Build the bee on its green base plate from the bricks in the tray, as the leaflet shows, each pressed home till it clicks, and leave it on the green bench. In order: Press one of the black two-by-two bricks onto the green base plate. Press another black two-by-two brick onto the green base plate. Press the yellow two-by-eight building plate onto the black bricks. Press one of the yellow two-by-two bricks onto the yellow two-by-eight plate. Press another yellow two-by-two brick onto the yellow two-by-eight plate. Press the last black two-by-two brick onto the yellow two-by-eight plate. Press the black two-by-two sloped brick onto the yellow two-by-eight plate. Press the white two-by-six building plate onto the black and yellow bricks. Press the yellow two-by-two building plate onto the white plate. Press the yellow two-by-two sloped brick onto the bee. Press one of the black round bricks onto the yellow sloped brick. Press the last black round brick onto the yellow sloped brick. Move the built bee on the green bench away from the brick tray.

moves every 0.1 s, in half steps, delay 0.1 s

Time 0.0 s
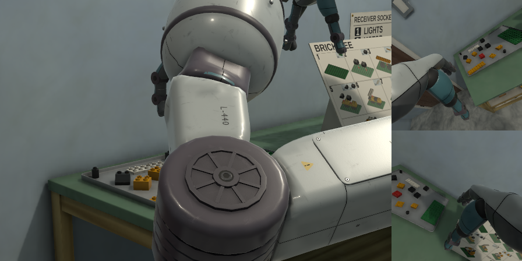C512 R568531618501600500433500574119t521486652i530630654m506630655e686522631 L503548510500600499568499426119t522514652i530370654m506370654e506550392

hold
E489499
E465495
E434491
E414489
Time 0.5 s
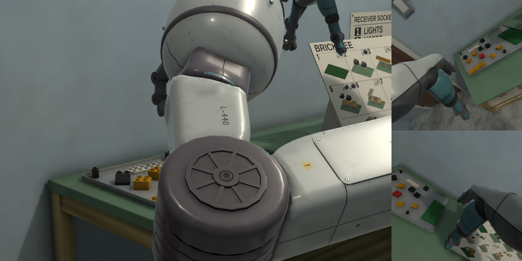C512 R568531618501600500433500574119t521486652i530630654m506630655e686522631 L503548510500600499568499426119t522514652i530370654m506370654e506550392

E414489
E437492
hold
hold
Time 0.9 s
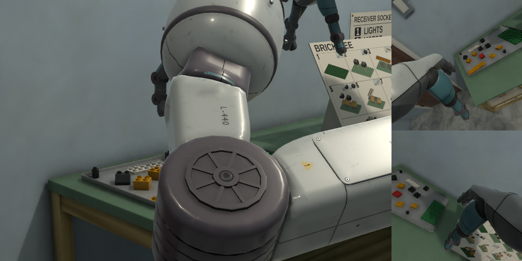C512 R568531618501600500433500574119t521486652i530630654m506630655e686522631 L503548510500600499568499426119t522514652i530370654m506370654e506550392

hold
hold
hold
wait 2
Le501490494
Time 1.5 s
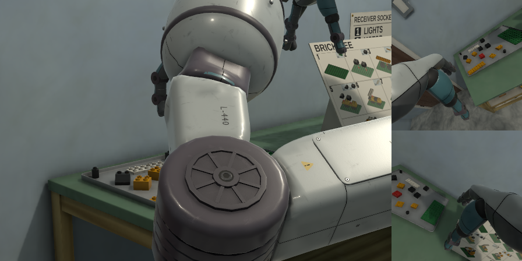C512 R568531618501600500433500574119t521486652i530630654m506630655e686522631 L503548510500600499568499426119t522514652i530370654m506370654e506550392

Le504472484
Le505466482
Le506468481
Le506472481
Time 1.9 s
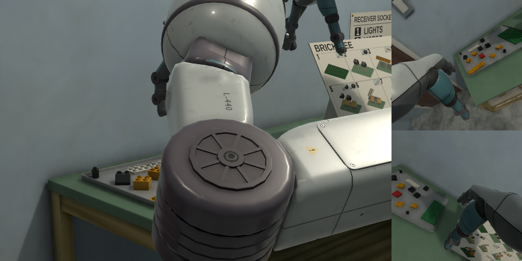C512 R568531618501600500433500574119t521486652i530630654m506630655e686522631 L503548510500600499568499426119t522514652i530370654m506370654e506546390

Le506474485
Le506474485
Le506474485
Le506478485
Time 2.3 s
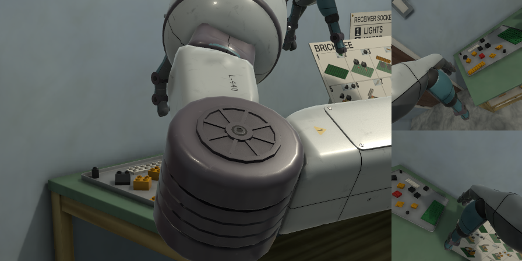C512 R568531618501600500433500574119t521486652i530630654m506630655e686522631 L503548510500600499568499426119t522514652i530370654m506370654e507540386

Le506476490
hold
Le505480491
hold
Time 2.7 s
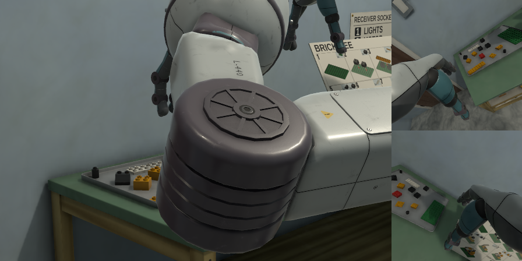C512 R568531618501600500433500574119t521486652i530630654m506630655e686522631 L503548510500600499568499426119t522514652i530370654m506370654e508536384

Re500498500 L500498500e505482491
Le505480491
hold
Re502500501 Le504486493
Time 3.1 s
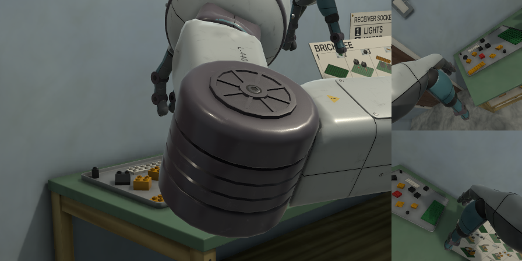C512 R568531618501600500433500574119t521486652i530630654m506630655e686522631 L503548510500600499568499426119t522514652i530370654m506370654e509532383

hold
Re502500501 Le504484493
hold
Re502500501 Le506484494
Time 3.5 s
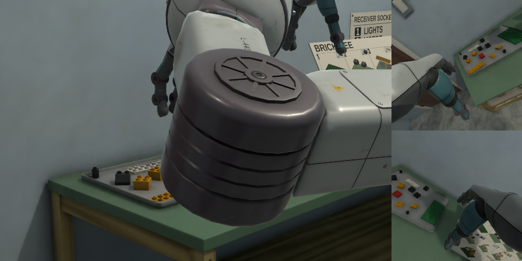C512 R568531618501600500433500574119t521486652i530630654m506630655e686522631 L502548510500600499568499426119t522514652i530370654m506370654e510529381

hold
Le507486492
hold
Le506486494
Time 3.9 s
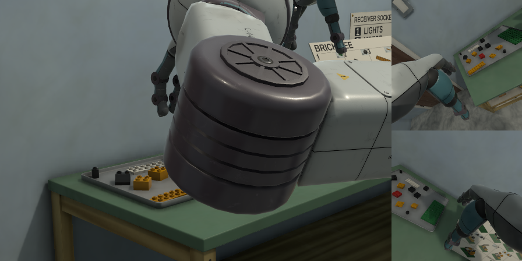C512 R568531618501600500433500574119t521486652i530630654m506630655e686522631 L502548510500600499568499426119t522514652i530370654m506370654e511526380

hold
Le506484494
hold
Le506484494
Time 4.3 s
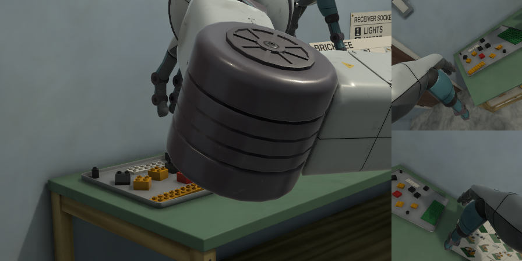C512 R568531618501600500433500574119t521486652i530630654m506630655e686522631 L503548510501600499568499426119t522514652i530370654m506370654e512523379

hold
Le506484494
hold
hold
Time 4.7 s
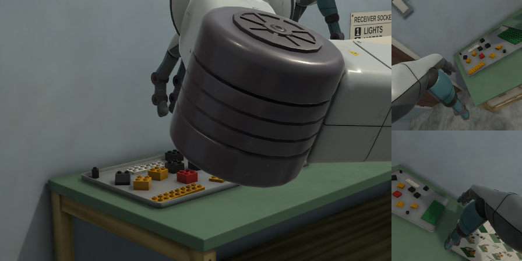C512 R568531618501600500433500574119t521486652i530630654m506630655e686522631 L502548510501600499568499426119t522514652i530370654m506370654e513520378

hold
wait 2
Li498500500m500515500
Li495500500m500547489
Li493500499m502568461
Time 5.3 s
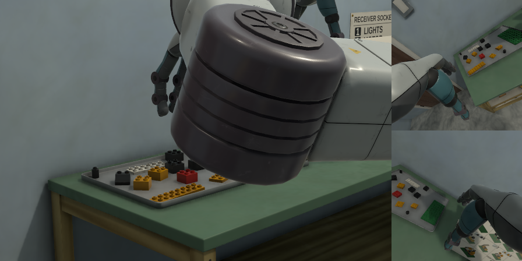C512 R568531618501600500433500574119t521486652i530630654m506630655e686522631 L503548510501600499568499426119t522514652i530370654m506373655e513519378

Li494500499m503557442
Lm503529452
hold
Lm500501493
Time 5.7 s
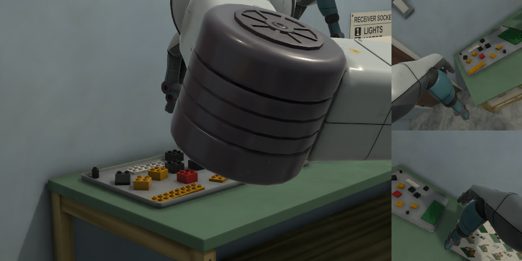C512 R568531618501600500433500574119t521486652i530630654m506630655e686522631 L503548510501600499568499426086t522514652i522371653m508444601e513519378

hold
Lm500500499
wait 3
R516498504 L499502518t500497501i500510502
R536494509 L500506537t500494501i500514502
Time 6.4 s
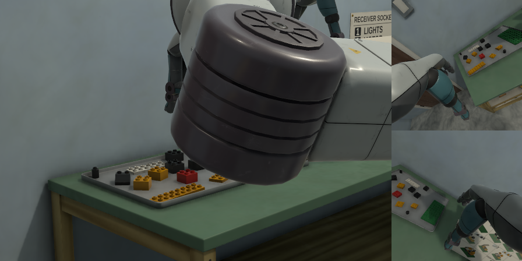C512 R568531618501600500433500574119t521486652i530630654m506630655e686522631 L503548510501600499568499426085t522514652i522371653m508446593e513519378

R557492517 L503508559500502500500t500491501i500515501e474484554
R571490520 L502510577t500489500i500512500e465492570
R586488523 L500514592500502500500t499489500i499511500e458498589
R598486526 L500516601502504501500t499489500i499511500e461496600
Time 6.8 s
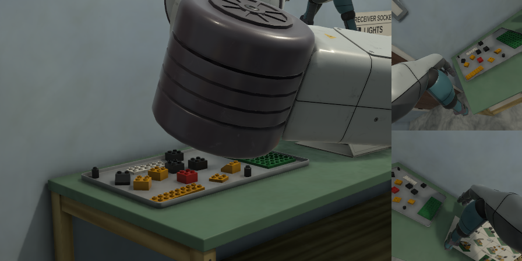C512 R579530620500600500433500574119t521486652i530630654m506630655e697523631 L503549522501600499567499426067t522504653i522388654m508446593e508516389

R602486526 L499520607t500489500i500511500e467490603
R601486525 L500518608502502501500t500489500i500511500
R590486524 L500518608502502501500t500489500i500511500
R574490519 L499522607501502503500t500489500i501511500
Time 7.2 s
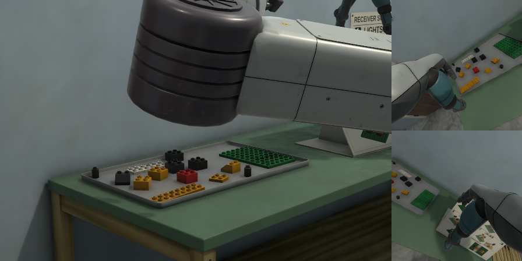C512 R600526626500600500433500574119t521486652i530630654m506630655e718524628 L502553545501600499566499425047t521491653i521401654m508446593e500514412

R556492516 L499526607501504503500t500489500i500504500e488486601
R538496510 L499526607t500490500i500504500
R519496506 L498528605503502502500t500501500i500500501
R505498503 L499534603t501495499i502510499m500500498
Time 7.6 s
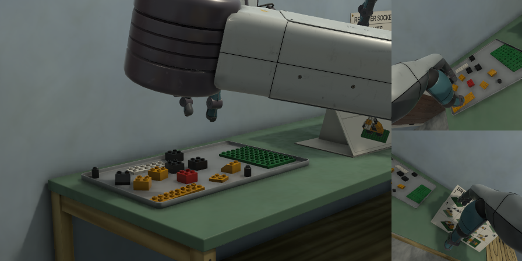C512 R614525629500600500433500574119t521486652i530630654m506630655e731526625 L503559568501600498564498423030t521478653i522410654m508446593e497512435

L497538602502502501500t501500500i500501500m500500499e504504594
L497542602502504501500t500495500e507510594
L498550596t500496500i499497500m500500501e510514584
L500558585t500491499i501509498m500500499
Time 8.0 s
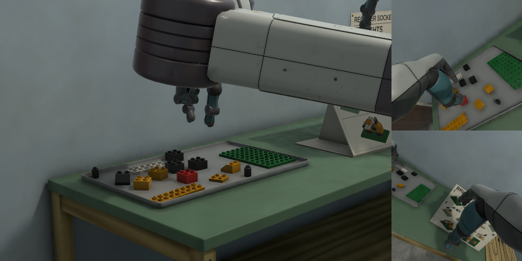C512 R614525629501600500433501574119t521486652i530630654m506630655e731526625 L502567591501600499562498422026t522476653i523413655m509446592e498514456

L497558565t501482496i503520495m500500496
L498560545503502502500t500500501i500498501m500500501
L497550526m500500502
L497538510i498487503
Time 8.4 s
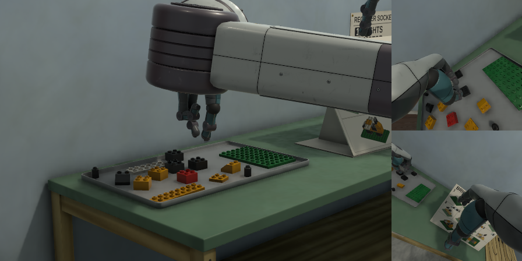C512 R614525629501600500433501574119t521486652i530630654m506630655e731525625 L503580606501600499562499421007t522463651i524425652m509446590e500520471

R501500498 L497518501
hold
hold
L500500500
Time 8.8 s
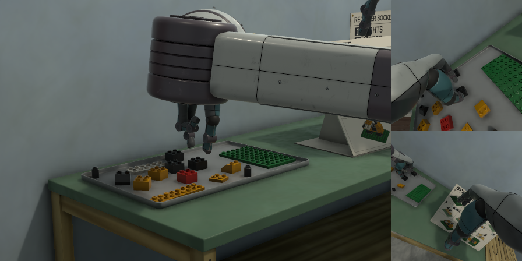C512 R614525629501600500433501574119t521486652i530630654m506630655e731526625 L502585607500600500561500421022t522472654i522412655m509446593e500523472

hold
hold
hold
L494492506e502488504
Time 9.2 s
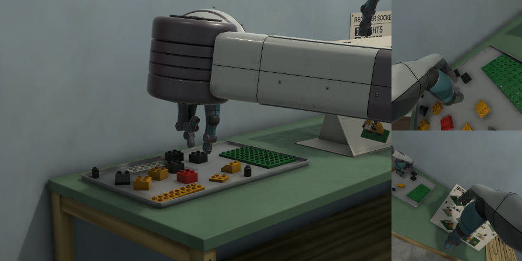C512 R614525629501600500433501574119t521486652i530630654m506630655e731526625 L502585607500600500561500421022t522472654i522412655m509446593e500523472

L488484514
L476484526
L466492536500498500500
L457500547
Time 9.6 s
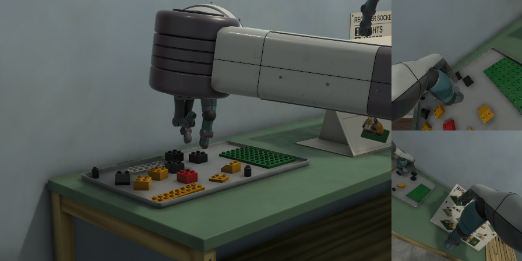C512 R614525629501600500433501574119t521486652i530630654m506630655e731526625 L500582610500600500561500421022t522472654i522412655m509446593e501521474

L453504554500498500500e517506551
L457512547e516508548
L467516539501498503500e514508536
L477520524
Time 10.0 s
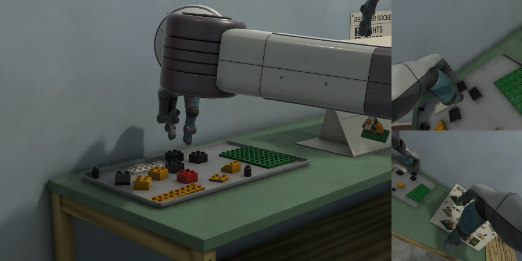C512 R614525629501600500433501574119t521486652i530630654m506630655e731526625 L490583621501600499562499422022t522472654i522412655m509446593e504523485

L488518514
L493512505
hold
hold
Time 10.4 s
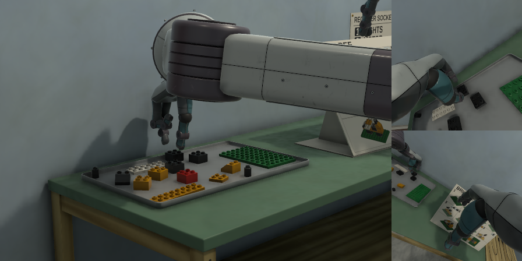C512 R614525629501600500433501574119t521486652i530630654m506630655e731526625 L487587625500600500563500422022t522472654i522412655m509446593e506525488

hold
hold
L501506498
L504514498500498500500
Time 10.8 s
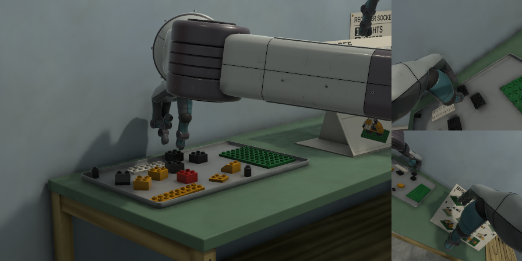C512 R614525629501600500433501574119t521486652i530630654m506630655e731526625 L487587625500600500563500422022t522472654i522412655m509446593e506525488

L504524498
L502528497
L509520489
L516506479
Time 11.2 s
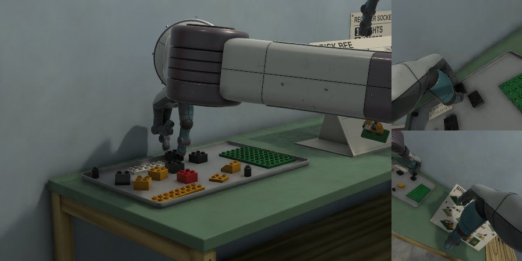C512 R614525629501600500433501574119t521486652i530630654m506630655e731526625 L487591624500600500564500423022t522472654i522412655m509446593e505527488

L514502483
L506508494
hold
L499504502
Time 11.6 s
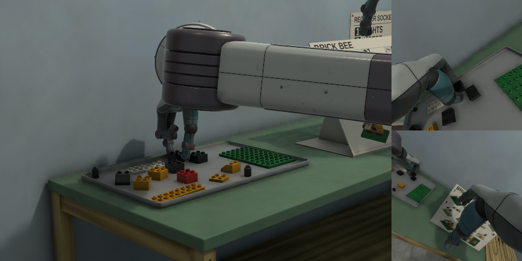C512 R614524629501600500433500574119t521486652i530630654m506630655e731526625 L490593621500600500564501423023t522472654i522412655m509446593e504528485

hold
hold
hold
hold
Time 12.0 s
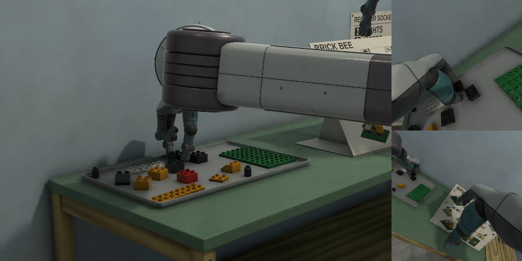C512 R614525629501600500433501574119t521486652i530630654m506630655e731526625 L490593621500600500564500423023t522472654i522412655m509446593e504528485

Lt500494500i501505500
Lt500492500i501506500
Li501506500
Lt500495500i500506500
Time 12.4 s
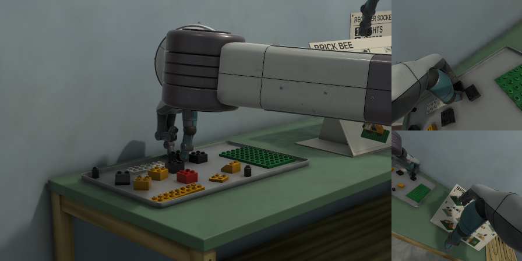C512 R614525629501600500433501574119t521486652i530630654m506630655e731526625 L490593621500600500564500423015t522466654i523416655m509446593e504528485

Lt501488497i502513497m500500498
Lt502476492i503524492m500501496
Lt502473490i504526490
Lt502477493i503522493m500500496
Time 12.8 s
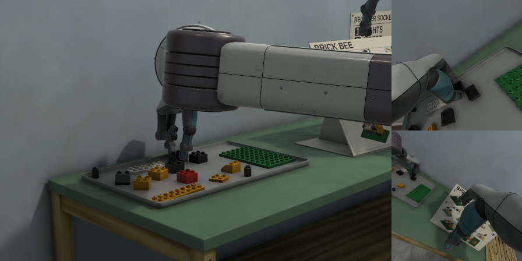C512 R614525629501600500433501574119t521486652i530630654m506630655e731526625 L490593621500600500564500423012t521465653i523419655m509446590e504528485

Lt502478493i503520493m500500496
Lt503475492i504524492m500500496
Lm500500496
Lm500500496
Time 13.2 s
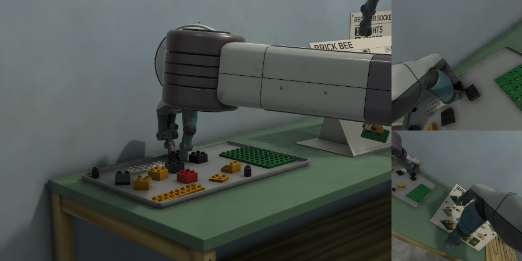C512 R614525629501600500433501574119t521486652i530630654m506630655e731526625 L490593621500600500564500423012t521464653i523419655m509446585e504528485

L500494500m500500496
L500482500e501484498
L506470501m500499497
L519462504
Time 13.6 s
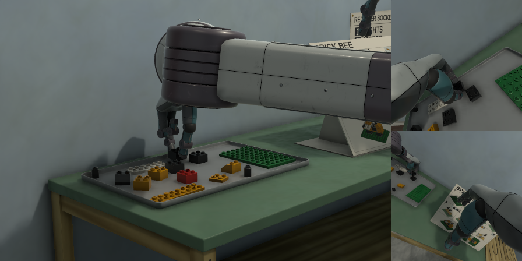C512 R614525629501600500433501574119t521486652i530630654m506630655e731526625 L490591621500600500564500423012t521464653i523419655m509446581e504527485

L541466509
L566472517500498500500
L587484522e514482531
L596494525498498499500e519482536
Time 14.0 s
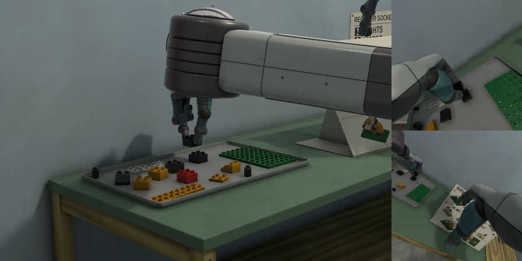C512 R614525629501600500433501574119t521486652i530630654m506630655e731526625 L501584624500600501564501423012t521464653i523419655m509445579e505523487

L596502525498496499500e521486540
L593506523e521492540
L583512520e519502536
L569516516e518502533
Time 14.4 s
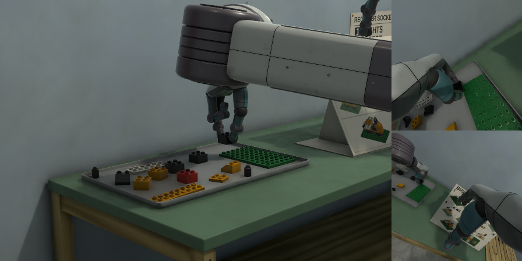C512 R614525629501600500433501574119t521486652i530630654m506630655e731526625 L521584629500600500566500425012t521464653i523419655m509445579e509520495

L550520513
L530520508500498500500
L515518502
L506508501
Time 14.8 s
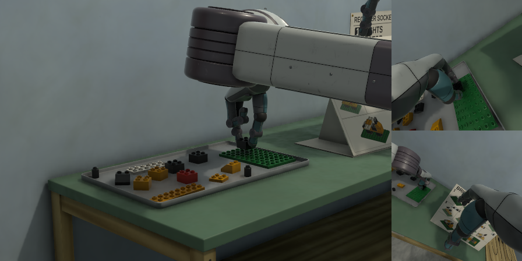C512 R614525629501600500433501574119t521486652i530630654m506630655e731525625 L531588631500600500566500425012t521464653i523419655m509445579e512521501

hold
L500500500
hold
hold
L500506500500498500500
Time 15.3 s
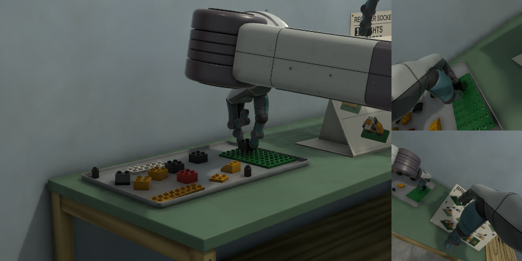C512 R614525629501600500433501574119t521486652i530630654m506630655e731525625 L531589631500600500566500425012t521464653i523419655m509445579e513522501

L500510500500496500500
L500510500500496500500
L500508500
hold
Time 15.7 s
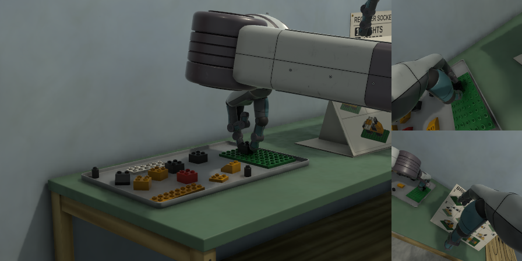C512 R614525629501600500433501574119t521486652i530630654m506630655e731525625 L531591631500600500568500427012t521464653i523419655m509445579e513523502

Lt504475492m500499499
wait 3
L500508500
L500514500
L500520500
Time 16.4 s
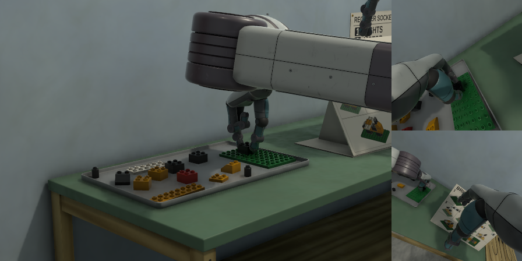C512 R614525629501600500433501574119t521486652i530630654m506630655e731525625 L531591631500600500568500427012t521464653i523419654m509444578e513523502

L500524500
L500522500
L500518500
L500510500t504474491i504525491
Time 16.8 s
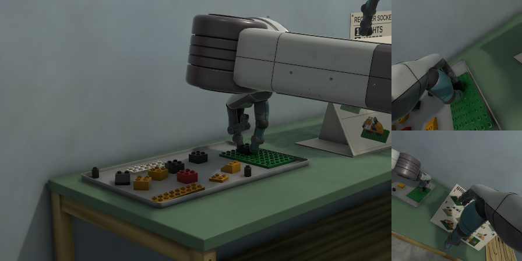C512 R615524629501600500433500574119t521486652i530630654m506630655e731525625 L531592631499600501568501427012t521464653i523419654m509444578e513524502

L500502500
L500502500e499492497
Lt505472491i505527491
Lt505470490i505528490
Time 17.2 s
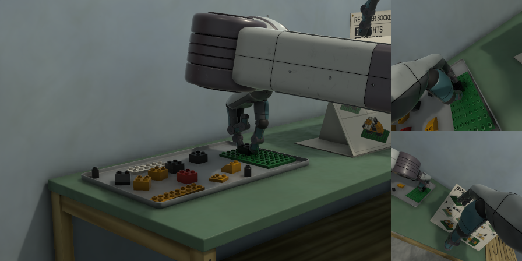C512 R614525629501600500433501574119t521486652i530630654m506630655e731526625 L531592631500600500568500427012t521464653i523419654m509444578e513523502

Li505529489
Li504528490
Lt503477493i503522493
Lt501492498i501507498
Lt500501500i501500500
Li500499500
Lt500501500
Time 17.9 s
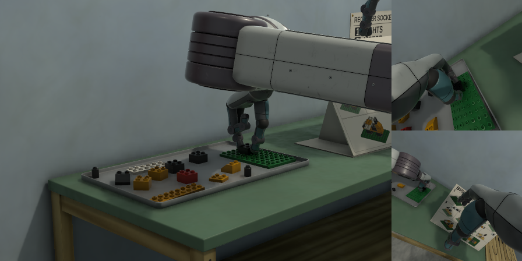C512 R614525629501600500433501574119t521486652i530630654m506630655e731526625 L531592631500600500568500427015t522466653i524417655m509444578e513523502

Li500499500
Lt501503500i500498500
Lt500506500i499495500m500501504
Lt500507500i499495500m500500507
Lt500503500i499497500m500500507
Li499500500m500500508
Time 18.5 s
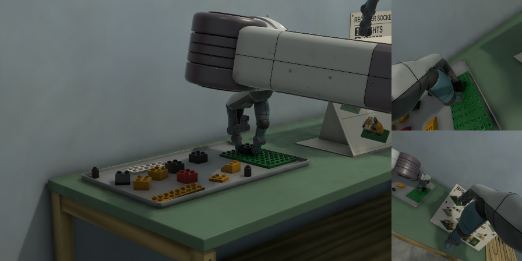C512 R614525629501600500433501574119t521486652i530630654m506630655e731526625 L531592631500600500568500427023t522472653i523412655m509445582e513523502

Lt500499500m500500507
L500496500m500501506
L500486500m500500503
L497474501m500500502
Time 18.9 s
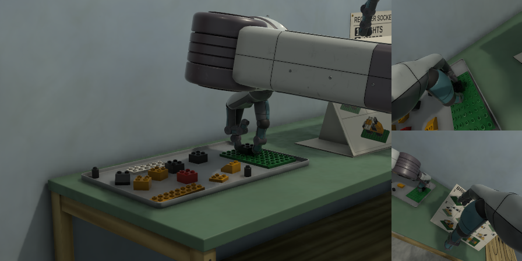C512 R614525629501600500433501574119t521486652i530630654m506630655e731526625 L531592631500600500568500427023t522472653i522412655m509445591e513523502

L484466496
L466466487500498500500
L441472478e483484465
L422482472500498500500e478492458
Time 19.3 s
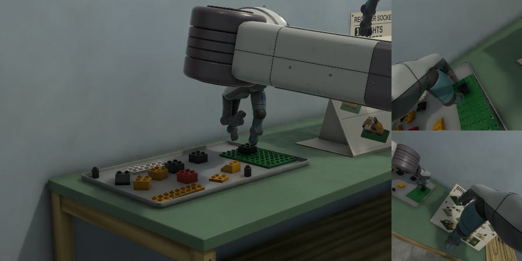C512 R614525629501600500433501574119t521486652i530630654m506630655e731526625 L528586630500600500569500427023t522472653i522412655m509445593e512521499

Re503496499 L416492470e478500458
L418502470500496500500e480504459
L429504476e484508468
L445512480500498500500e487510474
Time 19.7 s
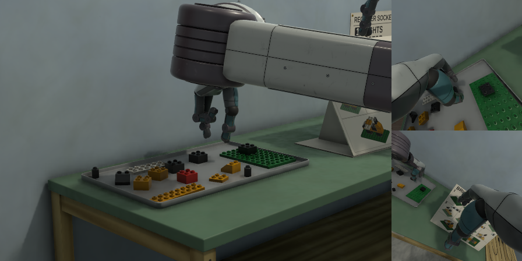C512 R614524629501600500433500574119t521486652i530630654m506630655e731525625 L510583624500600500570500428023t522472653i522412655m509445593e507520490

L463518488
L479516493
L490510497
hold
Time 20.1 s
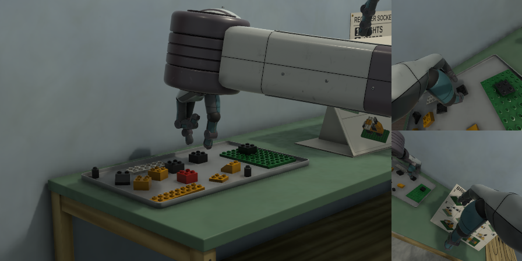C512 R614525629501600500433501574119t521486652i530630654m506630655e731525625 L502586621500600500570500429023t522472653i522412655m509445593e505522487

hold
hold
hold
L501508498
L501514498
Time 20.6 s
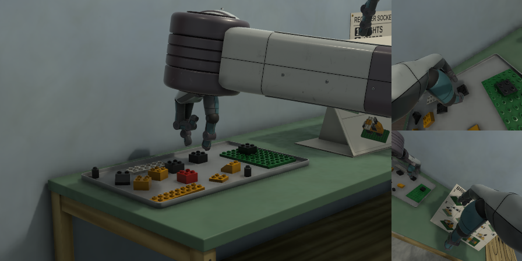C512 R614525629501600500433501574119t521486652i530630654m506630655e731525625 L501587620500600500571500429023t522472653i522412655m509445593e505522487

L500524500
L500528500
L500526500
L500516500
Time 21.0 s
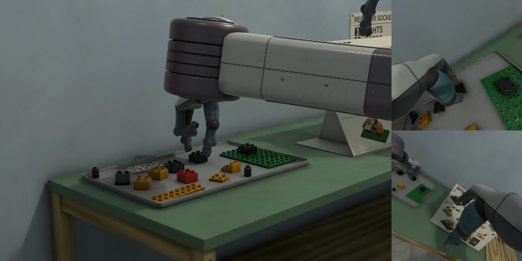C512 R614525629501600500433501574119t521486652i530630654m506630655e731525625 L501591620500600500571500429023t522472653i522412655m509445593e505525487

L500506500
hold
hold
Lt500497500i501503500
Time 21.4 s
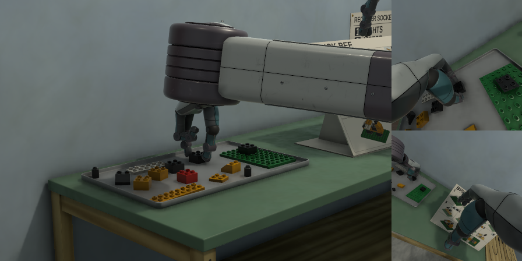C512 R614525629501600500433501574119t521486652i530630654m506630655e731525625 L501593620500600500571500429023t522472653i522412655m509445593e505526487

Lt500494500i501505500
Lt500491500
Lt500496500i500504500
Lt500501500i500501500
Lt501490497i502513497m500500498
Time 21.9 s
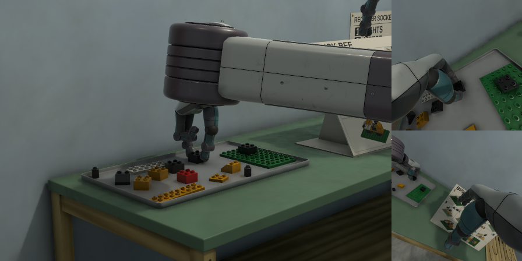C512 R614525629501600500433501574119t521486652i530630654m506630655e731525625 L501593620500600500571500429015t522466653i523416655m509445593e505526487

Lt502476493i504525492m500501496
Lt504465487i506533487
Lm500500496
Lt504466488i504533487m500500496
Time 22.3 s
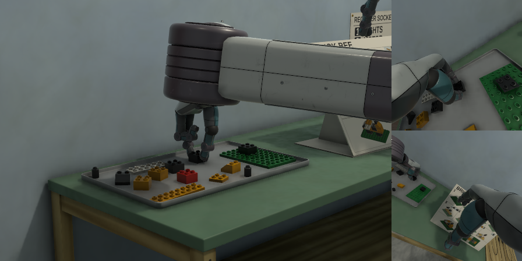C512 R614525629501600500433501574119t521486652i530630654m506630655e731525625 L501593620500600500571500429012t521464653i525419654m509446590e505526487

Li499533486m500500496
Lt509469489i493533486m500500496
Lt515474491i484527488m500500496
Lt519480493i485525489m500500496
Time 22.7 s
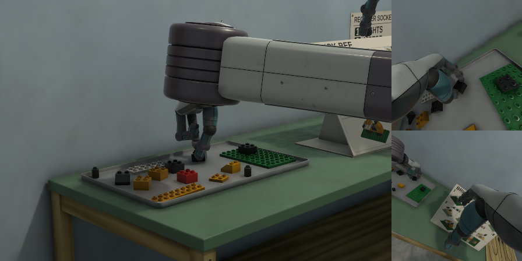C512 R614525629501600500433501574119t521486652i530630654m506630655e731525625 L501593620500600500570500429001t512457650i544425654m509446585e505526487

L500496500t521481494i492524490m500500496
L500484500t515480494i499518494m500499497e502486501
L507472499t507482495i499515495m500499498e502482501
L521462500t500483495i501513496m500499499e503476499
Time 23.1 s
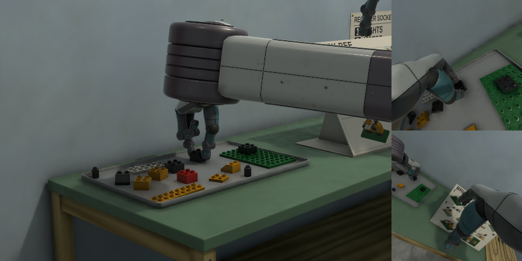C512 R614525629501600500433501574119t521486652i530630654m506630655e731525625 L501592620500600500571500429013t529466653i523420654m509445580e505525487

L542462499t498479494i502518495
L564464500500502500500t498474492i504524492
L583476499498504499500t499469489i505529489
L593486498498504499500i505531488e511480518
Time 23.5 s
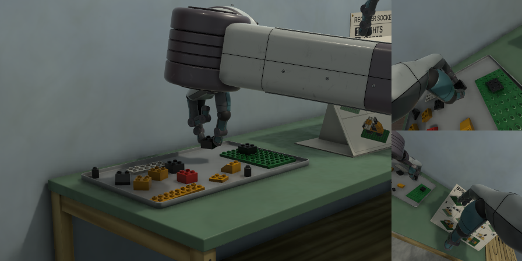C512 R614525629501600500433501574119t521486652i530630654m506630655e732525625 L510584620500600501570501429012t529464653i523419655m509444579e505520487

L595496499500504500500t500469489
L592504500500504500500
L582516498
L567522499498502499500t499471490i505530490e510502522
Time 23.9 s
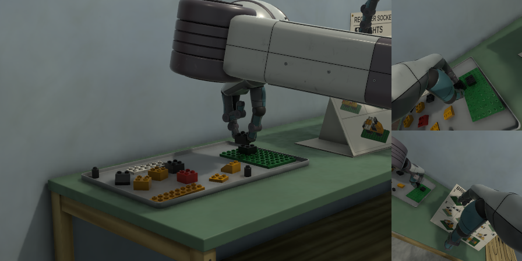C512 R614525629501600500433501574119t521486652i530630654m506630655e732525625 L530582620499600501568501427012t528464653i523419654m509444579e508518491

L547526499i505529490e508506518
L525526500498502499500t499472491i505528490e502512508
L510522499t499474492i504527491e501508505
L503510499t499475492i504526491
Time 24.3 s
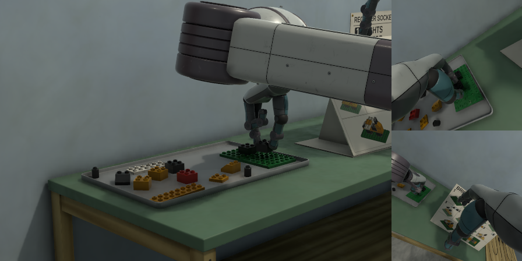C512 R614525629501600500433501574119t521486652i530630654m506630655e731525625 L541588619499600500567500426012t526464653i523419655m509444579e509520495

Lt500476493i504525492
Lt501477493i504524492
Li504523492
Lt502478493i504523493
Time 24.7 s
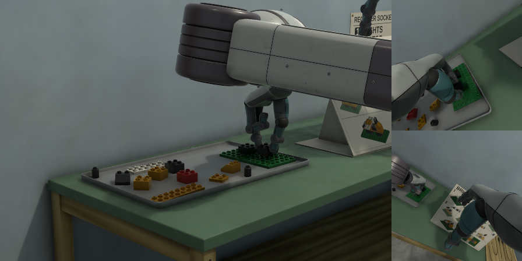C512 R614525629501600500433501574119t521486652i530630654m506630655e731525625 L541589619500600500567500426012t523464653i523419655m509444579e509520495

Lt501478493
hold
hold
L504502500497506505500
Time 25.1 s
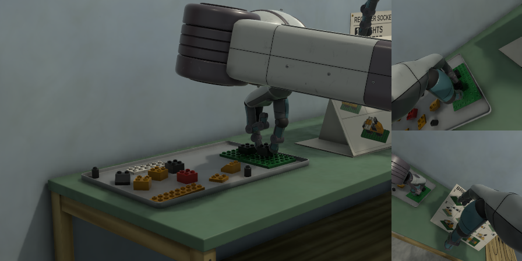C512 R614525629501600500433501574119t521486652i530630654m506630655e731525625 L541589619500600500567500426012t523464653i524418655m509444579e509520495

L506504501492510509500
L504504500493508508500
L501504498
L499506497
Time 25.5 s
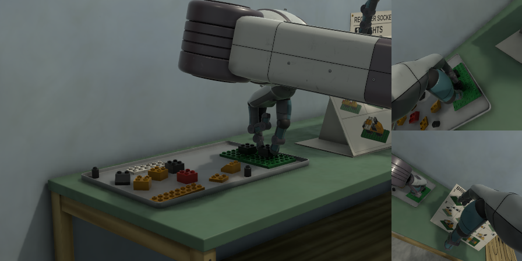C512 R614525629501600500433501574119t521486652i530630654m506630655e731525625 L542590619495600496563500422012t523464653i524418655m509444579e510519497

L498508499
L500506500
hold
hold
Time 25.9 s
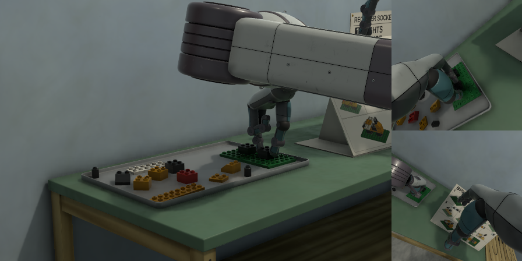C512 R614525629501600500433501574119t521486652i530630654m506630655e731525625 L542591619495600496563500422012t523464653i523418655m509444579e510519497

hold
hold
L500508500
L500514500
L500518500
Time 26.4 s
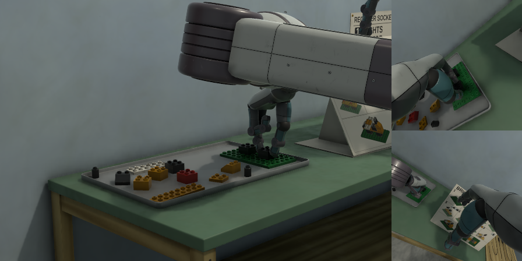C512 R614525629501600500433501574119t521486652i530630654m506630655e731525625 L542591619495600496563500422012t523464653i523418655m509444579e510520497

L500522500t502477493i504524492
Li504525492
hold
L500508500t502475492i504527491
L500500500
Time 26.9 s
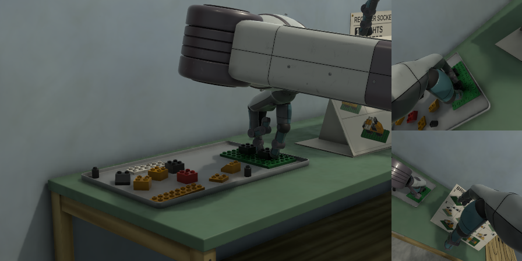C512 R614524629501600500433500574119t521486652i530630654m506630655e731525625 L542592619495600497563501422012t523464653i523419655m509444579e510521497

L500498500
hold
L500500500
hold
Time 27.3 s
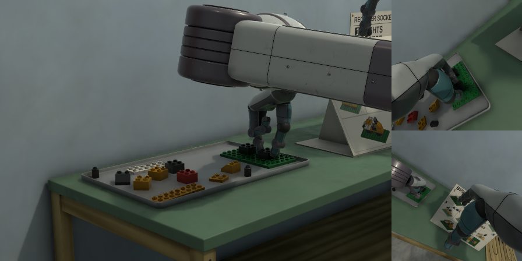C512 R614525629501600500433501574119t521486652i530630654m506630655e731525625 L542592619495600496563500422012t523464653i523419655m509444579e510521497

Lt501481495i503519494
Lt500494499i501507499
Lt500501500i500499500
hold
Li500499500
Lt500500499
Lt500502500i500498500
Lt500506500i499495500m500501504
Lt499506500i499494499m500501508
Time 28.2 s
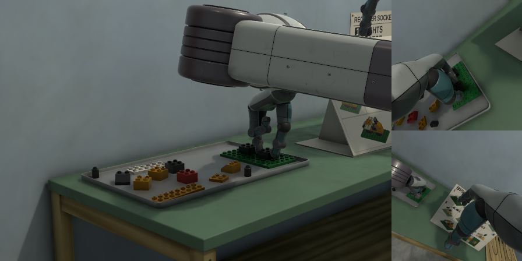C512 R614525629501600500433501574119t521486652i530630654m506630655e731525625 L542592619495600496563500422017t523467653i523416655m509444579e510521497

Lt499504500i499497500m500502509
Lt499501500m500500508
Li500501500m500500506
Lm500500503
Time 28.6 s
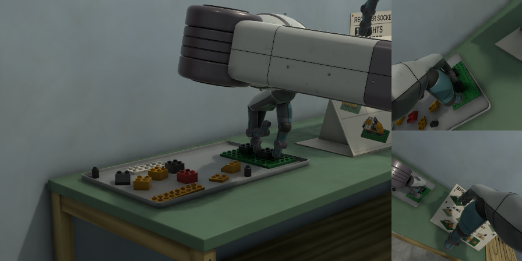C512 R614525629501600500433501574119t521486652i530630654m506630655e731525625 L542592619495600496563500422023t522472653i522411655m509446588e510521497

Lm500500503
L500498500
L500486500e501488498
L498472496e499478493
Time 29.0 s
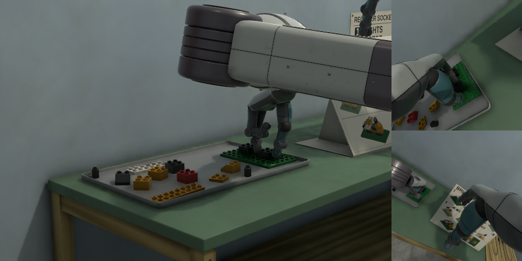C512 R614525629501600500433501574119t521486652i530630654m506630655e731525625 L542591619495600496563500422023t522472653i522412655m509446593e510521497

L489464482e493478480
L481468469e487480467
L475478463
L475494463
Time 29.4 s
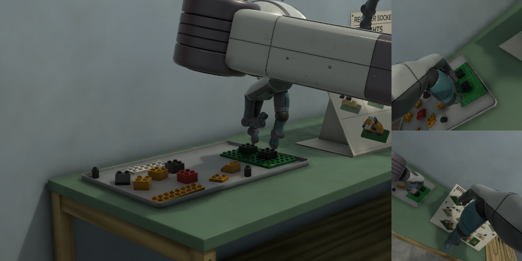C512 R614525629501600500433501574119t521486652i530630654m506630655e732525625 L539584614495600496563501422023t522472653i522412655m509446593e509516493

L485500478
hold
hold
hold
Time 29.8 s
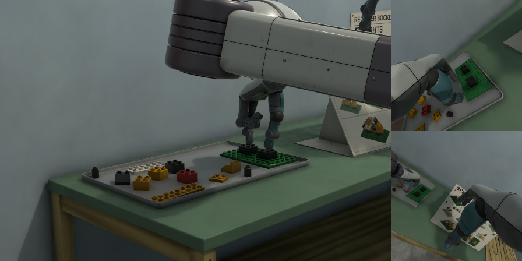C512 R614525629501600500433501574119t521486652i530630654m506630655e731525625 L536584610495600496563500422023t522472653i522412655m509446593e506516487

hold
Lt500504501i500494501
Lt500517502i499481502
Lt500528501i499467500
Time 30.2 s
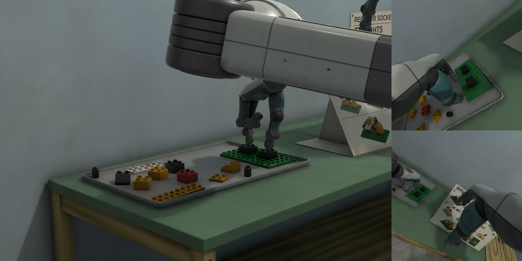C512 R614525629501600500433501574119t521486652i530630654m506630655e731525625 L536584610495600496563500422027t521474654i522409655m509446593e506516487

Lt500535498i500467497
Li500477496
Lt500515497
Li500497499
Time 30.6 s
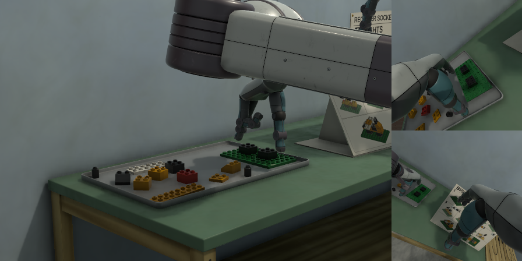C512 R614525629501600500433501574119t521486652i530630654m506630655e731525625 L537584610495600496563500422081t521510653i521372653m509446593e506516487

hold
hold
Lt500501500
hold
hold
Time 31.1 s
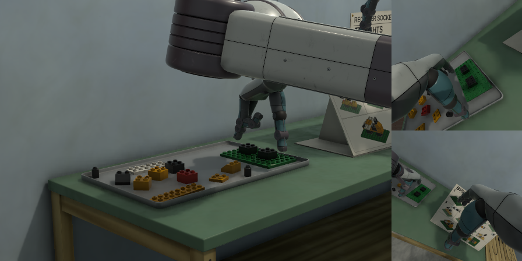C512 R614525629501600500433501574119t521486652i530630654m506630655e731525625 L537584610495600496563500422085t521514652i521371653m509446593e506516487

L495492493t500493502i500509502
L488482484500498500500t500489502i500512502
L480478470t500489501i500514501
L472482456501496498500t500491500i500512500e485490454
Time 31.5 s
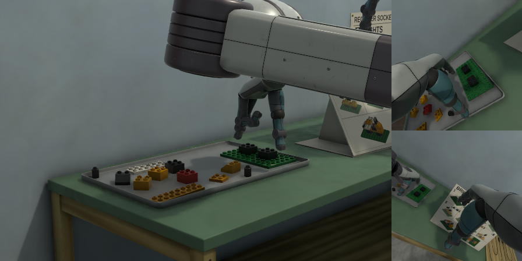C512 R614525629501600500433501574119t521486652i530630654m506630655e731525625 L535582609495600496563500423076t521508653i521378654m509446593e506515485

L464488443501496498500t500491499i500511500e478494434
L457490434501496498500t500490500i500510499e477498427
L452496427501494498500t500489500i500510493e475502419
L449496425501494498500t500491498i502510487e480504415
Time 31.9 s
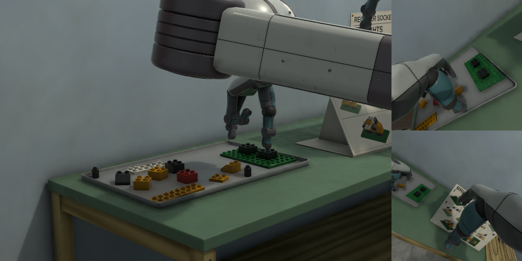C512 R614525629501600500433501574119t521486652i530630654m506630655e732525625 L528579597496600497565500424056t522496653i521393654m509446593e501514472

L450502423501494498500t501490491i503510483e482508411
L450506423501494498500t502489484i501503492e486510411
L450508423499494497500t502490482i501503493e488514412
L450510423499494497500t501495490e493514411
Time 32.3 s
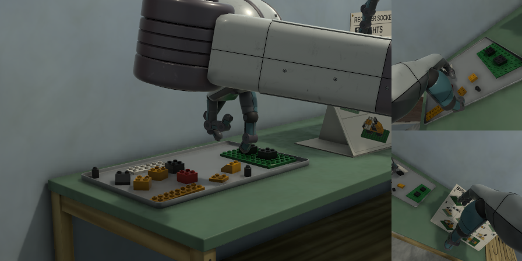C512 R614525629501600500433500574119t521486652i530630654m506630655e732525625 L517579580497600499569501428035t523482645i524407638m509446593e497516453

L450514423501494498500t500499498i500502499e496514410
L451516424501494498500t500496500i501504499m500500497e499516412
L454520428501494498500t500499500i500501500m499500500e503518419
L456522436501496498500t500498501i501503498m500500499e506518430
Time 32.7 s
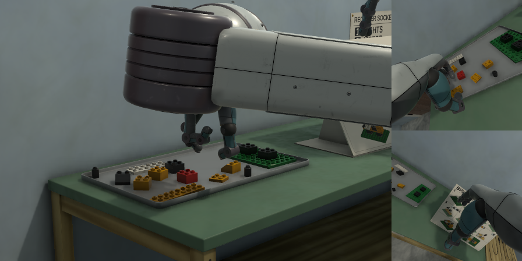C512 R614525629501600500433501574119t521486652i530630654m506630655e732525625 L506582564499600499572500431029t524477636i524408636m509446593e496519433

L465526448501496498500t500501498i499498500m500500502
L473528459
L482528471498498499500
L488524484i500499500
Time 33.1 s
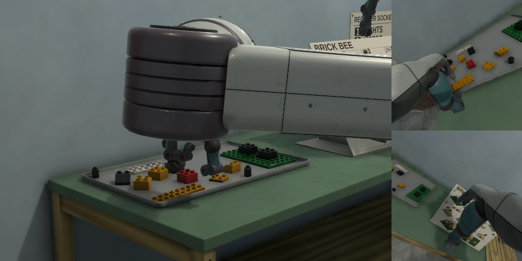C512 R614525629501600500433501574119t521486652i530630654m506630655e731525625 L498587552500600501574501433028t524475634i525409635m509446593e497524420

L496514495
hold
hold
hold
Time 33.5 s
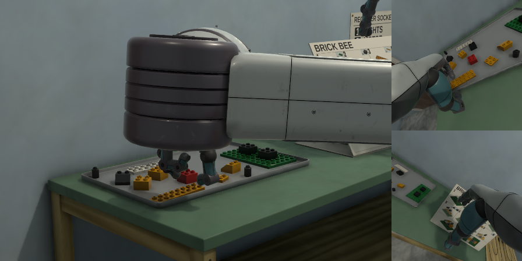C512 R614525629501600500433501574119t521486652i530630654m506630655e731525625 L497591550500600500574500433028t524476634i525408635m509446593e497525418

hold
L500522500
L499540502
L497538501e499508506
L497522501
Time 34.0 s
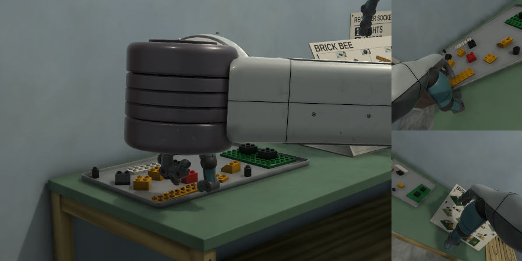C512 R614525629501600500433501574119t521486652i530630654m506630655e731525625 L497595550500600499574500433029t524476634i525408635m509446593e497527418

L500510500
L502504501
L499504511500498500500
L496504523
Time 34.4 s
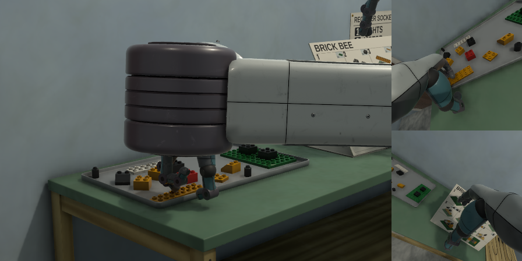C512 R614524629501600500433501574119t521486652i530630654m506630655e731526625 L497598550500600500574500433029t524476634i525408635m509446593e497527419

L495502529
L495502529i500499501
L496502528
L495502525
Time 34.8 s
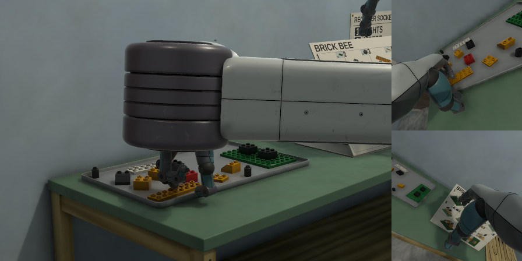C512 R614525629501600500433501574119t521486652i530630654m506630655e731526625 L496598555500600500575500434028t524476634i525408635m509446593e496527424

L496502516
L498500508
L499484502i500498501e501486498
L500468500t501500499
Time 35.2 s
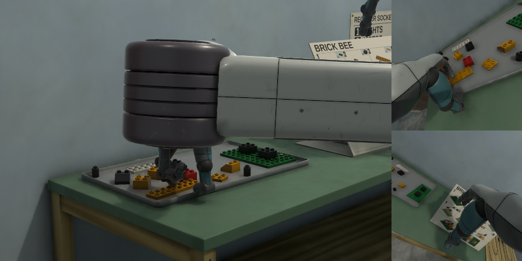C512 R614525629501600500433501574119t521486652i530630654m506630655e731526625 L495598559500600500575500434029t524476634i525408635m509446593e496527428

L500472500i500499500
Li500501500
Li500501499
hold
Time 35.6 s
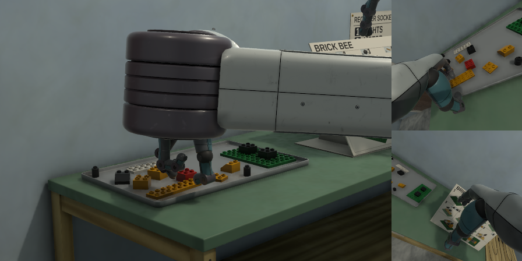C512 R614525629501600500433501574119t521486652i530630654m506630655e732525625 L495593559500600500575500434029t524476633i525407636m509446593e496525427

L499498502t500499500i500502499
L492494514i500501500
L484492528t500495500i501505499m500500498
L479496532t500500501i500501500m500499500
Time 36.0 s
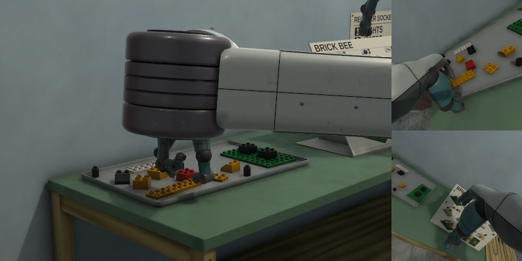C512 R614525629501600500433501574119t521486652i530630654m506630655e731525625 L494593560500600500575500434028t524475633i525409635m509446593e496525428

L480498530t500499500i500501500
L487500518t500493499i501506499m500500498
Lt500499500i500500501m500501500
L500500500t500497500i500503500m500500499
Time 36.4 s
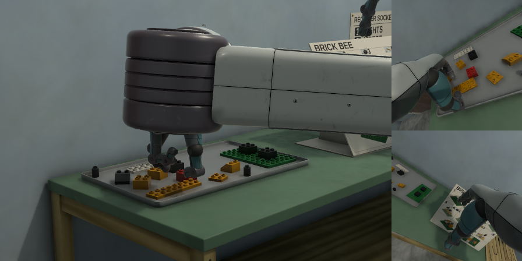C512 R614525629501600500433501574119t521486652i530630654m506630655e731525625 L491592566500600499575499434024t524473633i525411634m509445593e495525434

Lt500503501i500497501m500500501
Li500498500
hold
hold
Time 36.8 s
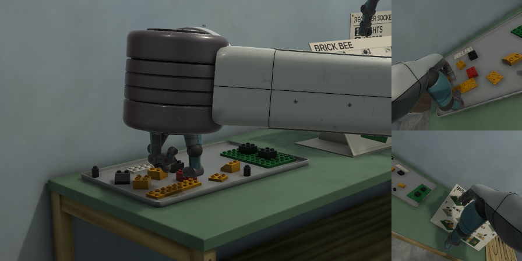C512 R614525629501600500433501574119t521486652i530630654m506630655e732525625 L491592566500600500575500434023t524472633i525412635m509446592e495525434

hold
L495502497500502500500
L491508495500504500500
L493524496500504500500e499506493
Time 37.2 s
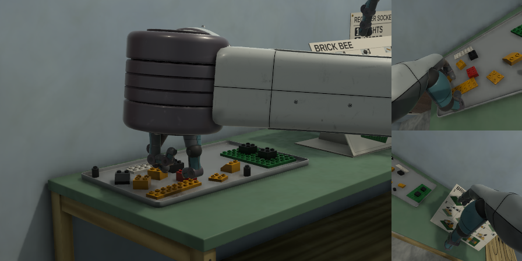C512 R614525629501600500433501574119t521486652i530630654m506630655e732525625 L490593566500600500574500433024t524473633i525411635m509446592e495525433

L497538498e499508497
L498534499e499512502
L500520500e499506497
hold
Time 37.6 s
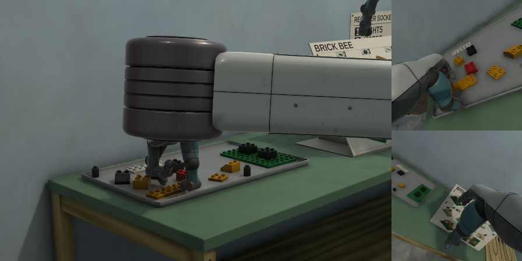C512 R614525629501600500433501574119t521486652i530630654m506630655e731525625 L489599565500600500573500432024t524473633i525411635m509446592e495527433

hold
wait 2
Lt500496500i500503500
Lt500493500i501507500
Lt500490500i501510500
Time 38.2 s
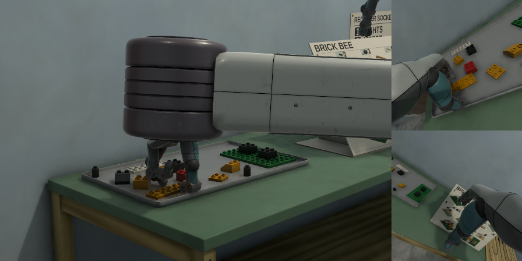C512 R614525629501600500433501574119t521486652i530630654m506630655e731525625 L489599565500600500573500432024t524472633i525411635m509446592e495527433

Lt500490499i501511500
Lt500493500i500505500
Lt500502498i500503498
Lt501494495i502511494m500500497
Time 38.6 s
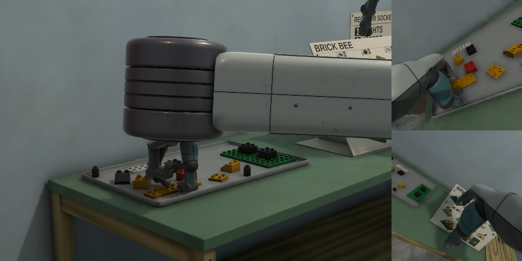C512 R614525629501600500433501574119t521486652i530630654m506630655e731525625 L489599565500600500573500432012t524465634i526419636m509446592e495527433

Lt502487492i504518490m500501496
Lt502482492i503518491
Lt502479491i504521490m500500496
Lm500500496
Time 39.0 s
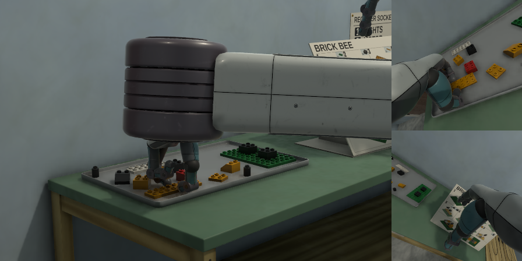C512 R614525629501600500433501574119t521486652i530630654m506630655e731525625 L489599565500600500573500432013t525466633i527420635m509446589e495527433

Lm500500496
Lm500500496
hold
Lm500500496
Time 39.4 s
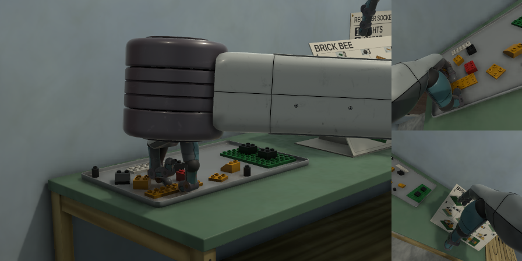C512 R614525629501600500433501574119t521486652i530630654m506630655e731525625 L489599565500600500573500432012t526466634i529421636m509446584e495527433

hold
L502496501
L502484501m500499498
L506470510500508500500
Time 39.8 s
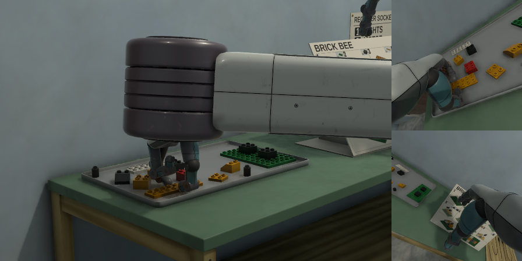C512 R614525629501600500433501574119t521486652i530630654m506630655e731525625 L489599565500600500573500432012t526466634i529421636m509446580e495527433

L518460524500518500500
L534460542500532500500
L547466559500546500500e500484532
L554472570500556500500e500486544
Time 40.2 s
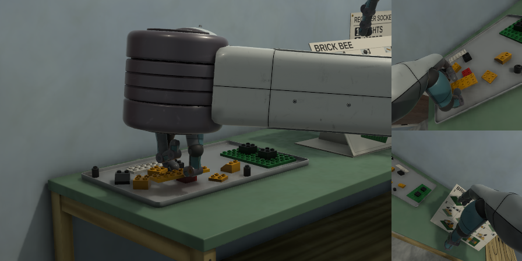C512 R614524629501600500433501574119t521486652i530630654m506630655e731525625 L493592570500600500563500423013t526466634i529421636m509445579e495525435

L559476575501560498500e502488554
L559482578501560498500e503496564
L559484578503560499500e504502569
L559490578501560498500
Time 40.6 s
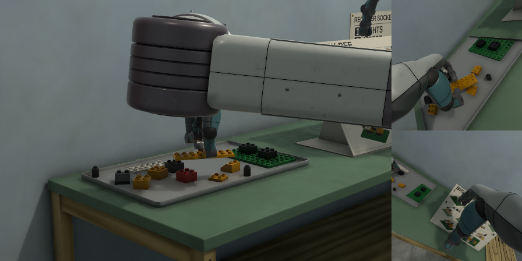C512 R614524629501600500433501574119t521486652i530630654m506630655e731525625 L506586586499600499525499403013t526466634i529421636m509445579e496522447

L558492577501560498500
L559496578501562498500
L559498578501562498500e520532599
L560502576500560500500e527530603
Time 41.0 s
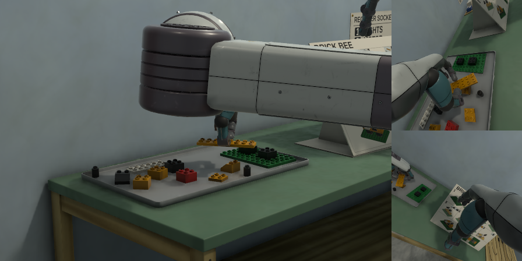C512 R614525629501600500433501574119t521486652i530630654m506630655e731525625 L519584603500600500479499402013t526466634i529421636m509445579e498526466

L559506575500558500500e534534609
L554512567500554500500e539534605
L545516558500546500500e540528587
L534518542502534501500
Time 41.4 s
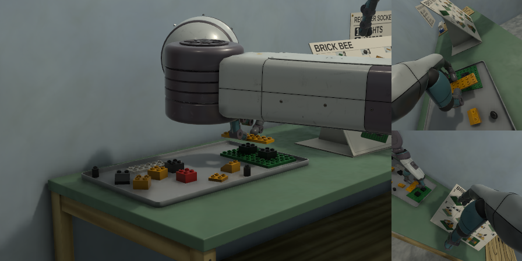C512 R614525629501600500433501574119t521486652i530630654m506630655e731525625 L532585619500600499439500421013t526466634i529421636m509445579e505533489

L521522528502522501500
L511518513500510500500
L504508505
L502502501500500500500
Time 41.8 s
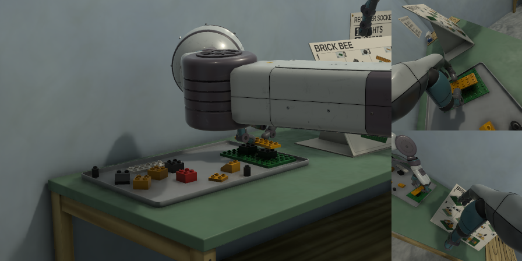C512 R614525629501600500433501574119t521486652i530630654m506630655e731525625 L537589625500600500425500434013t526466634i529421636m509445579e511538499

L500500500
hold
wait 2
L500504504499492502500
L502508508499486502500
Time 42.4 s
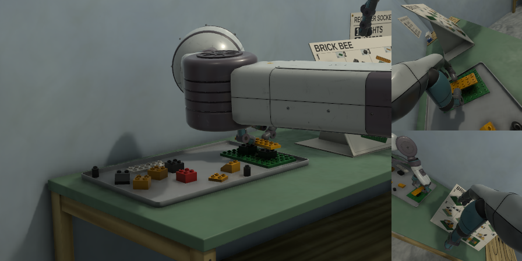C512 R614525629501600500433501574119t521486652i530630654m506630655e732525625 L537590626500600500425500434013t526466634i529421636m509445579e511538500

L502506508t502479490m500499500
L500506504500496500500
L501506503
L500508500
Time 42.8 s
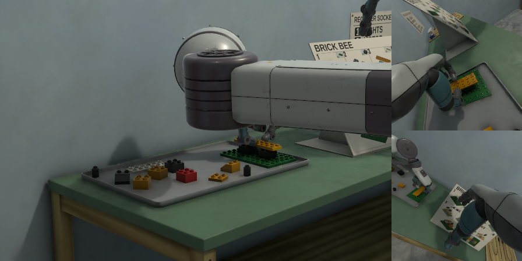C512 R614525629501600500433501574119t521486652i530630654m506630655e732525625 L537591627499600499430499429013t526466634i529421636m509444579e511537500

hold
hold
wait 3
L500512500
L500520500
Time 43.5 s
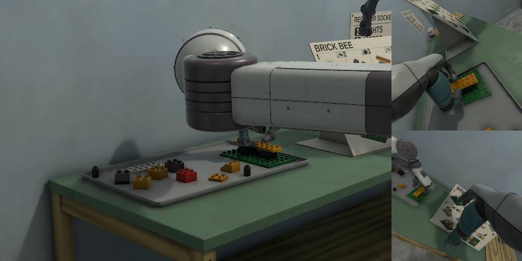C512 R614525629501600500433501574119t521486652i530630654m506630655e732525625 L537592627499600499430499428013t526466634i529421636m509444579e511538500

L500528500e500506500
L500534500
L500534500t501480491
L499530502
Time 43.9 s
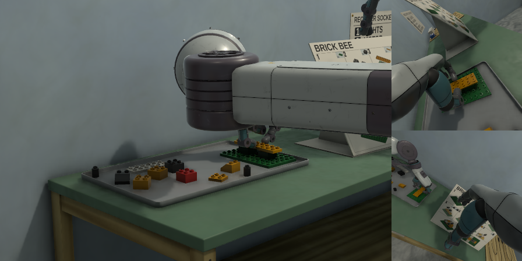C512 R615524629501600500433500574119t521486652i530630654m506630655e731525625 L537593627499600500430500428013t526466633i529421635m509444579e511538500

L499514502
L500502500
L500500500
hold
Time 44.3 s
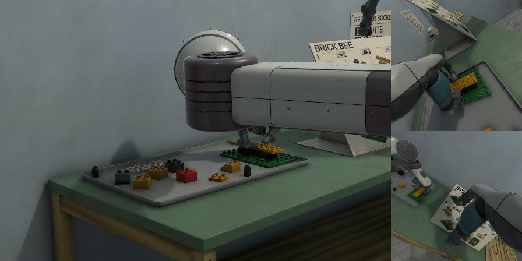C512 R614525629501600500433501574119t521486652i530630654m506630655e732525625 L537593627499600499430499428013t526466634i529421636m509444579e511538500

hold
Lt501484494i501516492
Lt500495498i500506498
Lt500501500i500499500
hold
Lt500502500
Li500498500
Lt500503500i500496500
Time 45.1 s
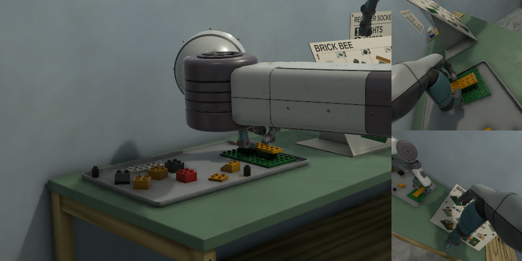C512 R614525629501600500433501574119t521486652i530630654m506630655e731525625 L537593627499600499430499428015t526468634i529420636m509444579e511538500

Lt500506500i499491500m500501504
Lt499505500i497493500m500500507
Lt499502500m500500507
Lm500500508
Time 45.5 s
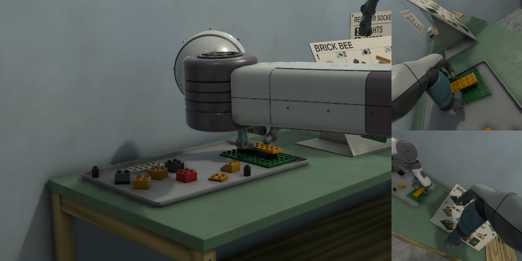C512 R614525629501600500433501574119t521486652i530630654m506630655e731525625 L537593627499600499430499428024t525473634i527412636m509445584e511538500

Lm500501506
L500498500m500501506
L500484500i499500499
L498468499
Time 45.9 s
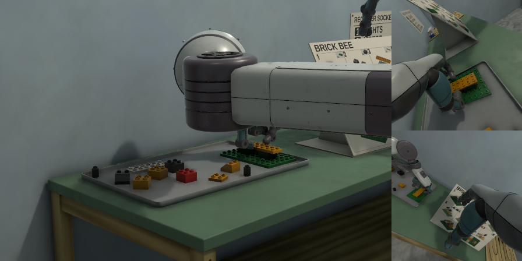C512 R614525629501600500433501574119t521486652i530630654m506630655e731525625 L537593627499600499430499428023t524472634i526412636m509446592e511538500

L487454490
L473450478e489470480
L465466469
L467486470
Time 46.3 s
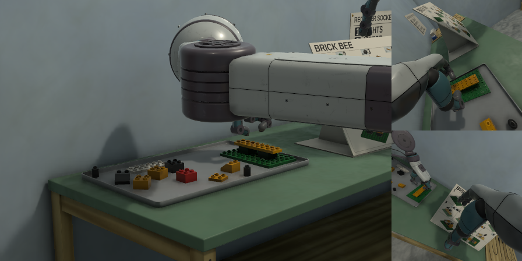C512 R614525629501600500433501574119t521486652i530630654m506630655e732525625 L533583624499600500430499428023t524472634i525412635m509446593e510534497

L479498481
hold
hold
hold
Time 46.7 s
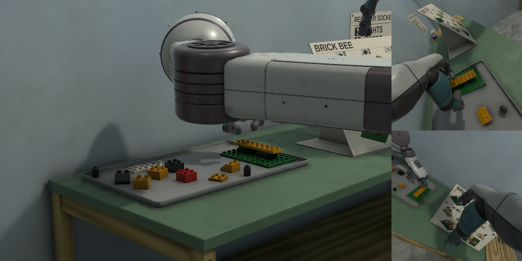C512 R614525629501600500433501574119t521486652i530630654m506630655e731525625 L530582620500600500430499429023t524472634i525412635m509446593e507533493

Li500500501
Lt500502504i499496507
Lt500513514i497483516
Lt502529519i497468518
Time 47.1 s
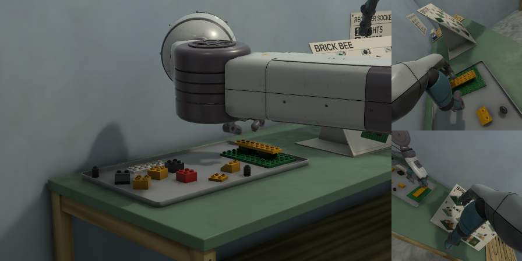C512 R614525629501600500433501574119t521486652i530630654m506630655e732525625 L530582620499600499430499428026t524474636i524409640m509446593e507533493

Lt501533514i498469511
Lt498527505i500478501
Lt496514499i500491498
Lt496507499
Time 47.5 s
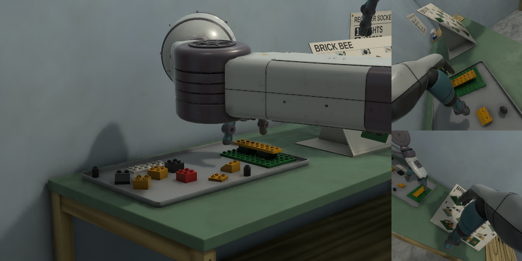C512 R614525629501600500433501574119t521486652i530630654m506630655e731525625 L530582621499600499430499428080t524510653i522373654m509446593e507533493

Lt498503499
hold
hold
hold
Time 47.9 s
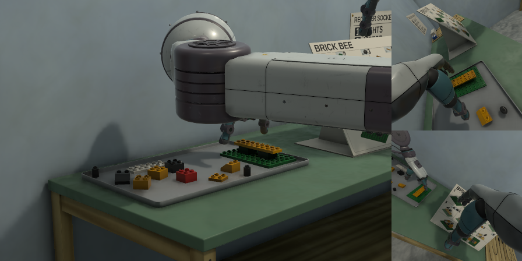C512 R614525629501600500433501574119t521486652i530630654m506630655e731525625 L530582621499600499430499428085t521514652i521371653m509446593e507533493

hold
L494490494500498500500t500498501i500509502
L485482487500496500500t500494502i500512502
L471478474500492500500t500491501i500514501
L459480463500486500500t500489501i500512500e480484454
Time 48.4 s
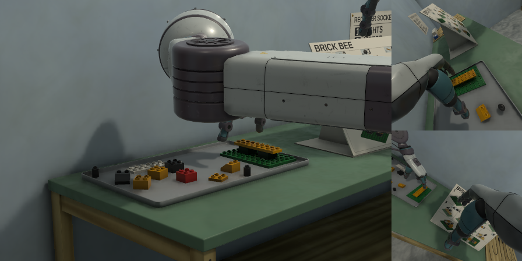C512 R614525629501600500433501574119t521486652i530630654m506630655e731525625 L527580619499600499432499427077t522511653i521381655m509446593e507532492

L446484453500482500500t500489500i500511500e476484438
L439488445500480500500i500510500e474490432
L432494441501478498500t500496498i500510500e475494423
L429494439501478498500t500494499i500511500e477496423
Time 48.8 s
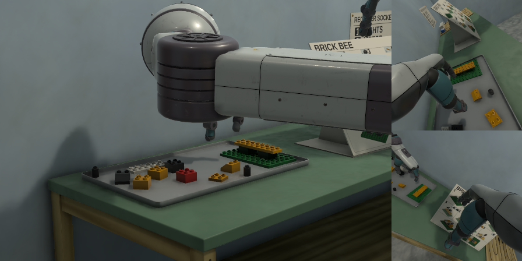C512 R614525629501600500433501574119t521486652i530630654m506630655e731525625 L516577608499600499443499418058t522498653i521395655m509446593e502530480

L428500436500478500500t500491500i500511500e481496425
L428504436500476500500t500490500i501511500e483498428
L428504436500476500500t499489500i500505500e486500428
L428508436500476500500t500489500i501505500e488502431
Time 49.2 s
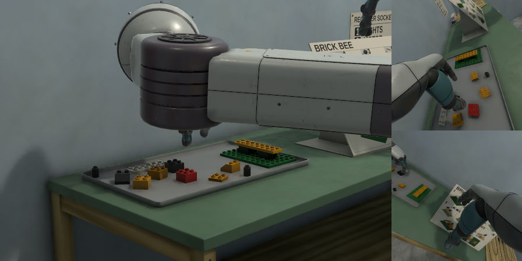C512 R614525629501600500433500574119t521486652i530630654m506630655e732525625 L500577594500600500458500409041t522489653i522408655m509446593e497529463

L430510437500478500500t500488500i500503500e492500433
L429512439500478500500t500489500e494500437
L434516442500478500500t500498500i500504500e496502442
L439522445500480500500t501488498i502515497m500500497e498508443
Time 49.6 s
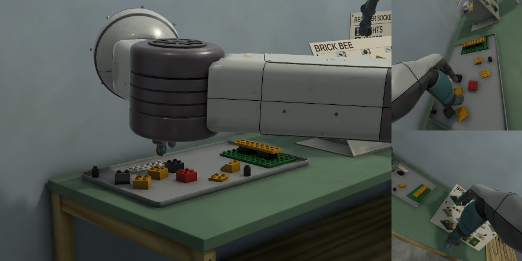C512 R614525629501600500433501574119t521486652i530630654m506630655e732525625 L484579581500600500475500403026t521475653i522412655m509446593e495529448

L448524454500482500500t501500500i500500501m499500500e499512453
L458524465500486500500t500501500i500497500m500500501e500506468
L472524477500492500500t500502501i499492501e500506479
L485522487500496500500t499499501
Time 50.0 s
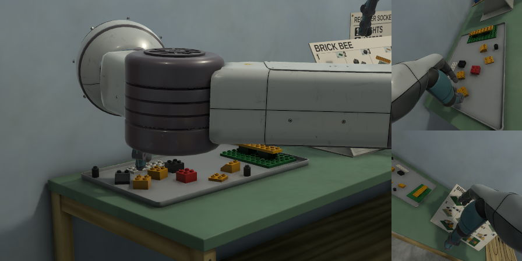C512 R614524629501600500433501574119t521486652i530630654m506630655e731525625 L474584572500600500486500401023t522474653i523414655m509446593e495531438

L494516494
hold
hold
hold
hold
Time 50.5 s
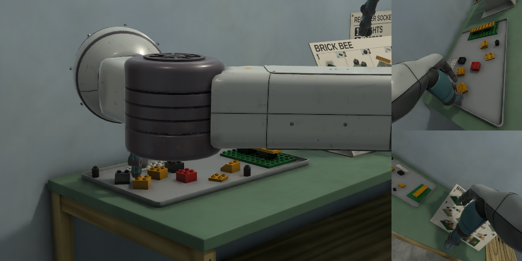C512 R614525629501600500433501574119t521486652i530630654m506630655e731525625 L473587570500600500487500401022t521472654i523413654m509446593e495532436

hold
L500504504
L501508510
L501522510
L500534504
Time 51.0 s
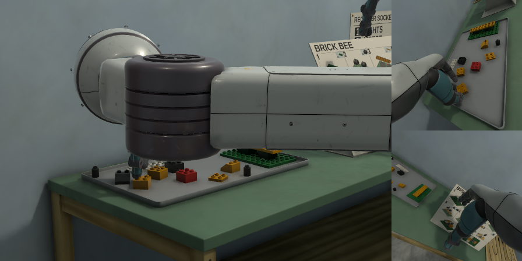C512 R614525629501600500433501574119t521486652i530630654m506630655e731525625 L473588572500600500487500401022t521472654i523413654m509446593e495532437

L500532500
L501518498
L502506501
hold
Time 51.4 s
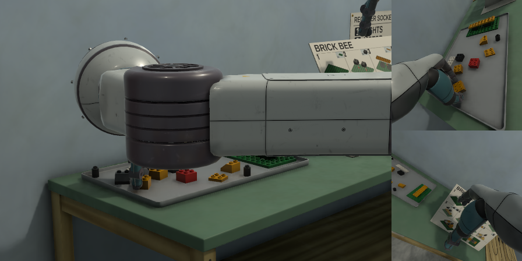C512 R614525629501600500433501574119t521486652i530630654m506630655e731525625 L473593572500600500487500401022t521472654i523413654m509446593e495535438

L500500500
hold
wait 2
Lt500495499i500502500
Lt500493499i500506500
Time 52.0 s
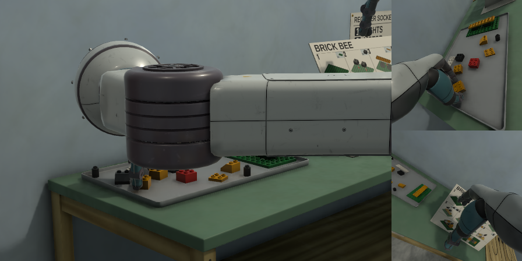C512 R614525629501600500433501574119t521486652i530630654m506630655e731525625 L473593572500600500487500401022t521472654i523413654m509446593e495535438

Lt500494500i501509501
Li500504500
Lt501496499i501505499m500500499
Lt502482495i503516495m500500497
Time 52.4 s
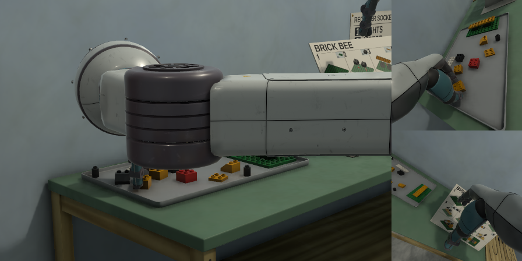C512 R614525629501600500433501574119t521486652i530630654m506630655e731525625 L473593572500600500487500401015t521467654i523418655m509446593e495535438

Lt503471490i505528490m500501496
Lt503468489i505531488m500501496
Lt504469489i505531488m500500496
Lt504467488i505533487m500500496
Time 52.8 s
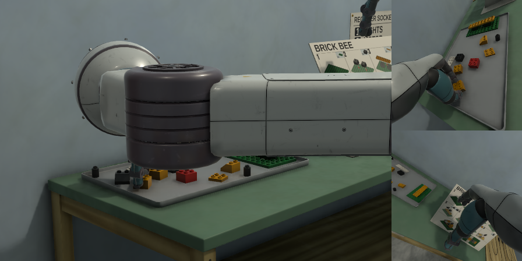C512 R614525629501600500433501574119t521486652i530630654m506630655e731525625 L473594572500600500487500401011t521464653i523419654m509447589e495535438

Lm500500496
Lt504469489i506532488m500500496
Lt504470490i505530489m500500496
Lt504471490i505529489m500500496
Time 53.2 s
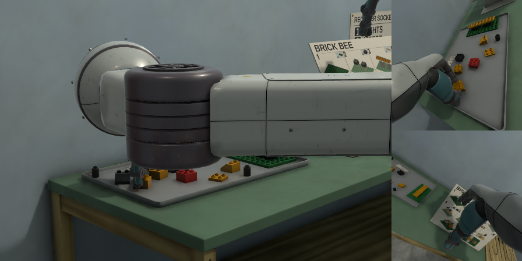C512 R614525629501600500433501574119t521486652i530630654m506630655e731525625 L473594572500600500487500401011t521464653i523419654m509446584e495535438

L500494500t504472491i505528490m500500497
L502482501t504473491i505527490m500499497
L509468508500502500500i505527491
L526460519500508500500t504474492m500498499e501476514
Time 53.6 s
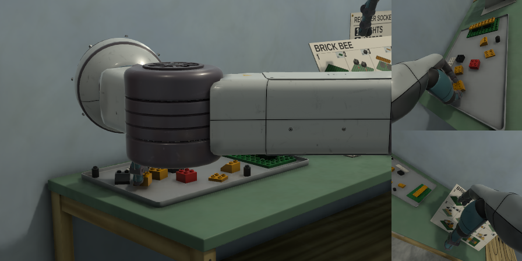C512 R614525629501600500433501574119t521486652i530630654m506630655e731525625 L473591572500600500487500401012t521464653i524419655m509446580e495535438

L546460536500514500500i503526491m500499499
L564464550499520502500
L574472560499524502500
L581476567498526499500e505492567
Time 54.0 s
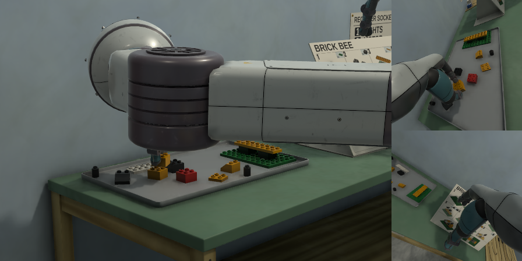C512 R614525629501600500433501574119t521486652i530630654m506630655e731525625 L484583581499600500475500403012t521464653i523419654m509444578e495531444

L584482566498526499500e508490571
L586484567500526500500e511492570
L586488567501526498500e513500579
L586492567501526498500e515502578
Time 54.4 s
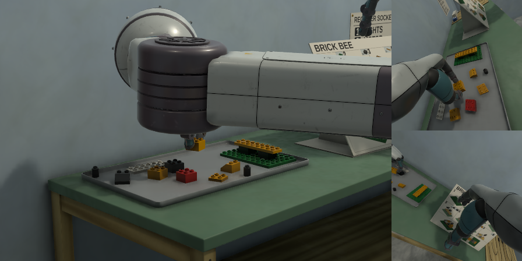C512 R614525629501600500433501574119t521486652i530630654m506630655e731525625 L502579595500600500457500410012t521464653i523419654m509444578e497529459

L586496567500526500500e520502583
L586496567500528500500e524504583
L584500566500528500500e528506588
L582504565500526500500e532508585
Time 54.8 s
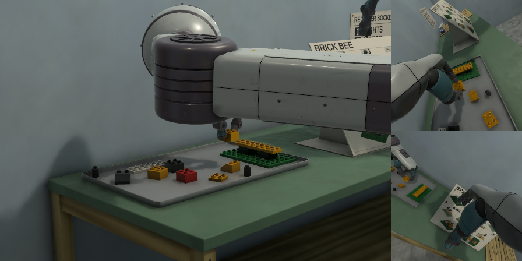C512 R614525629501600500433501574119t521486652i530630654m506630655e731525625 L521578610500600500439500421012t521464653i523419654m509444578e501530477

L576508560500522500500e533508576
L565514551502520501500e530510565
L548520537502516501500e523512548
L530522524501510498500t505475492i504525492
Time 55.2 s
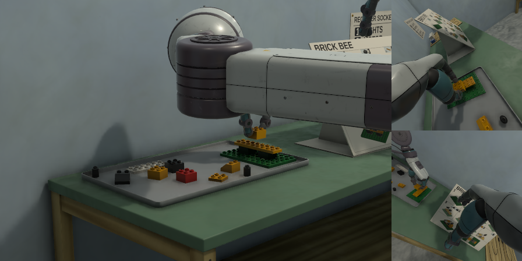C512 R614525629501600500433501574119t521486652i530630654m506630655e731525625 L537580622500600500426500432012t521464653i523419654m509444578e508532494

L514516512
L505508503
hold
L500500500
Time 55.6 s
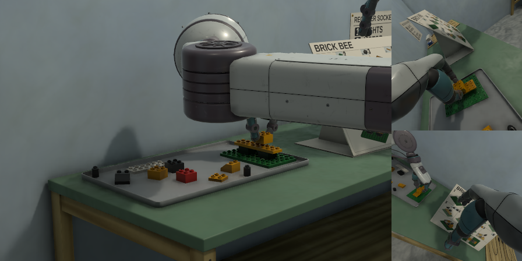C512 R614525629501600500433501574119t521486652i530630654m506630655e731525625 L540583624500600500425500434012t522464653i523419655m509444578e510534499

hold
hold
hold
L498504499
L497508498500502500500
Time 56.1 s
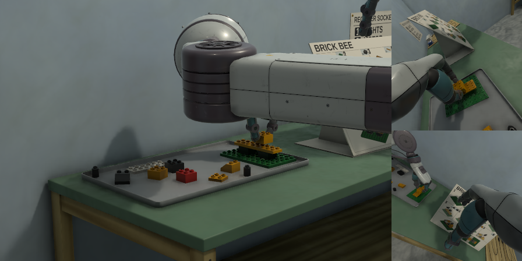C512 R614525629501600500433501574119t521486652i530630654m506630655e732525625 L540583624500600500425501434012t522464653i523419655m509444578e510534499

L497510498
L498510499
hold
hold
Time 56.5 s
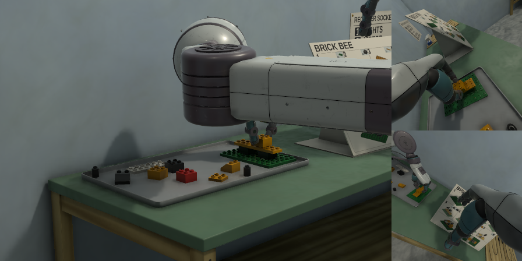C512 R614525629501600500433501574119t521486652i530630654m506630655e731525625 L539585624501600500424501435012t522464653i523419655m509444578e510535498

hold
Lt502474492
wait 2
L499508502
L499514502
L500518500
L500522500
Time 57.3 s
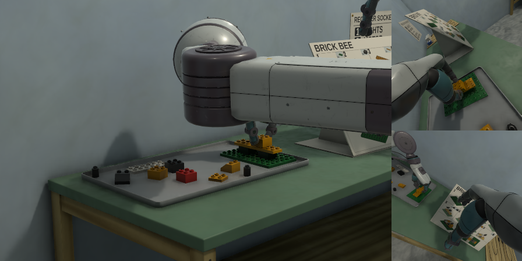C512 R614524629501600500433500574119t521486652i530630654m506630655e731525625 L539585624501600500424501435012t522464653i523419655m509444578e510536499

hold
hold
L499510502i505526491
L499502502
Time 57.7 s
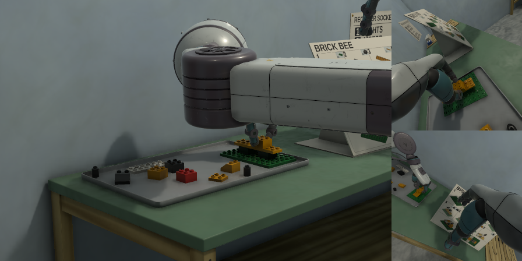C512 R614524629501600500433500574119t521486652i530630654m506630655e731525625 L539586624501600501424501435012t522464653i523419655m509444578e510536498

L499500502
hold
hold
Lt502480494i502521494
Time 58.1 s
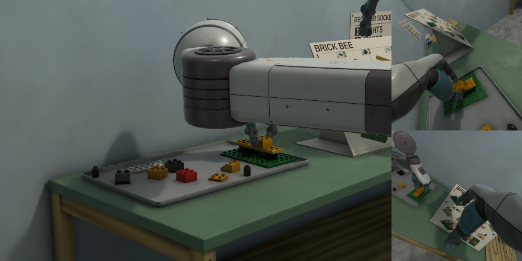C512 R614525629501600500433501574119t521486652i530630654m506630655e732525625 L539586624501600500424501435012t522464653i525419655m509444578e510536499

Lt500493498i500507498
Lt500501500i500499500
hold
Lt500501500
Li500499500
Lt500503500i500498500
Lt500506500i499495500m500501504
Li498495500m500501507
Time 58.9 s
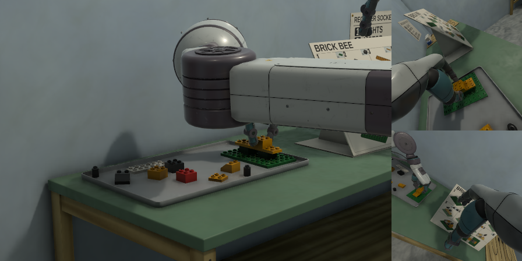C512 R614525629501600500433501574119t521486652i530630654m506630655e731525625 L539586624501600500424501435018t522468653i525415655m509444578e510536499

Lt499503500i498498500m500500507
Lm500500508
Lm499500507
L500498500m499500506
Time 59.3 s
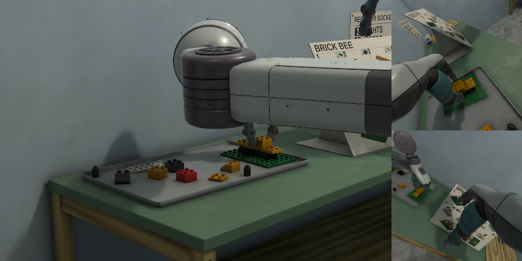C512 R614525629501600500433501574119t521486652i530630654m506630655e731525625 L539586624501600500424501435023t521472653i523412655m509445588e510536499

L500486500e499486497
L497472498m500500502
L482462487500496500500
L461466475500492500500
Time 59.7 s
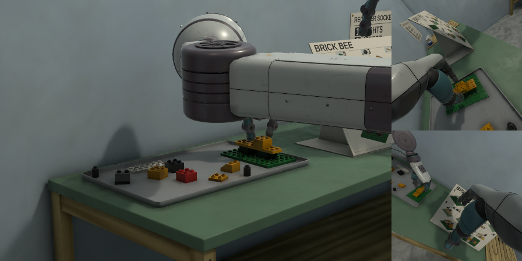C512 R614525629501600500433501574119t521486652i530630654m506630655e731525625 L539582624500600500424500435023t521472653i523412655m508446592e510534498

L437472462500490500500e477484455
L421482453500488500500e474488444
L414492449500486500500e474496441
L412498448500486500500e476500438
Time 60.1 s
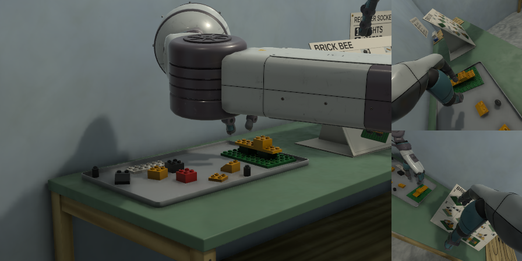C512 R614525629501600500433501574119t521486652i530630654m506630655e731525625 L524576615500600501430500428023t521472653i523412655m508446593e506531489

L411502447498486499500e479502444
L411504447498486499500e482502443
L412510448500484500500e482504446
L412512448499484502500e485506450
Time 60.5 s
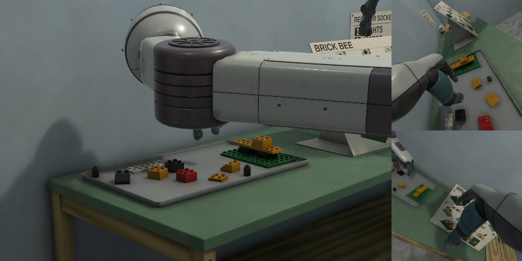C512 R614525629501600500433501574119t521486652i530630654m506630655e732525625 L505577604501600501438501421023t521472653i523412655m508446593e501531477

L414516449499486502500e487508454
L421520453500488500500e490508457
L432524461500488500500
L446526469499490502500
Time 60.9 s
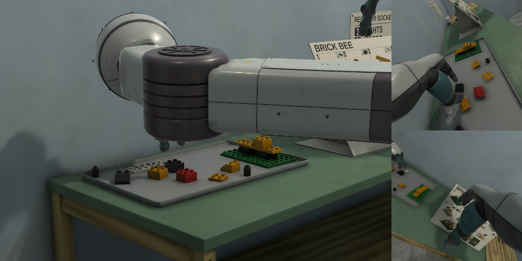C512 R614525629501600500433501574119t521486652i530630654m506630655e731525625 L487581593500600501447501415023t521472653i523412655m508446593e498533466

L466528478
L481524489500498500500
L491516495
hold
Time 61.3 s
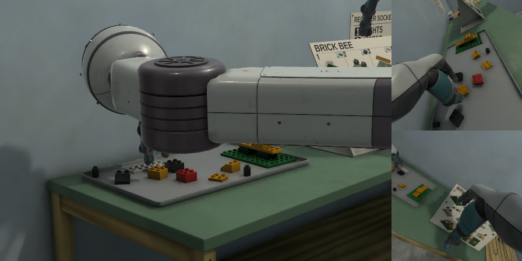C512 R614525629501600500433501574119t521486652i530630654m506630655e731525625 L480586589500600500450500413023t521472653i523412655m508446593e497536462

hold
hold
hold
L499506502
L499514502
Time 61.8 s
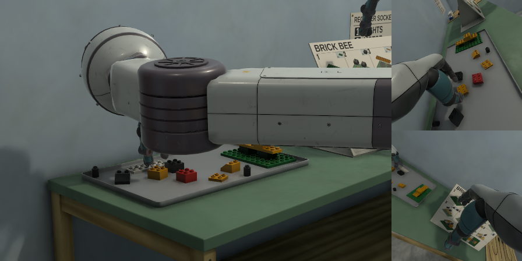C512 R614525629501600500433501574119t521486652i530630654m506630655e731525625 L480586589500600500450500413023t521472653i523412655m508446593e497536462

L499524502
L500530500e500506500
L500528500
L500516500
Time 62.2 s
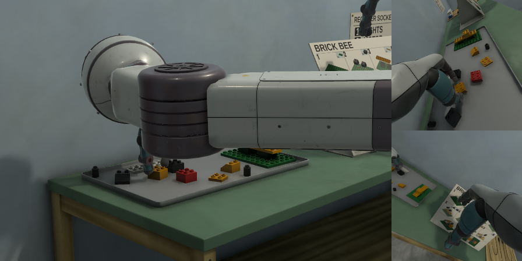C512 R614525629501600500433501574119t521486652i530630654m506630655e731525625 L480592589500600500450500413023t521472653i523412655m508446593e497538462

L501508498
hold
L500500500
hold
Lt500499500i500503500
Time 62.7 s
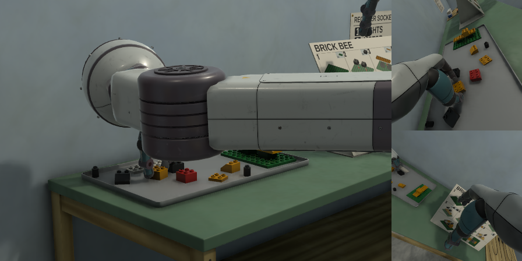C512 R614525629501600500433501574119t521486652i530630654m506630655e732525625 L480593589500600500450500413023t521472653i523412655m508446593e497539462

Lt500495500i500506500
Lt500492500
Lt500496500i501506500
Lt500497500i501505500
Lt501490498i502514497m500500499
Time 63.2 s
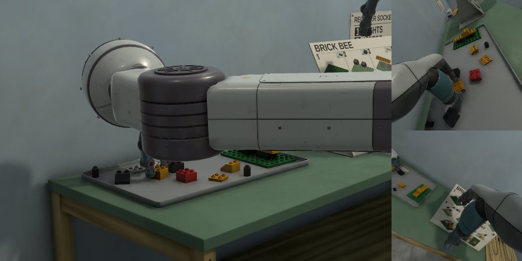C512 R614525629501600500433501574119t521486652i530630654m506630655e732525625 L480593589500600500450500413015t521467653i523417655m508446593e497539462

Lt503476493i504525491m500501496
Lt503468488i505531487
Lt503471490i504527489m500500496
Lt503470490i505528490m500500496
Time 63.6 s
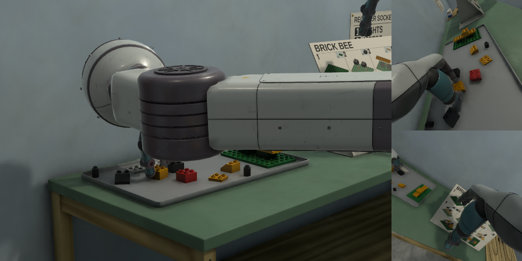C512 R614525629501600500433501574119t521486652i530630654m506630655e732525625 L480593589500600500450500413012t521466653i523421654m508446590e497539462

Lm500500496
Lm500500496
Lt504472491i505527490m500500496
Lt504474492i504526491m500500496
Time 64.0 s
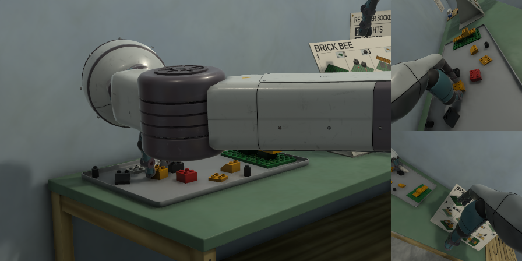C512 R614525629501600500433501574119t521486652i530630654m506630655e732525625 L480593589500600500450500413012t521466653i524420655m509446585e497539462

L500498500t503475493i503525492m500500496
L500488500t503476493i502524492m500499497
L502476501t504477493
L514466512500502500500t504478494i504522493m500498498
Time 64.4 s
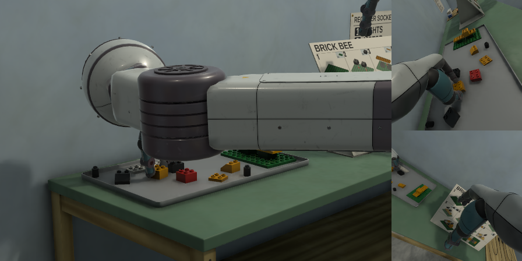C512 R614525629501600500433501574119t521486652i530630654m506630655e732525625 L480592589500600500450500413012t521466653i523420655m509446580e497538462

L528460527500504500500t504479494i504521493
L546462545498508499500i503521493
L560466557498512499500t503480495e513480558
L568474566499514502500t503479494e517480567
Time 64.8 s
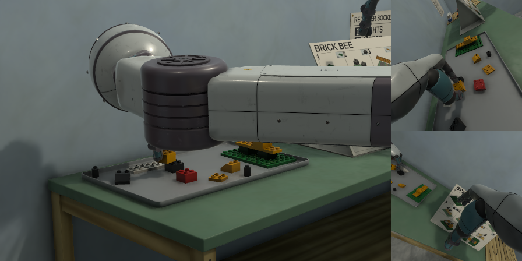C512 R614525629501600500433501574119t521486652i530630654m506630655e731525625 L486584594500600500447500415014t522466653i524420655m509444578e498536467

L572478571499514502500e522486570
L577482571500514500500e525490574
L577486571500516500500t503477494i504522493e529494574
L574492572502516501500e532496573
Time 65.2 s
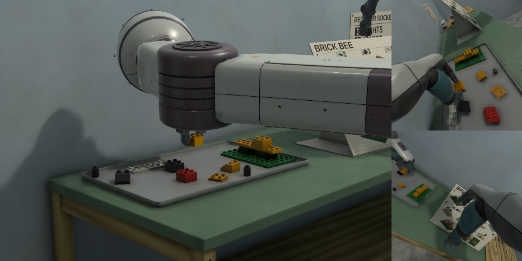C512 R614525629501600500433501574119t521486652i530630654m506630655e731525625 L501579609500600499439500421014t522466653i523420655m509444578e503532482

L574496572502514501500e535498575
L573500569500514500500e540500576
L572504568500514500500e544502573
L561512558500512500500e540504564
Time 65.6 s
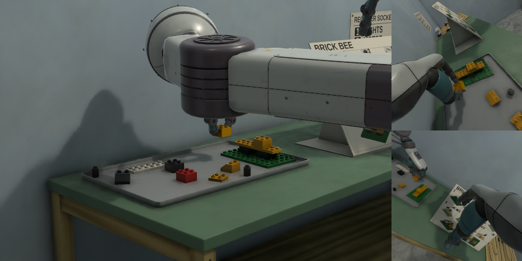C512 R614525629501600500433501574119t521486652i530630654m506630655e731525625 L517578625500600500430500429014t522466653i524420655m509444578e511532499

L549514547502510501500t503479494i503521493e533506551
L531518531502506501500e522510533
L518518517i502520493e511510520
L508514507e503508506
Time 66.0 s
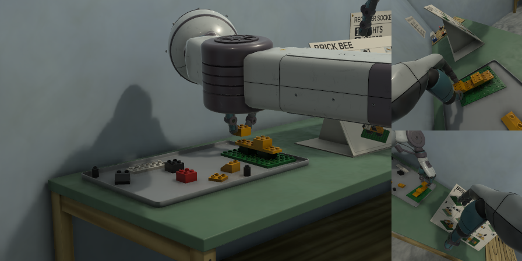C512 R614525629501600500433501574119t521486652i530630654m506630655e731525625 L529581635500600500425500434014t522466653i524420655m509444578e518533511

Le500502500
Lt503478493i503521493
Lt503476493i504523493
hold
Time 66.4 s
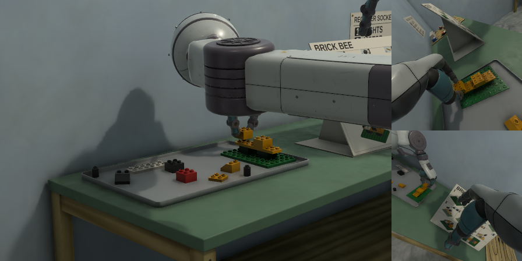C512 R614525629501600500433501574119t521486652i530630654m506630655e731525625 L529583636499600500425500434014t522466653i523420655m509444578e519534512

Lt503475493i504524492
Lt503476493
Lt503477493i503523492
L500502500501502498500t503479494i503522493
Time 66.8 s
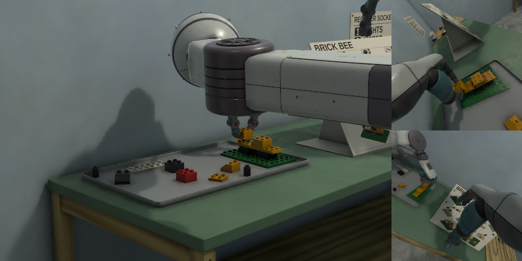C512 R614525629501600500433501574119t521486652i530630654m506630655e731525625 L529583636499600500425500434013t522466653i523420655m509444578e519534512

L500506500
L497510501499502497500i504521493
L497510501
L500508500
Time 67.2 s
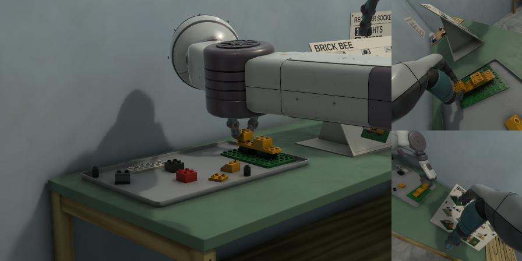C512 R614525629501600500433501574119t521486652i530630654m506630655e731525625 L529584636501600500424501435013t522466653i523420655m509444578e519535512

hold
L500504500t503478494i503522493
hold
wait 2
L502504504499498502500
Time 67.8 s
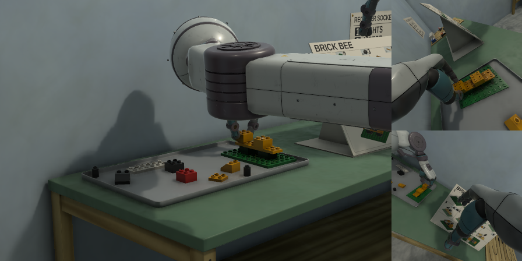C512 R614525629501600500433501574119t521486652i530630654m506630655e731525625 L529584636501600500424501435014t522466653i524420655m509444578e519536512

L504504505496498502500
hold
hold
L500502500500498500500
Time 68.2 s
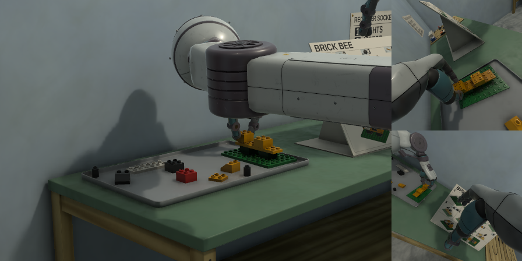C512 R614525629501600500433501574119t521486652i530630654m506630655e731525625 L530585637500600499424499435014t522466653i524420655m509444578e520535513

hold
hold
hold
L499508502
L499514502
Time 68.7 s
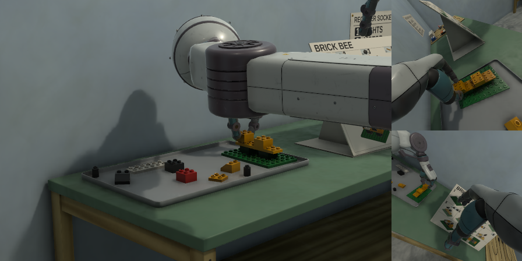C512 R614525629501600500433501574119t521486652i530630654m506630655e731525625 L530585637500600499425499434014t522466653i524420655m509444578e520535513

L500520500
L500524500
hold
hold
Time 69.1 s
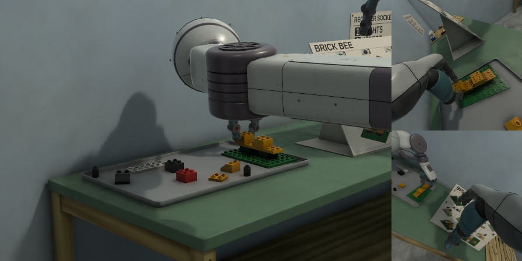C512 R614524629501600500433500574119t521486652i530630654m506630655e731525625 L530586637500600499425500434014t522466653i524420655m509444578e520536513

L499510502
L497502501t504477493
hold
L499502502
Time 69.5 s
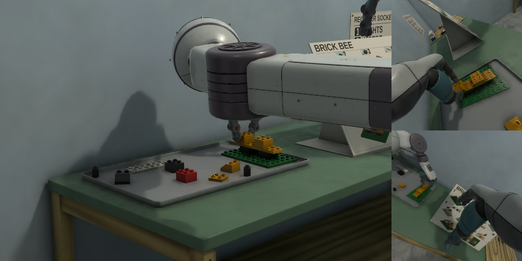C512 R614525629501600500433501574119t521486652i530630654m506630655e731525625 L530585637500600499425499434014t522466653i524420655m509444578e520536513

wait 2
Lt503482495i502517495
Lt501494499i500506499
Lt500501500i500499500
hold
Li500499500
Lt500501500
Lt500503500i500497500
Lt500506500i499493500m500501504
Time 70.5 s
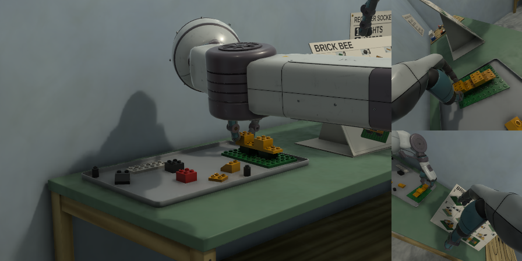C512 R614525629501600500433501574119t521486652i530630654m506630655e731525625 L530586637500600499425499434017t522468653i524418655m509444578e520536513

Lt499505500i498493499m500502509
Lt499502500i498496500m500502509
Lt499499500m500501509
Li500501500m500500506
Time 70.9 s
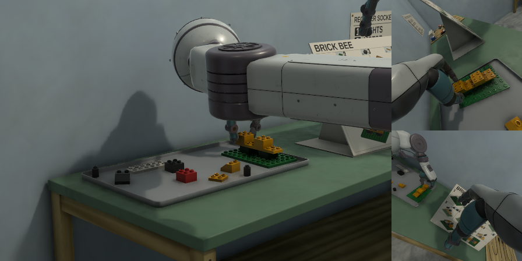C512 R614525629501600500433501574119t521486652i530630654m506630655e731525625 L530586637500600499425499434024t522473653i522411655m509446586e520536513

L500498500m500500503
L500486500m500499502e500486500
L498474496
L485466487
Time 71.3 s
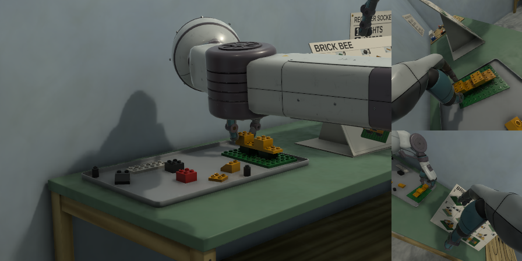C512 R614525629501600500433501574119t521486652i530630654m506630655e731525625 L530585637500600499425499434023t521472653i522412655m509446591e520535513

L469468473500502500500m500500501
L450476458
L434486446500504500500e471494454
L426494440e469496453
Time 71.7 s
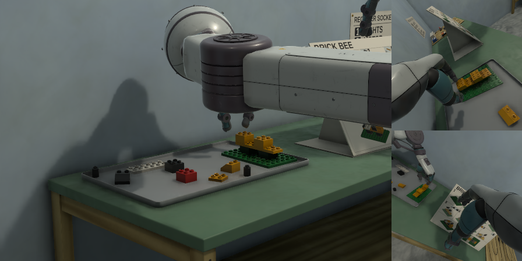C512 R614525629501600500433501574119t521486652i530630654m506630655e732525625 L523578631500600499424499435023t521472653i523412655m509446592e516532508

L425500437500504500500e470502451
L425508437e472506452
L425510439500504500500e475508458
L427514442e480510459
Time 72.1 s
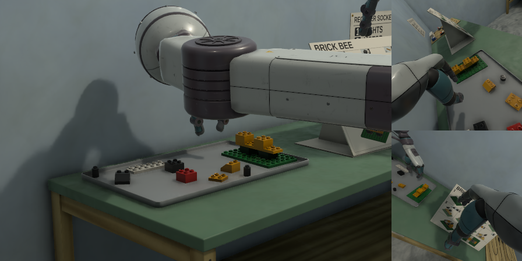C512 R614525629501600500433501574119t521486652i530630654m506630655e732525625 L507578618499600500423500437023t521472653i523412655m509446593e510532497

L433520444498502499500e482510467
L444524452498502499500e487510470
L456526464500502500500
L473526478500502500500
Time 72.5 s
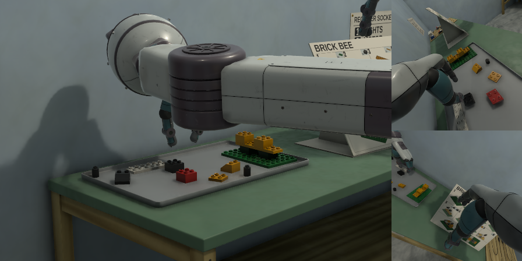C512 R614525629501600500433501574119t521486652i530630654m506630655e731525625 L493582606500600500421500438023t521472653i523412655m509446593e505535489

L484524488
L493514496
hold
hold
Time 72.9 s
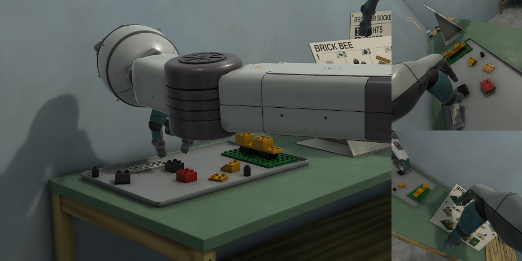C512 R614525629501600500433501574119t521486652i530630654m506630655e731525625 L488586603500600500421501439023t521472653i523412655m509446593e505538487

hold
hold
L500508500
L501516498
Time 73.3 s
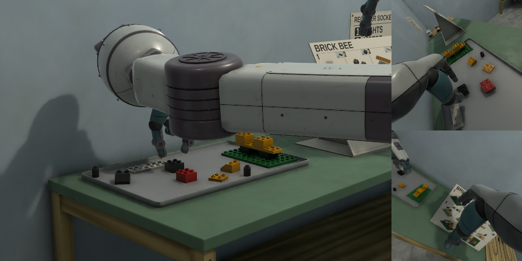C512 R614525629501600500433501574119t521486652i530630654m506630655e731525625 L489586603500600500421500439023t521472653i523412655m509446593e505537487

L501526498
L500530500
L500526500
L500516500
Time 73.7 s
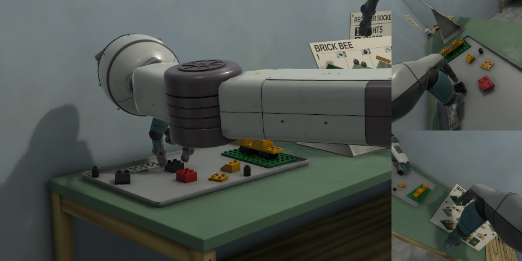C512 R614525629501600500433501574119t521486652i530630654m506630655e731525625 L489592603500600500421500439023t521472653i523412655m509446593e504540487

L500508500
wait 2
Lt500498500i500501500
Lt500495500i500505500
hold
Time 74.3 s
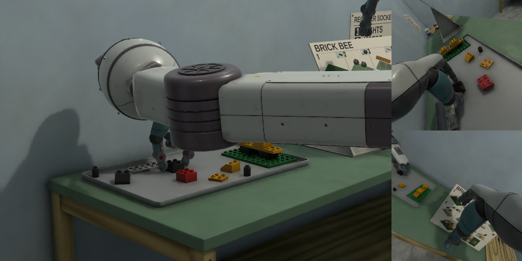C512 R614525629501600500433501574119t521486652i530630654m506630655e731525625 L489594603500600500421500439022t521471653i523412655m509446593e505542487

Lt500495500i500505500
Lt500496500i501505500
Lt500499500i501505500
Lt501489497i502512497m500500499
Lt502476492i503524492m500500496
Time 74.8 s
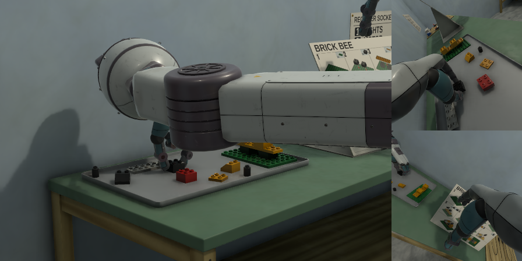C512 R614525629501600500433501574119t521486652i530630654m506630655e731525625 L489593603500600500421500439015t521467654i523418655m509446593e505542487

Lt503467488i505530488
Lt503469489i505528489m500500496
Lt504469490i506530489m500500496
Li505530489m500500496
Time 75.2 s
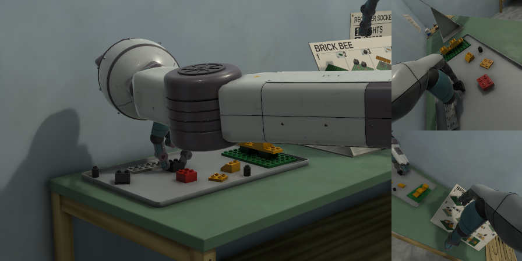C512 R614525629501600500433501574119t521486652i530630654m506630655e731525625 L489594603500600500421500439012t521465653i523420655m509446589e505542487

Lt504470490i504529489m500500496
Lt505472491i501528490m500500496
L500498500t505474492i503526491m500500496
L500488500t505475492i502524491m500500496
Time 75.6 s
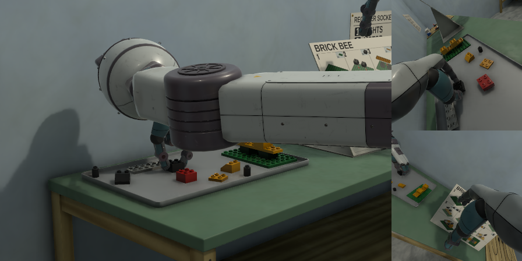C512 R614525629501600500433501574119t521486652i530630654m506630655e731525625 L489594603500600500421500439012t520464653i525420655m509446584e505542487

L503476502t504476493i503523492m500499497e499480502
L514464508t504477493i504522493m500499498
L528456516
L549456528
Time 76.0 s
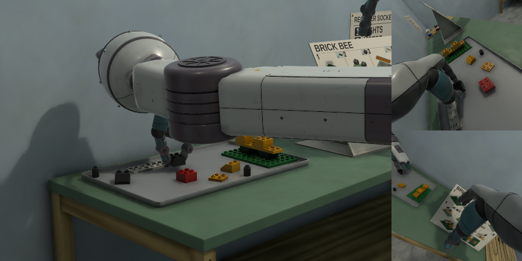C512 R614525629501600500433501574119t521486652i530630654m506630655e731525625 L490589603500600500421500439013t521465653i523419655m509445579e505538487

L563460538i503523492
L574464547500498500500e512480528
L584468550t503475493i503524492e514476529
L586476551e517482535
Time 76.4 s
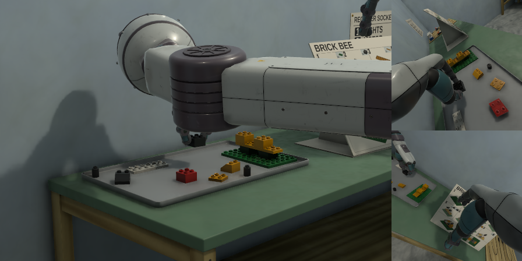C512 R614525629501600500433501574119t521486652i530630654m506630655e731525625 L503580611500600500421500439013t522465653i523419655m509445579e506534491

L588482552500498500500e519490539
L584486550e520492537
L581492548e521494535
L569500541t503476493i504523493e520498530
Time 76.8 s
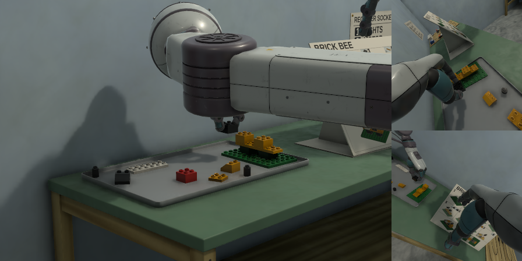C512 R614525629501600500433501574119t521486652i530630654m506630655e731525625 L522576622500600499422499438013t522465653i523419655m509445579e511531499

L556508534501498498500e516502528
L539514524
L523518513t503478493i503522493
L510512506
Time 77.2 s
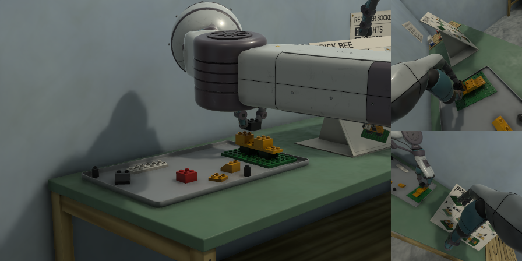C512 R614525629501600500433501574119t521486652i530630654m506630655e731525625 L534577630500600499422500437013t522465653i524419655m509445579e515531506

Lt503479494i503521493
hold
hold
hold
L497504498502498501500t502478493i503522493
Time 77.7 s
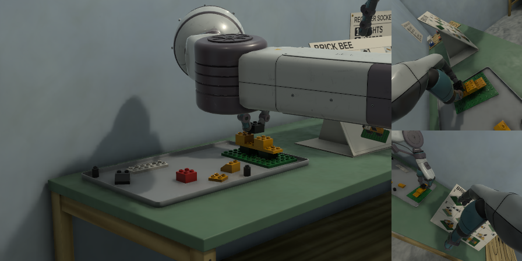C512 R614525629501600500433501574119t521486652i530630654m506630655e731525625 L535578630500600500422500437013t522465653i523419655m509445579e515532506

L496508495503498499500
L496510495
L498510499
L500510500
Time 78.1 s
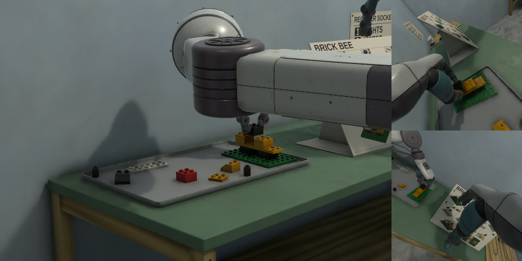C512 R614525629501600500433501574119t521486652i530630654m506630655e731525625 L535580630501600501423501436013t522465653i523419655m509445579e514533505

L500510500t503477493i504523493
hold
hold
L500502500
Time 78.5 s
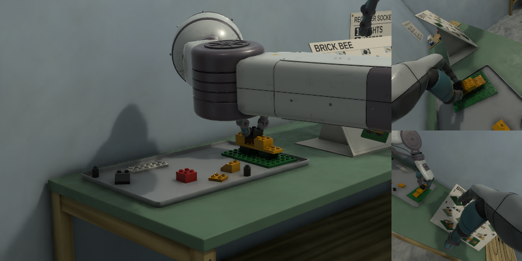C512 R614525629501600500433501574119t521486652i530630654m506630655e732525625 L535581630501600501423501436013t522465653i523419655m509445579e514534505

hold
hold
Lt502478494i503522493
hold
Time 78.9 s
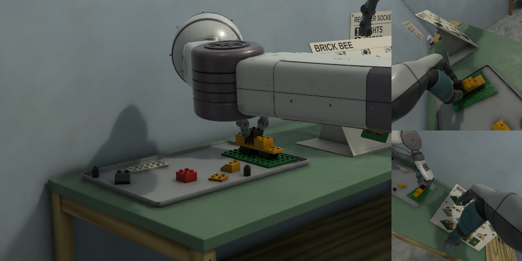C512 R614525629501600500433501574119t521486652i530630654m506630655e731525625 L535582630501600501423501436013t522465653i524419655m509445579e514534505

L500506500
L502512501500498500500
L502514501
L500510500
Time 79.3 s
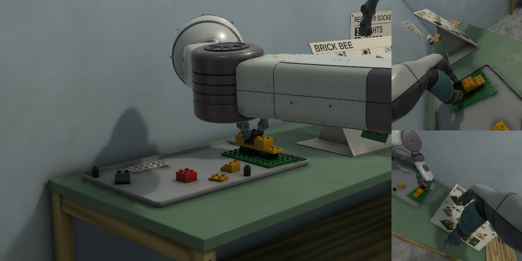C512 R614525629501600500433501574119t521486652i530630654m506630655e731525625 L535583630501600501423501436013t522465653i523419655m509445579e514535505

L500508500t503479494i503521494
L500506500
hold
Lt503480494
Li503520493
Li503520494
Lt502481495
Lt503479493i504521493
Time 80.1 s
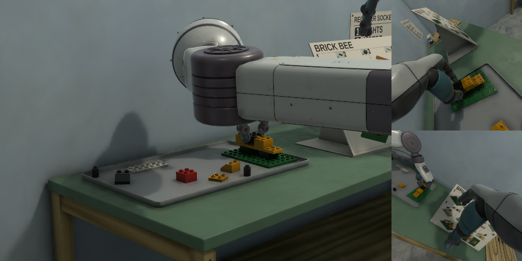C512 R614525629501600500433501574119t521486652i530630654m506630655e731525625 L535585630501600501424501436013t522465653i523419655m509445579e514536504

Lt503478493i504522493
hold
Lt502476493i503524492
L500502500t503474492i504526491
L500508500
L499512502i504525491
L500518500e499500497
L500522500
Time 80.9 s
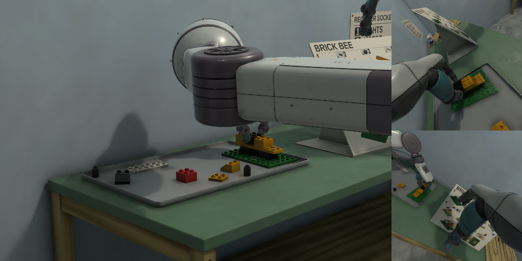C512 R614524629501600500433500574119t521486652i530630654m506630655e731525625 L535585630501600501424501435013t522465653i523420654m509445579e514537505

Li504526491
Lt504472491i505527491
L499508502
L499500502
L500500500
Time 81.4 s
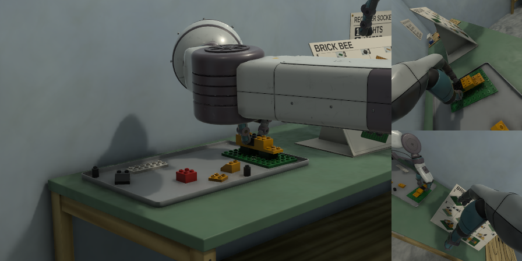C512 R614525629501600500433500574119t521486652i530630654m506630655e731525625 L535586630501600501424501435012t522465653i524419655m509445579e514536504

hold
Lt502473492i503526491
hold
Lt502480494i502520494
Lt501493498i501507498
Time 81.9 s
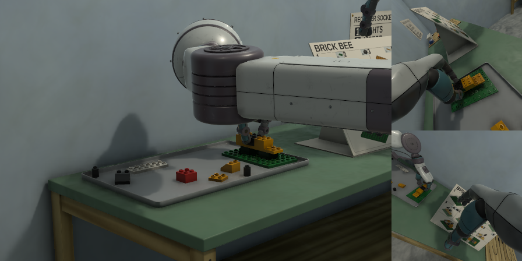C512 R614525629501600500433501574119t521486652i530630654m506630655e731525625 L535586630501600501424501436014t523466653i524419655m509445579e514536504

Lt500501500i501500500
Li500499500
Lt500501500
Li500499500
Lt500502500i500498500
Lt500506500i499494500m500501504
Lt499506500m500501508
Lt499503500i498497500m500502509
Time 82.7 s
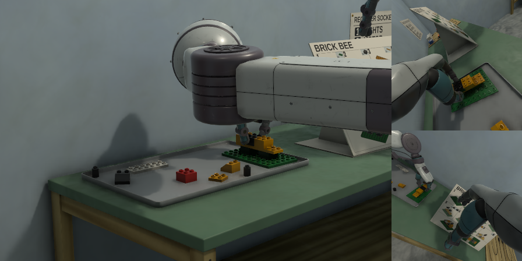C512 R614525629501600500433501574119t521486652i530630654m506630655e731525625 L535586630501600501424501436021t522470653i524413655m509445581e514536504

Lm500500508
Lm500500506
L500496500m500500503
L500484500m500500502
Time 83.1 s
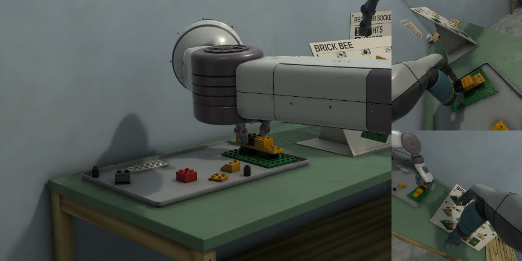C512 R614525629501600500433501574119t521486652i530630654m506630655e731525625 L535586630501600501424501436023t522472653i522412655m509446591e514536504

L497470498500496500500
L482464487500482500500m500499501
L465466476500466500500
L451474465500452500500e462462425
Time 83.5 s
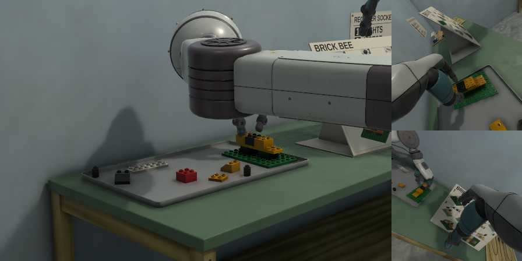C512 R614525629501600500433501574119t521486652i530630654m506630655e731525625 L532580628500600501430501429023t522472653i522412655m509446592e512533502

L440482459500444500500
L437490457500440500500
L439494458501440498500
L439494458503440499500e477456423
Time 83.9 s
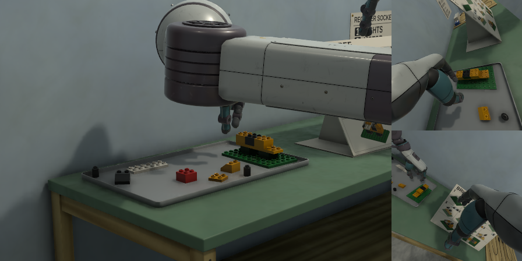C512 R614525629501600500433501574119t521486652i530630654m506630655e732525625 L519576620500600500466500406023t522472653i522412655m509446592e504525486

L438498455502438501500
L438496455500438500500
L437500457500438500500
L436502459500438500500e497466461
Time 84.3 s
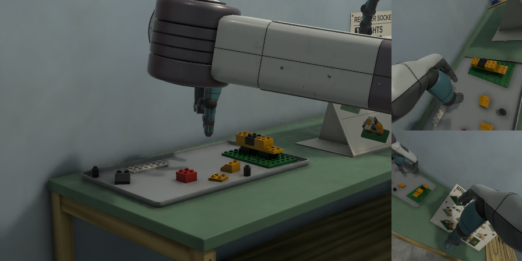C512 R614525629501600500433501574119t521486652i530630654m506630655e732525625 L506576610500600501512501401023t522472653i522412655m509446592e500517471

L438504460500438500500e500466472
L437504457497438501500
L439504458497440501500
L437506457499438502500
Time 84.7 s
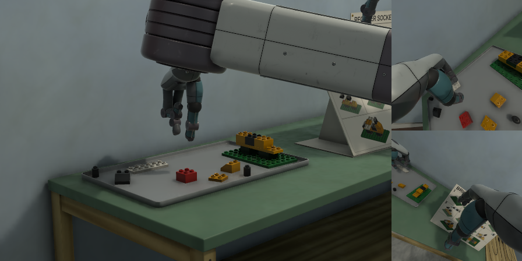C512 R614525629501600500433501574119t521486652i530630654m506630655e731525625 L492576601500600501556500417023t522472653i522412655m509446592e500511464

L437510457499438502500e503486499
L437512457497438501500e505484507
L438512460497438501500e505492512
L438514460497438501500e504500518
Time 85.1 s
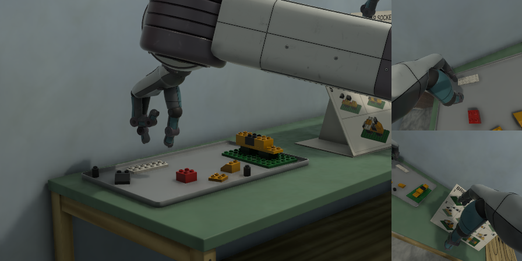C512 R614525629501600500433501574119t521486652i530630654m506630655e731525625 L478578592501600501587500451023t522472653i522412655m509446592e500509462

L440518459497440501500e503504523
L449520464497448501500e504502521
L457526471497458501500e503508523
L469524482497470501500
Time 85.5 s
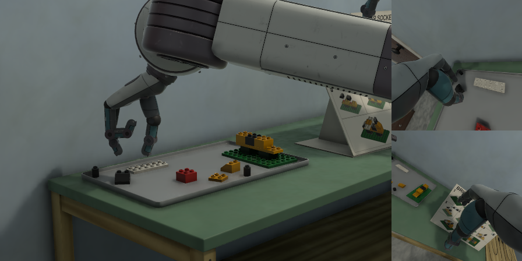C512 R614525629501600500433501574119t521486652i530630654m506630655e731525625 L466582584500600501600500490023t522472653i522412655m509446592e500509465

L482526487497480501500
L492516493497490501500
hold
hold
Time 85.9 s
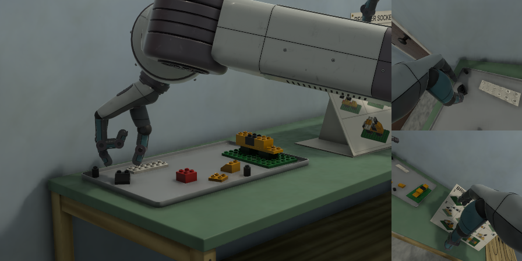C512 R614525629501600500433501574119t521486652i530630654m506630655e731525625 L462586581500600500600500503023t522472653i522412655m509446592e501511468

hold
L500500500500500500500
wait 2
L498502496
L494510494
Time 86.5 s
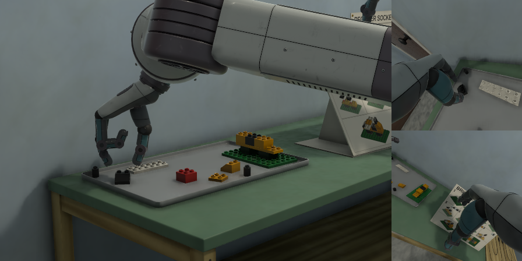C512 R614525629501600500433501574119t521486652i530630654m506630655e731525625 L462586581500600500600500503023t522472653i522412655m509446592e501511468

L496528495
L498542499
L500536500e499510506
L500520500
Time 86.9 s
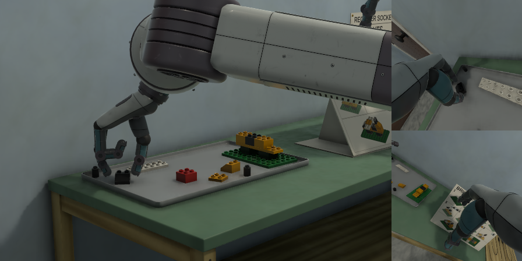C512 R614525629501600500433501574119t521486652i530630654m506630655e731526625 L461593580500600500600500503023t522472653i522412655m509446592e500514468

L500506500
L501504498500498500500
L500500500
hold
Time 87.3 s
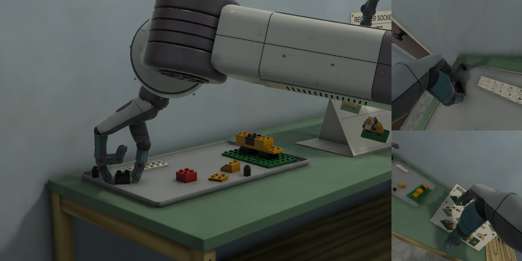C512 R614525629501600500433501574119t521486652i530630654m506630655e732525625 L462594580500600500600500504023t522472653i522412655m509446592e500515468

Lt500498500i500503500
Lt500495500i501506500
Li501506500
Lt500496500i501506500
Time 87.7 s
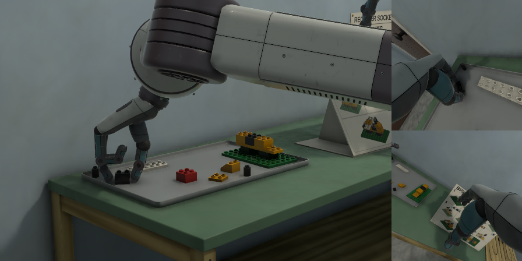C512 R614525629501600500433501574119t521486652i530630654m506630655e731525625 L462594580500600500600500504018t522469653i523415655m509446592e500515468

Lt499496500i500505500
Lt500495499i501506499
Lt501482495i502519494m500500497
Lt503470490i505530489m500501496
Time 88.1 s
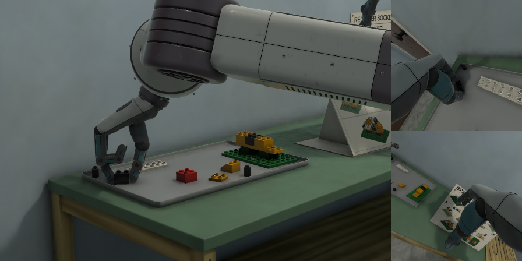C512 R614525629501600500433501574119t521486652i530630654m506630655e731525625 L462594580500600500600500504014t521467653i523419655m509445592e500515468

hold
Lt503471490i505529489m500500496
Lt503472491i505528490m500500496
Lt503473491i505527490m500500496
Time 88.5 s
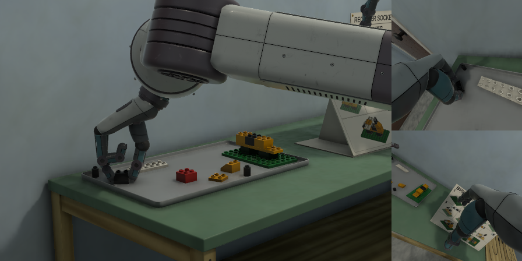C512 R614525629501600500433501574119t521486652i530630654m506630655e731525625 L462594580500600500600500504012t521465653i523420655m509446587e500515468

Lt503475492i504526491m500500496
Lt503476493i503525492m500500496
L500498500t503477493i503524492m500500496
L500488500t503478494i504523493m500500497
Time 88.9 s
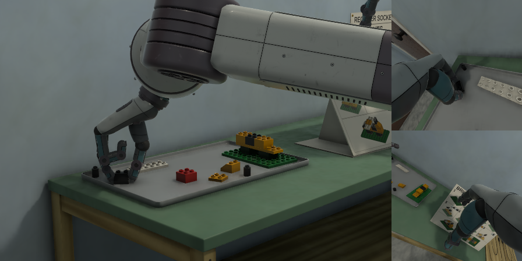C512 R614525629501600500433501574119t521486652i530630654m506630655e731525625 L462594580500600500600500504012t521465653i523420655m509446582e500515468

L503476502t503479494i504522493m500499497
L518464508500496500500t503480494
L537458516500492500500t503481495i503521494m500499499
L561460526500488500500i503520494e514474536
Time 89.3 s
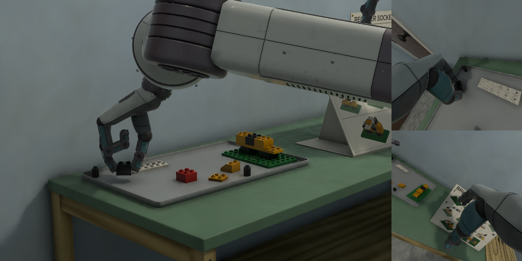C512 R614525629501600500433501574119t521486652i530630654m506630655e731525625 L464588581500600500600500506013t521465653i524420655m509445579e500513469

L580466534500484500500e520474550
L591470538498480499500e525474560
L597478539498478499500i502520494
L598478542498478499500t502482495i502519494
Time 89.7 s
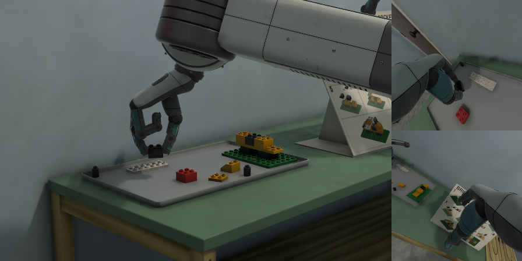C512 R614525629501600500433501574119t521486652i530630654m506630655e731526625 L482581589500600501598500519013t522466653i524420655m509445579e504508478

L599486540498478499500e534490574
L598488542498478499500e538488575
L600488543498478499500e541492574
L603492542498478499500e548482573
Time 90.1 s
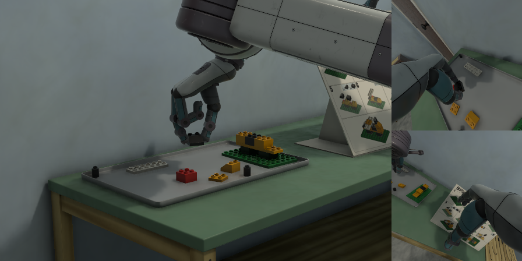C512 R614525629501600500433501574119t521486652i530630654m506630655e732525625 L503577597500600501594500535013t522466653i523420655m509445579e511505492

L600494543498478499500e561464579
L600494543498478499500e569456576
L601500541498478499500e569472576
L596502541500480500500
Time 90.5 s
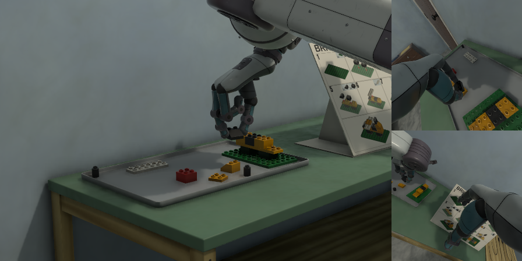C512 R614525629501600500433501574119t521486652i530630654m506630655e731525625 L525576606500600500587500550013t522466653i523420655m509445579e523499509

L591510538498480499500
L576518532499482497500
L561524526501488498500e535520543
L535528515500494500500e523512525
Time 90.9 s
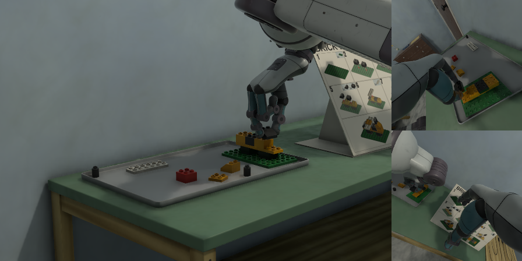C512 R614525629501600500433501574119t521486652i530630654m506630655e731525625 L543579614500600500579500561013t522466653i523420655m509445579e535501523

L513526505
L500516500
L498508499t503481495i503520494
hold
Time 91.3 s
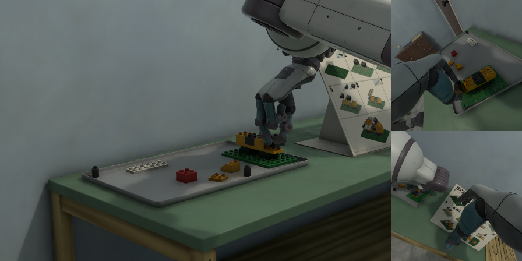C512 R614525629501600500433501574119t521486652i530630654m506630655e731525625 L546583615500600500578500563013t522466653i523420655m509445579e538503527

hold
hold
L498500503499494502500
L496502507497492501500
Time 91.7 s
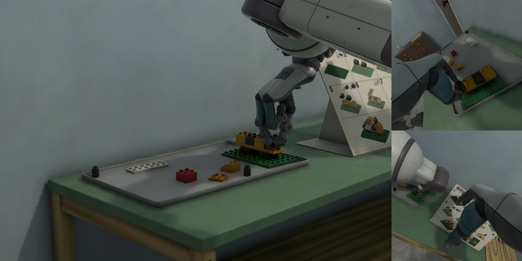C512 R614525629501600500433501574119t521486652i530630654m506630655e731525625 L546583615500600500578500563013t522466653i523420655m509445579e538504527

L497504510497494501500
L499506506
L499508502
L500508500
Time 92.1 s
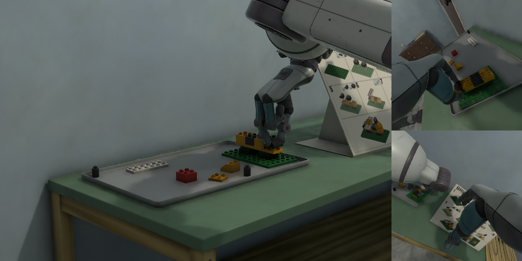C512 R614525629501600500433501574119t521486652i530630654m506630655e731525625 L546584617499600498575502566013t522466653i523420655m509445579e540505529

hold
hold
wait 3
L500506500
L500512500
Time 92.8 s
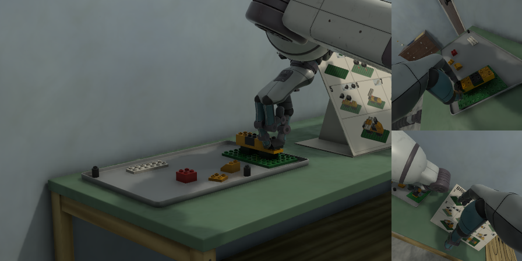C512 R614525629501600500433501574119t521486652i530630654m506630655e731525625 L546585617499600499575502566013t522466653i523420655m509445579e540506529

L499518502
L499522502
hold
Lt503480494i503521493
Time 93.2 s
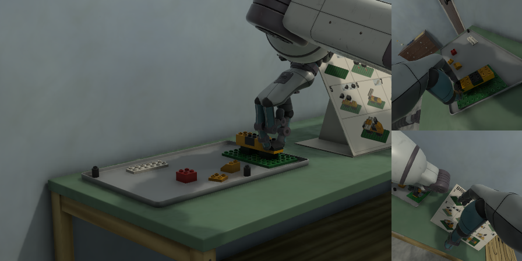C512 R615524629501600500433500574119t521486652i530630654m506630655e731525625 L546586617499600499575502566013t522465653i523420655m509445579e540507529

L498508499t503479494i503522493
L498500499
L500498500t503476493i504523492
hold
hold
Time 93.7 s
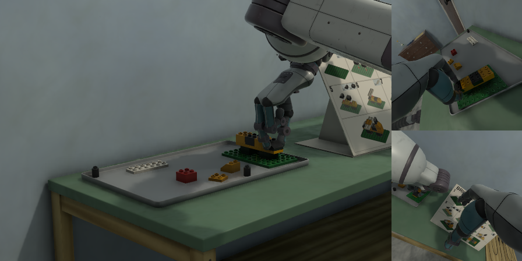C512 R614525629501600500433501574119t521486652i530630654m506630655e731525625 L546586616499600499575502566013t522466653i523420655m509445579e540507529

Lt503482495i503518494
Lt501494499i501506499
Lt500501500i500499500
hold
Lt500501500
Li499500500
Lt500503500i499498500
Lt500506500i499493500m500501504
Li499493499m500501508
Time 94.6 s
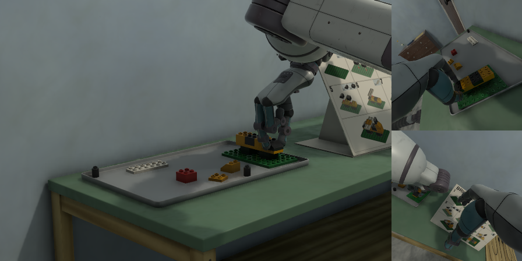C512 R614525629501600500433501574119t521486652i530630654m506630655e731525625 L546586616499600499575502566017t522469653i523418655m509445579e540507529

Lt500502500i500496500m500502509
Lt500499500i500499500m500500508
Lm499500506
hold
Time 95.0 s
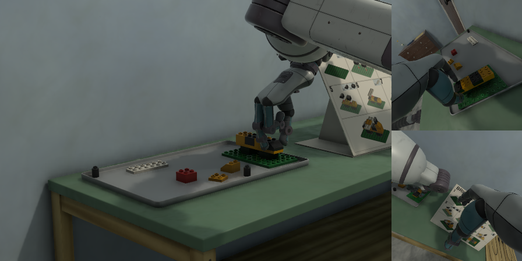C512 R614525629501600500433501574119t521486652i530630654m506630655e731525625 L546586616499600499575502566024t522473653i522411655m509447588e540507529

hold
L500498500m500499501
L500486500m500499501e504486498
L497470501e511466497
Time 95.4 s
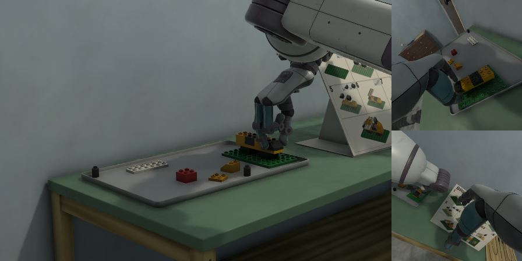C512 R614525629501600500433501574119t521486652i530630654m506630655e731525625 L546586616499600499575502566023t522472653i522411655m508446592e540506529

L481460496e509454492
L465458494e501460487
L456476493
L455492495
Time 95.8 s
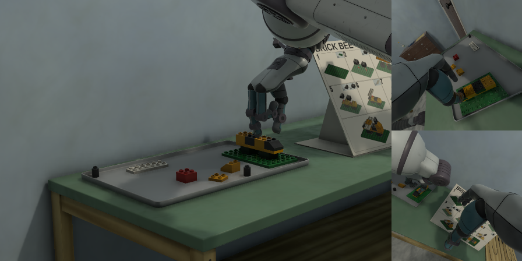C512 R615524629501600500433500574119t521486652i530630654m506630655e731525625 L541577616499600499575502566023t522472653i522411655m508446592e541499527

L472502496
L491502500
hold
hold
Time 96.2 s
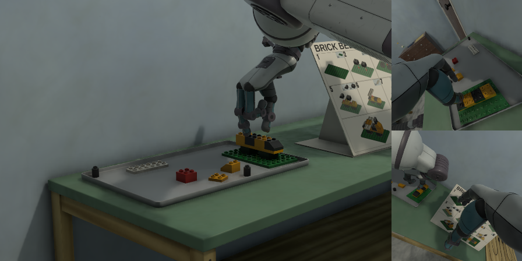C512 R614525629501600500433501574119t521486652i530630654m506630655e731525625 L535577615499600499575502566023t522472653i522411655m508446592e539498525

hold
Lt499504501i499494501
Lt499517502i499481502
Lt500528502i499468500
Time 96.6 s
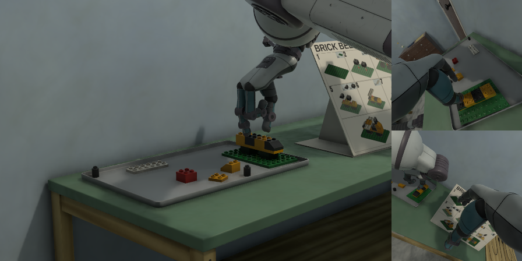C512 R614525629501600500433501574119t521486652i530630654m506630655e731525625 L536577615499600499575502566027t521474654i522408656m508445593e539498525

Lt501532499i500467497
Lt501526496i501478496
hold
Li500497499
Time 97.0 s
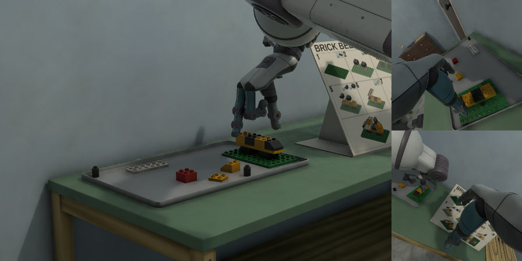C512 R614525629501600500433501574119t521486652i530630654m506630655e731525625 L536577615499600499575502566080t522509653i522372653m508445593e539498525

hold
hold
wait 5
L492492498500506500500t500491502i500503501
L481484496500514500500t500488502i500506502
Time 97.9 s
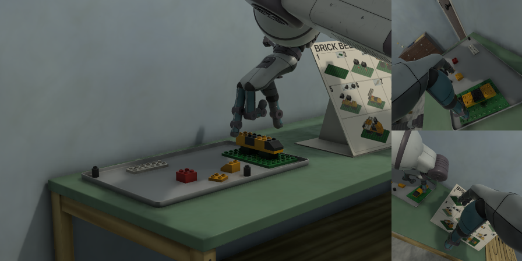C512 R614525629501600500433501574119t521486652i530630654m506630655e731525625 L536577615499600499575502566085t522513652i522371653m508445593e539498525

L469484494500522500500t500486501i500509501
L460490493500530500500t500488500i500510501
L449492492502536501500t500490500i500510500e468480459
L443496491502542501500t499490500i499510500e463480451
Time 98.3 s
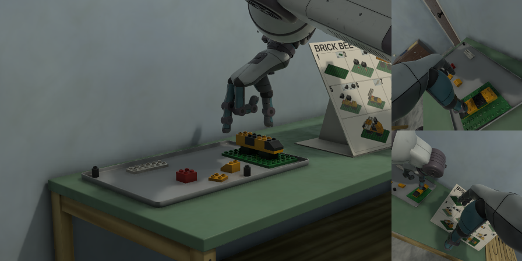C512 R614525629501600500433501574119t521486652i530630654m506630655e732525625 L529575614499600498585502553065t522498653i522381655m508445593e535496520

L437500489500546500500t500491497i500510500e457484441
L433502489501550498500t501490490i500511497e453488434
L431504488503552499500t502489484i501511492
L431508488503550499500t502491483i502510486
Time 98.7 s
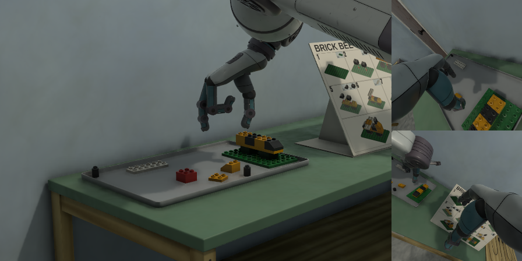C512 R614525629501600500433501574119t521486652i530630654m506630655e732525625 L516574612499600498598501522046t522486650i521394654m508445593e526492509

L431512488503550499500t501495490i503509484
L430514490503552499500t500495495i502508489e454510428
L430516490503552499500t500496498i501503494
L431516488502552501500t500500499i500499501
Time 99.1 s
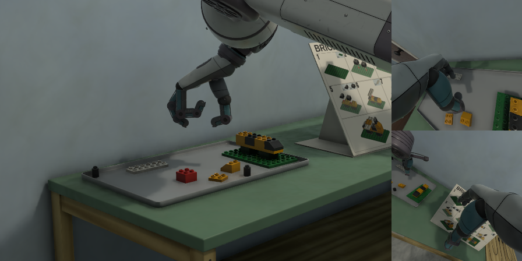C512 R614525629501600500433501574119t521486652i530630654m506630655e732525625 L501577610499600499599500483029t524476634i524408637m508445593e516494494

L429524487502550501500t501496498i501503498m500500499
L431526488503550499500t500503500i500502499m500500501e464532438
L434528490504546498500t500499500
L439530490503542499500t500494499i500503499m500500499
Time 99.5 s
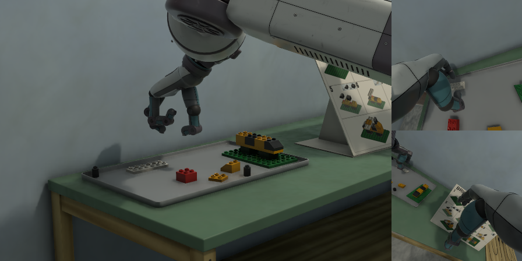C512 R614525629501600500433500574119t521486652i530630654m506630655e732525625 L486582608499600499585500447025t524473633i525411635m508445592e508500481

L449532492503536499500t500499500i500500501m501500500
L460534493503530499500t500499500i500502500m500500499
L472532496501520498500t500503501i500499501m500500501
L485526498501510498500
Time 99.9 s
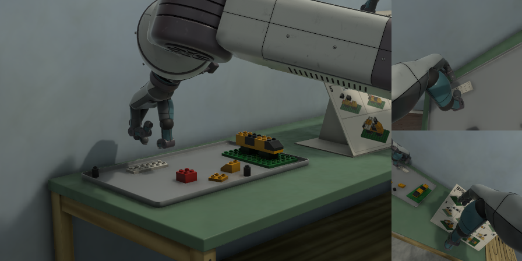C512 R614525629501600500433500574119t521486652i530630654m506630655e732525625 L475588606499600499567500426023t524472633i525412635m509445593e503509474

L494514499t500501500e499502497
Le500498500
L502498501
L500502500
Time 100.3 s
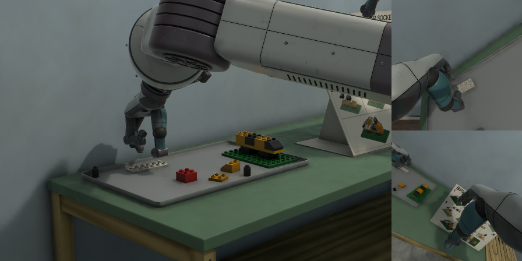C512 R614525629501600500433501574119t521486652i530630654m506630655e731525625 L473592606500600500564500423024t524473633i525411635m508445593e502511473

hold
hold
hold
L500508500
L500518500
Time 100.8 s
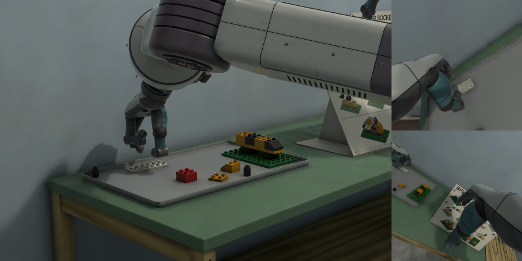C512 R614525629501600500433501574119t521486652i530630654m506630655e731525625 L473592606500600500564500423024t524473633i525411635m508445593e502511473

L500532500
L503538499
L507526492e498504496
L512510486
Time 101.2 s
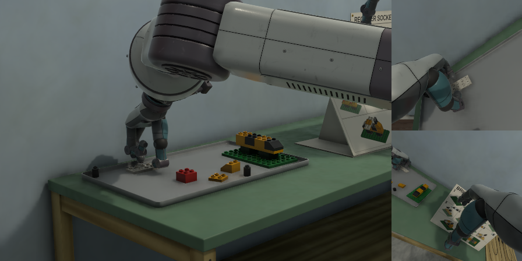C512 R614525629501600500433501574119t521486652i530630654m506630655e731525625 L474599605500600500564500423024t524473633i525411635m508445593e502514474

L510502487
L506506494
L500506500
L499504502
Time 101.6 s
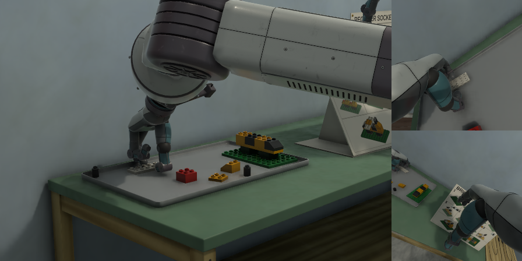C512 R614525629501600500433501574119t521486652i530630654m506630655e731525625 L475600603500600500564500423024t524473633i525411635m508445593e501514472

hold
hold
Lt500499500i500502500
Lt500495500i500505500
Lt500492500i501509500
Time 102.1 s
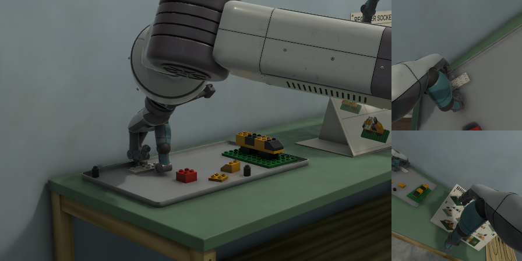C512 R614525629501600500433501574119t521486652i530630654m506630655e731525625 L475600603500600500564500423023t524472633i525412635m508445593e501514472

Lt500489500i501510500
Lt500491500i501505500
Lt500502500i500500499
Lt501498497i502508496m500500498
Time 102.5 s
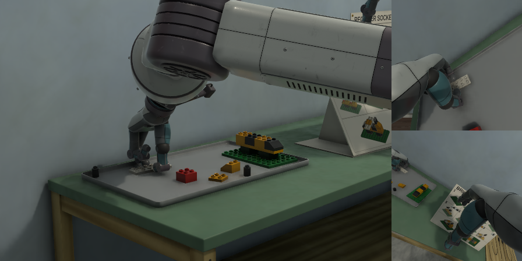C512 R614525629501600500433501574119t521486652i530630654m506630655e731525625 L475600603500600500564500423013t524465634i526419636m508445593e501514472

Lt502490494i503516492m500501496
Lt501491496i502512495
Lt501487495i502515494m500500496
Lt501486495m500500496
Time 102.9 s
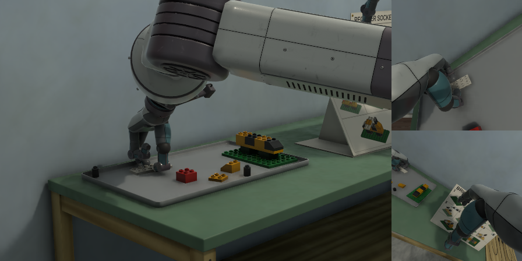C512 R614525629501600500433501574119t521486652i530630654m506630655e731525625 L475600603500600500564500423013t525466633i526420635m508446590e501514472

Lt501486494i503516493m500500496
Lt501485493i503517492m500500496
hold
Lt501484493m500500497
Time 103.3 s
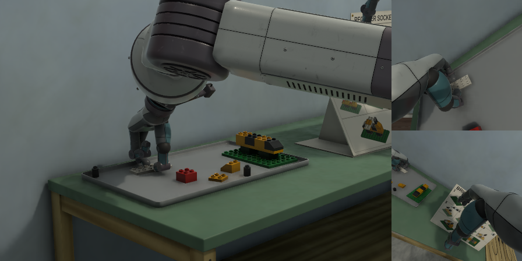C512 R614525629501600500433501574119t521486652i530630654m506630655e731525625 L475600603500600500564500423013t525466634i526421636m508446584e501514472

Lt501483492i503518491m500499497
L500500500
L500490500
L502478501t502482491i504519490m500500499
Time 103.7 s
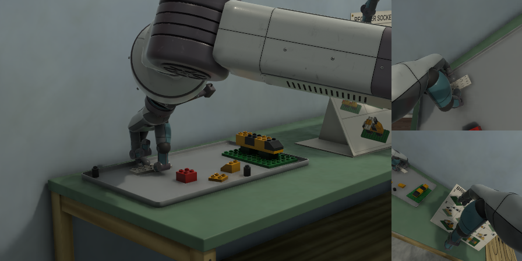C512 R614525629501600500433501574119t521486652i530630654m506630655e731525625 L475599603500600500564500423013t525466634i526421636m508445581e501514472

L516462504
L534454510t502480491i504520490m500500499e508468502
L556450518e512462511
L576454525i503521489m500499499e514466520
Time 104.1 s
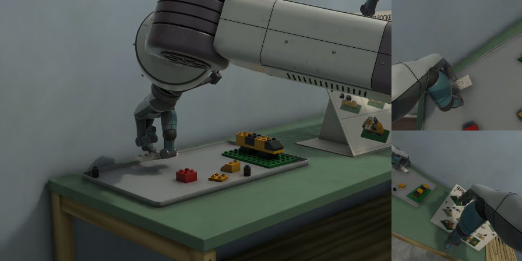C512 R614525629501600500433501574119t521486652i530630654m506630655e731525625 L480591605500600500564500423013t525466634i527421636m508445580e502510472

L590462528e517466523
L595470531e519470531
L597474532e520474534
L600480531e523474541
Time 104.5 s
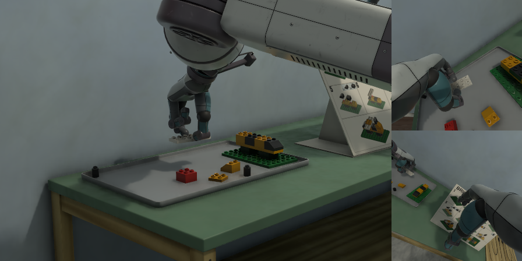C512 R614525629501600500433501574119t521486652i530630654m506630655e731525625 L499583611500600500564500423014t525466634i527421636m508444580e505503477

L601482532e524478543
L601486532e525480544
L598494530e526486547
L594498528e530484549
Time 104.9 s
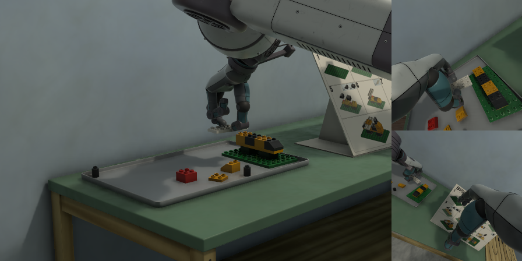C512 R614525629501600500433501574119t521486652i530630654m506630655e731525625 L521580618500600500564500423014t525466634i527421636m508444580e511498486

L582504526e527490545
L568510522e522496538
L545518514
L526518508
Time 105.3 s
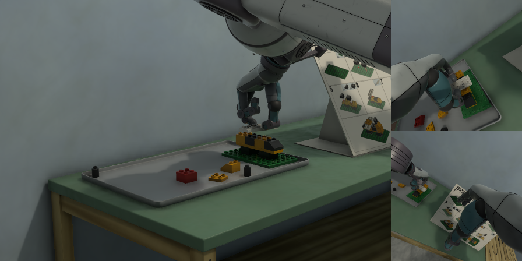C512 R614525629501600500433501574119t521486652i530630654m506630655e731525625 L538581623500600500564500423014t525466634i527421636m508444580e516496496

L512512502
L504504500
Li503520490m500500499
hold
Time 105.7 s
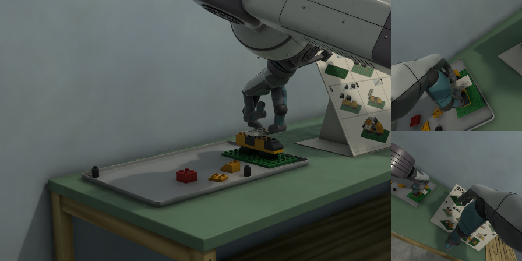C512 R614525629501600500433501574119t521486652i530630654m506630655e731525625 L540583623500600500564500423014t525466634i526421636m508444580e517497498

hold
L497508498501498494500
L495514497501494489500
L495514497t501481490i504519490
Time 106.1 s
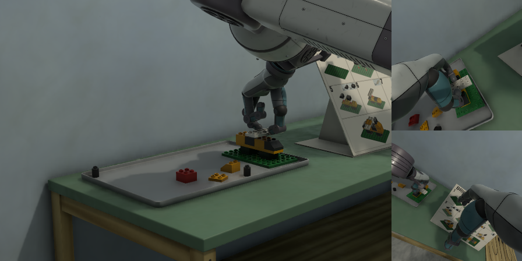C512 R614525629501600500433501574119t521486652i530630654m506630655e731525625 L540584623503600500565498424014t525466634i526421636m508444579e517497498

L498510499
hold
hold
hold
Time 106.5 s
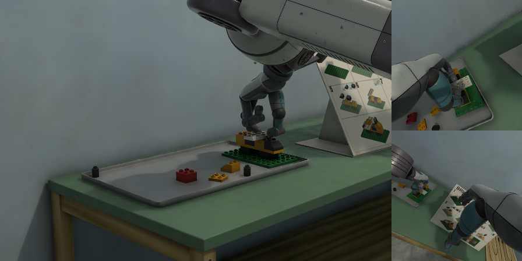C512 R614525629501600500433501574119t521486652i530630654m506630655e731525625 L540586623505600501566498425013t525466634i527421636m508444579e516499497

hold
hold
L500502500t501486495i502515493
Lt500495498i500505498
Lt500501500i500499500
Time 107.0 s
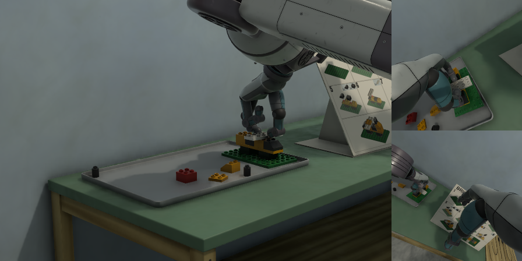C512 R614525629501600500433501574119t521486652i530630654m506630655e731525625 L540586623505600501566498425013t525466634i527421636m508444579e516499497

L500500500
L500490500t500502500i500499500
L501480498i500498500
L509480489500500504500t500503500i499495500m500501504e506476494
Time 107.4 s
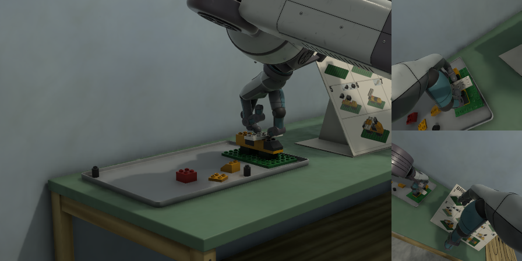C512 R614525629501600500433501574119t521486652i530630654m506630655e731525625 L540584623505600501566497425015t525467634i527420636m508444579e516499497

L517490478500500509500t500506500i499492499m500502508
L520496472498500508500t500506499i498492499m500502509
L519502471t500503499i499495499m500501509
L510506483m500500506
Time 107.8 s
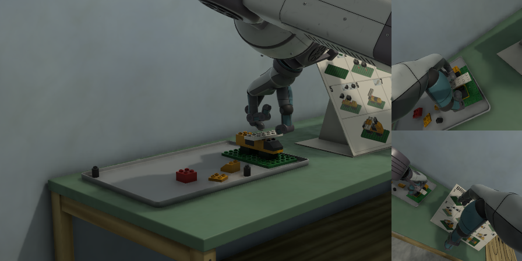C512 R614525629501600500433501574119t521486652i530630654m506630655e731525625 L543582618500600500566500425024t525474633i526412635m508446587e516495496

L503514495m500499504
L500522500
L499524502
L500526500i499500501m500500501e498510503
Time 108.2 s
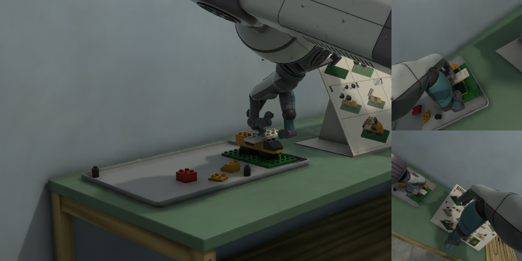C512 R614525629501600500433501574119t521486652i530630654m506630655e731525625 L544585617500600500566500425025t524473633i525411634m508446592e516496495

L503530499e502506508
L503530499i499499503
L501524498
L501510498i499499504
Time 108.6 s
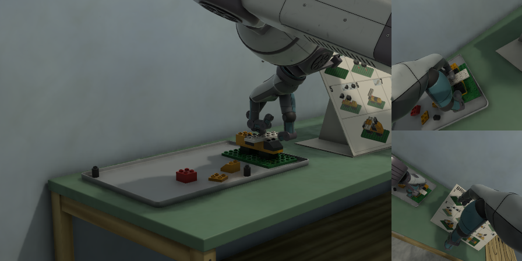C512 R615524629501600500433500574119t521486652i530630654m506630655e731525625 L544586617499600501566502425024t524473633i525412632m508446593e516496496

L501496498i499498505
L499496497
Li499498503
L498500499i500500501
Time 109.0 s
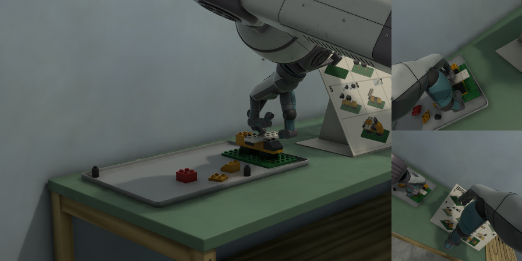C512 R614525629501600500433501574119t521486652i530630654m506630655e732525625 L544585617499600500566500425025t524473633i525410637m508446593e516495495

hold
L498500499i500500499
L498490496
L492478491500498500500i500500499
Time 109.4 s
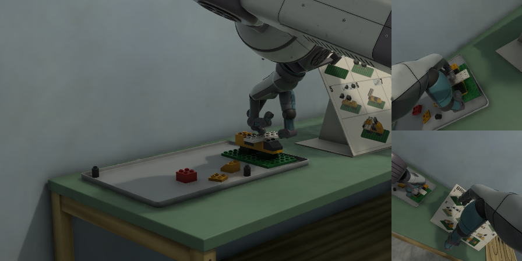C512 R614525629501600500433501574119t521486652i530630654m506630655e731525625 L544584616500600500566500425025t524473633i525410637m508446593e516495495

L477476475500492500500i500500499e494480474
L461484459500486500500e486484460
L445494443500482500500i500500499e477496448
L435504433500480500500e473500439
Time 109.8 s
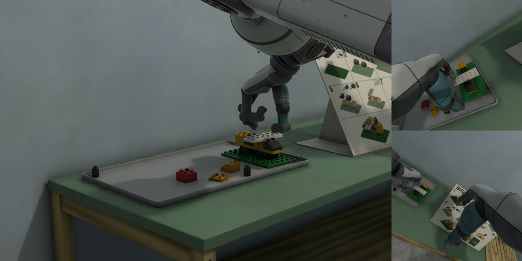C512 R615525629501600500433501574119t521486652i530630654m506630655e731525625 L538580610500600500571500430025t524473633i525411636m508446593e514493489

L432512429500478500500e466520435
L432516429498478499500e461538432
L434524430498478499500e468532438
L438528435498480499500e478520446
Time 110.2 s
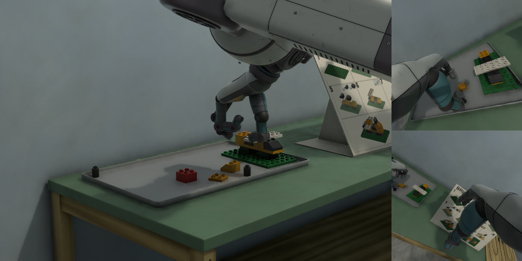C512 R614525629501600500433500574119t521486652i530630654m506630655e731525625 L523583594500600500582500442025t524473633i525411635m508446593e507497475

L450532446499484502500e484516459
L461534459499488502500e487518470
L475532474500492500500e491518483
L486528488498494499500e496510495
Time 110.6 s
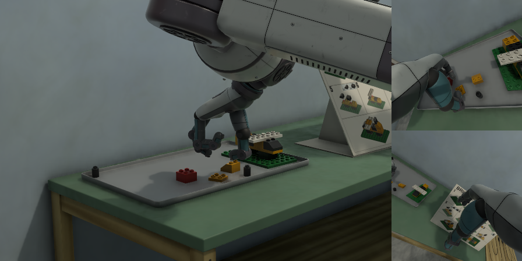C512 R614525629501600500433501574119t521486652i530630654m506630655e731525625 L513590584500600501588500452025t524473633i525411635m508446593e502501465

L496516495e499504502
L500506500499500502500
hold
hold
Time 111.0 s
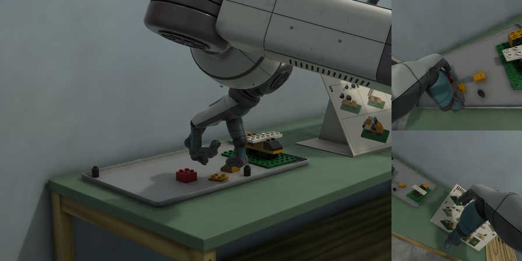C512 R614525629501600500433501574119t521486652i530630654m506630655e731525625 L511593583500600500588500453025t524473633i525411635m508446593e502503464

hold
L498506499
L497514498
L497526498
L497532501
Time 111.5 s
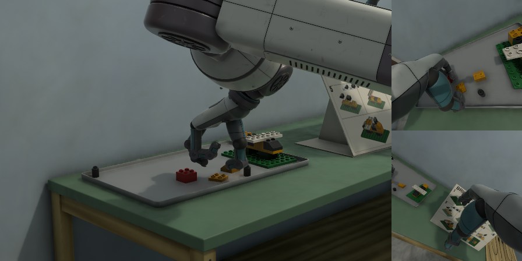C512 R614525629501600500433501574119t521486652i530630654m506630655e731525625 L511594582500600500588500453025t524473633i525411635m508446593e502504464

L490522506
L483508509
L487504506
L496506502
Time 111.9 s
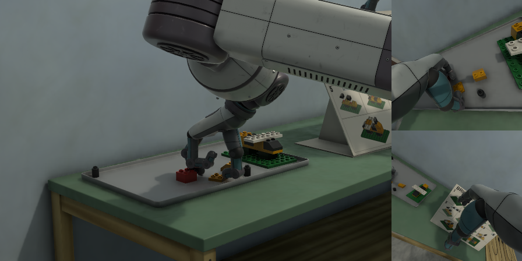C512 R614525629501600500433501574119t521486652i530630654m506630655e731525625 L509599583500600500588500453025t524473633i525411635m508446593e501507465

L500506500
Lt500500501e502494501
hold
hold
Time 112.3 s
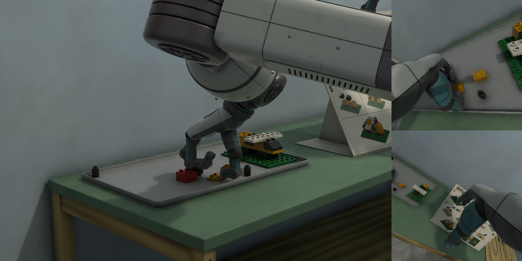C512 R614525629501600500433501574119t521486652i530630654m506630655e731525625 L509599584500600500588500453024t524473632i525411635m508446593e501507466

Lt500501501i500502500
Li501505500
Li501508500
Li501510500
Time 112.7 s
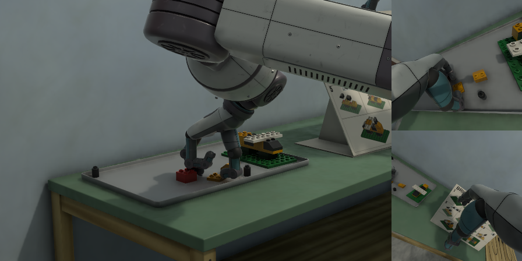C512 R614525629501600500433501574119t521486652i530630654m506630655e731525625 L509599584500600500588500453023t524473633i525414635m508446593e501506466

Lt500498500i500501499
Lt501490498i501506497m500500497
Lt501482496i502511494m500501496
Lt502478493i503518492
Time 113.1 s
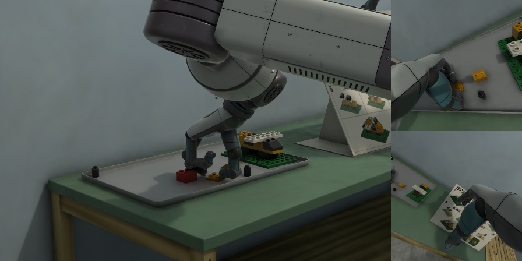C512 R614525629501600500433501574119t521486652i530630654m506630655e731525625 L509599584500600500588500453014t524467632i526421633m508446591e501506466

Lm500500496
Lt502482493i503516493m500500496
Li503517492m500500496
Lt502481492i503519491m500500496
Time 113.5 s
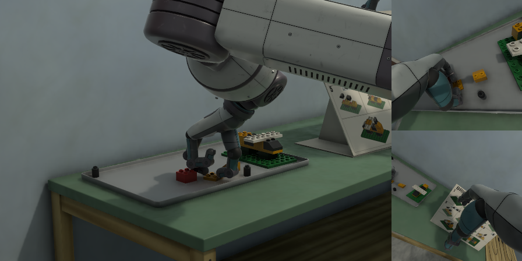C512 R614525629501600500433501574119t521486652i530630654m506630655e731525625 L509599584500600500588500453009t524463632i526423634m509446586e501506466

Lm500500496
hold
Lt502482491i503517491m500500497
Lt502483492i503516492m500499497
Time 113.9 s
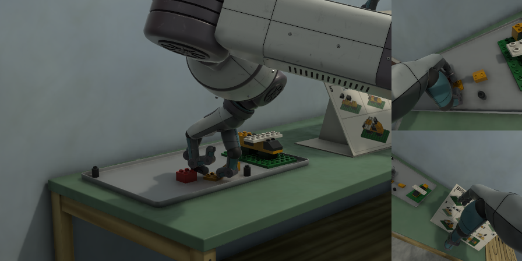C512 R614525629501600500433501574119t521486652i530630654m506630655e731525625 L509599584500600500588500453008t524463633i526423634m509446582e501506466

hold
Lt502484493i503515493m500498498
L498506499t502485493
L498494499
L501480503500502500500
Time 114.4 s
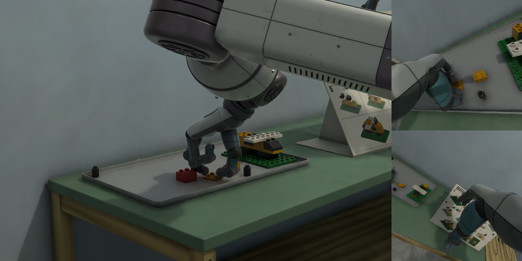C512 R614525629501600500433501574119t521486652i530630654m506630655e731525625 L509599584500600500588500453009t524463633i527423635m509444579e501506466

L510462515500506500500t502486493i502513493
L524450530500508500500t502487494i502512494
L540446551500514500500e517470535
L554450567500520500500t501488494e523470552
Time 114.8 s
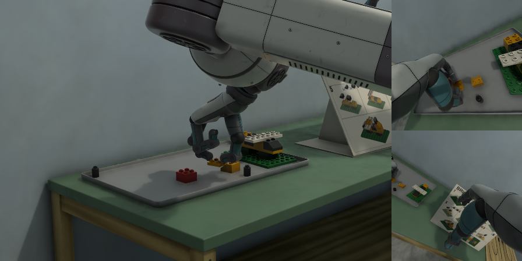C512 R614524629501600500433501574119t521486652i530630654m506630655e731525625 L512590588500600500586500449009t525463633i527423635m509444578e502503467

L563458580500524500500i502511494e525476560
L565468583500524500500e526490568
L564474585500524500500t501489495i501511495e528494569
L564482582500524500500e529498567
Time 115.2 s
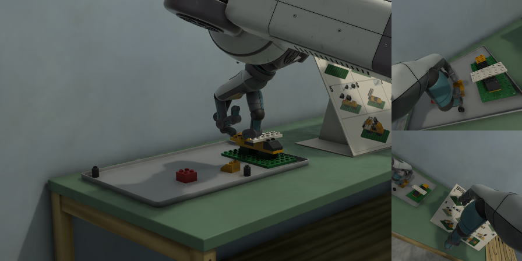C512 R614525629501600500433501574119t521486652i530630654m506630655e731525625 L526581606500600500576500435009t525463633i528423635m509444578e508498480

L556492571503522499500e525504558
L547500559503518499500e521508549
L532510541503512499500e516508537
L518516524502508501500e508512523
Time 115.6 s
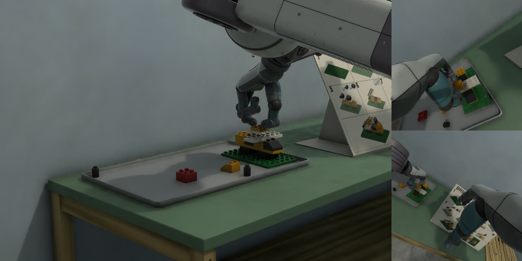C512 R614525629501600500433501574119t521486652i530630654m506630655e731525625 L537580620500600499565500424010t525463633i526423635m509444578e514499493

L507512511
Lt501490495i502510495
L498500499501500498500
hold
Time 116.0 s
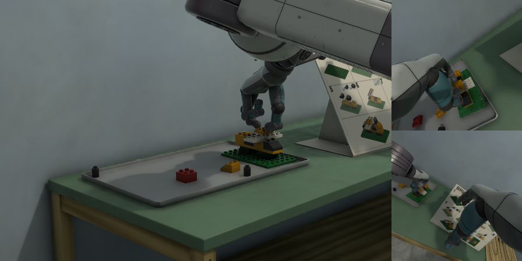C512 R614525629501600500433501574119t521486652i530630654m506630655e732525625 L539582623500600500563500422010t525463633i526423635m509444578e515500496

Lt501487495i502512495
hold
hold
L499502497501494498500
L498502496503488499500t501488495i502511495
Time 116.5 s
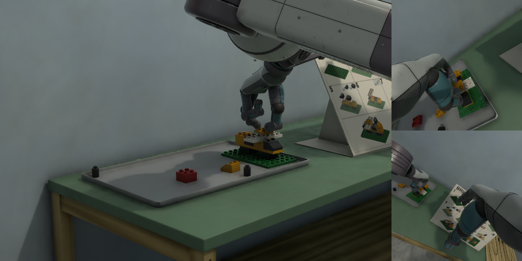C512 R614525629501600500433501574119t521486652i530630654m506630655e732525625 L539582622500600500563500423009t524464634i527424635m509444578e515500496

L498504499503490499500t501489495i502510495
L500504500500496500500
L500506500t501490496i501509496
L500508500
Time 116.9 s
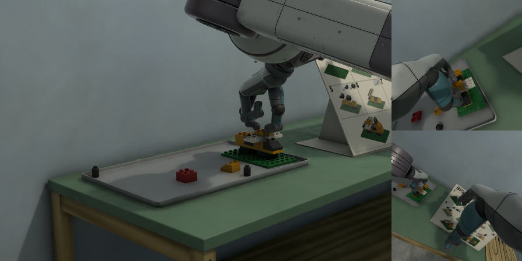C512 R614525629501600500433501574119t521486652i530630654m506630655e732525625 L538583622501600501568500426009t524464634i527424635m509444578e515501496

hold
hold
Lt501491496
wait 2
L498494499497500501500t501495498i501504498
L500480500t500500501i500501500
L502466501t500501500i500499500e506478497
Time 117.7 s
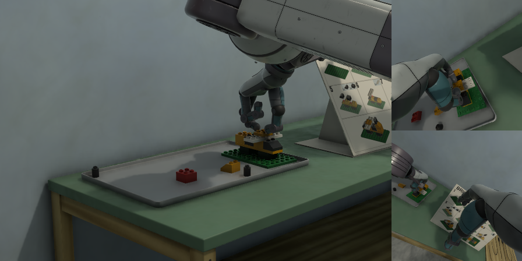C512 R614525629501600500433501574119t521486652i530630654m506630655e732525625 L538583622500600500568500426010t524464633i526424635m509444578e515501497

L500462500e506476494
L500470500t500502499i500498500
L500482500t500504500i499494500m500501506
Lt500506500i499491500m500500507
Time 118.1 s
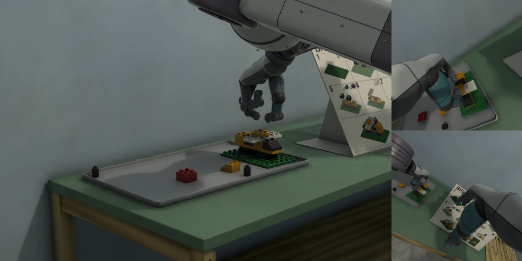C512 R614524629501600500433501574119t521486652i530630654m506630655e731525625 L538576622500600500568500426011t524465633i526423635m509444578e516497496

Lt500507500i499490500m500500507
L500500500t500504500m500500507
Lm500501506
Lm500501506
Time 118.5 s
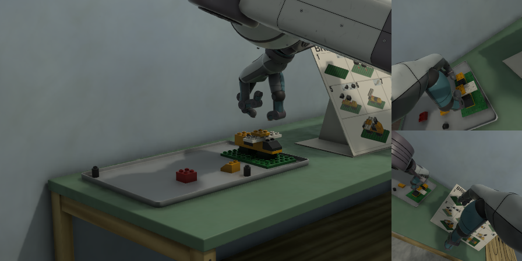C512 R614525629501600500433501574119t521486652i530630654m506630655e731525625 L538575622500600500568500426023t524472633i525412635m509444587e516497496

hold
hold
L494504494500504500500
L490510490500508500500
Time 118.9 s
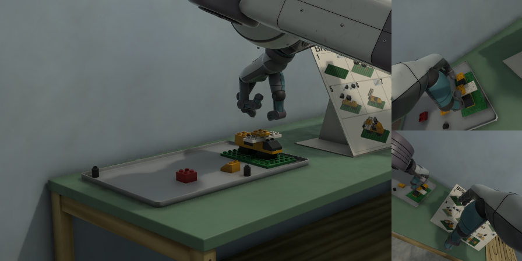C512 R614525629501600500433501574119t521486652i530630654m506630655e731525625 L538575622500600500568500426023t524472633i525412635m509446593e516497496

L491530492500506500500
L497548498e495520504
L500542500
L502522501
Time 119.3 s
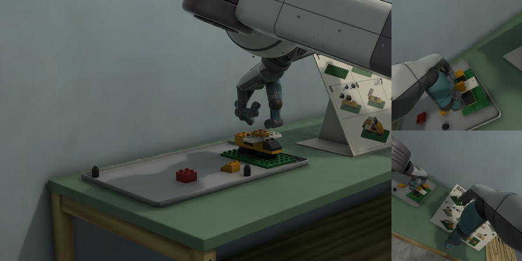C512 R614525629501600500433501574119t521486652i530630654m506630655e731525625 L537581620500600500565500424023t524472633i525412635m509445593e514500494

L502508501
hold
hold
hold
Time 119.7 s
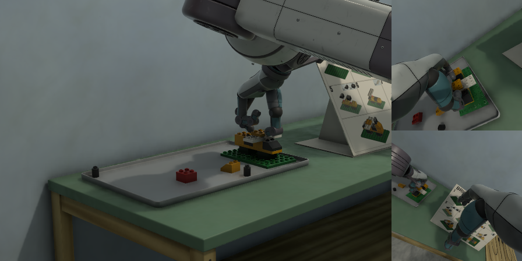C512 R614525629501600500433501574119t521486652i530630654m506630655e731525625 L537584621500600500565500424023t524472633i525412635m509445593e514501495

Lt500498500i500502500
Lt500495500i501505500
Lt500491500i501509500
Lt500489500i501510500
Lt500500499i500502499
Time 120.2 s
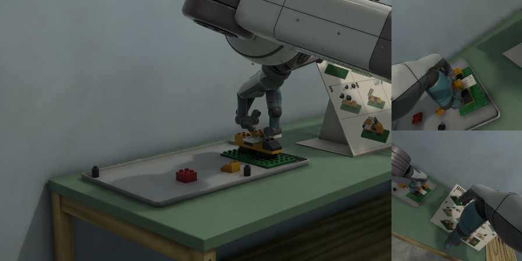C512 R614525629501600500433501574119t521486652i530630654m506630655e731525625 L537584621500600500565500424014t524466634i526418635m509445593e514501495

Lt501495497i501507496m500500497
Lt502487493i503514492m500501496
Lt502481492i503517491
Lm500500496
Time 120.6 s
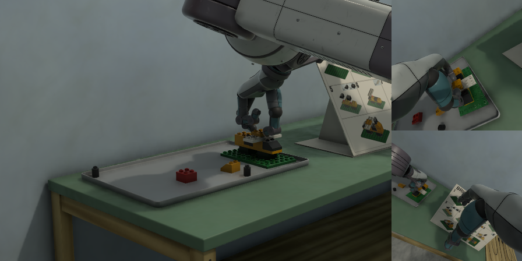C512 R614525629501600500433501574119t521486652i530630654m506630655e731525625 L537584621500600500565500424013t525466633i527419634m509446590e514501495

Lt502479491i503520491m500500496
Lm500500496
Lt502478490m500500496
Lm500500496
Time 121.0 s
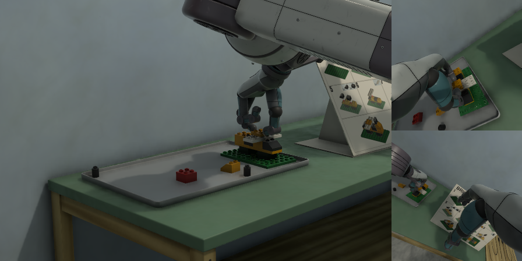C512 R614525629501600500433501574119t521486652i530630654m506630655e731525625 L537584621500600500565500424012t525466634i526420635m509446585e514501495

hold
Lm500500497
hold
Lm500499498
L500498500
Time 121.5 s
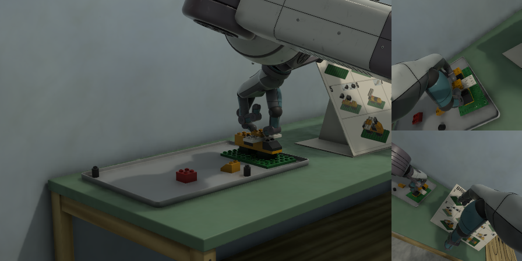C512 R614525629501600500433501574119t521486652i530630654m506630655e731525625 L537584621500600500565500424012t525465634i526420635m509446580e514501495

L500494500
L504490505500502500500
L508492509500504500500m500499499
L507496508
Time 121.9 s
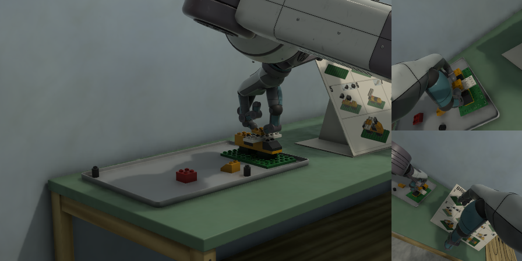C512 R614525629501600500433501574119t521486652i530630654m506630655e731525625 L538583621500600500564500423013t525466634i526420635m509445580e514501495

hold
hold
L498498499
hold
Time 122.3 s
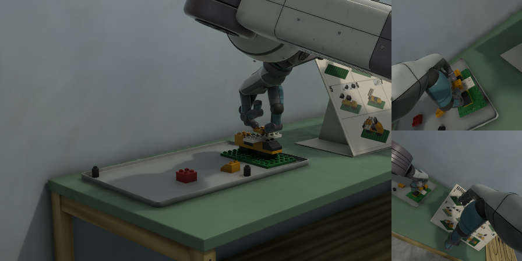C512 R614525629501600500433501574119t521486652i530630654m506630655e731525625 L538582622500600500564500423013t525466634i526420635m509444579e514501496

hold
hold
L500502500498498496500
L500504500495494493500
L501504498497494494500
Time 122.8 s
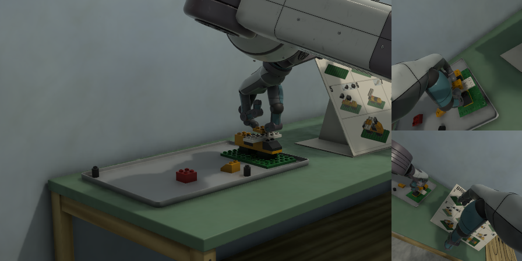C512 R614525629501600500433501574119t521486652i530630654m506630655e731525625 L538582622501600499564499423013t525466634i526420635m509444579e514501496

L501504498
L498506499
L500508500
L500506500
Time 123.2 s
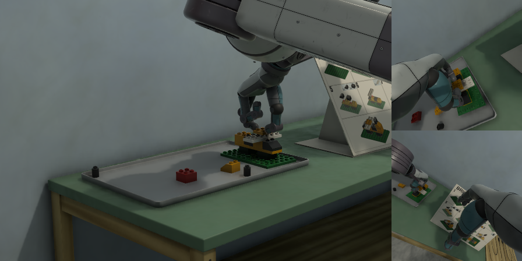C512 R614525629501600500433501574119t521486652i530630654m506630655e731525625 L538583622504600498566496425013t525466634i526420635m509444579e514502496

hold
hold
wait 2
L500508500e502496501
L500514500
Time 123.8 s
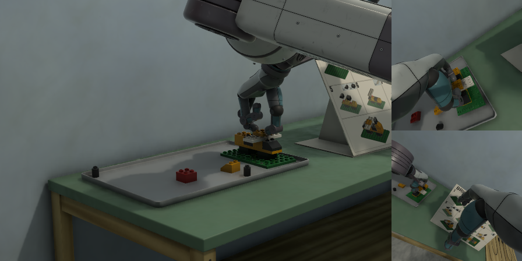C512 R614525629501600500433501574119t521486652i530630654m506630655e731525625 L538584622504600498566496425013t525466634i526420635m509444579e514502496

L500518500
L500524500
hold
hold
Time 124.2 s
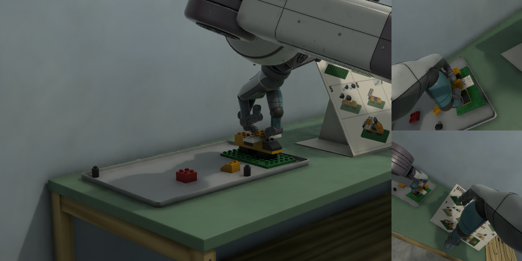C512 R614524629501600500433500574119t521486652i530630654m506630655e731525625 L538585622504600498566496425013t525466634i526420635m509444579e514502497

L500510500
L500504500
L500502500
hold
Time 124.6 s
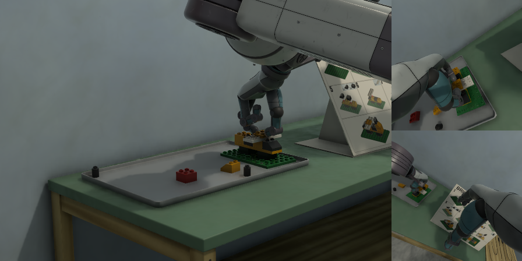C512 R614525629501600500433501574119t521486652i530630654m506630655e732525625 L538585622504600498566496425013t525466634i526420635m509444579e514502497

hold
L500510500t501478489
L500516500
L500524500
L500530500
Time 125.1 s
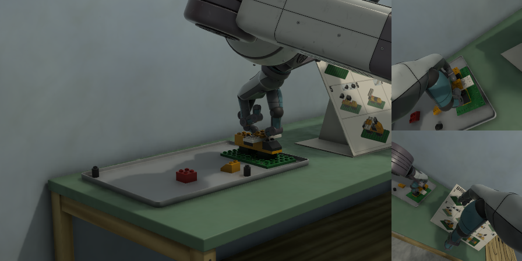C512 R614524629501600500433500574119t521486652i530630654m506630655e731525625 L538585622504600498566496425013t525465634i526420635m509444579e514503497

L500530500t502479490
L498526499
L498514499e502498504
L498502499e503492502
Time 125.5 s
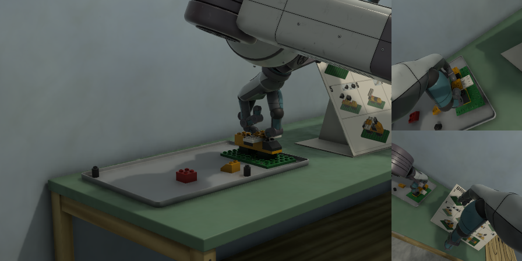C512 R615524629501600500433500574119t521486652i530630654m506630655e732525625 L538586622504600499566496425014t524466633i526419635m509444579e514503497

L500500500
hold
hold
hold
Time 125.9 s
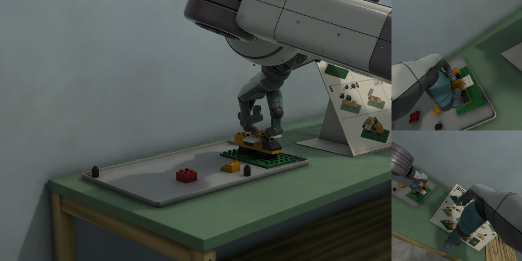C512 R614525629501600500433501574119t521486652i530630654m506630655e731525625 L538585622504600498566496425013t524466633i526420635m509444579e514502497

Lt502484493i503516493
Lt501494498i501506498
Lt500501500i500499500
hold
Lt500501500i500498500
Lt500502500
Lt500504500i499496500
Lt500506501i499493500m500501504
Lt500504500m500500507
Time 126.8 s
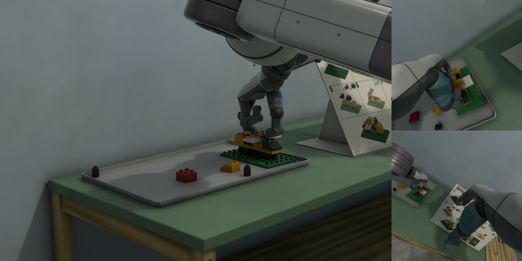C512 R614525629501600500433501574119t521486652i530630654m506630655e731525625 L538585622504600498566496425017t524468633i526417635m509444579e514502497

Li500497500m500500507
Lm500500508
Lm500501506
L500498500m500501506
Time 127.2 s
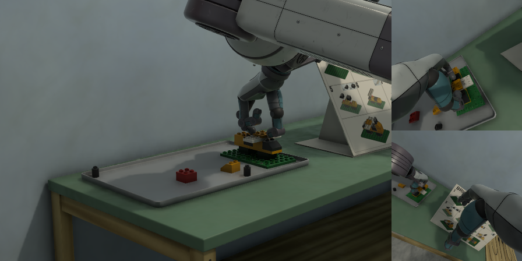C512 R614525629501600500433501574119t521486652i530630654m506630655e731525625 L538585622504600498566496425023t524472633i525412636m509445587e514502497

L500484500
L497466498
L487452486
L478448474e493472468
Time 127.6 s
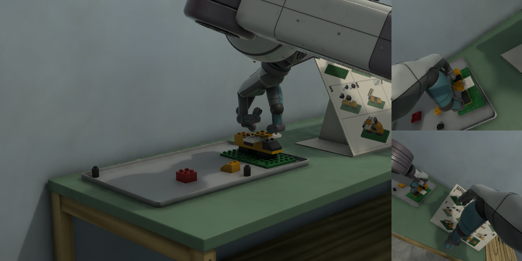C512 R614525629501600500433501574119t521486652i530630654m506630655e731525625 L538582622504600498566496425023t524472633i525412636m509446592e514501496

L471466465e488478461
L470486464
L481500477
hold
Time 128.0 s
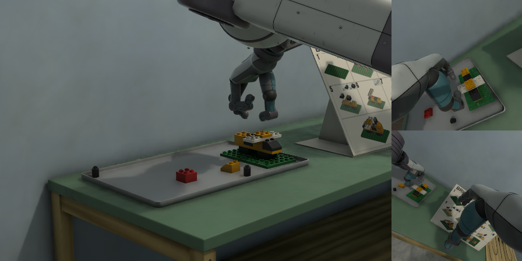C512 R614524629501600500433500574119t521486652i530630654m506630655e732525625 L533574615504600498566496425023t524472633i525412636m509446593e511497488

hold
hold
hold
Lt500503505i498495506
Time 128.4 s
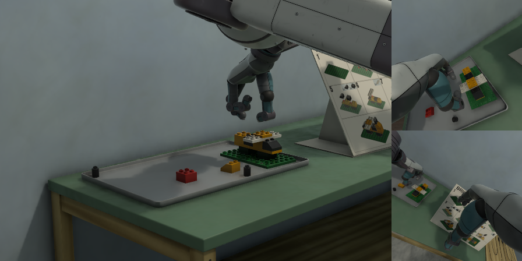C512 R614525629501600500433501574119t521486652i530630654m506630655e732525625 L532575614504600498566496425023t524472633i525412636m509446593e511497487

Lt500513515i497483516
Lt502529519i497468517
Lt498534514i498470511
Lt498527504i500477501
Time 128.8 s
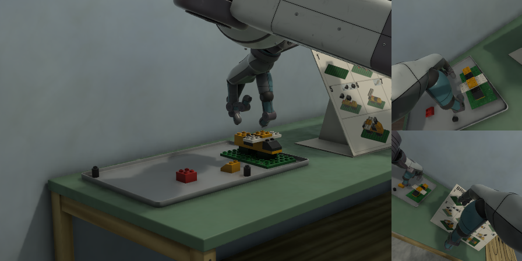C512 R614525629501600500433501574119t521486652i530630654m506630655e732525625 L532575614504600498566496425045t525485648i522393651m509446593e511497487

Lt497514499
Lt498507498
hold
hold
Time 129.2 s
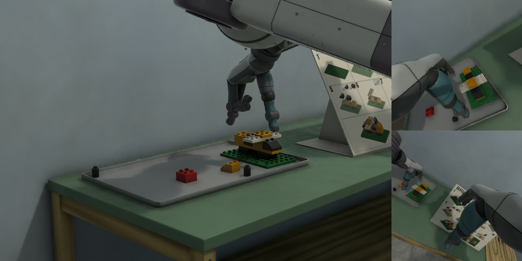C512 R614525629501600500433501574119t521486652i530630654m506630655e732525625 L532575614504600498566496425082t522512652i522375654m509446593e511497487

hold
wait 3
L497494498500506500500t500490502i499504501
L496488495500512500500t500487502i499507501
L493488492500520500500t500485501i499510500
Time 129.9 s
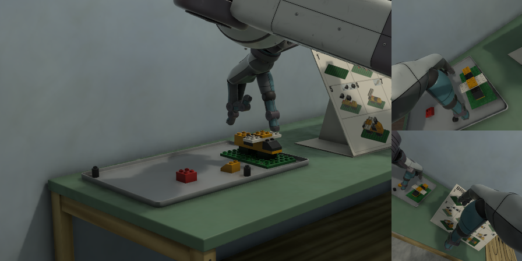C512 R614525629501600500433501574119t521486652i530630654m506630655e732525625 L532574614504600498565496424081t521512652i522376655m509446593e511497486

L492492491500526500500t500488500i500507499
L490496490502530501500t500489500e486508471
L488498489502536501500t500490500i500504499
L487500486502540501500t500489500i500507500
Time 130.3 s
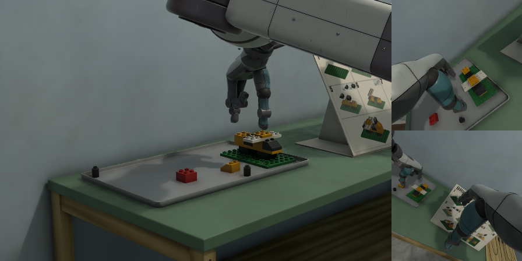C512 R614525629501600500433501574119t521486652i530630654m506630655e732525625 L530572612503600497550496413058t521495653i521388655m509446593e508499481

L486504485502542501500t500489500i500510500
L487506483500544500500t500490500i500511500
L487508483501546498500t500491500i500511500e482534471
L486510485503546499500t500491500i500511500e484534472
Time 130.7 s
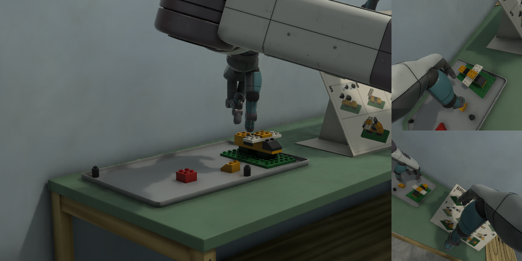C512 R614525629501600500433501574119t521486652i530630654m506630655e731525625 L527573609501600497520497402040t521482653i521398655m509446593e504505474

L484512484503546499500t500492500i501511500e485538478
L485516482500546500500t500495499i501509499m500500499
L487516483500544500500t500503500i500502500m500500501
L487520483501544498500t500501500i500501500m500500501
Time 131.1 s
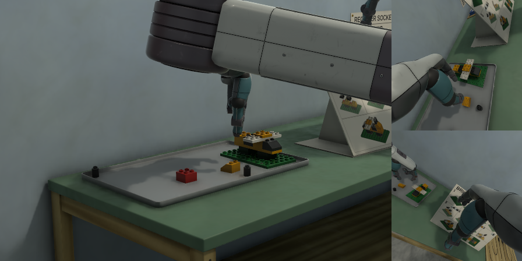C512 R614524629501600500433500574119t521486652i530630654m506630655e732525625 L524575605499600499485499401024t521473653i522411655m509446592e501512469

L486520485501544498500t501496500i501505500m500500501
L486522485500540500500t501482497i502518496m500500497
L489524487500536500500t500499500i499500500m500499500e499534511
L492526491498530499500t499503501i499494501m500500501e500530512
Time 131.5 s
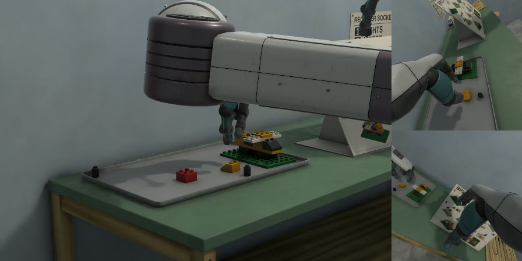C512 R614525629501600500433501574119t521486652i530630654m506630655e732525625 L521579602499600500454500411017t522469653i523418654m509446592e499523468

L493524492498526499500m500500502e501524510
L494526494500518500500
L495520497500510500500
L499514497
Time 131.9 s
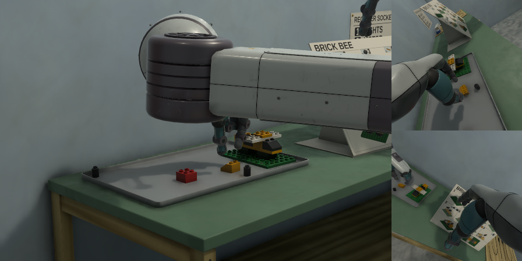C512 R614525629501600500433501574119t521486652i530630654m506630655e731525625 L520585600500600500438500422022t521471654i522412655m509446593e499529470

hold
L500500500500500500500
hold
hold
L501508503
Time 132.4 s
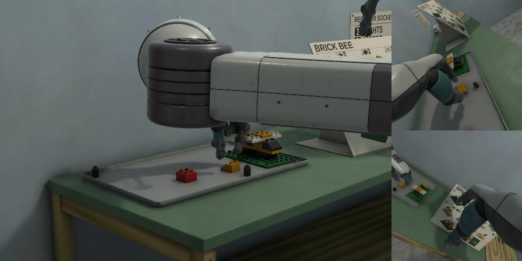C512 R614525629501600500433501574119t521486652i530630654m506630655e731525625 L520586600500600500436500423023t521472654i522412655m509446593e499530470

L501516507
L501528505500502500500
L501534503
L500530500e500508500
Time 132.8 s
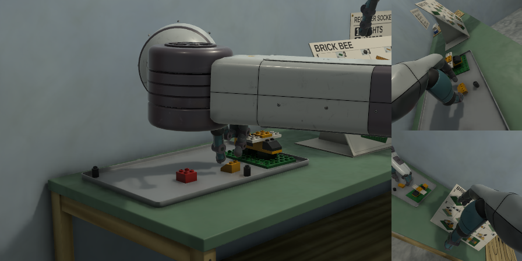C512 R614525629501600500433501574119t521486652i530630654m506630655e731525625 L520590601500600500436500424023t521472654i522412655m509446593e499532471

L500516500
L500504500
hold
hold
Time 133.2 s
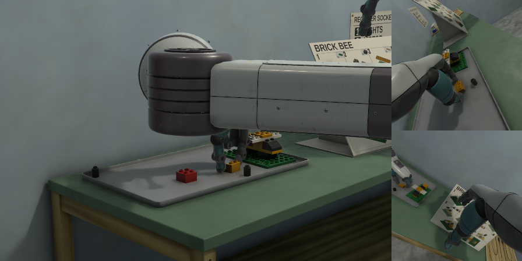C512 R614525629501600500433501574119t521486652i530630654m506630655e731525625 L520594601500600500435500424023t521472654i522412655m509446593e499534471

Lt500496500i500503500
Lt501493500i501506500
hold
Lt500494500i501506500
Lt500495499i500506499m500500499
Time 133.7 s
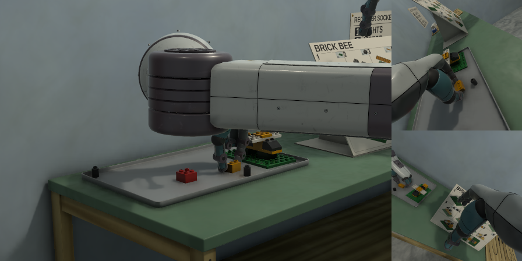C512 R614525629501600500433501574119t521486652i530630654m506630655e731525625 L520594601500600500435500424015t522466654i523417655m509446593e499534471

Lt502482494i503519494m500500496
Lt503470489i505529489
Lt503472490i505527490m500500496
Lt503470490i504528490m500500496
Lt504469489i505530489m500500496
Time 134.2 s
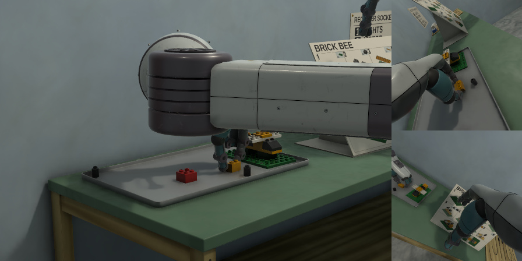C512 R614525629501600500433501574119t521486652i530630654m506630655e731525625 L520594601500600500435500424012t521464653i524419654m509446589e499534471

Lm500500496
Lt504471490i505528490m500500496
hold
L502490501t505473491i500527490m500500496
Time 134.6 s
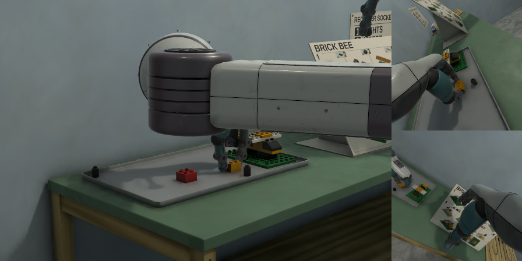C512 R614525629501600500433501574119t521486652i530630654m506630655e731525625 L520594601500600500435500424011t520464653i528419655m509445584e499534471

L502476501
L503458506t506474492i501526491m500499497
L504446516500502500500t506475492i503525492m500499498
L510440535500506500500i503524492e514470545
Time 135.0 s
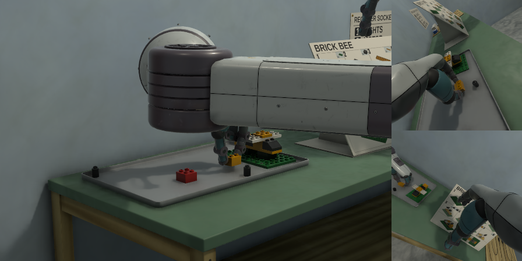C512 R614525629501600500433501574119t521486652i530630654m506630655e731525625 L520589601500600500435500424012t521464653i524419655m509445580e499532472

L515438555500508500500t504475492
L522444575500510500500
L525458586499512502500t503476492i504523492
L525474593499514502500e552488610
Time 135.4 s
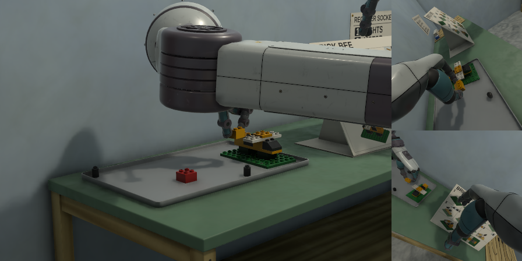C512 R614525629501600500433501574119t521486652i530630654m506630655e731525625 L523576612500600500431501427012t523464653i523419655m509444579e504527485

L525488590500514500500e558492609
L522508575500512500500t503475492i504525492
L516524557501508503500t503474491i504526491
L506532533501504503500
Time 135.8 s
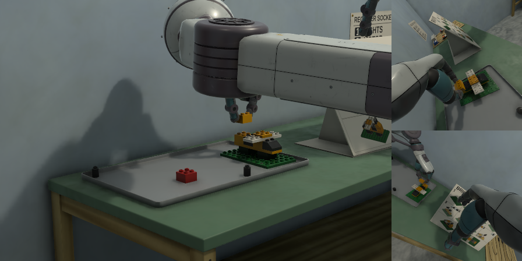C512 R614525629501600500433501574119t521486652i530630654m506630655e731525625 L528573631501600499424500435012t523464653i523419654m509444579e516526507

L503530515
L500518504502500501500
hold
hold
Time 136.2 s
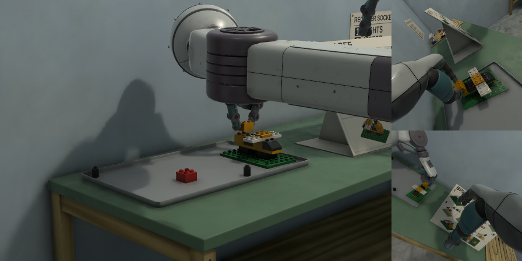C512 R614525629501600500433501574119t521486652i530630654m506630655e731525625 L529579636500600500423500437012t523464653i523419654m509444579e519530512

hold
hold
hold
L498504496503502499500
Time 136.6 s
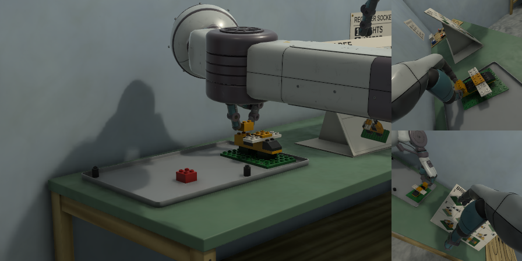C512 R614525629501600500433501574119t521486652i530630654m506630655e732525625 L530579636500600500423500437012t523464653i523419654m509444579e519529512

L496508495504502498500
L498510496
L498510499
L500506500
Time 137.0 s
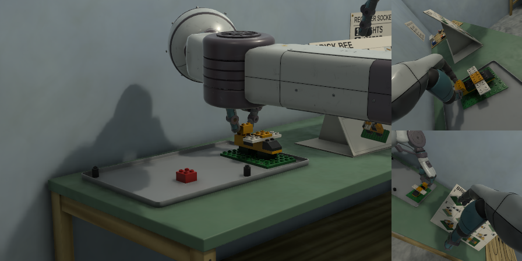C512 R614525629501600500433501574119t521486652i530630654m506630655e732525625 L529580635501600502422502437012t523464653i523419654m509444579e518531511

hold
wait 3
L500508500
L500514500
L500520500t502473491i504527490e499502502
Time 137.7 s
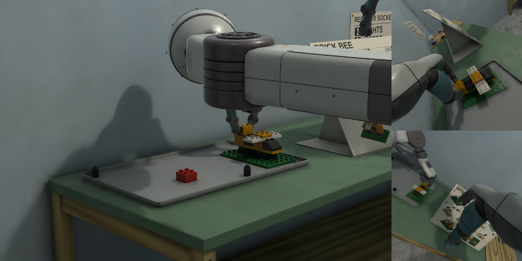C512 R614525629501600500433501574119t521486652i530630654m506630655e732525625 L529581635501600502422502437012t522464653i523419654m509444579e518532511

L500524500
L500520500
L498518499t503472491i505529490
L499510502t503470490i505530489
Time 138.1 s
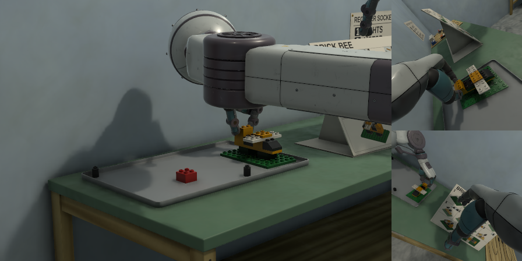C512 R614524629501600500433500574119t521486652i530630654m506630655e731525625 L529582635501600502422502437012t522464653i523419654m509444579e518531511

L499502502
L500502500
hold
hold
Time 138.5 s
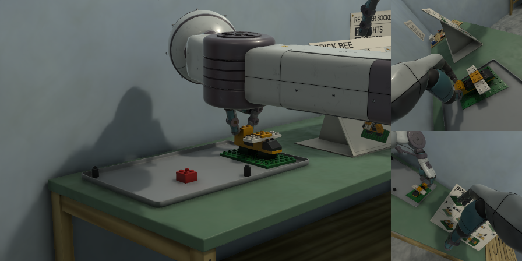C512 R614525629501600500433501574119t521486652i530630654m506630655e731525625 L529581635501600502422502437012t522464653i523419654m509444579e518531511

Lt502478493i504522493
Lt501492498i501508498
Lt500501500i500499500
hold
Lt500501500
Li500500499
Lt500503500i499498500
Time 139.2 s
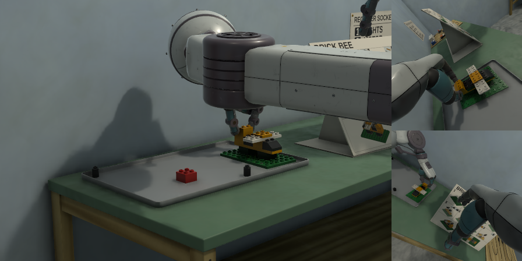C512 R614525629501600500433501574119t521486652i530630654m506630655e731525625 L529582635501600502422502437016t522466653i523416654m509444579e518531511

Lt500506500i499495500m500501504
Lt500507500i499494500m500500507
Lt500504500i500497500m500500507
Lt500501500m500500508
Li500501500m500500506
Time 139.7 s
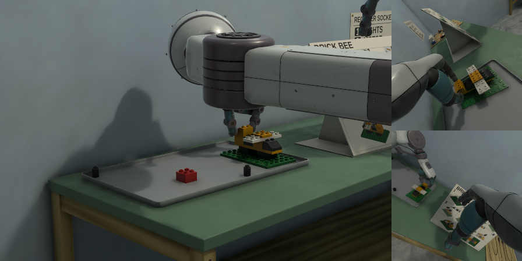C512 R614525629501600500433501574119t521486652i530630654m506630655e731525625 L529582635501600502422502437025t521473653i522411654m509445585e518531511

L500498500m500501506
L500490500m500500502
L500478500m500500502
L500472500
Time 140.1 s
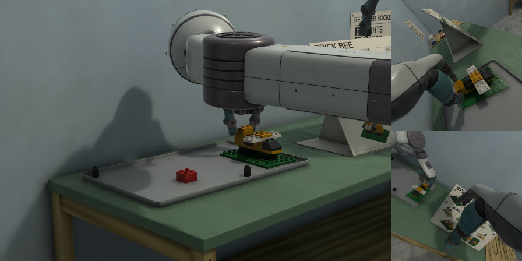C512 R614525629501600500433501574119t521486652i530630654m506630655e731525625 L529581635501600502422502437024t521472653i522411654m509446592e518531511

L500470500
L500480500
hold
hold
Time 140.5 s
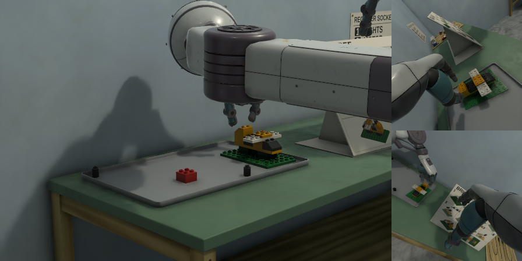C512 R614525629501600500433501574119t521486652i530630654m506630655e731525625 L529575635501600502422502437024t521472653i522411654m509445593e518529511

L499492493500498500500t500499500
L500484479500492500500t500496500i500504500
L498484460500486500500i501507500e464478443
L499492442500480500500t500496500i501503500
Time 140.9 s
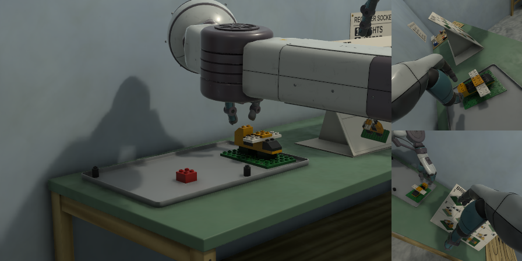C512 R614525629501600500433501574119t521486652i530630654m506630655e731525625 L529574633501600502424502435022t522471653i522412654m509445593e516528508

L499500426500472500500t500497500i501503500
L498508414498468499500t500497500i500503500
L498514407499466497500t500497500e452482385
L498520407499466497500t500501500i500499500e461478386
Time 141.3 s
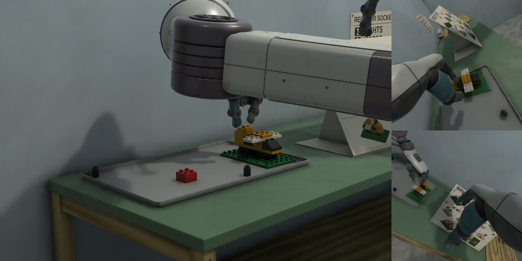C512 R614525629501600500433501574119t521486652i530630654m506630655e732525625 L529574618499600501438500421015t522467653i523417654m509445593e505523488

L499526409498468499500t500493499i501507499m500500499
L500530419498470499500t499500500i500500501m499500500
L501534434499476497500t500499500i500501500
L498536451500482500500t501489497i501510497m500500498
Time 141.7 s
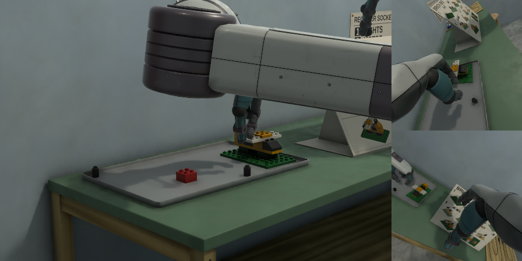C512 R614525629501600500433501574119t521486652i530630654m506630655e732525625 L528579599499600500460500409009t522463652i524422654m509445592e498519465

L499534469498490499500t500501501i499500500m500500501e495496468
L501526487498496499500t500498500i500502500m500501500e498502487
L500514496t499506502i499493502m500500501e499502497
L500506500500500500500e500500500
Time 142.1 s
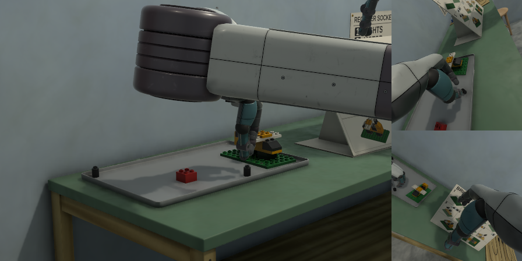C512 R614524629501600500433500574119t521486652i530630654m506630655e732525625 L528586591500600500468500405007t522461653i524423654m508446593e497519456

hold
hold
hold
hold
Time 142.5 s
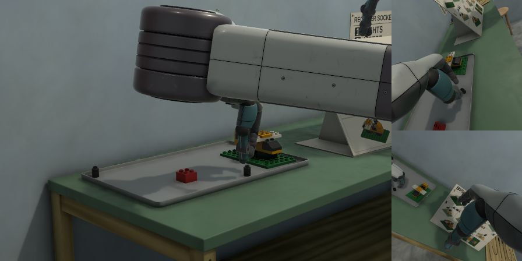C512 R614525629501600500433501574119t521486652i530630654m506630655e731525625 L528586591500600500468500405011t521464653i523420655m508445593e497519456

L498508499
L498516496
L498528496
L498532499
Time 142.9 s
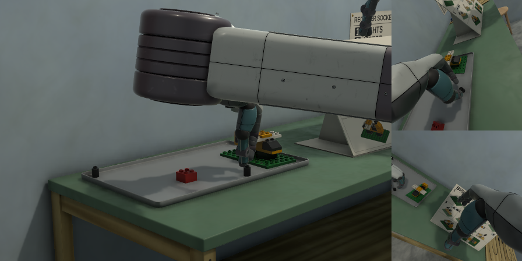C512 R614525629501600500433501574119t521486652i530630654m506630655e731525625 L528589591500600500468500405011t521464653i523420655m508445593e497520456

L500528500
L500518500
L500508500
hold
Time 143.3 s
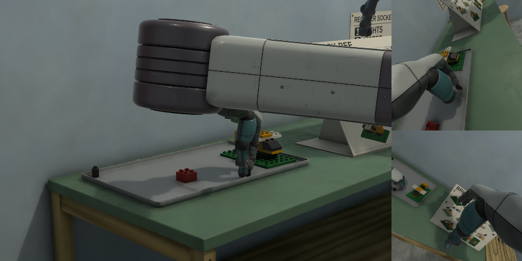C512 R614525629501600500433501574119t521486652i530630654m506630655e731525625 L528594591500600500468500405011t521464653i523420655m508445593e497523456

hold
Lt500495500i500504500
Lt500494500i500505500
Lt500494500i500505500
Lt500498500
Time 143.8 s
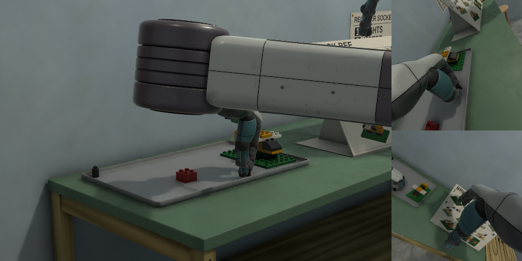C512 R614525629501600500433501574119t521486652i530630654m506630655e731525625 L528594591500600500468500405005t521460653i524424655m508445593e497524456

Lt501495499i501505499
Lt501489497i502511497m500500496
Lt501491497i502509497
Lt500491497i501509497m500500496
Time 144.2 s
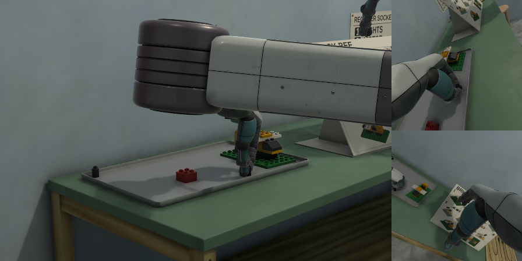C512 R614525629501600500433501574119t521486652i530630654m506630655e731525625 L528594591500600500468500405001t521457653i524426655m508445591e497524456

Lt501491497i501509497m500500496
Lm500500496
Lt501490497i501510497m500500496
Lm500500496
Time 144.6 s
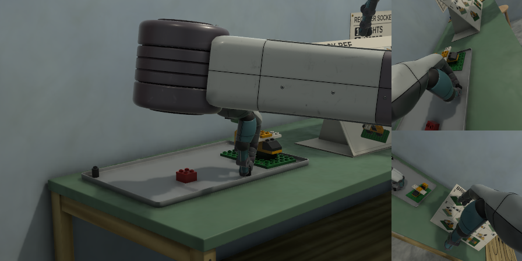C512 R614525629501600500433501574119t521486652i530630654m506630655e731525625 L528594591500600500468500405001t521457653i524426655m509445586e497524456

Lm500500496
Lt502489497i502511497m500500496
L500494500m500500496
L500484500m500499497
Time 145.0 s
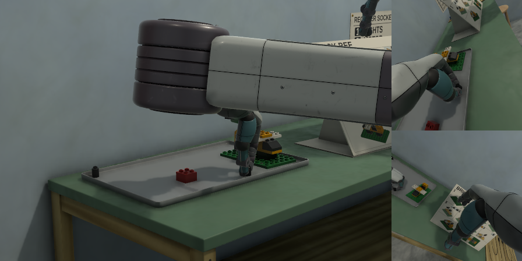C512 R614525629501600500433501574119t521486652i530630654m506630655e731525625 L528594591500600500468500405001t521457653i524426655m509445581e497524456

L501470505500496500500t501488497
L501458514500488500500i501512496e505472512
L501452531500478500500e509456524
L501448551500464500500i502512496e515446538
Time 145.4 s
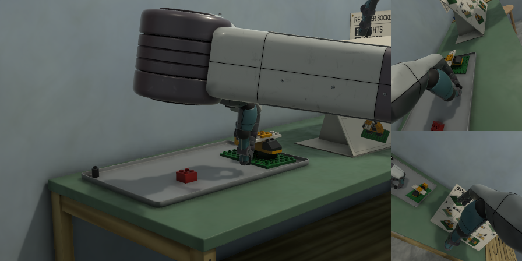C512 R614525629501600500433501574119t521486652i530630654m506630655e731525625 L528587593500600500474500403001t521457653i524426655m509444578e497520457

L504448566500452500500t502488496e522440559
L504460574500446500500t502487496i502513496e527446570
L502464577502446501500e533446576
L501470579502444501500
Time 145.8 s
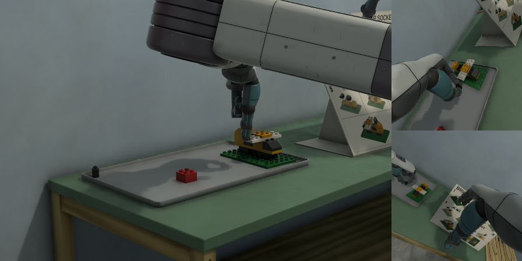C512 R614525629501600500433501574119t521486652i530630654m506630655e732525625 L528577607501600500510500400001t521456653i524427655m509444578e501509469

L502476577501444503500
L503480575501446503500
L504488566501452503500e547474584
L503498555501460503500e543484575
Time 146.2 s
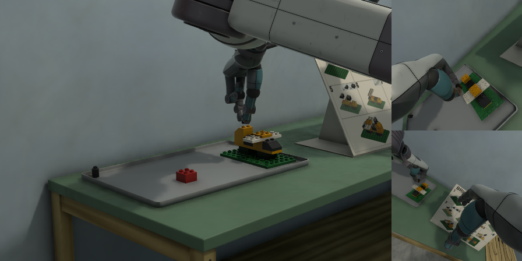C512 R614525629501600500433501574119t521486652i530630654m506630655e731525625 L528572624501600500548499413001t521456653i524426655m509444578e510501487

L501504542501470503500e534494558
L500512528502480501500e523500541
L500512516502488501500
L499508506499494502500
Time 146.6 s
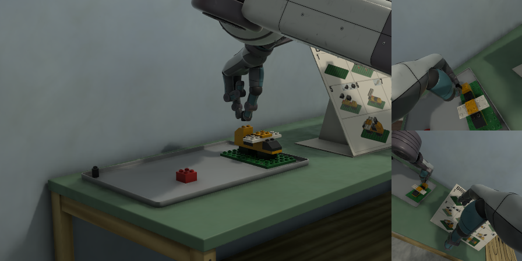C512 R614525629501600500433501574119t521486652i530630654m506630655e731525625 L529573632501600500565500424001t521456653i524426655m509444578e517499499

Lt502488497i502512496
hold
hold
Lt502489496
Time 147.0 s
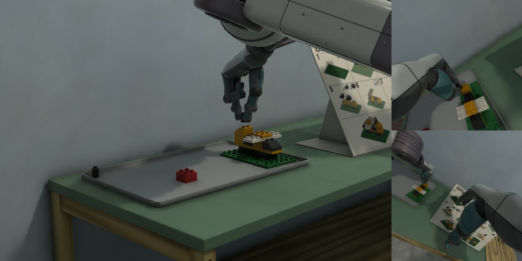C512 R614525629501600500433501574119t521486652i530630654m506630655e731525625 L529573632500600500566500425001t521456653i524427655m509444578e518499501

Li502511497
Lt502490497i502510497
Lt502488497i502512496
L501502498502500501500t502486496i502515495
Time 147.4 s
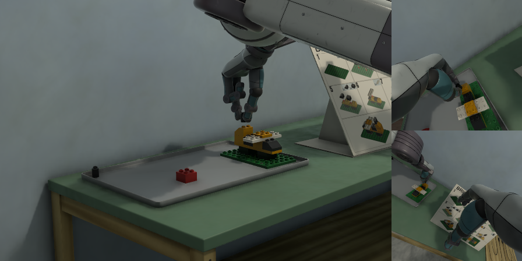C512 R614525629501600500433501574119t521486652i530630654m506630655e731525625 L529573632500600500566500425001t522457653i524426655m509444578e518499501

L500506496
L499508495503500499500
L499510495t501487496i502513496
L499510497
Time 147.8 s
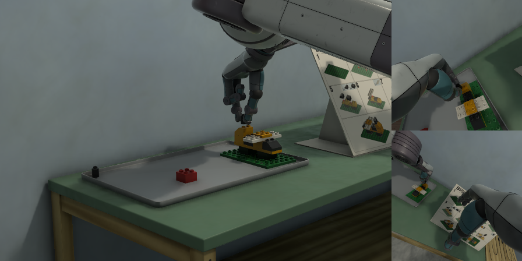C512 R614525629501600500433501574119t521486652i530630654m506630655e731525625 L529575631500600501566501425001t522456653i524427655m509444578e517499500

L498510499
L500508500t502488496
Li502512496
hold
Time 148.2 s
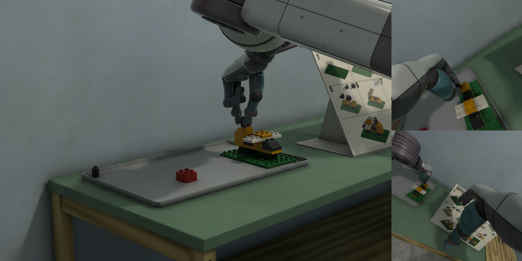C512 R614524629501600500433501574119t521486652i530630654m506630655e731525625 L529576631500600502566501425001t521456653i524427655m509444578e517500500

hold
Lt502486496i502514495
Lt502485496i503515495
Lt502484495
hold
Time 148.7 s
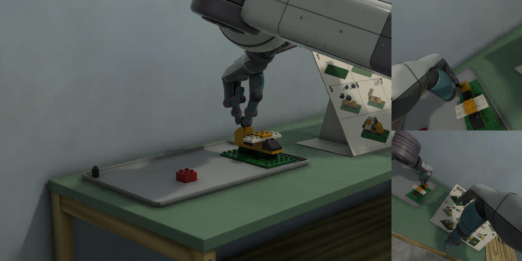C512 R614525629501600500433501574119t521486652i530630654m506630655e731525625 L529576631500600502566502425001t521457653i524427655m509444578e517500500

Li502515495
hold
L500510500
L500512500t502485495
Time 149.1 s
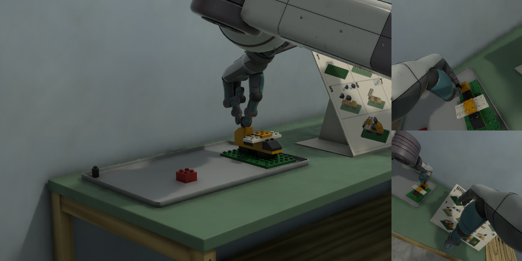C512 R614525629501600500433501574119t521486652i530630654m506630655e731525625 L529576631500600502566501425000t521456653i525427655m509444578e517500500

L498512499
L497514501
hold
L500512500
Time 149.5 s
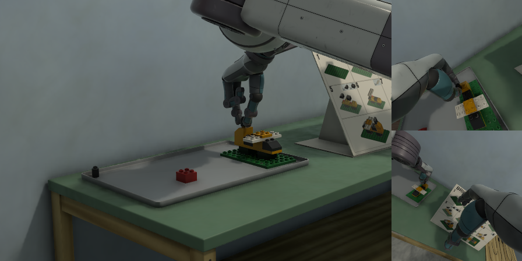C512 R614524629501600500433500574119t521486652i530630654m506630655e731525625 L529576631500600502566502425000t521456653i524427655m509444578e517501500

L500508500
hold
L497508501
hold
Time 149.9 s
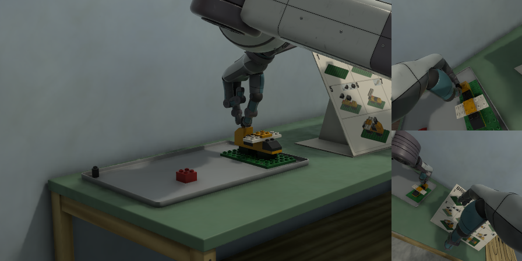C512 R614525629501600500433501574119t521486652i530630654m506630655e731525625 L529576631500600502566502425000t521456653i524427655m509444578e517501500

hold
L500508500
hold
hold
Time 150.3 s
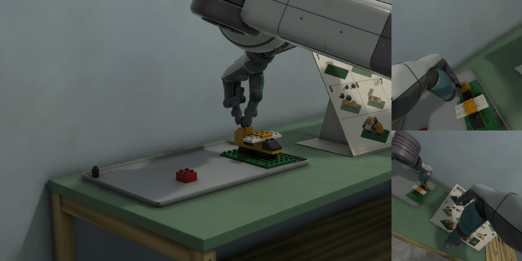C512 R614524629501600500433500574119t521486652i530630654m506630655e731525625 L529576631500600502566502425000t521456653i524427655m509444578e517501500

L497506501
L496504500501500498500
Lt503484495
hold
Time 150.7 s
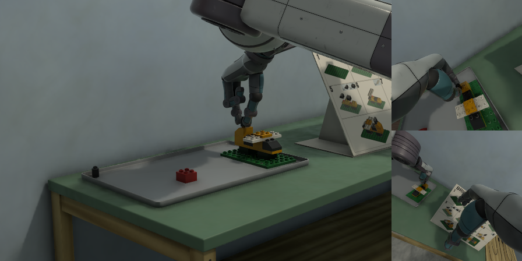C512 R614525629501600500433501574119t521486652i530630654m506630655e731525625 L528576631500600502566501425001t521456653i524427655m509444578e516501499

hold
hold
hold
L500506500
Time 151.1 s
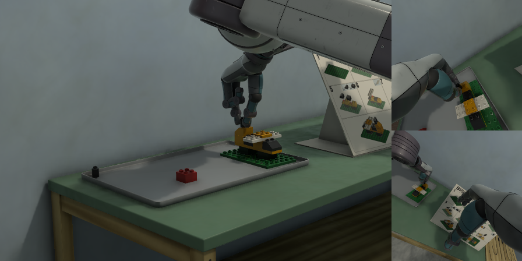C512 R614525629501600500433501574119t521486652i530630654m506630655e731525625 L528576631500600502566501425000t522456653i524427655m509444578e516501499

L500512500
L500514500
hold
L499510502
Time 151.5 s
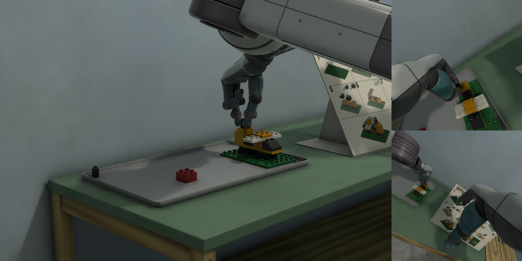C512 R614524629501600500433500574119t521486652i530630654m506630655e731525625 L528577631500600503566502425000t522456653i524427655m509444578e516502499

Le503494502
L500506500
L500504500
hold
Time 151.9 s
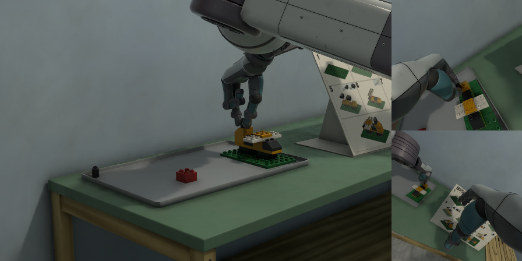C512 R614524629501600500433500574119t521486652i530630654m506630655e731525625 L528577631500600503566502425000t522456653i524427655m509444578e517501499

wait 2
Lt501492498i501508498
Lt500501500i500501500
Li500499500
Lt500501500
Li500499500
Lt500501500
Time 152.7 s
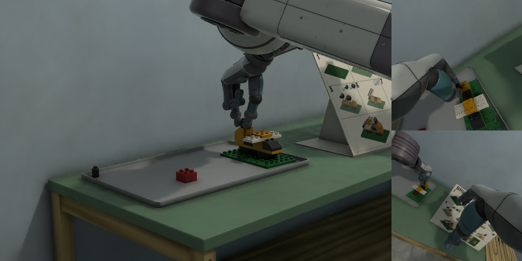C512 R614525629501600500433501574119t521486652i530630654m506630655e731525625 L528577631500600502566501425003t521458653i524425655m509444578e516501499

Lt500504500i499496500
Lt500505499i499495499
Lt501503500m500500501
Lt500502500i500498500m500500502
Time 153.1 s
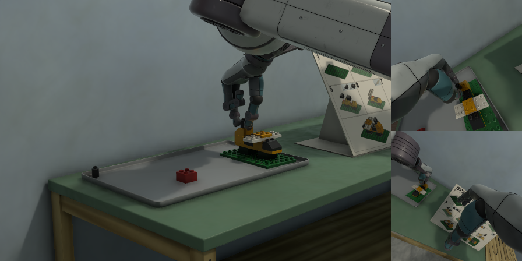C512 R614525629501600500433501574119t521486652i530630654m506630655e731525625 L528578631500600502566501425009t521462653i524421654m509444578e516501499

Lm500502509
Lm500501506
L500492500m500501509
L500476500m500500506
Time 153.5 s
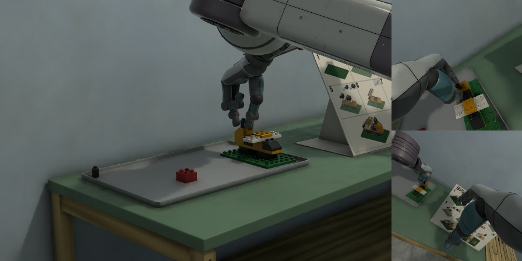C512 R614525629501600500433501574119t521486652i530630654m506630655e731525625 L528577631500600502566501425010t522463653i524420655m509446585e516501499

L487466495m500500506
L466466483
L442474472502500501500m500500502e482490462
L422484463e474498448
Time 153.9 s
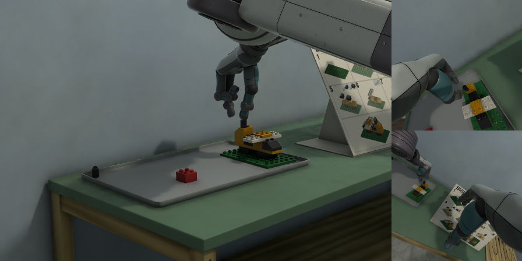C512 R615525629501600500433501574119t521486652i530630654m506630655e732525625 L524571629500600502566502425010t522463653i524420655m509446592e515499496

L409492457501500503500e471504442
L404498454502500504500e470510444
L406502455e472514445
L407508454502500504500e474516448
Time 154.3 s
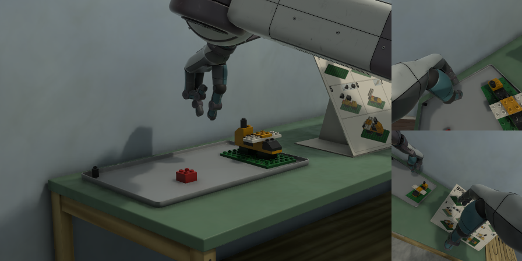C512 R614525629501600500433500574119t521486652i530630654m506630655e731525625 L504569620498600504566504425010t521463653i524420655m509446593e509499485

L407510454e476516445
L407512454502500504500e477520448
L406514455e480520450
L406516455503498502500e482522455
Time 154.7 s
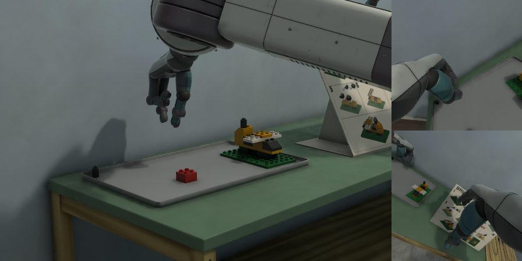C512 R614525629501600500433500574119t521486652i530630654m506630655e732525625 L483571610496600506566507425010t521463653i524420655m509446593e504503473

L406518455502498504500e484524456
L407522454502500504500e486520460
L410526456502500504500
L414528458
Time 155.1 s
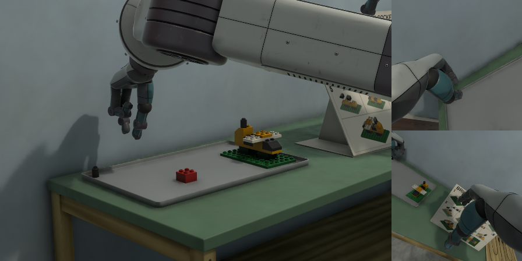C512 R614525629501600500433501574119t521486652i530630654m506630655e731525625 L463576600494600507566509425010t521463653i524420655m509446593e500508464

L422534463
L436534471502500504500e493522480
L456534480e495516488
L475530488e498514492
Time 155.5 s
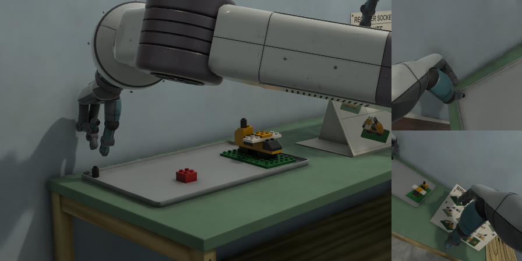C512 R614525629501600500433501574119t521486652i530630654m506630655e732525625 L447583593492599508566511425010t521463653i524420655m509446593e498514459

L490524494
hold
L500502500
hold
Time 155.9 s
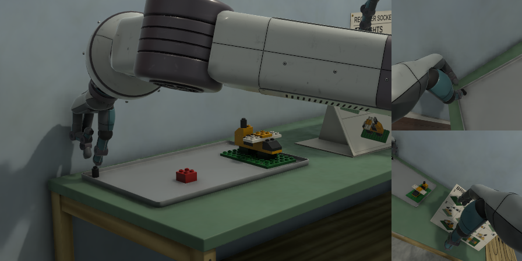C512 R614525629501600500433501574119t521486652i530630654m506630655e731525625 L445587592492599509566512426010t521463653i524420655m509446593e498516458

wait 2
L503506499
L504514498
L502524497
L501528498
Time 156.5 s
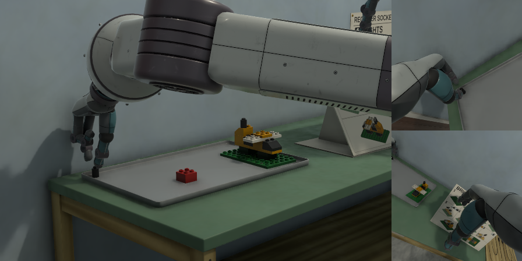C512 R614525629501600500433501574119t521486652i530630654m506630655e731525625 L445589591492599509566512426010t521463653i524420655m509446593e498517458

L500524500
L500516500
L500508500
hold
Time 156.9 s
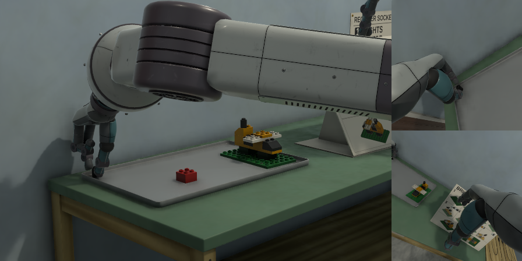C512 R614525629501600500433501574119t521486652i530630654m506630655e731525625 L445593591492599508566512426010t521463653i524420655m509446593e497519458

hold
Li500501500
Lt500496500i500504500
hold
Li500505500
Lt500497500i501505500
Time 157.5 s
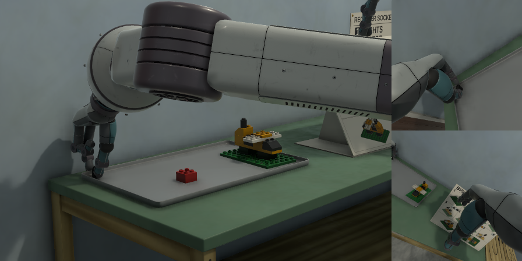C512 R614525629501600500433501574119t521486652i530630654m506630655e731525625 L445593591492599509566512426006t522461653i524423655m509446593e497519458

Lt500497500
Lt500500501i500501500
Lt500496499i500506498m500500499
Lt501490497i502512496m500500496
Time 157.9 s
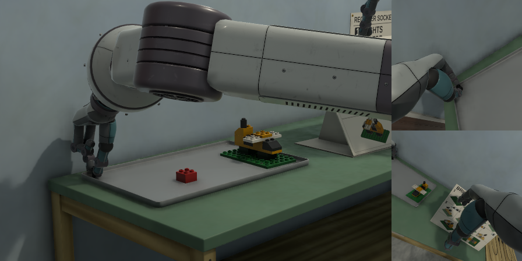C512 R614525629501600500433501574119t521486652i530630654m506630655e731525625 L445593591492599509566512426003t522459653i524425655m509446593e497519458

Lt502485495i503517494
Lm500500496
Lt501486495i502517494m500500496
Lt501491497i502512496m500500496
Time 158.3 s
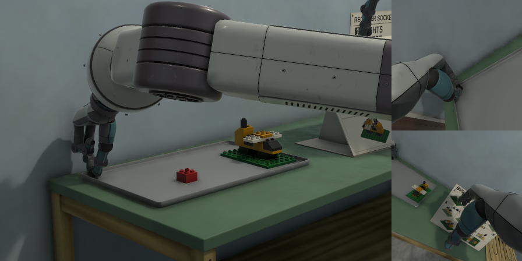C512 R614525629501600500433501574119t521486652i530630654m506630655e731525625 L445593591492599509566512426000t522457653i524427655m509446589e497519458

Lt500495499i501508498m500500496
Lm500500496
Lm500500496
L500498500t501494498i501507498m500500496
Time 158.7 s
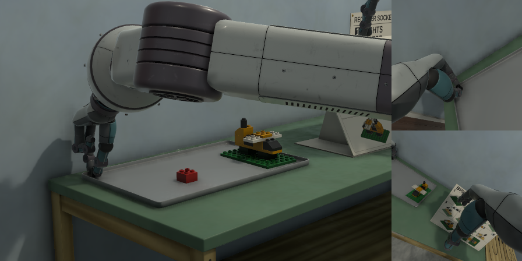C512 R614525629501600500433501574119t521486652i530630654m506630655e731525625 L445593591492599509566512426002t521458653i524427655m509446584e497519458

L500488500
L502474501m500499498e502484501
L508454502e504472498
L518442508
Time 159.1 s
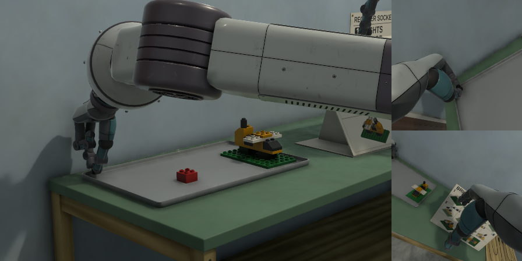C512 R614525629501600500433501574119t521486652i530630654m506630655e731525625 L445591591492599509566512426002t521458653i524427655m509445580e497518458

L543438522
L566444533
L582450542500500500500t501492498i501508498e511464520
L589458546t502491498i502509497e514460531
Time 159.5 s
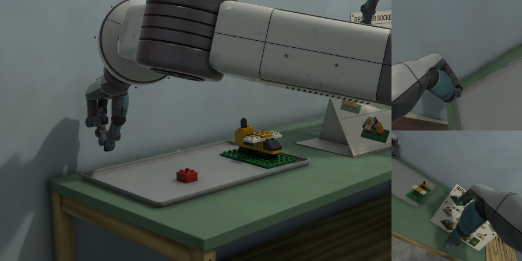C512 R614525629501600500433501574119t521486652i530630654m506630655e732525625 L454578596492599509566512426002t521458653i524427655m509445579e499512459

L591466547t501492498i501507498m500499499e515466534
L592470548t501491498i501509497e515474538
L592476548t501489497i501510497e515480546
L594480549t501491497i501509497e519476548
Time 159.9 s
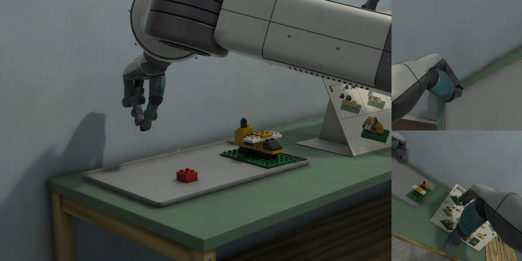C512 R614525629501600500433501574119t521486652i530630654m506630655e731525625 L474570606492599509566512426002t522458653i524428655m509444579e502505466

L596482550t502489497i502510497e522474547
L597484548t501491498i501509498e523478552
L597486548t501493498i501507498e525480553
L594492549i501506498e526486556
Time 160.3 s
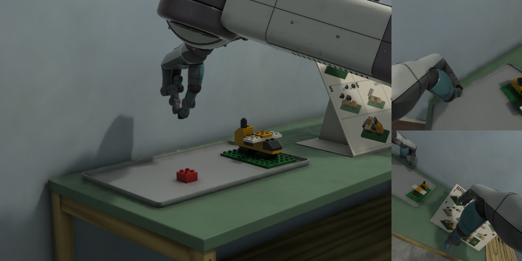C512 R614525629501600500433501574119t521486652i530630654m506630655e731525625 L494566616492599509566512426002t522458653i524428655m509444578e506499477

R500500500 L594496549t501494498e530486561
L596498550e532490562
L597504548500502500500e533492560
L590510544e534494561
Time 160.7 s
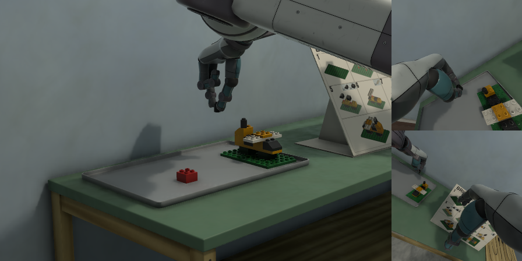C512 R614525629501600500433501574119t521486652i530630654m506630655e731525625 L515565627492599509566512426003t522459653i524427655m509444578e513497490

L573520537t502493498e529502554
L555530529e522508542
L531534515
L510530506
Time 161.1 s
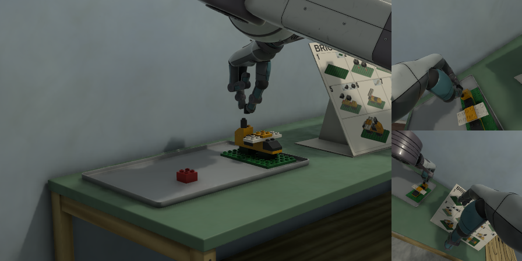C512 R615525629501600500433501574119t521486652i530630654m506630655e731525625 L532569635492599509565512425003t522458653i524427655m509444578e519497501

L500518500
L500506500501500498500
hold
hold
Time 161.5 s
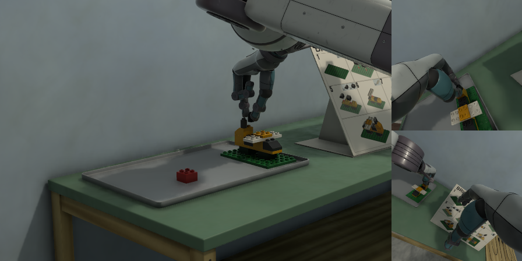C512 R614525629501600500433501574119t521486652i530630654m506630655e731525625 L533573636492599509565512425003t522458653i524427655m509444578e519499502

hold
hold
L494504494497500501500
L490508490
L490508490497500501500
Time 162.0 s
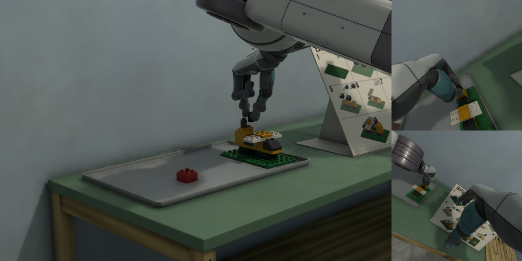C512 R614525629501600500433501574119t521486652i530630654m506630655e732525625 L533573635492599508565512425003t522458653i524427655m509444578e519499502

L494506494
L499506497
L500510500
Lt500493498i501507498
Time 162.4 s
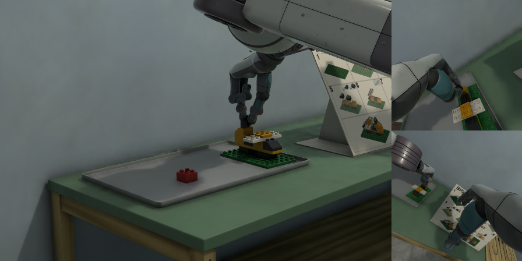C512 R614525629501600500433501574119t521486652i530630654m506630655e732525625 L531575634492599507565511425002t522458653i524427655m509444578e518500501

Lt500494499
Lt500492498i501508497
L500502500t501490498i501510497
Lt501488497i501511497
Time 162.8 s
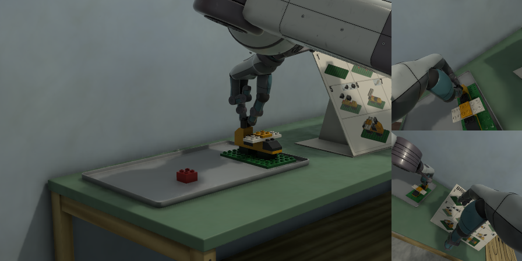C512 R614525629501600500433501574119t521486652i530630654m506630655e732525625 L531575634492599507565511425003t522458653i524428655m509444578e518500501

Lt501487496i502513496
Lt501485495i502515495
Lt502485495
hold
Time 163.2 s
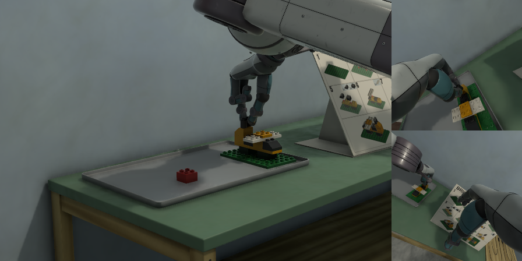C512 R614525629501600500433501574119t521486652i530630654m506630655e732525625 L531575634492599507565511425002t522458653i524428655m509444578e518500501

L500506500i503515495
L500508500
L500510500
L499508502
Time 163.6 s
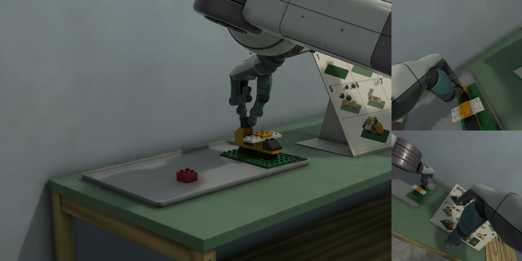C512 R614525629501600500433501574119t521486652i530630654m506630655e732525625 L531576634492599507566511425001t522457652i525427655m509444578e518500501

hold
hold
L499506502
L500502500
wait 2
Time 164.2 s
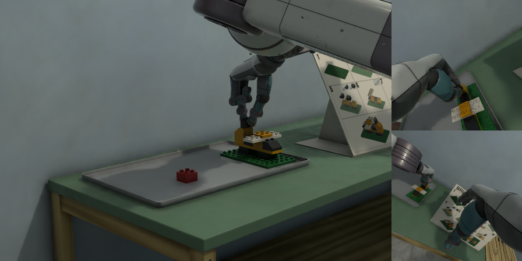C512 R614525629501600500433501574119t521486652i530630654m506630655e732525625 L531576634492599507566511425001t522457652i525428655m509444578e518501501

hold
Lt501493498i501508497
Lt500501500i500501500
Li500499500
hold
Lt500501500i500499500
hold
Lt500505500i499495500m500500501
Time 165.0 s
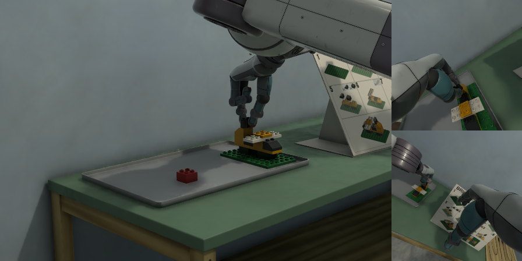C512 R614525629501600500433501574119t521486652i530630654m506630655e732525625 L531576634492599507565511425005t522459653i525425655m509444578e518501501

Lt500511500i498489499m500501506
Lt500513500i498488499m500502509
Li498490500m500502509
Lm500501508
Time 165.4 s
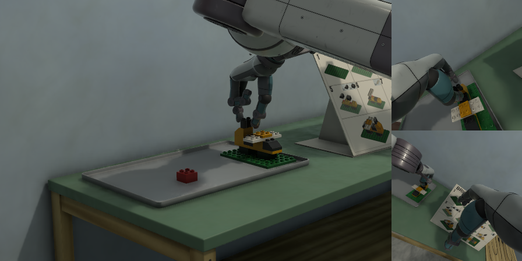C512 R614525629501600500433501574119t521486652i530630654m506630655e732525625 L531576634492599507565511425020t522470653i523415654m509445585e518501501

Lm500500506
Lt500500501m500500503
Lm500499502
L500492500e504488500
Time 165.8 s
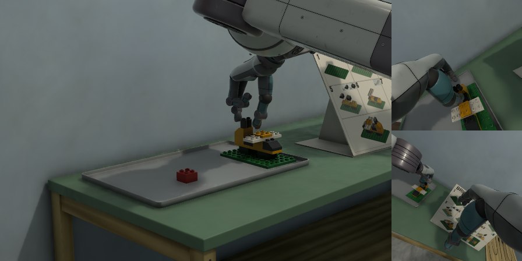C512 R614525629501600500433501574119t521486652i530630654m506630655e732525625 L531576634492599507565511425024t522473653i522411655m509446592e518501501

L500478500
L500468500500492500500
L500470496499478497500
L502476497498466496500
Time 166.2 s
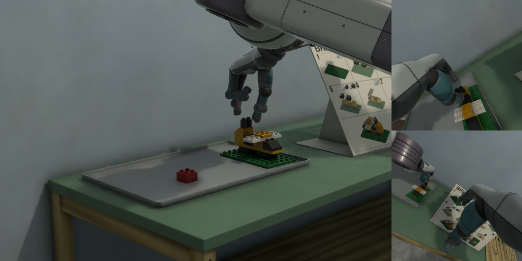C512 R614524629501600500433501574119t521486652i530630654m506630655e731525625 L531571633492599507569511428024t522473654i522411655m509445593e519498501

L504484498498454496500e535478536
L504492498497448498500e542482547
L505494496497446498500e541492549
L503498495498444496500
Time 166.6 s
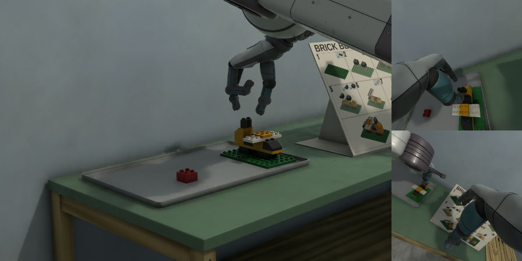C512 R614525629501600500433501574119t521486652i530630654m506630655e731525625 L532568632493600503589508456024t522473654i522411655m509445593e525494508

L501502494498444496500e541502549
L503506495498444496500
L504504493498444499500
L504508493498444499500e539516545
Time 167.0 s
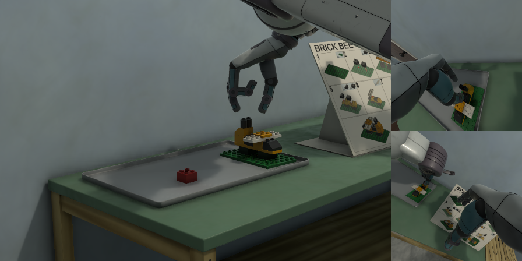C512 R614525629501600500433501574119t521486652i530630654m506630655e731525625 L533568631496600500600504496024t522473654i522411655m509445593e533495518

L503508495499444497500e538518542
L503512495500446496500e534526542
L501516494499446497500e533530539
L501516494499452497500e529528537
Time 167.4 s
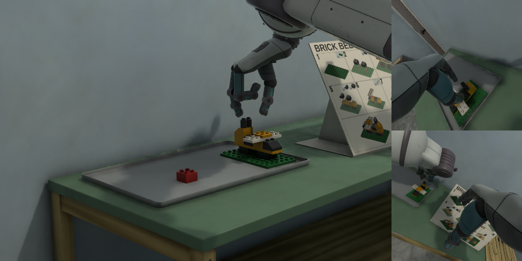C512 R614525629501600500433501574119t521486652i530630654m506630655e731525625 L534570629498600500593501536024t522473654i522411655m509445593e540499527

L503518495499460497500
L500520496501468498500
L499522497500478500500
L499518497500488500500e500526509
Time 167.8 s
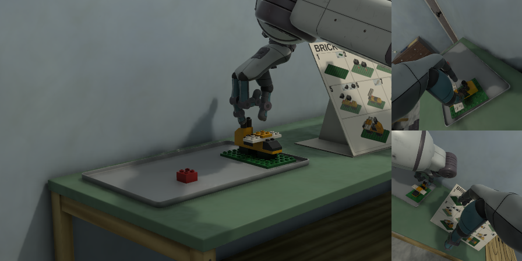C512 R614525629501600500433501574119t521486652i530630654m506630655e731525625 L534574628500600500579500561024t522473654i522411655m509445593e544505532

L500510500
hold
hold
hold
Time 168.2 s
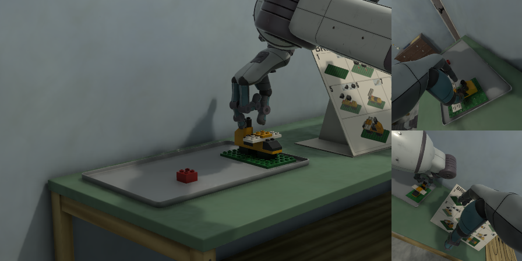C512 R614525629501600500433501574119t521486652i530630654m506630655e731525625 L534576628500600500577500563024t522473654i522411655m509445593e544509533

hold
hold
L504508498
L505516496
L504526498
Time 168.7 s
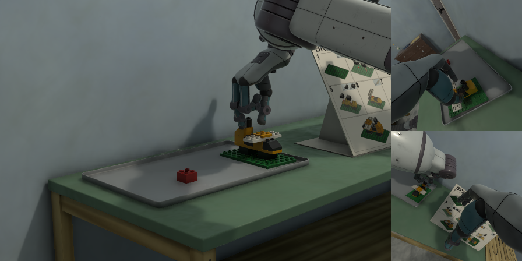C512 R614525629501600500433501574119t521486652i530630654m506630655e731525625 L534576628500600500577500563024t522473654i522411655m509445593e544509533

L500534500
L500534500
L500530500
L500522500
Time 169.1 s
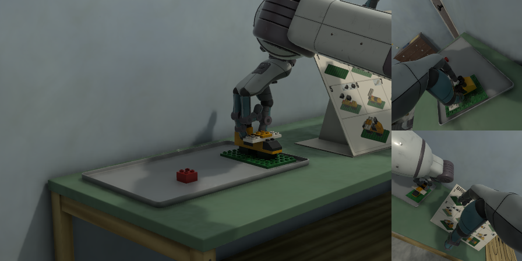C512 R614525629501600500433501574119t521486652i530630654m506630655e731525625 L535583628500600500577500563024t522473654i522411655m509445593e543513533

L500514500
hold
hold
hold
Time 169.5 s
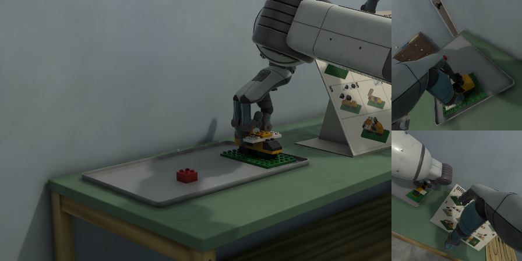C512 R614525629501600500433501574119t521486652i530630654m506630655e731525625 L535586628500600500577500563024t522473654i522411655m509445593e543515534

Lt500496500i501504500
Lt500494500i501506500
hold
Lt499495500i500506500
Lt499501500i500506500
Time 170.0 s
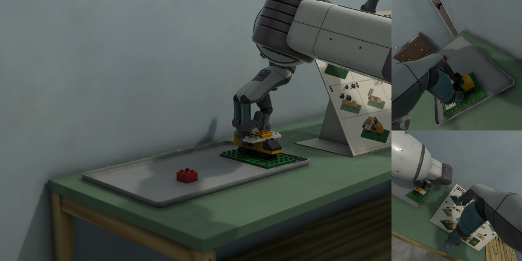C512 R614525629501600500433501574119t521486652i530630654m506630655e731525625 L535586628500600500577500563017t522468654i523416655m509445593e543515534

Lt500491498i501509498m500500499
Lt502477493i503521493m500501496
Lt504467489i505528489
Lt503470490i504526490m500500496
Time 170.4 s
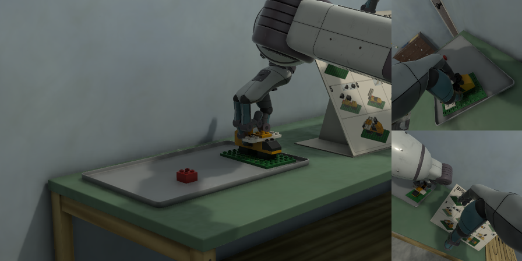C512 R614525629501600500433501574119t521486652i530630654m506630655e731525625 L535586628500600500577500563013t521466653i523420655m509446591e543515534

Lt504470490i505527490m500500496
Lm500500496
Lt503472491m500500496
Lt503473491i503526491m500500496
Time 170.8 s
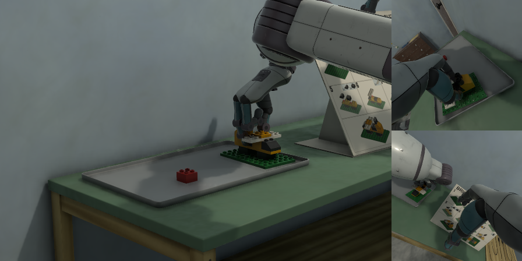C512 R614525629501600500433501574119t521486652i530630654m506630655e731525625 L535586628500600500577500563012t521465653i524420655m509446586e543515534

Lt503474492i503524492m500500496
L500494500t504475492i503523492m500500496
L500484500t504476493e503488502
L501472494500504500500i503522493m500499498e498472492
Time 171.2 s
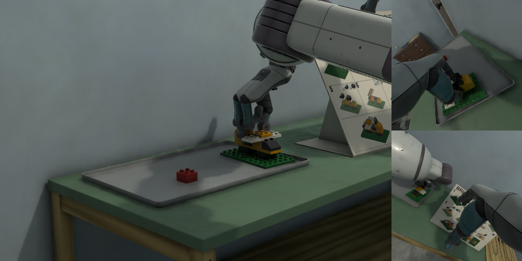C512 R614525629501600500433501574119t521486652i530630654m506630655e731525625 L535586628500600500577500563012t521465653i523420655m509446581e543514534

L507462483500514500500t503477493m500499498e482466476
L515464469500526500500i503521493e464462459
L521474455500540500500e449458441
L524484445500550500500t503478494e440456427
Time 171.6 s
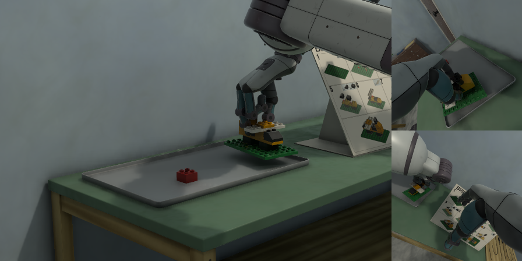C512 R614525629501600500433501574119t521486652i530630654m506630655e731525625 L537579623500600500586500551013t521465653i523420655m509445578e539508529

L528490438500554500500e441460422
L529494436499556497500e443468422
L529498436499556497500e446476421
L529500436499556497500e450476418
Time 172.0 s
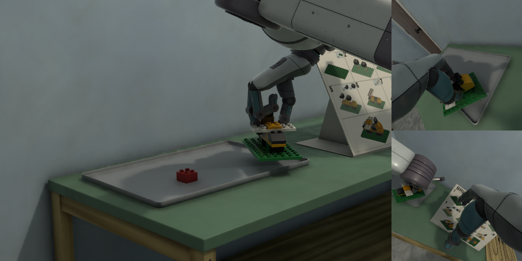C512 R614525629501600500433501574119t521486652i530630654m506630655e732525625 L543577610500600500599500512013t521466653i523420655m509445578e526499513

L529502436498556499500
L528504435498556499500
L528506438499556497500
L528510438499556497500e458502416
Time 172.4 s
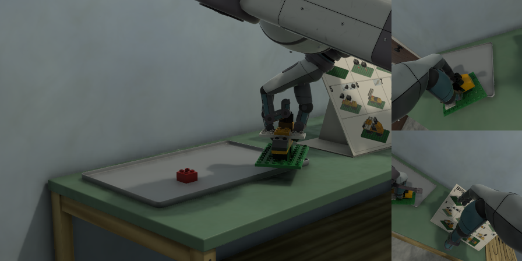C512 R614525629501600500433501574119t521486652i530630654m506630655e732525625 L549578596500600500595500470013t521466653i523420655m509445578e516495495

L527514440499554497500e461504415
L524516445499550497500e464514422
L520518454501542498500e470516432
L515520465501532498500e479516451
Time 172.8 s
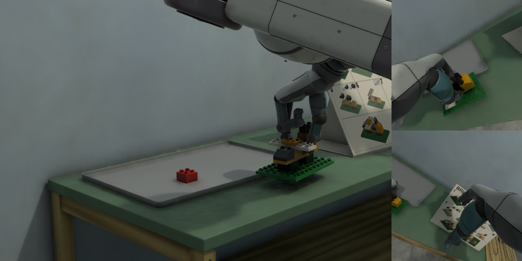C512 R614525629501600500433501574119t521486652i530630654m506630655e732525625 L555581583500600500576500435013t521466653i523420655m509445578e508497478

L510522478499520497500e484516468
L504520489498512499500
hold
hold
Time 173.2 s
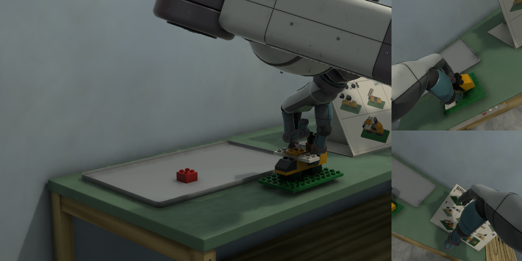C512 R614525629501600500433501574119t521486652i530630654m506630655e732525625 L557585578500600500566500425013t521466653i523420655m509445578e505500471

hold
hold
L500500500
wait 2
L502508501
L502516501499500502500
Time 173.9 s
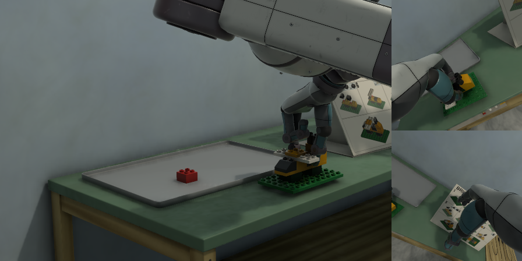C512 R614525629501600500433501574119t521486652i530630654m506630655e731525625 L557585578501600500566499425013t521466653i523420655m509445578e504500471

L502516501
L500510500
L500506500
Lt504476493
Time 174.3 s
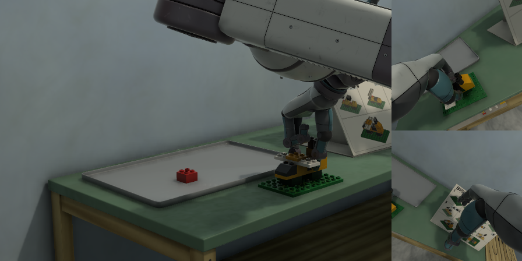C512 R614525629501600500433501574119t521486652i530630654m506630655e731525625 L558588579500600499566500425013t521466653i523420655m509445578e504501472

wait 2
L500504500t502488497i502511497
L500500500t500501500i500501500
Li500499500
Lt500501500
hold
L498498499t500501500i500499500
L498486499t500505500i499495500m500500501
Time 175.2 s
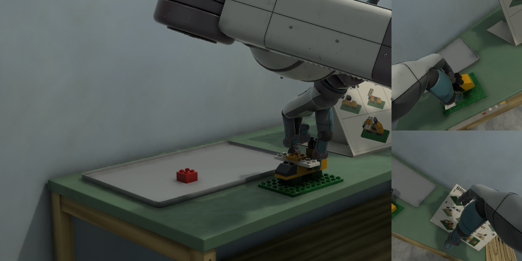C512 R614525629501600500433501574119t521486652i530630654m506630655e731525625 L558587579500600499566499425016t521468653i523418655m509445578e504501472

L500470500t501509500i499491500m500501507e506478494
L500452500t501511500i499489500m500502509e511464493
L500436500t500508500i499491500m500501510
L504418498m499500507
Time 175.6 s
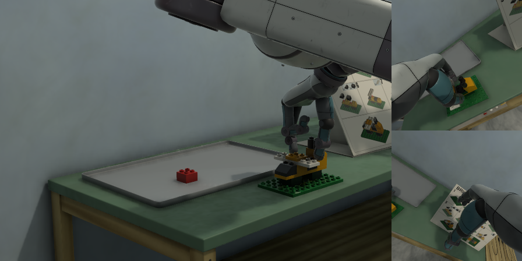C512 R614525629501600500433501574119t521486652i530630654m506630655e731525625 L557580579500600499566500425030t522477653i522408655m509446586e505497471

L509408492t500501500i500498500m499499505e501488482
L523410476e499492481
L533422461m500500502e496506486
L540436458e499500490
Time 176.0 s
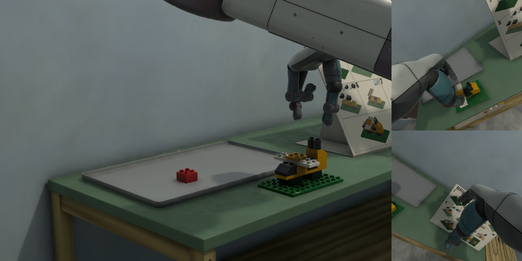C512 R614525629501600500433501574119t521486652i530630654m506630655e732525625 L561561575500600500566500425034t521479653i522404655m508446592e506493466

L540454458e504488493
L533466466497500501500e499496497
L524478474e498514508
L512492486e494516506
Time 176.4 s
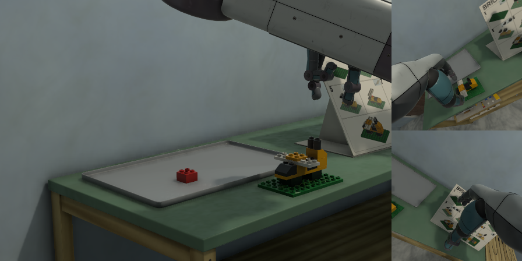C512 R615524629501600500433500574119t521486652i530630654m506630655e732525625 L568551567499600499566500425034t521479653i522404655m508446593e505492464

hold
hold
hold
hold
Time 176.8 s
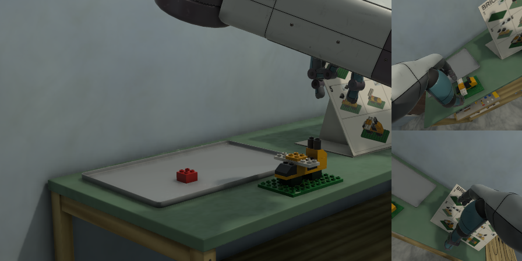C512 R614525629501600500433501574119t521486652i530630654m506630655e731525625 L569550566499600499566499425034t521479653i522404655m508446593e505494465

hold
hold
hold
hold
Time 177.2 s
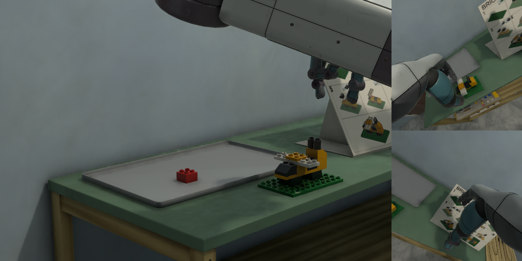C512 R614525629501600500433501574119t521486652i530630654m506630655e732525625 L569550566499600499566499425034t521479653i522404655m508446593e505494465

hold
hold
hold
hold
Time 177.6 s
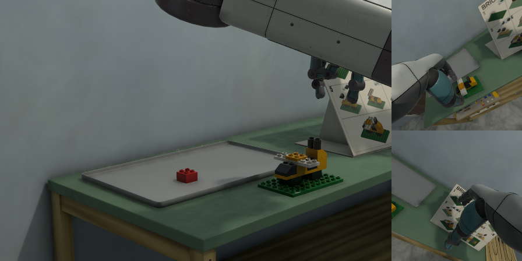C512 R614525629501600500433501574119t521486652i530630654m506630655e732525625 L569550566499600499566499425034t521479653i522404655m508446593e505494465

done
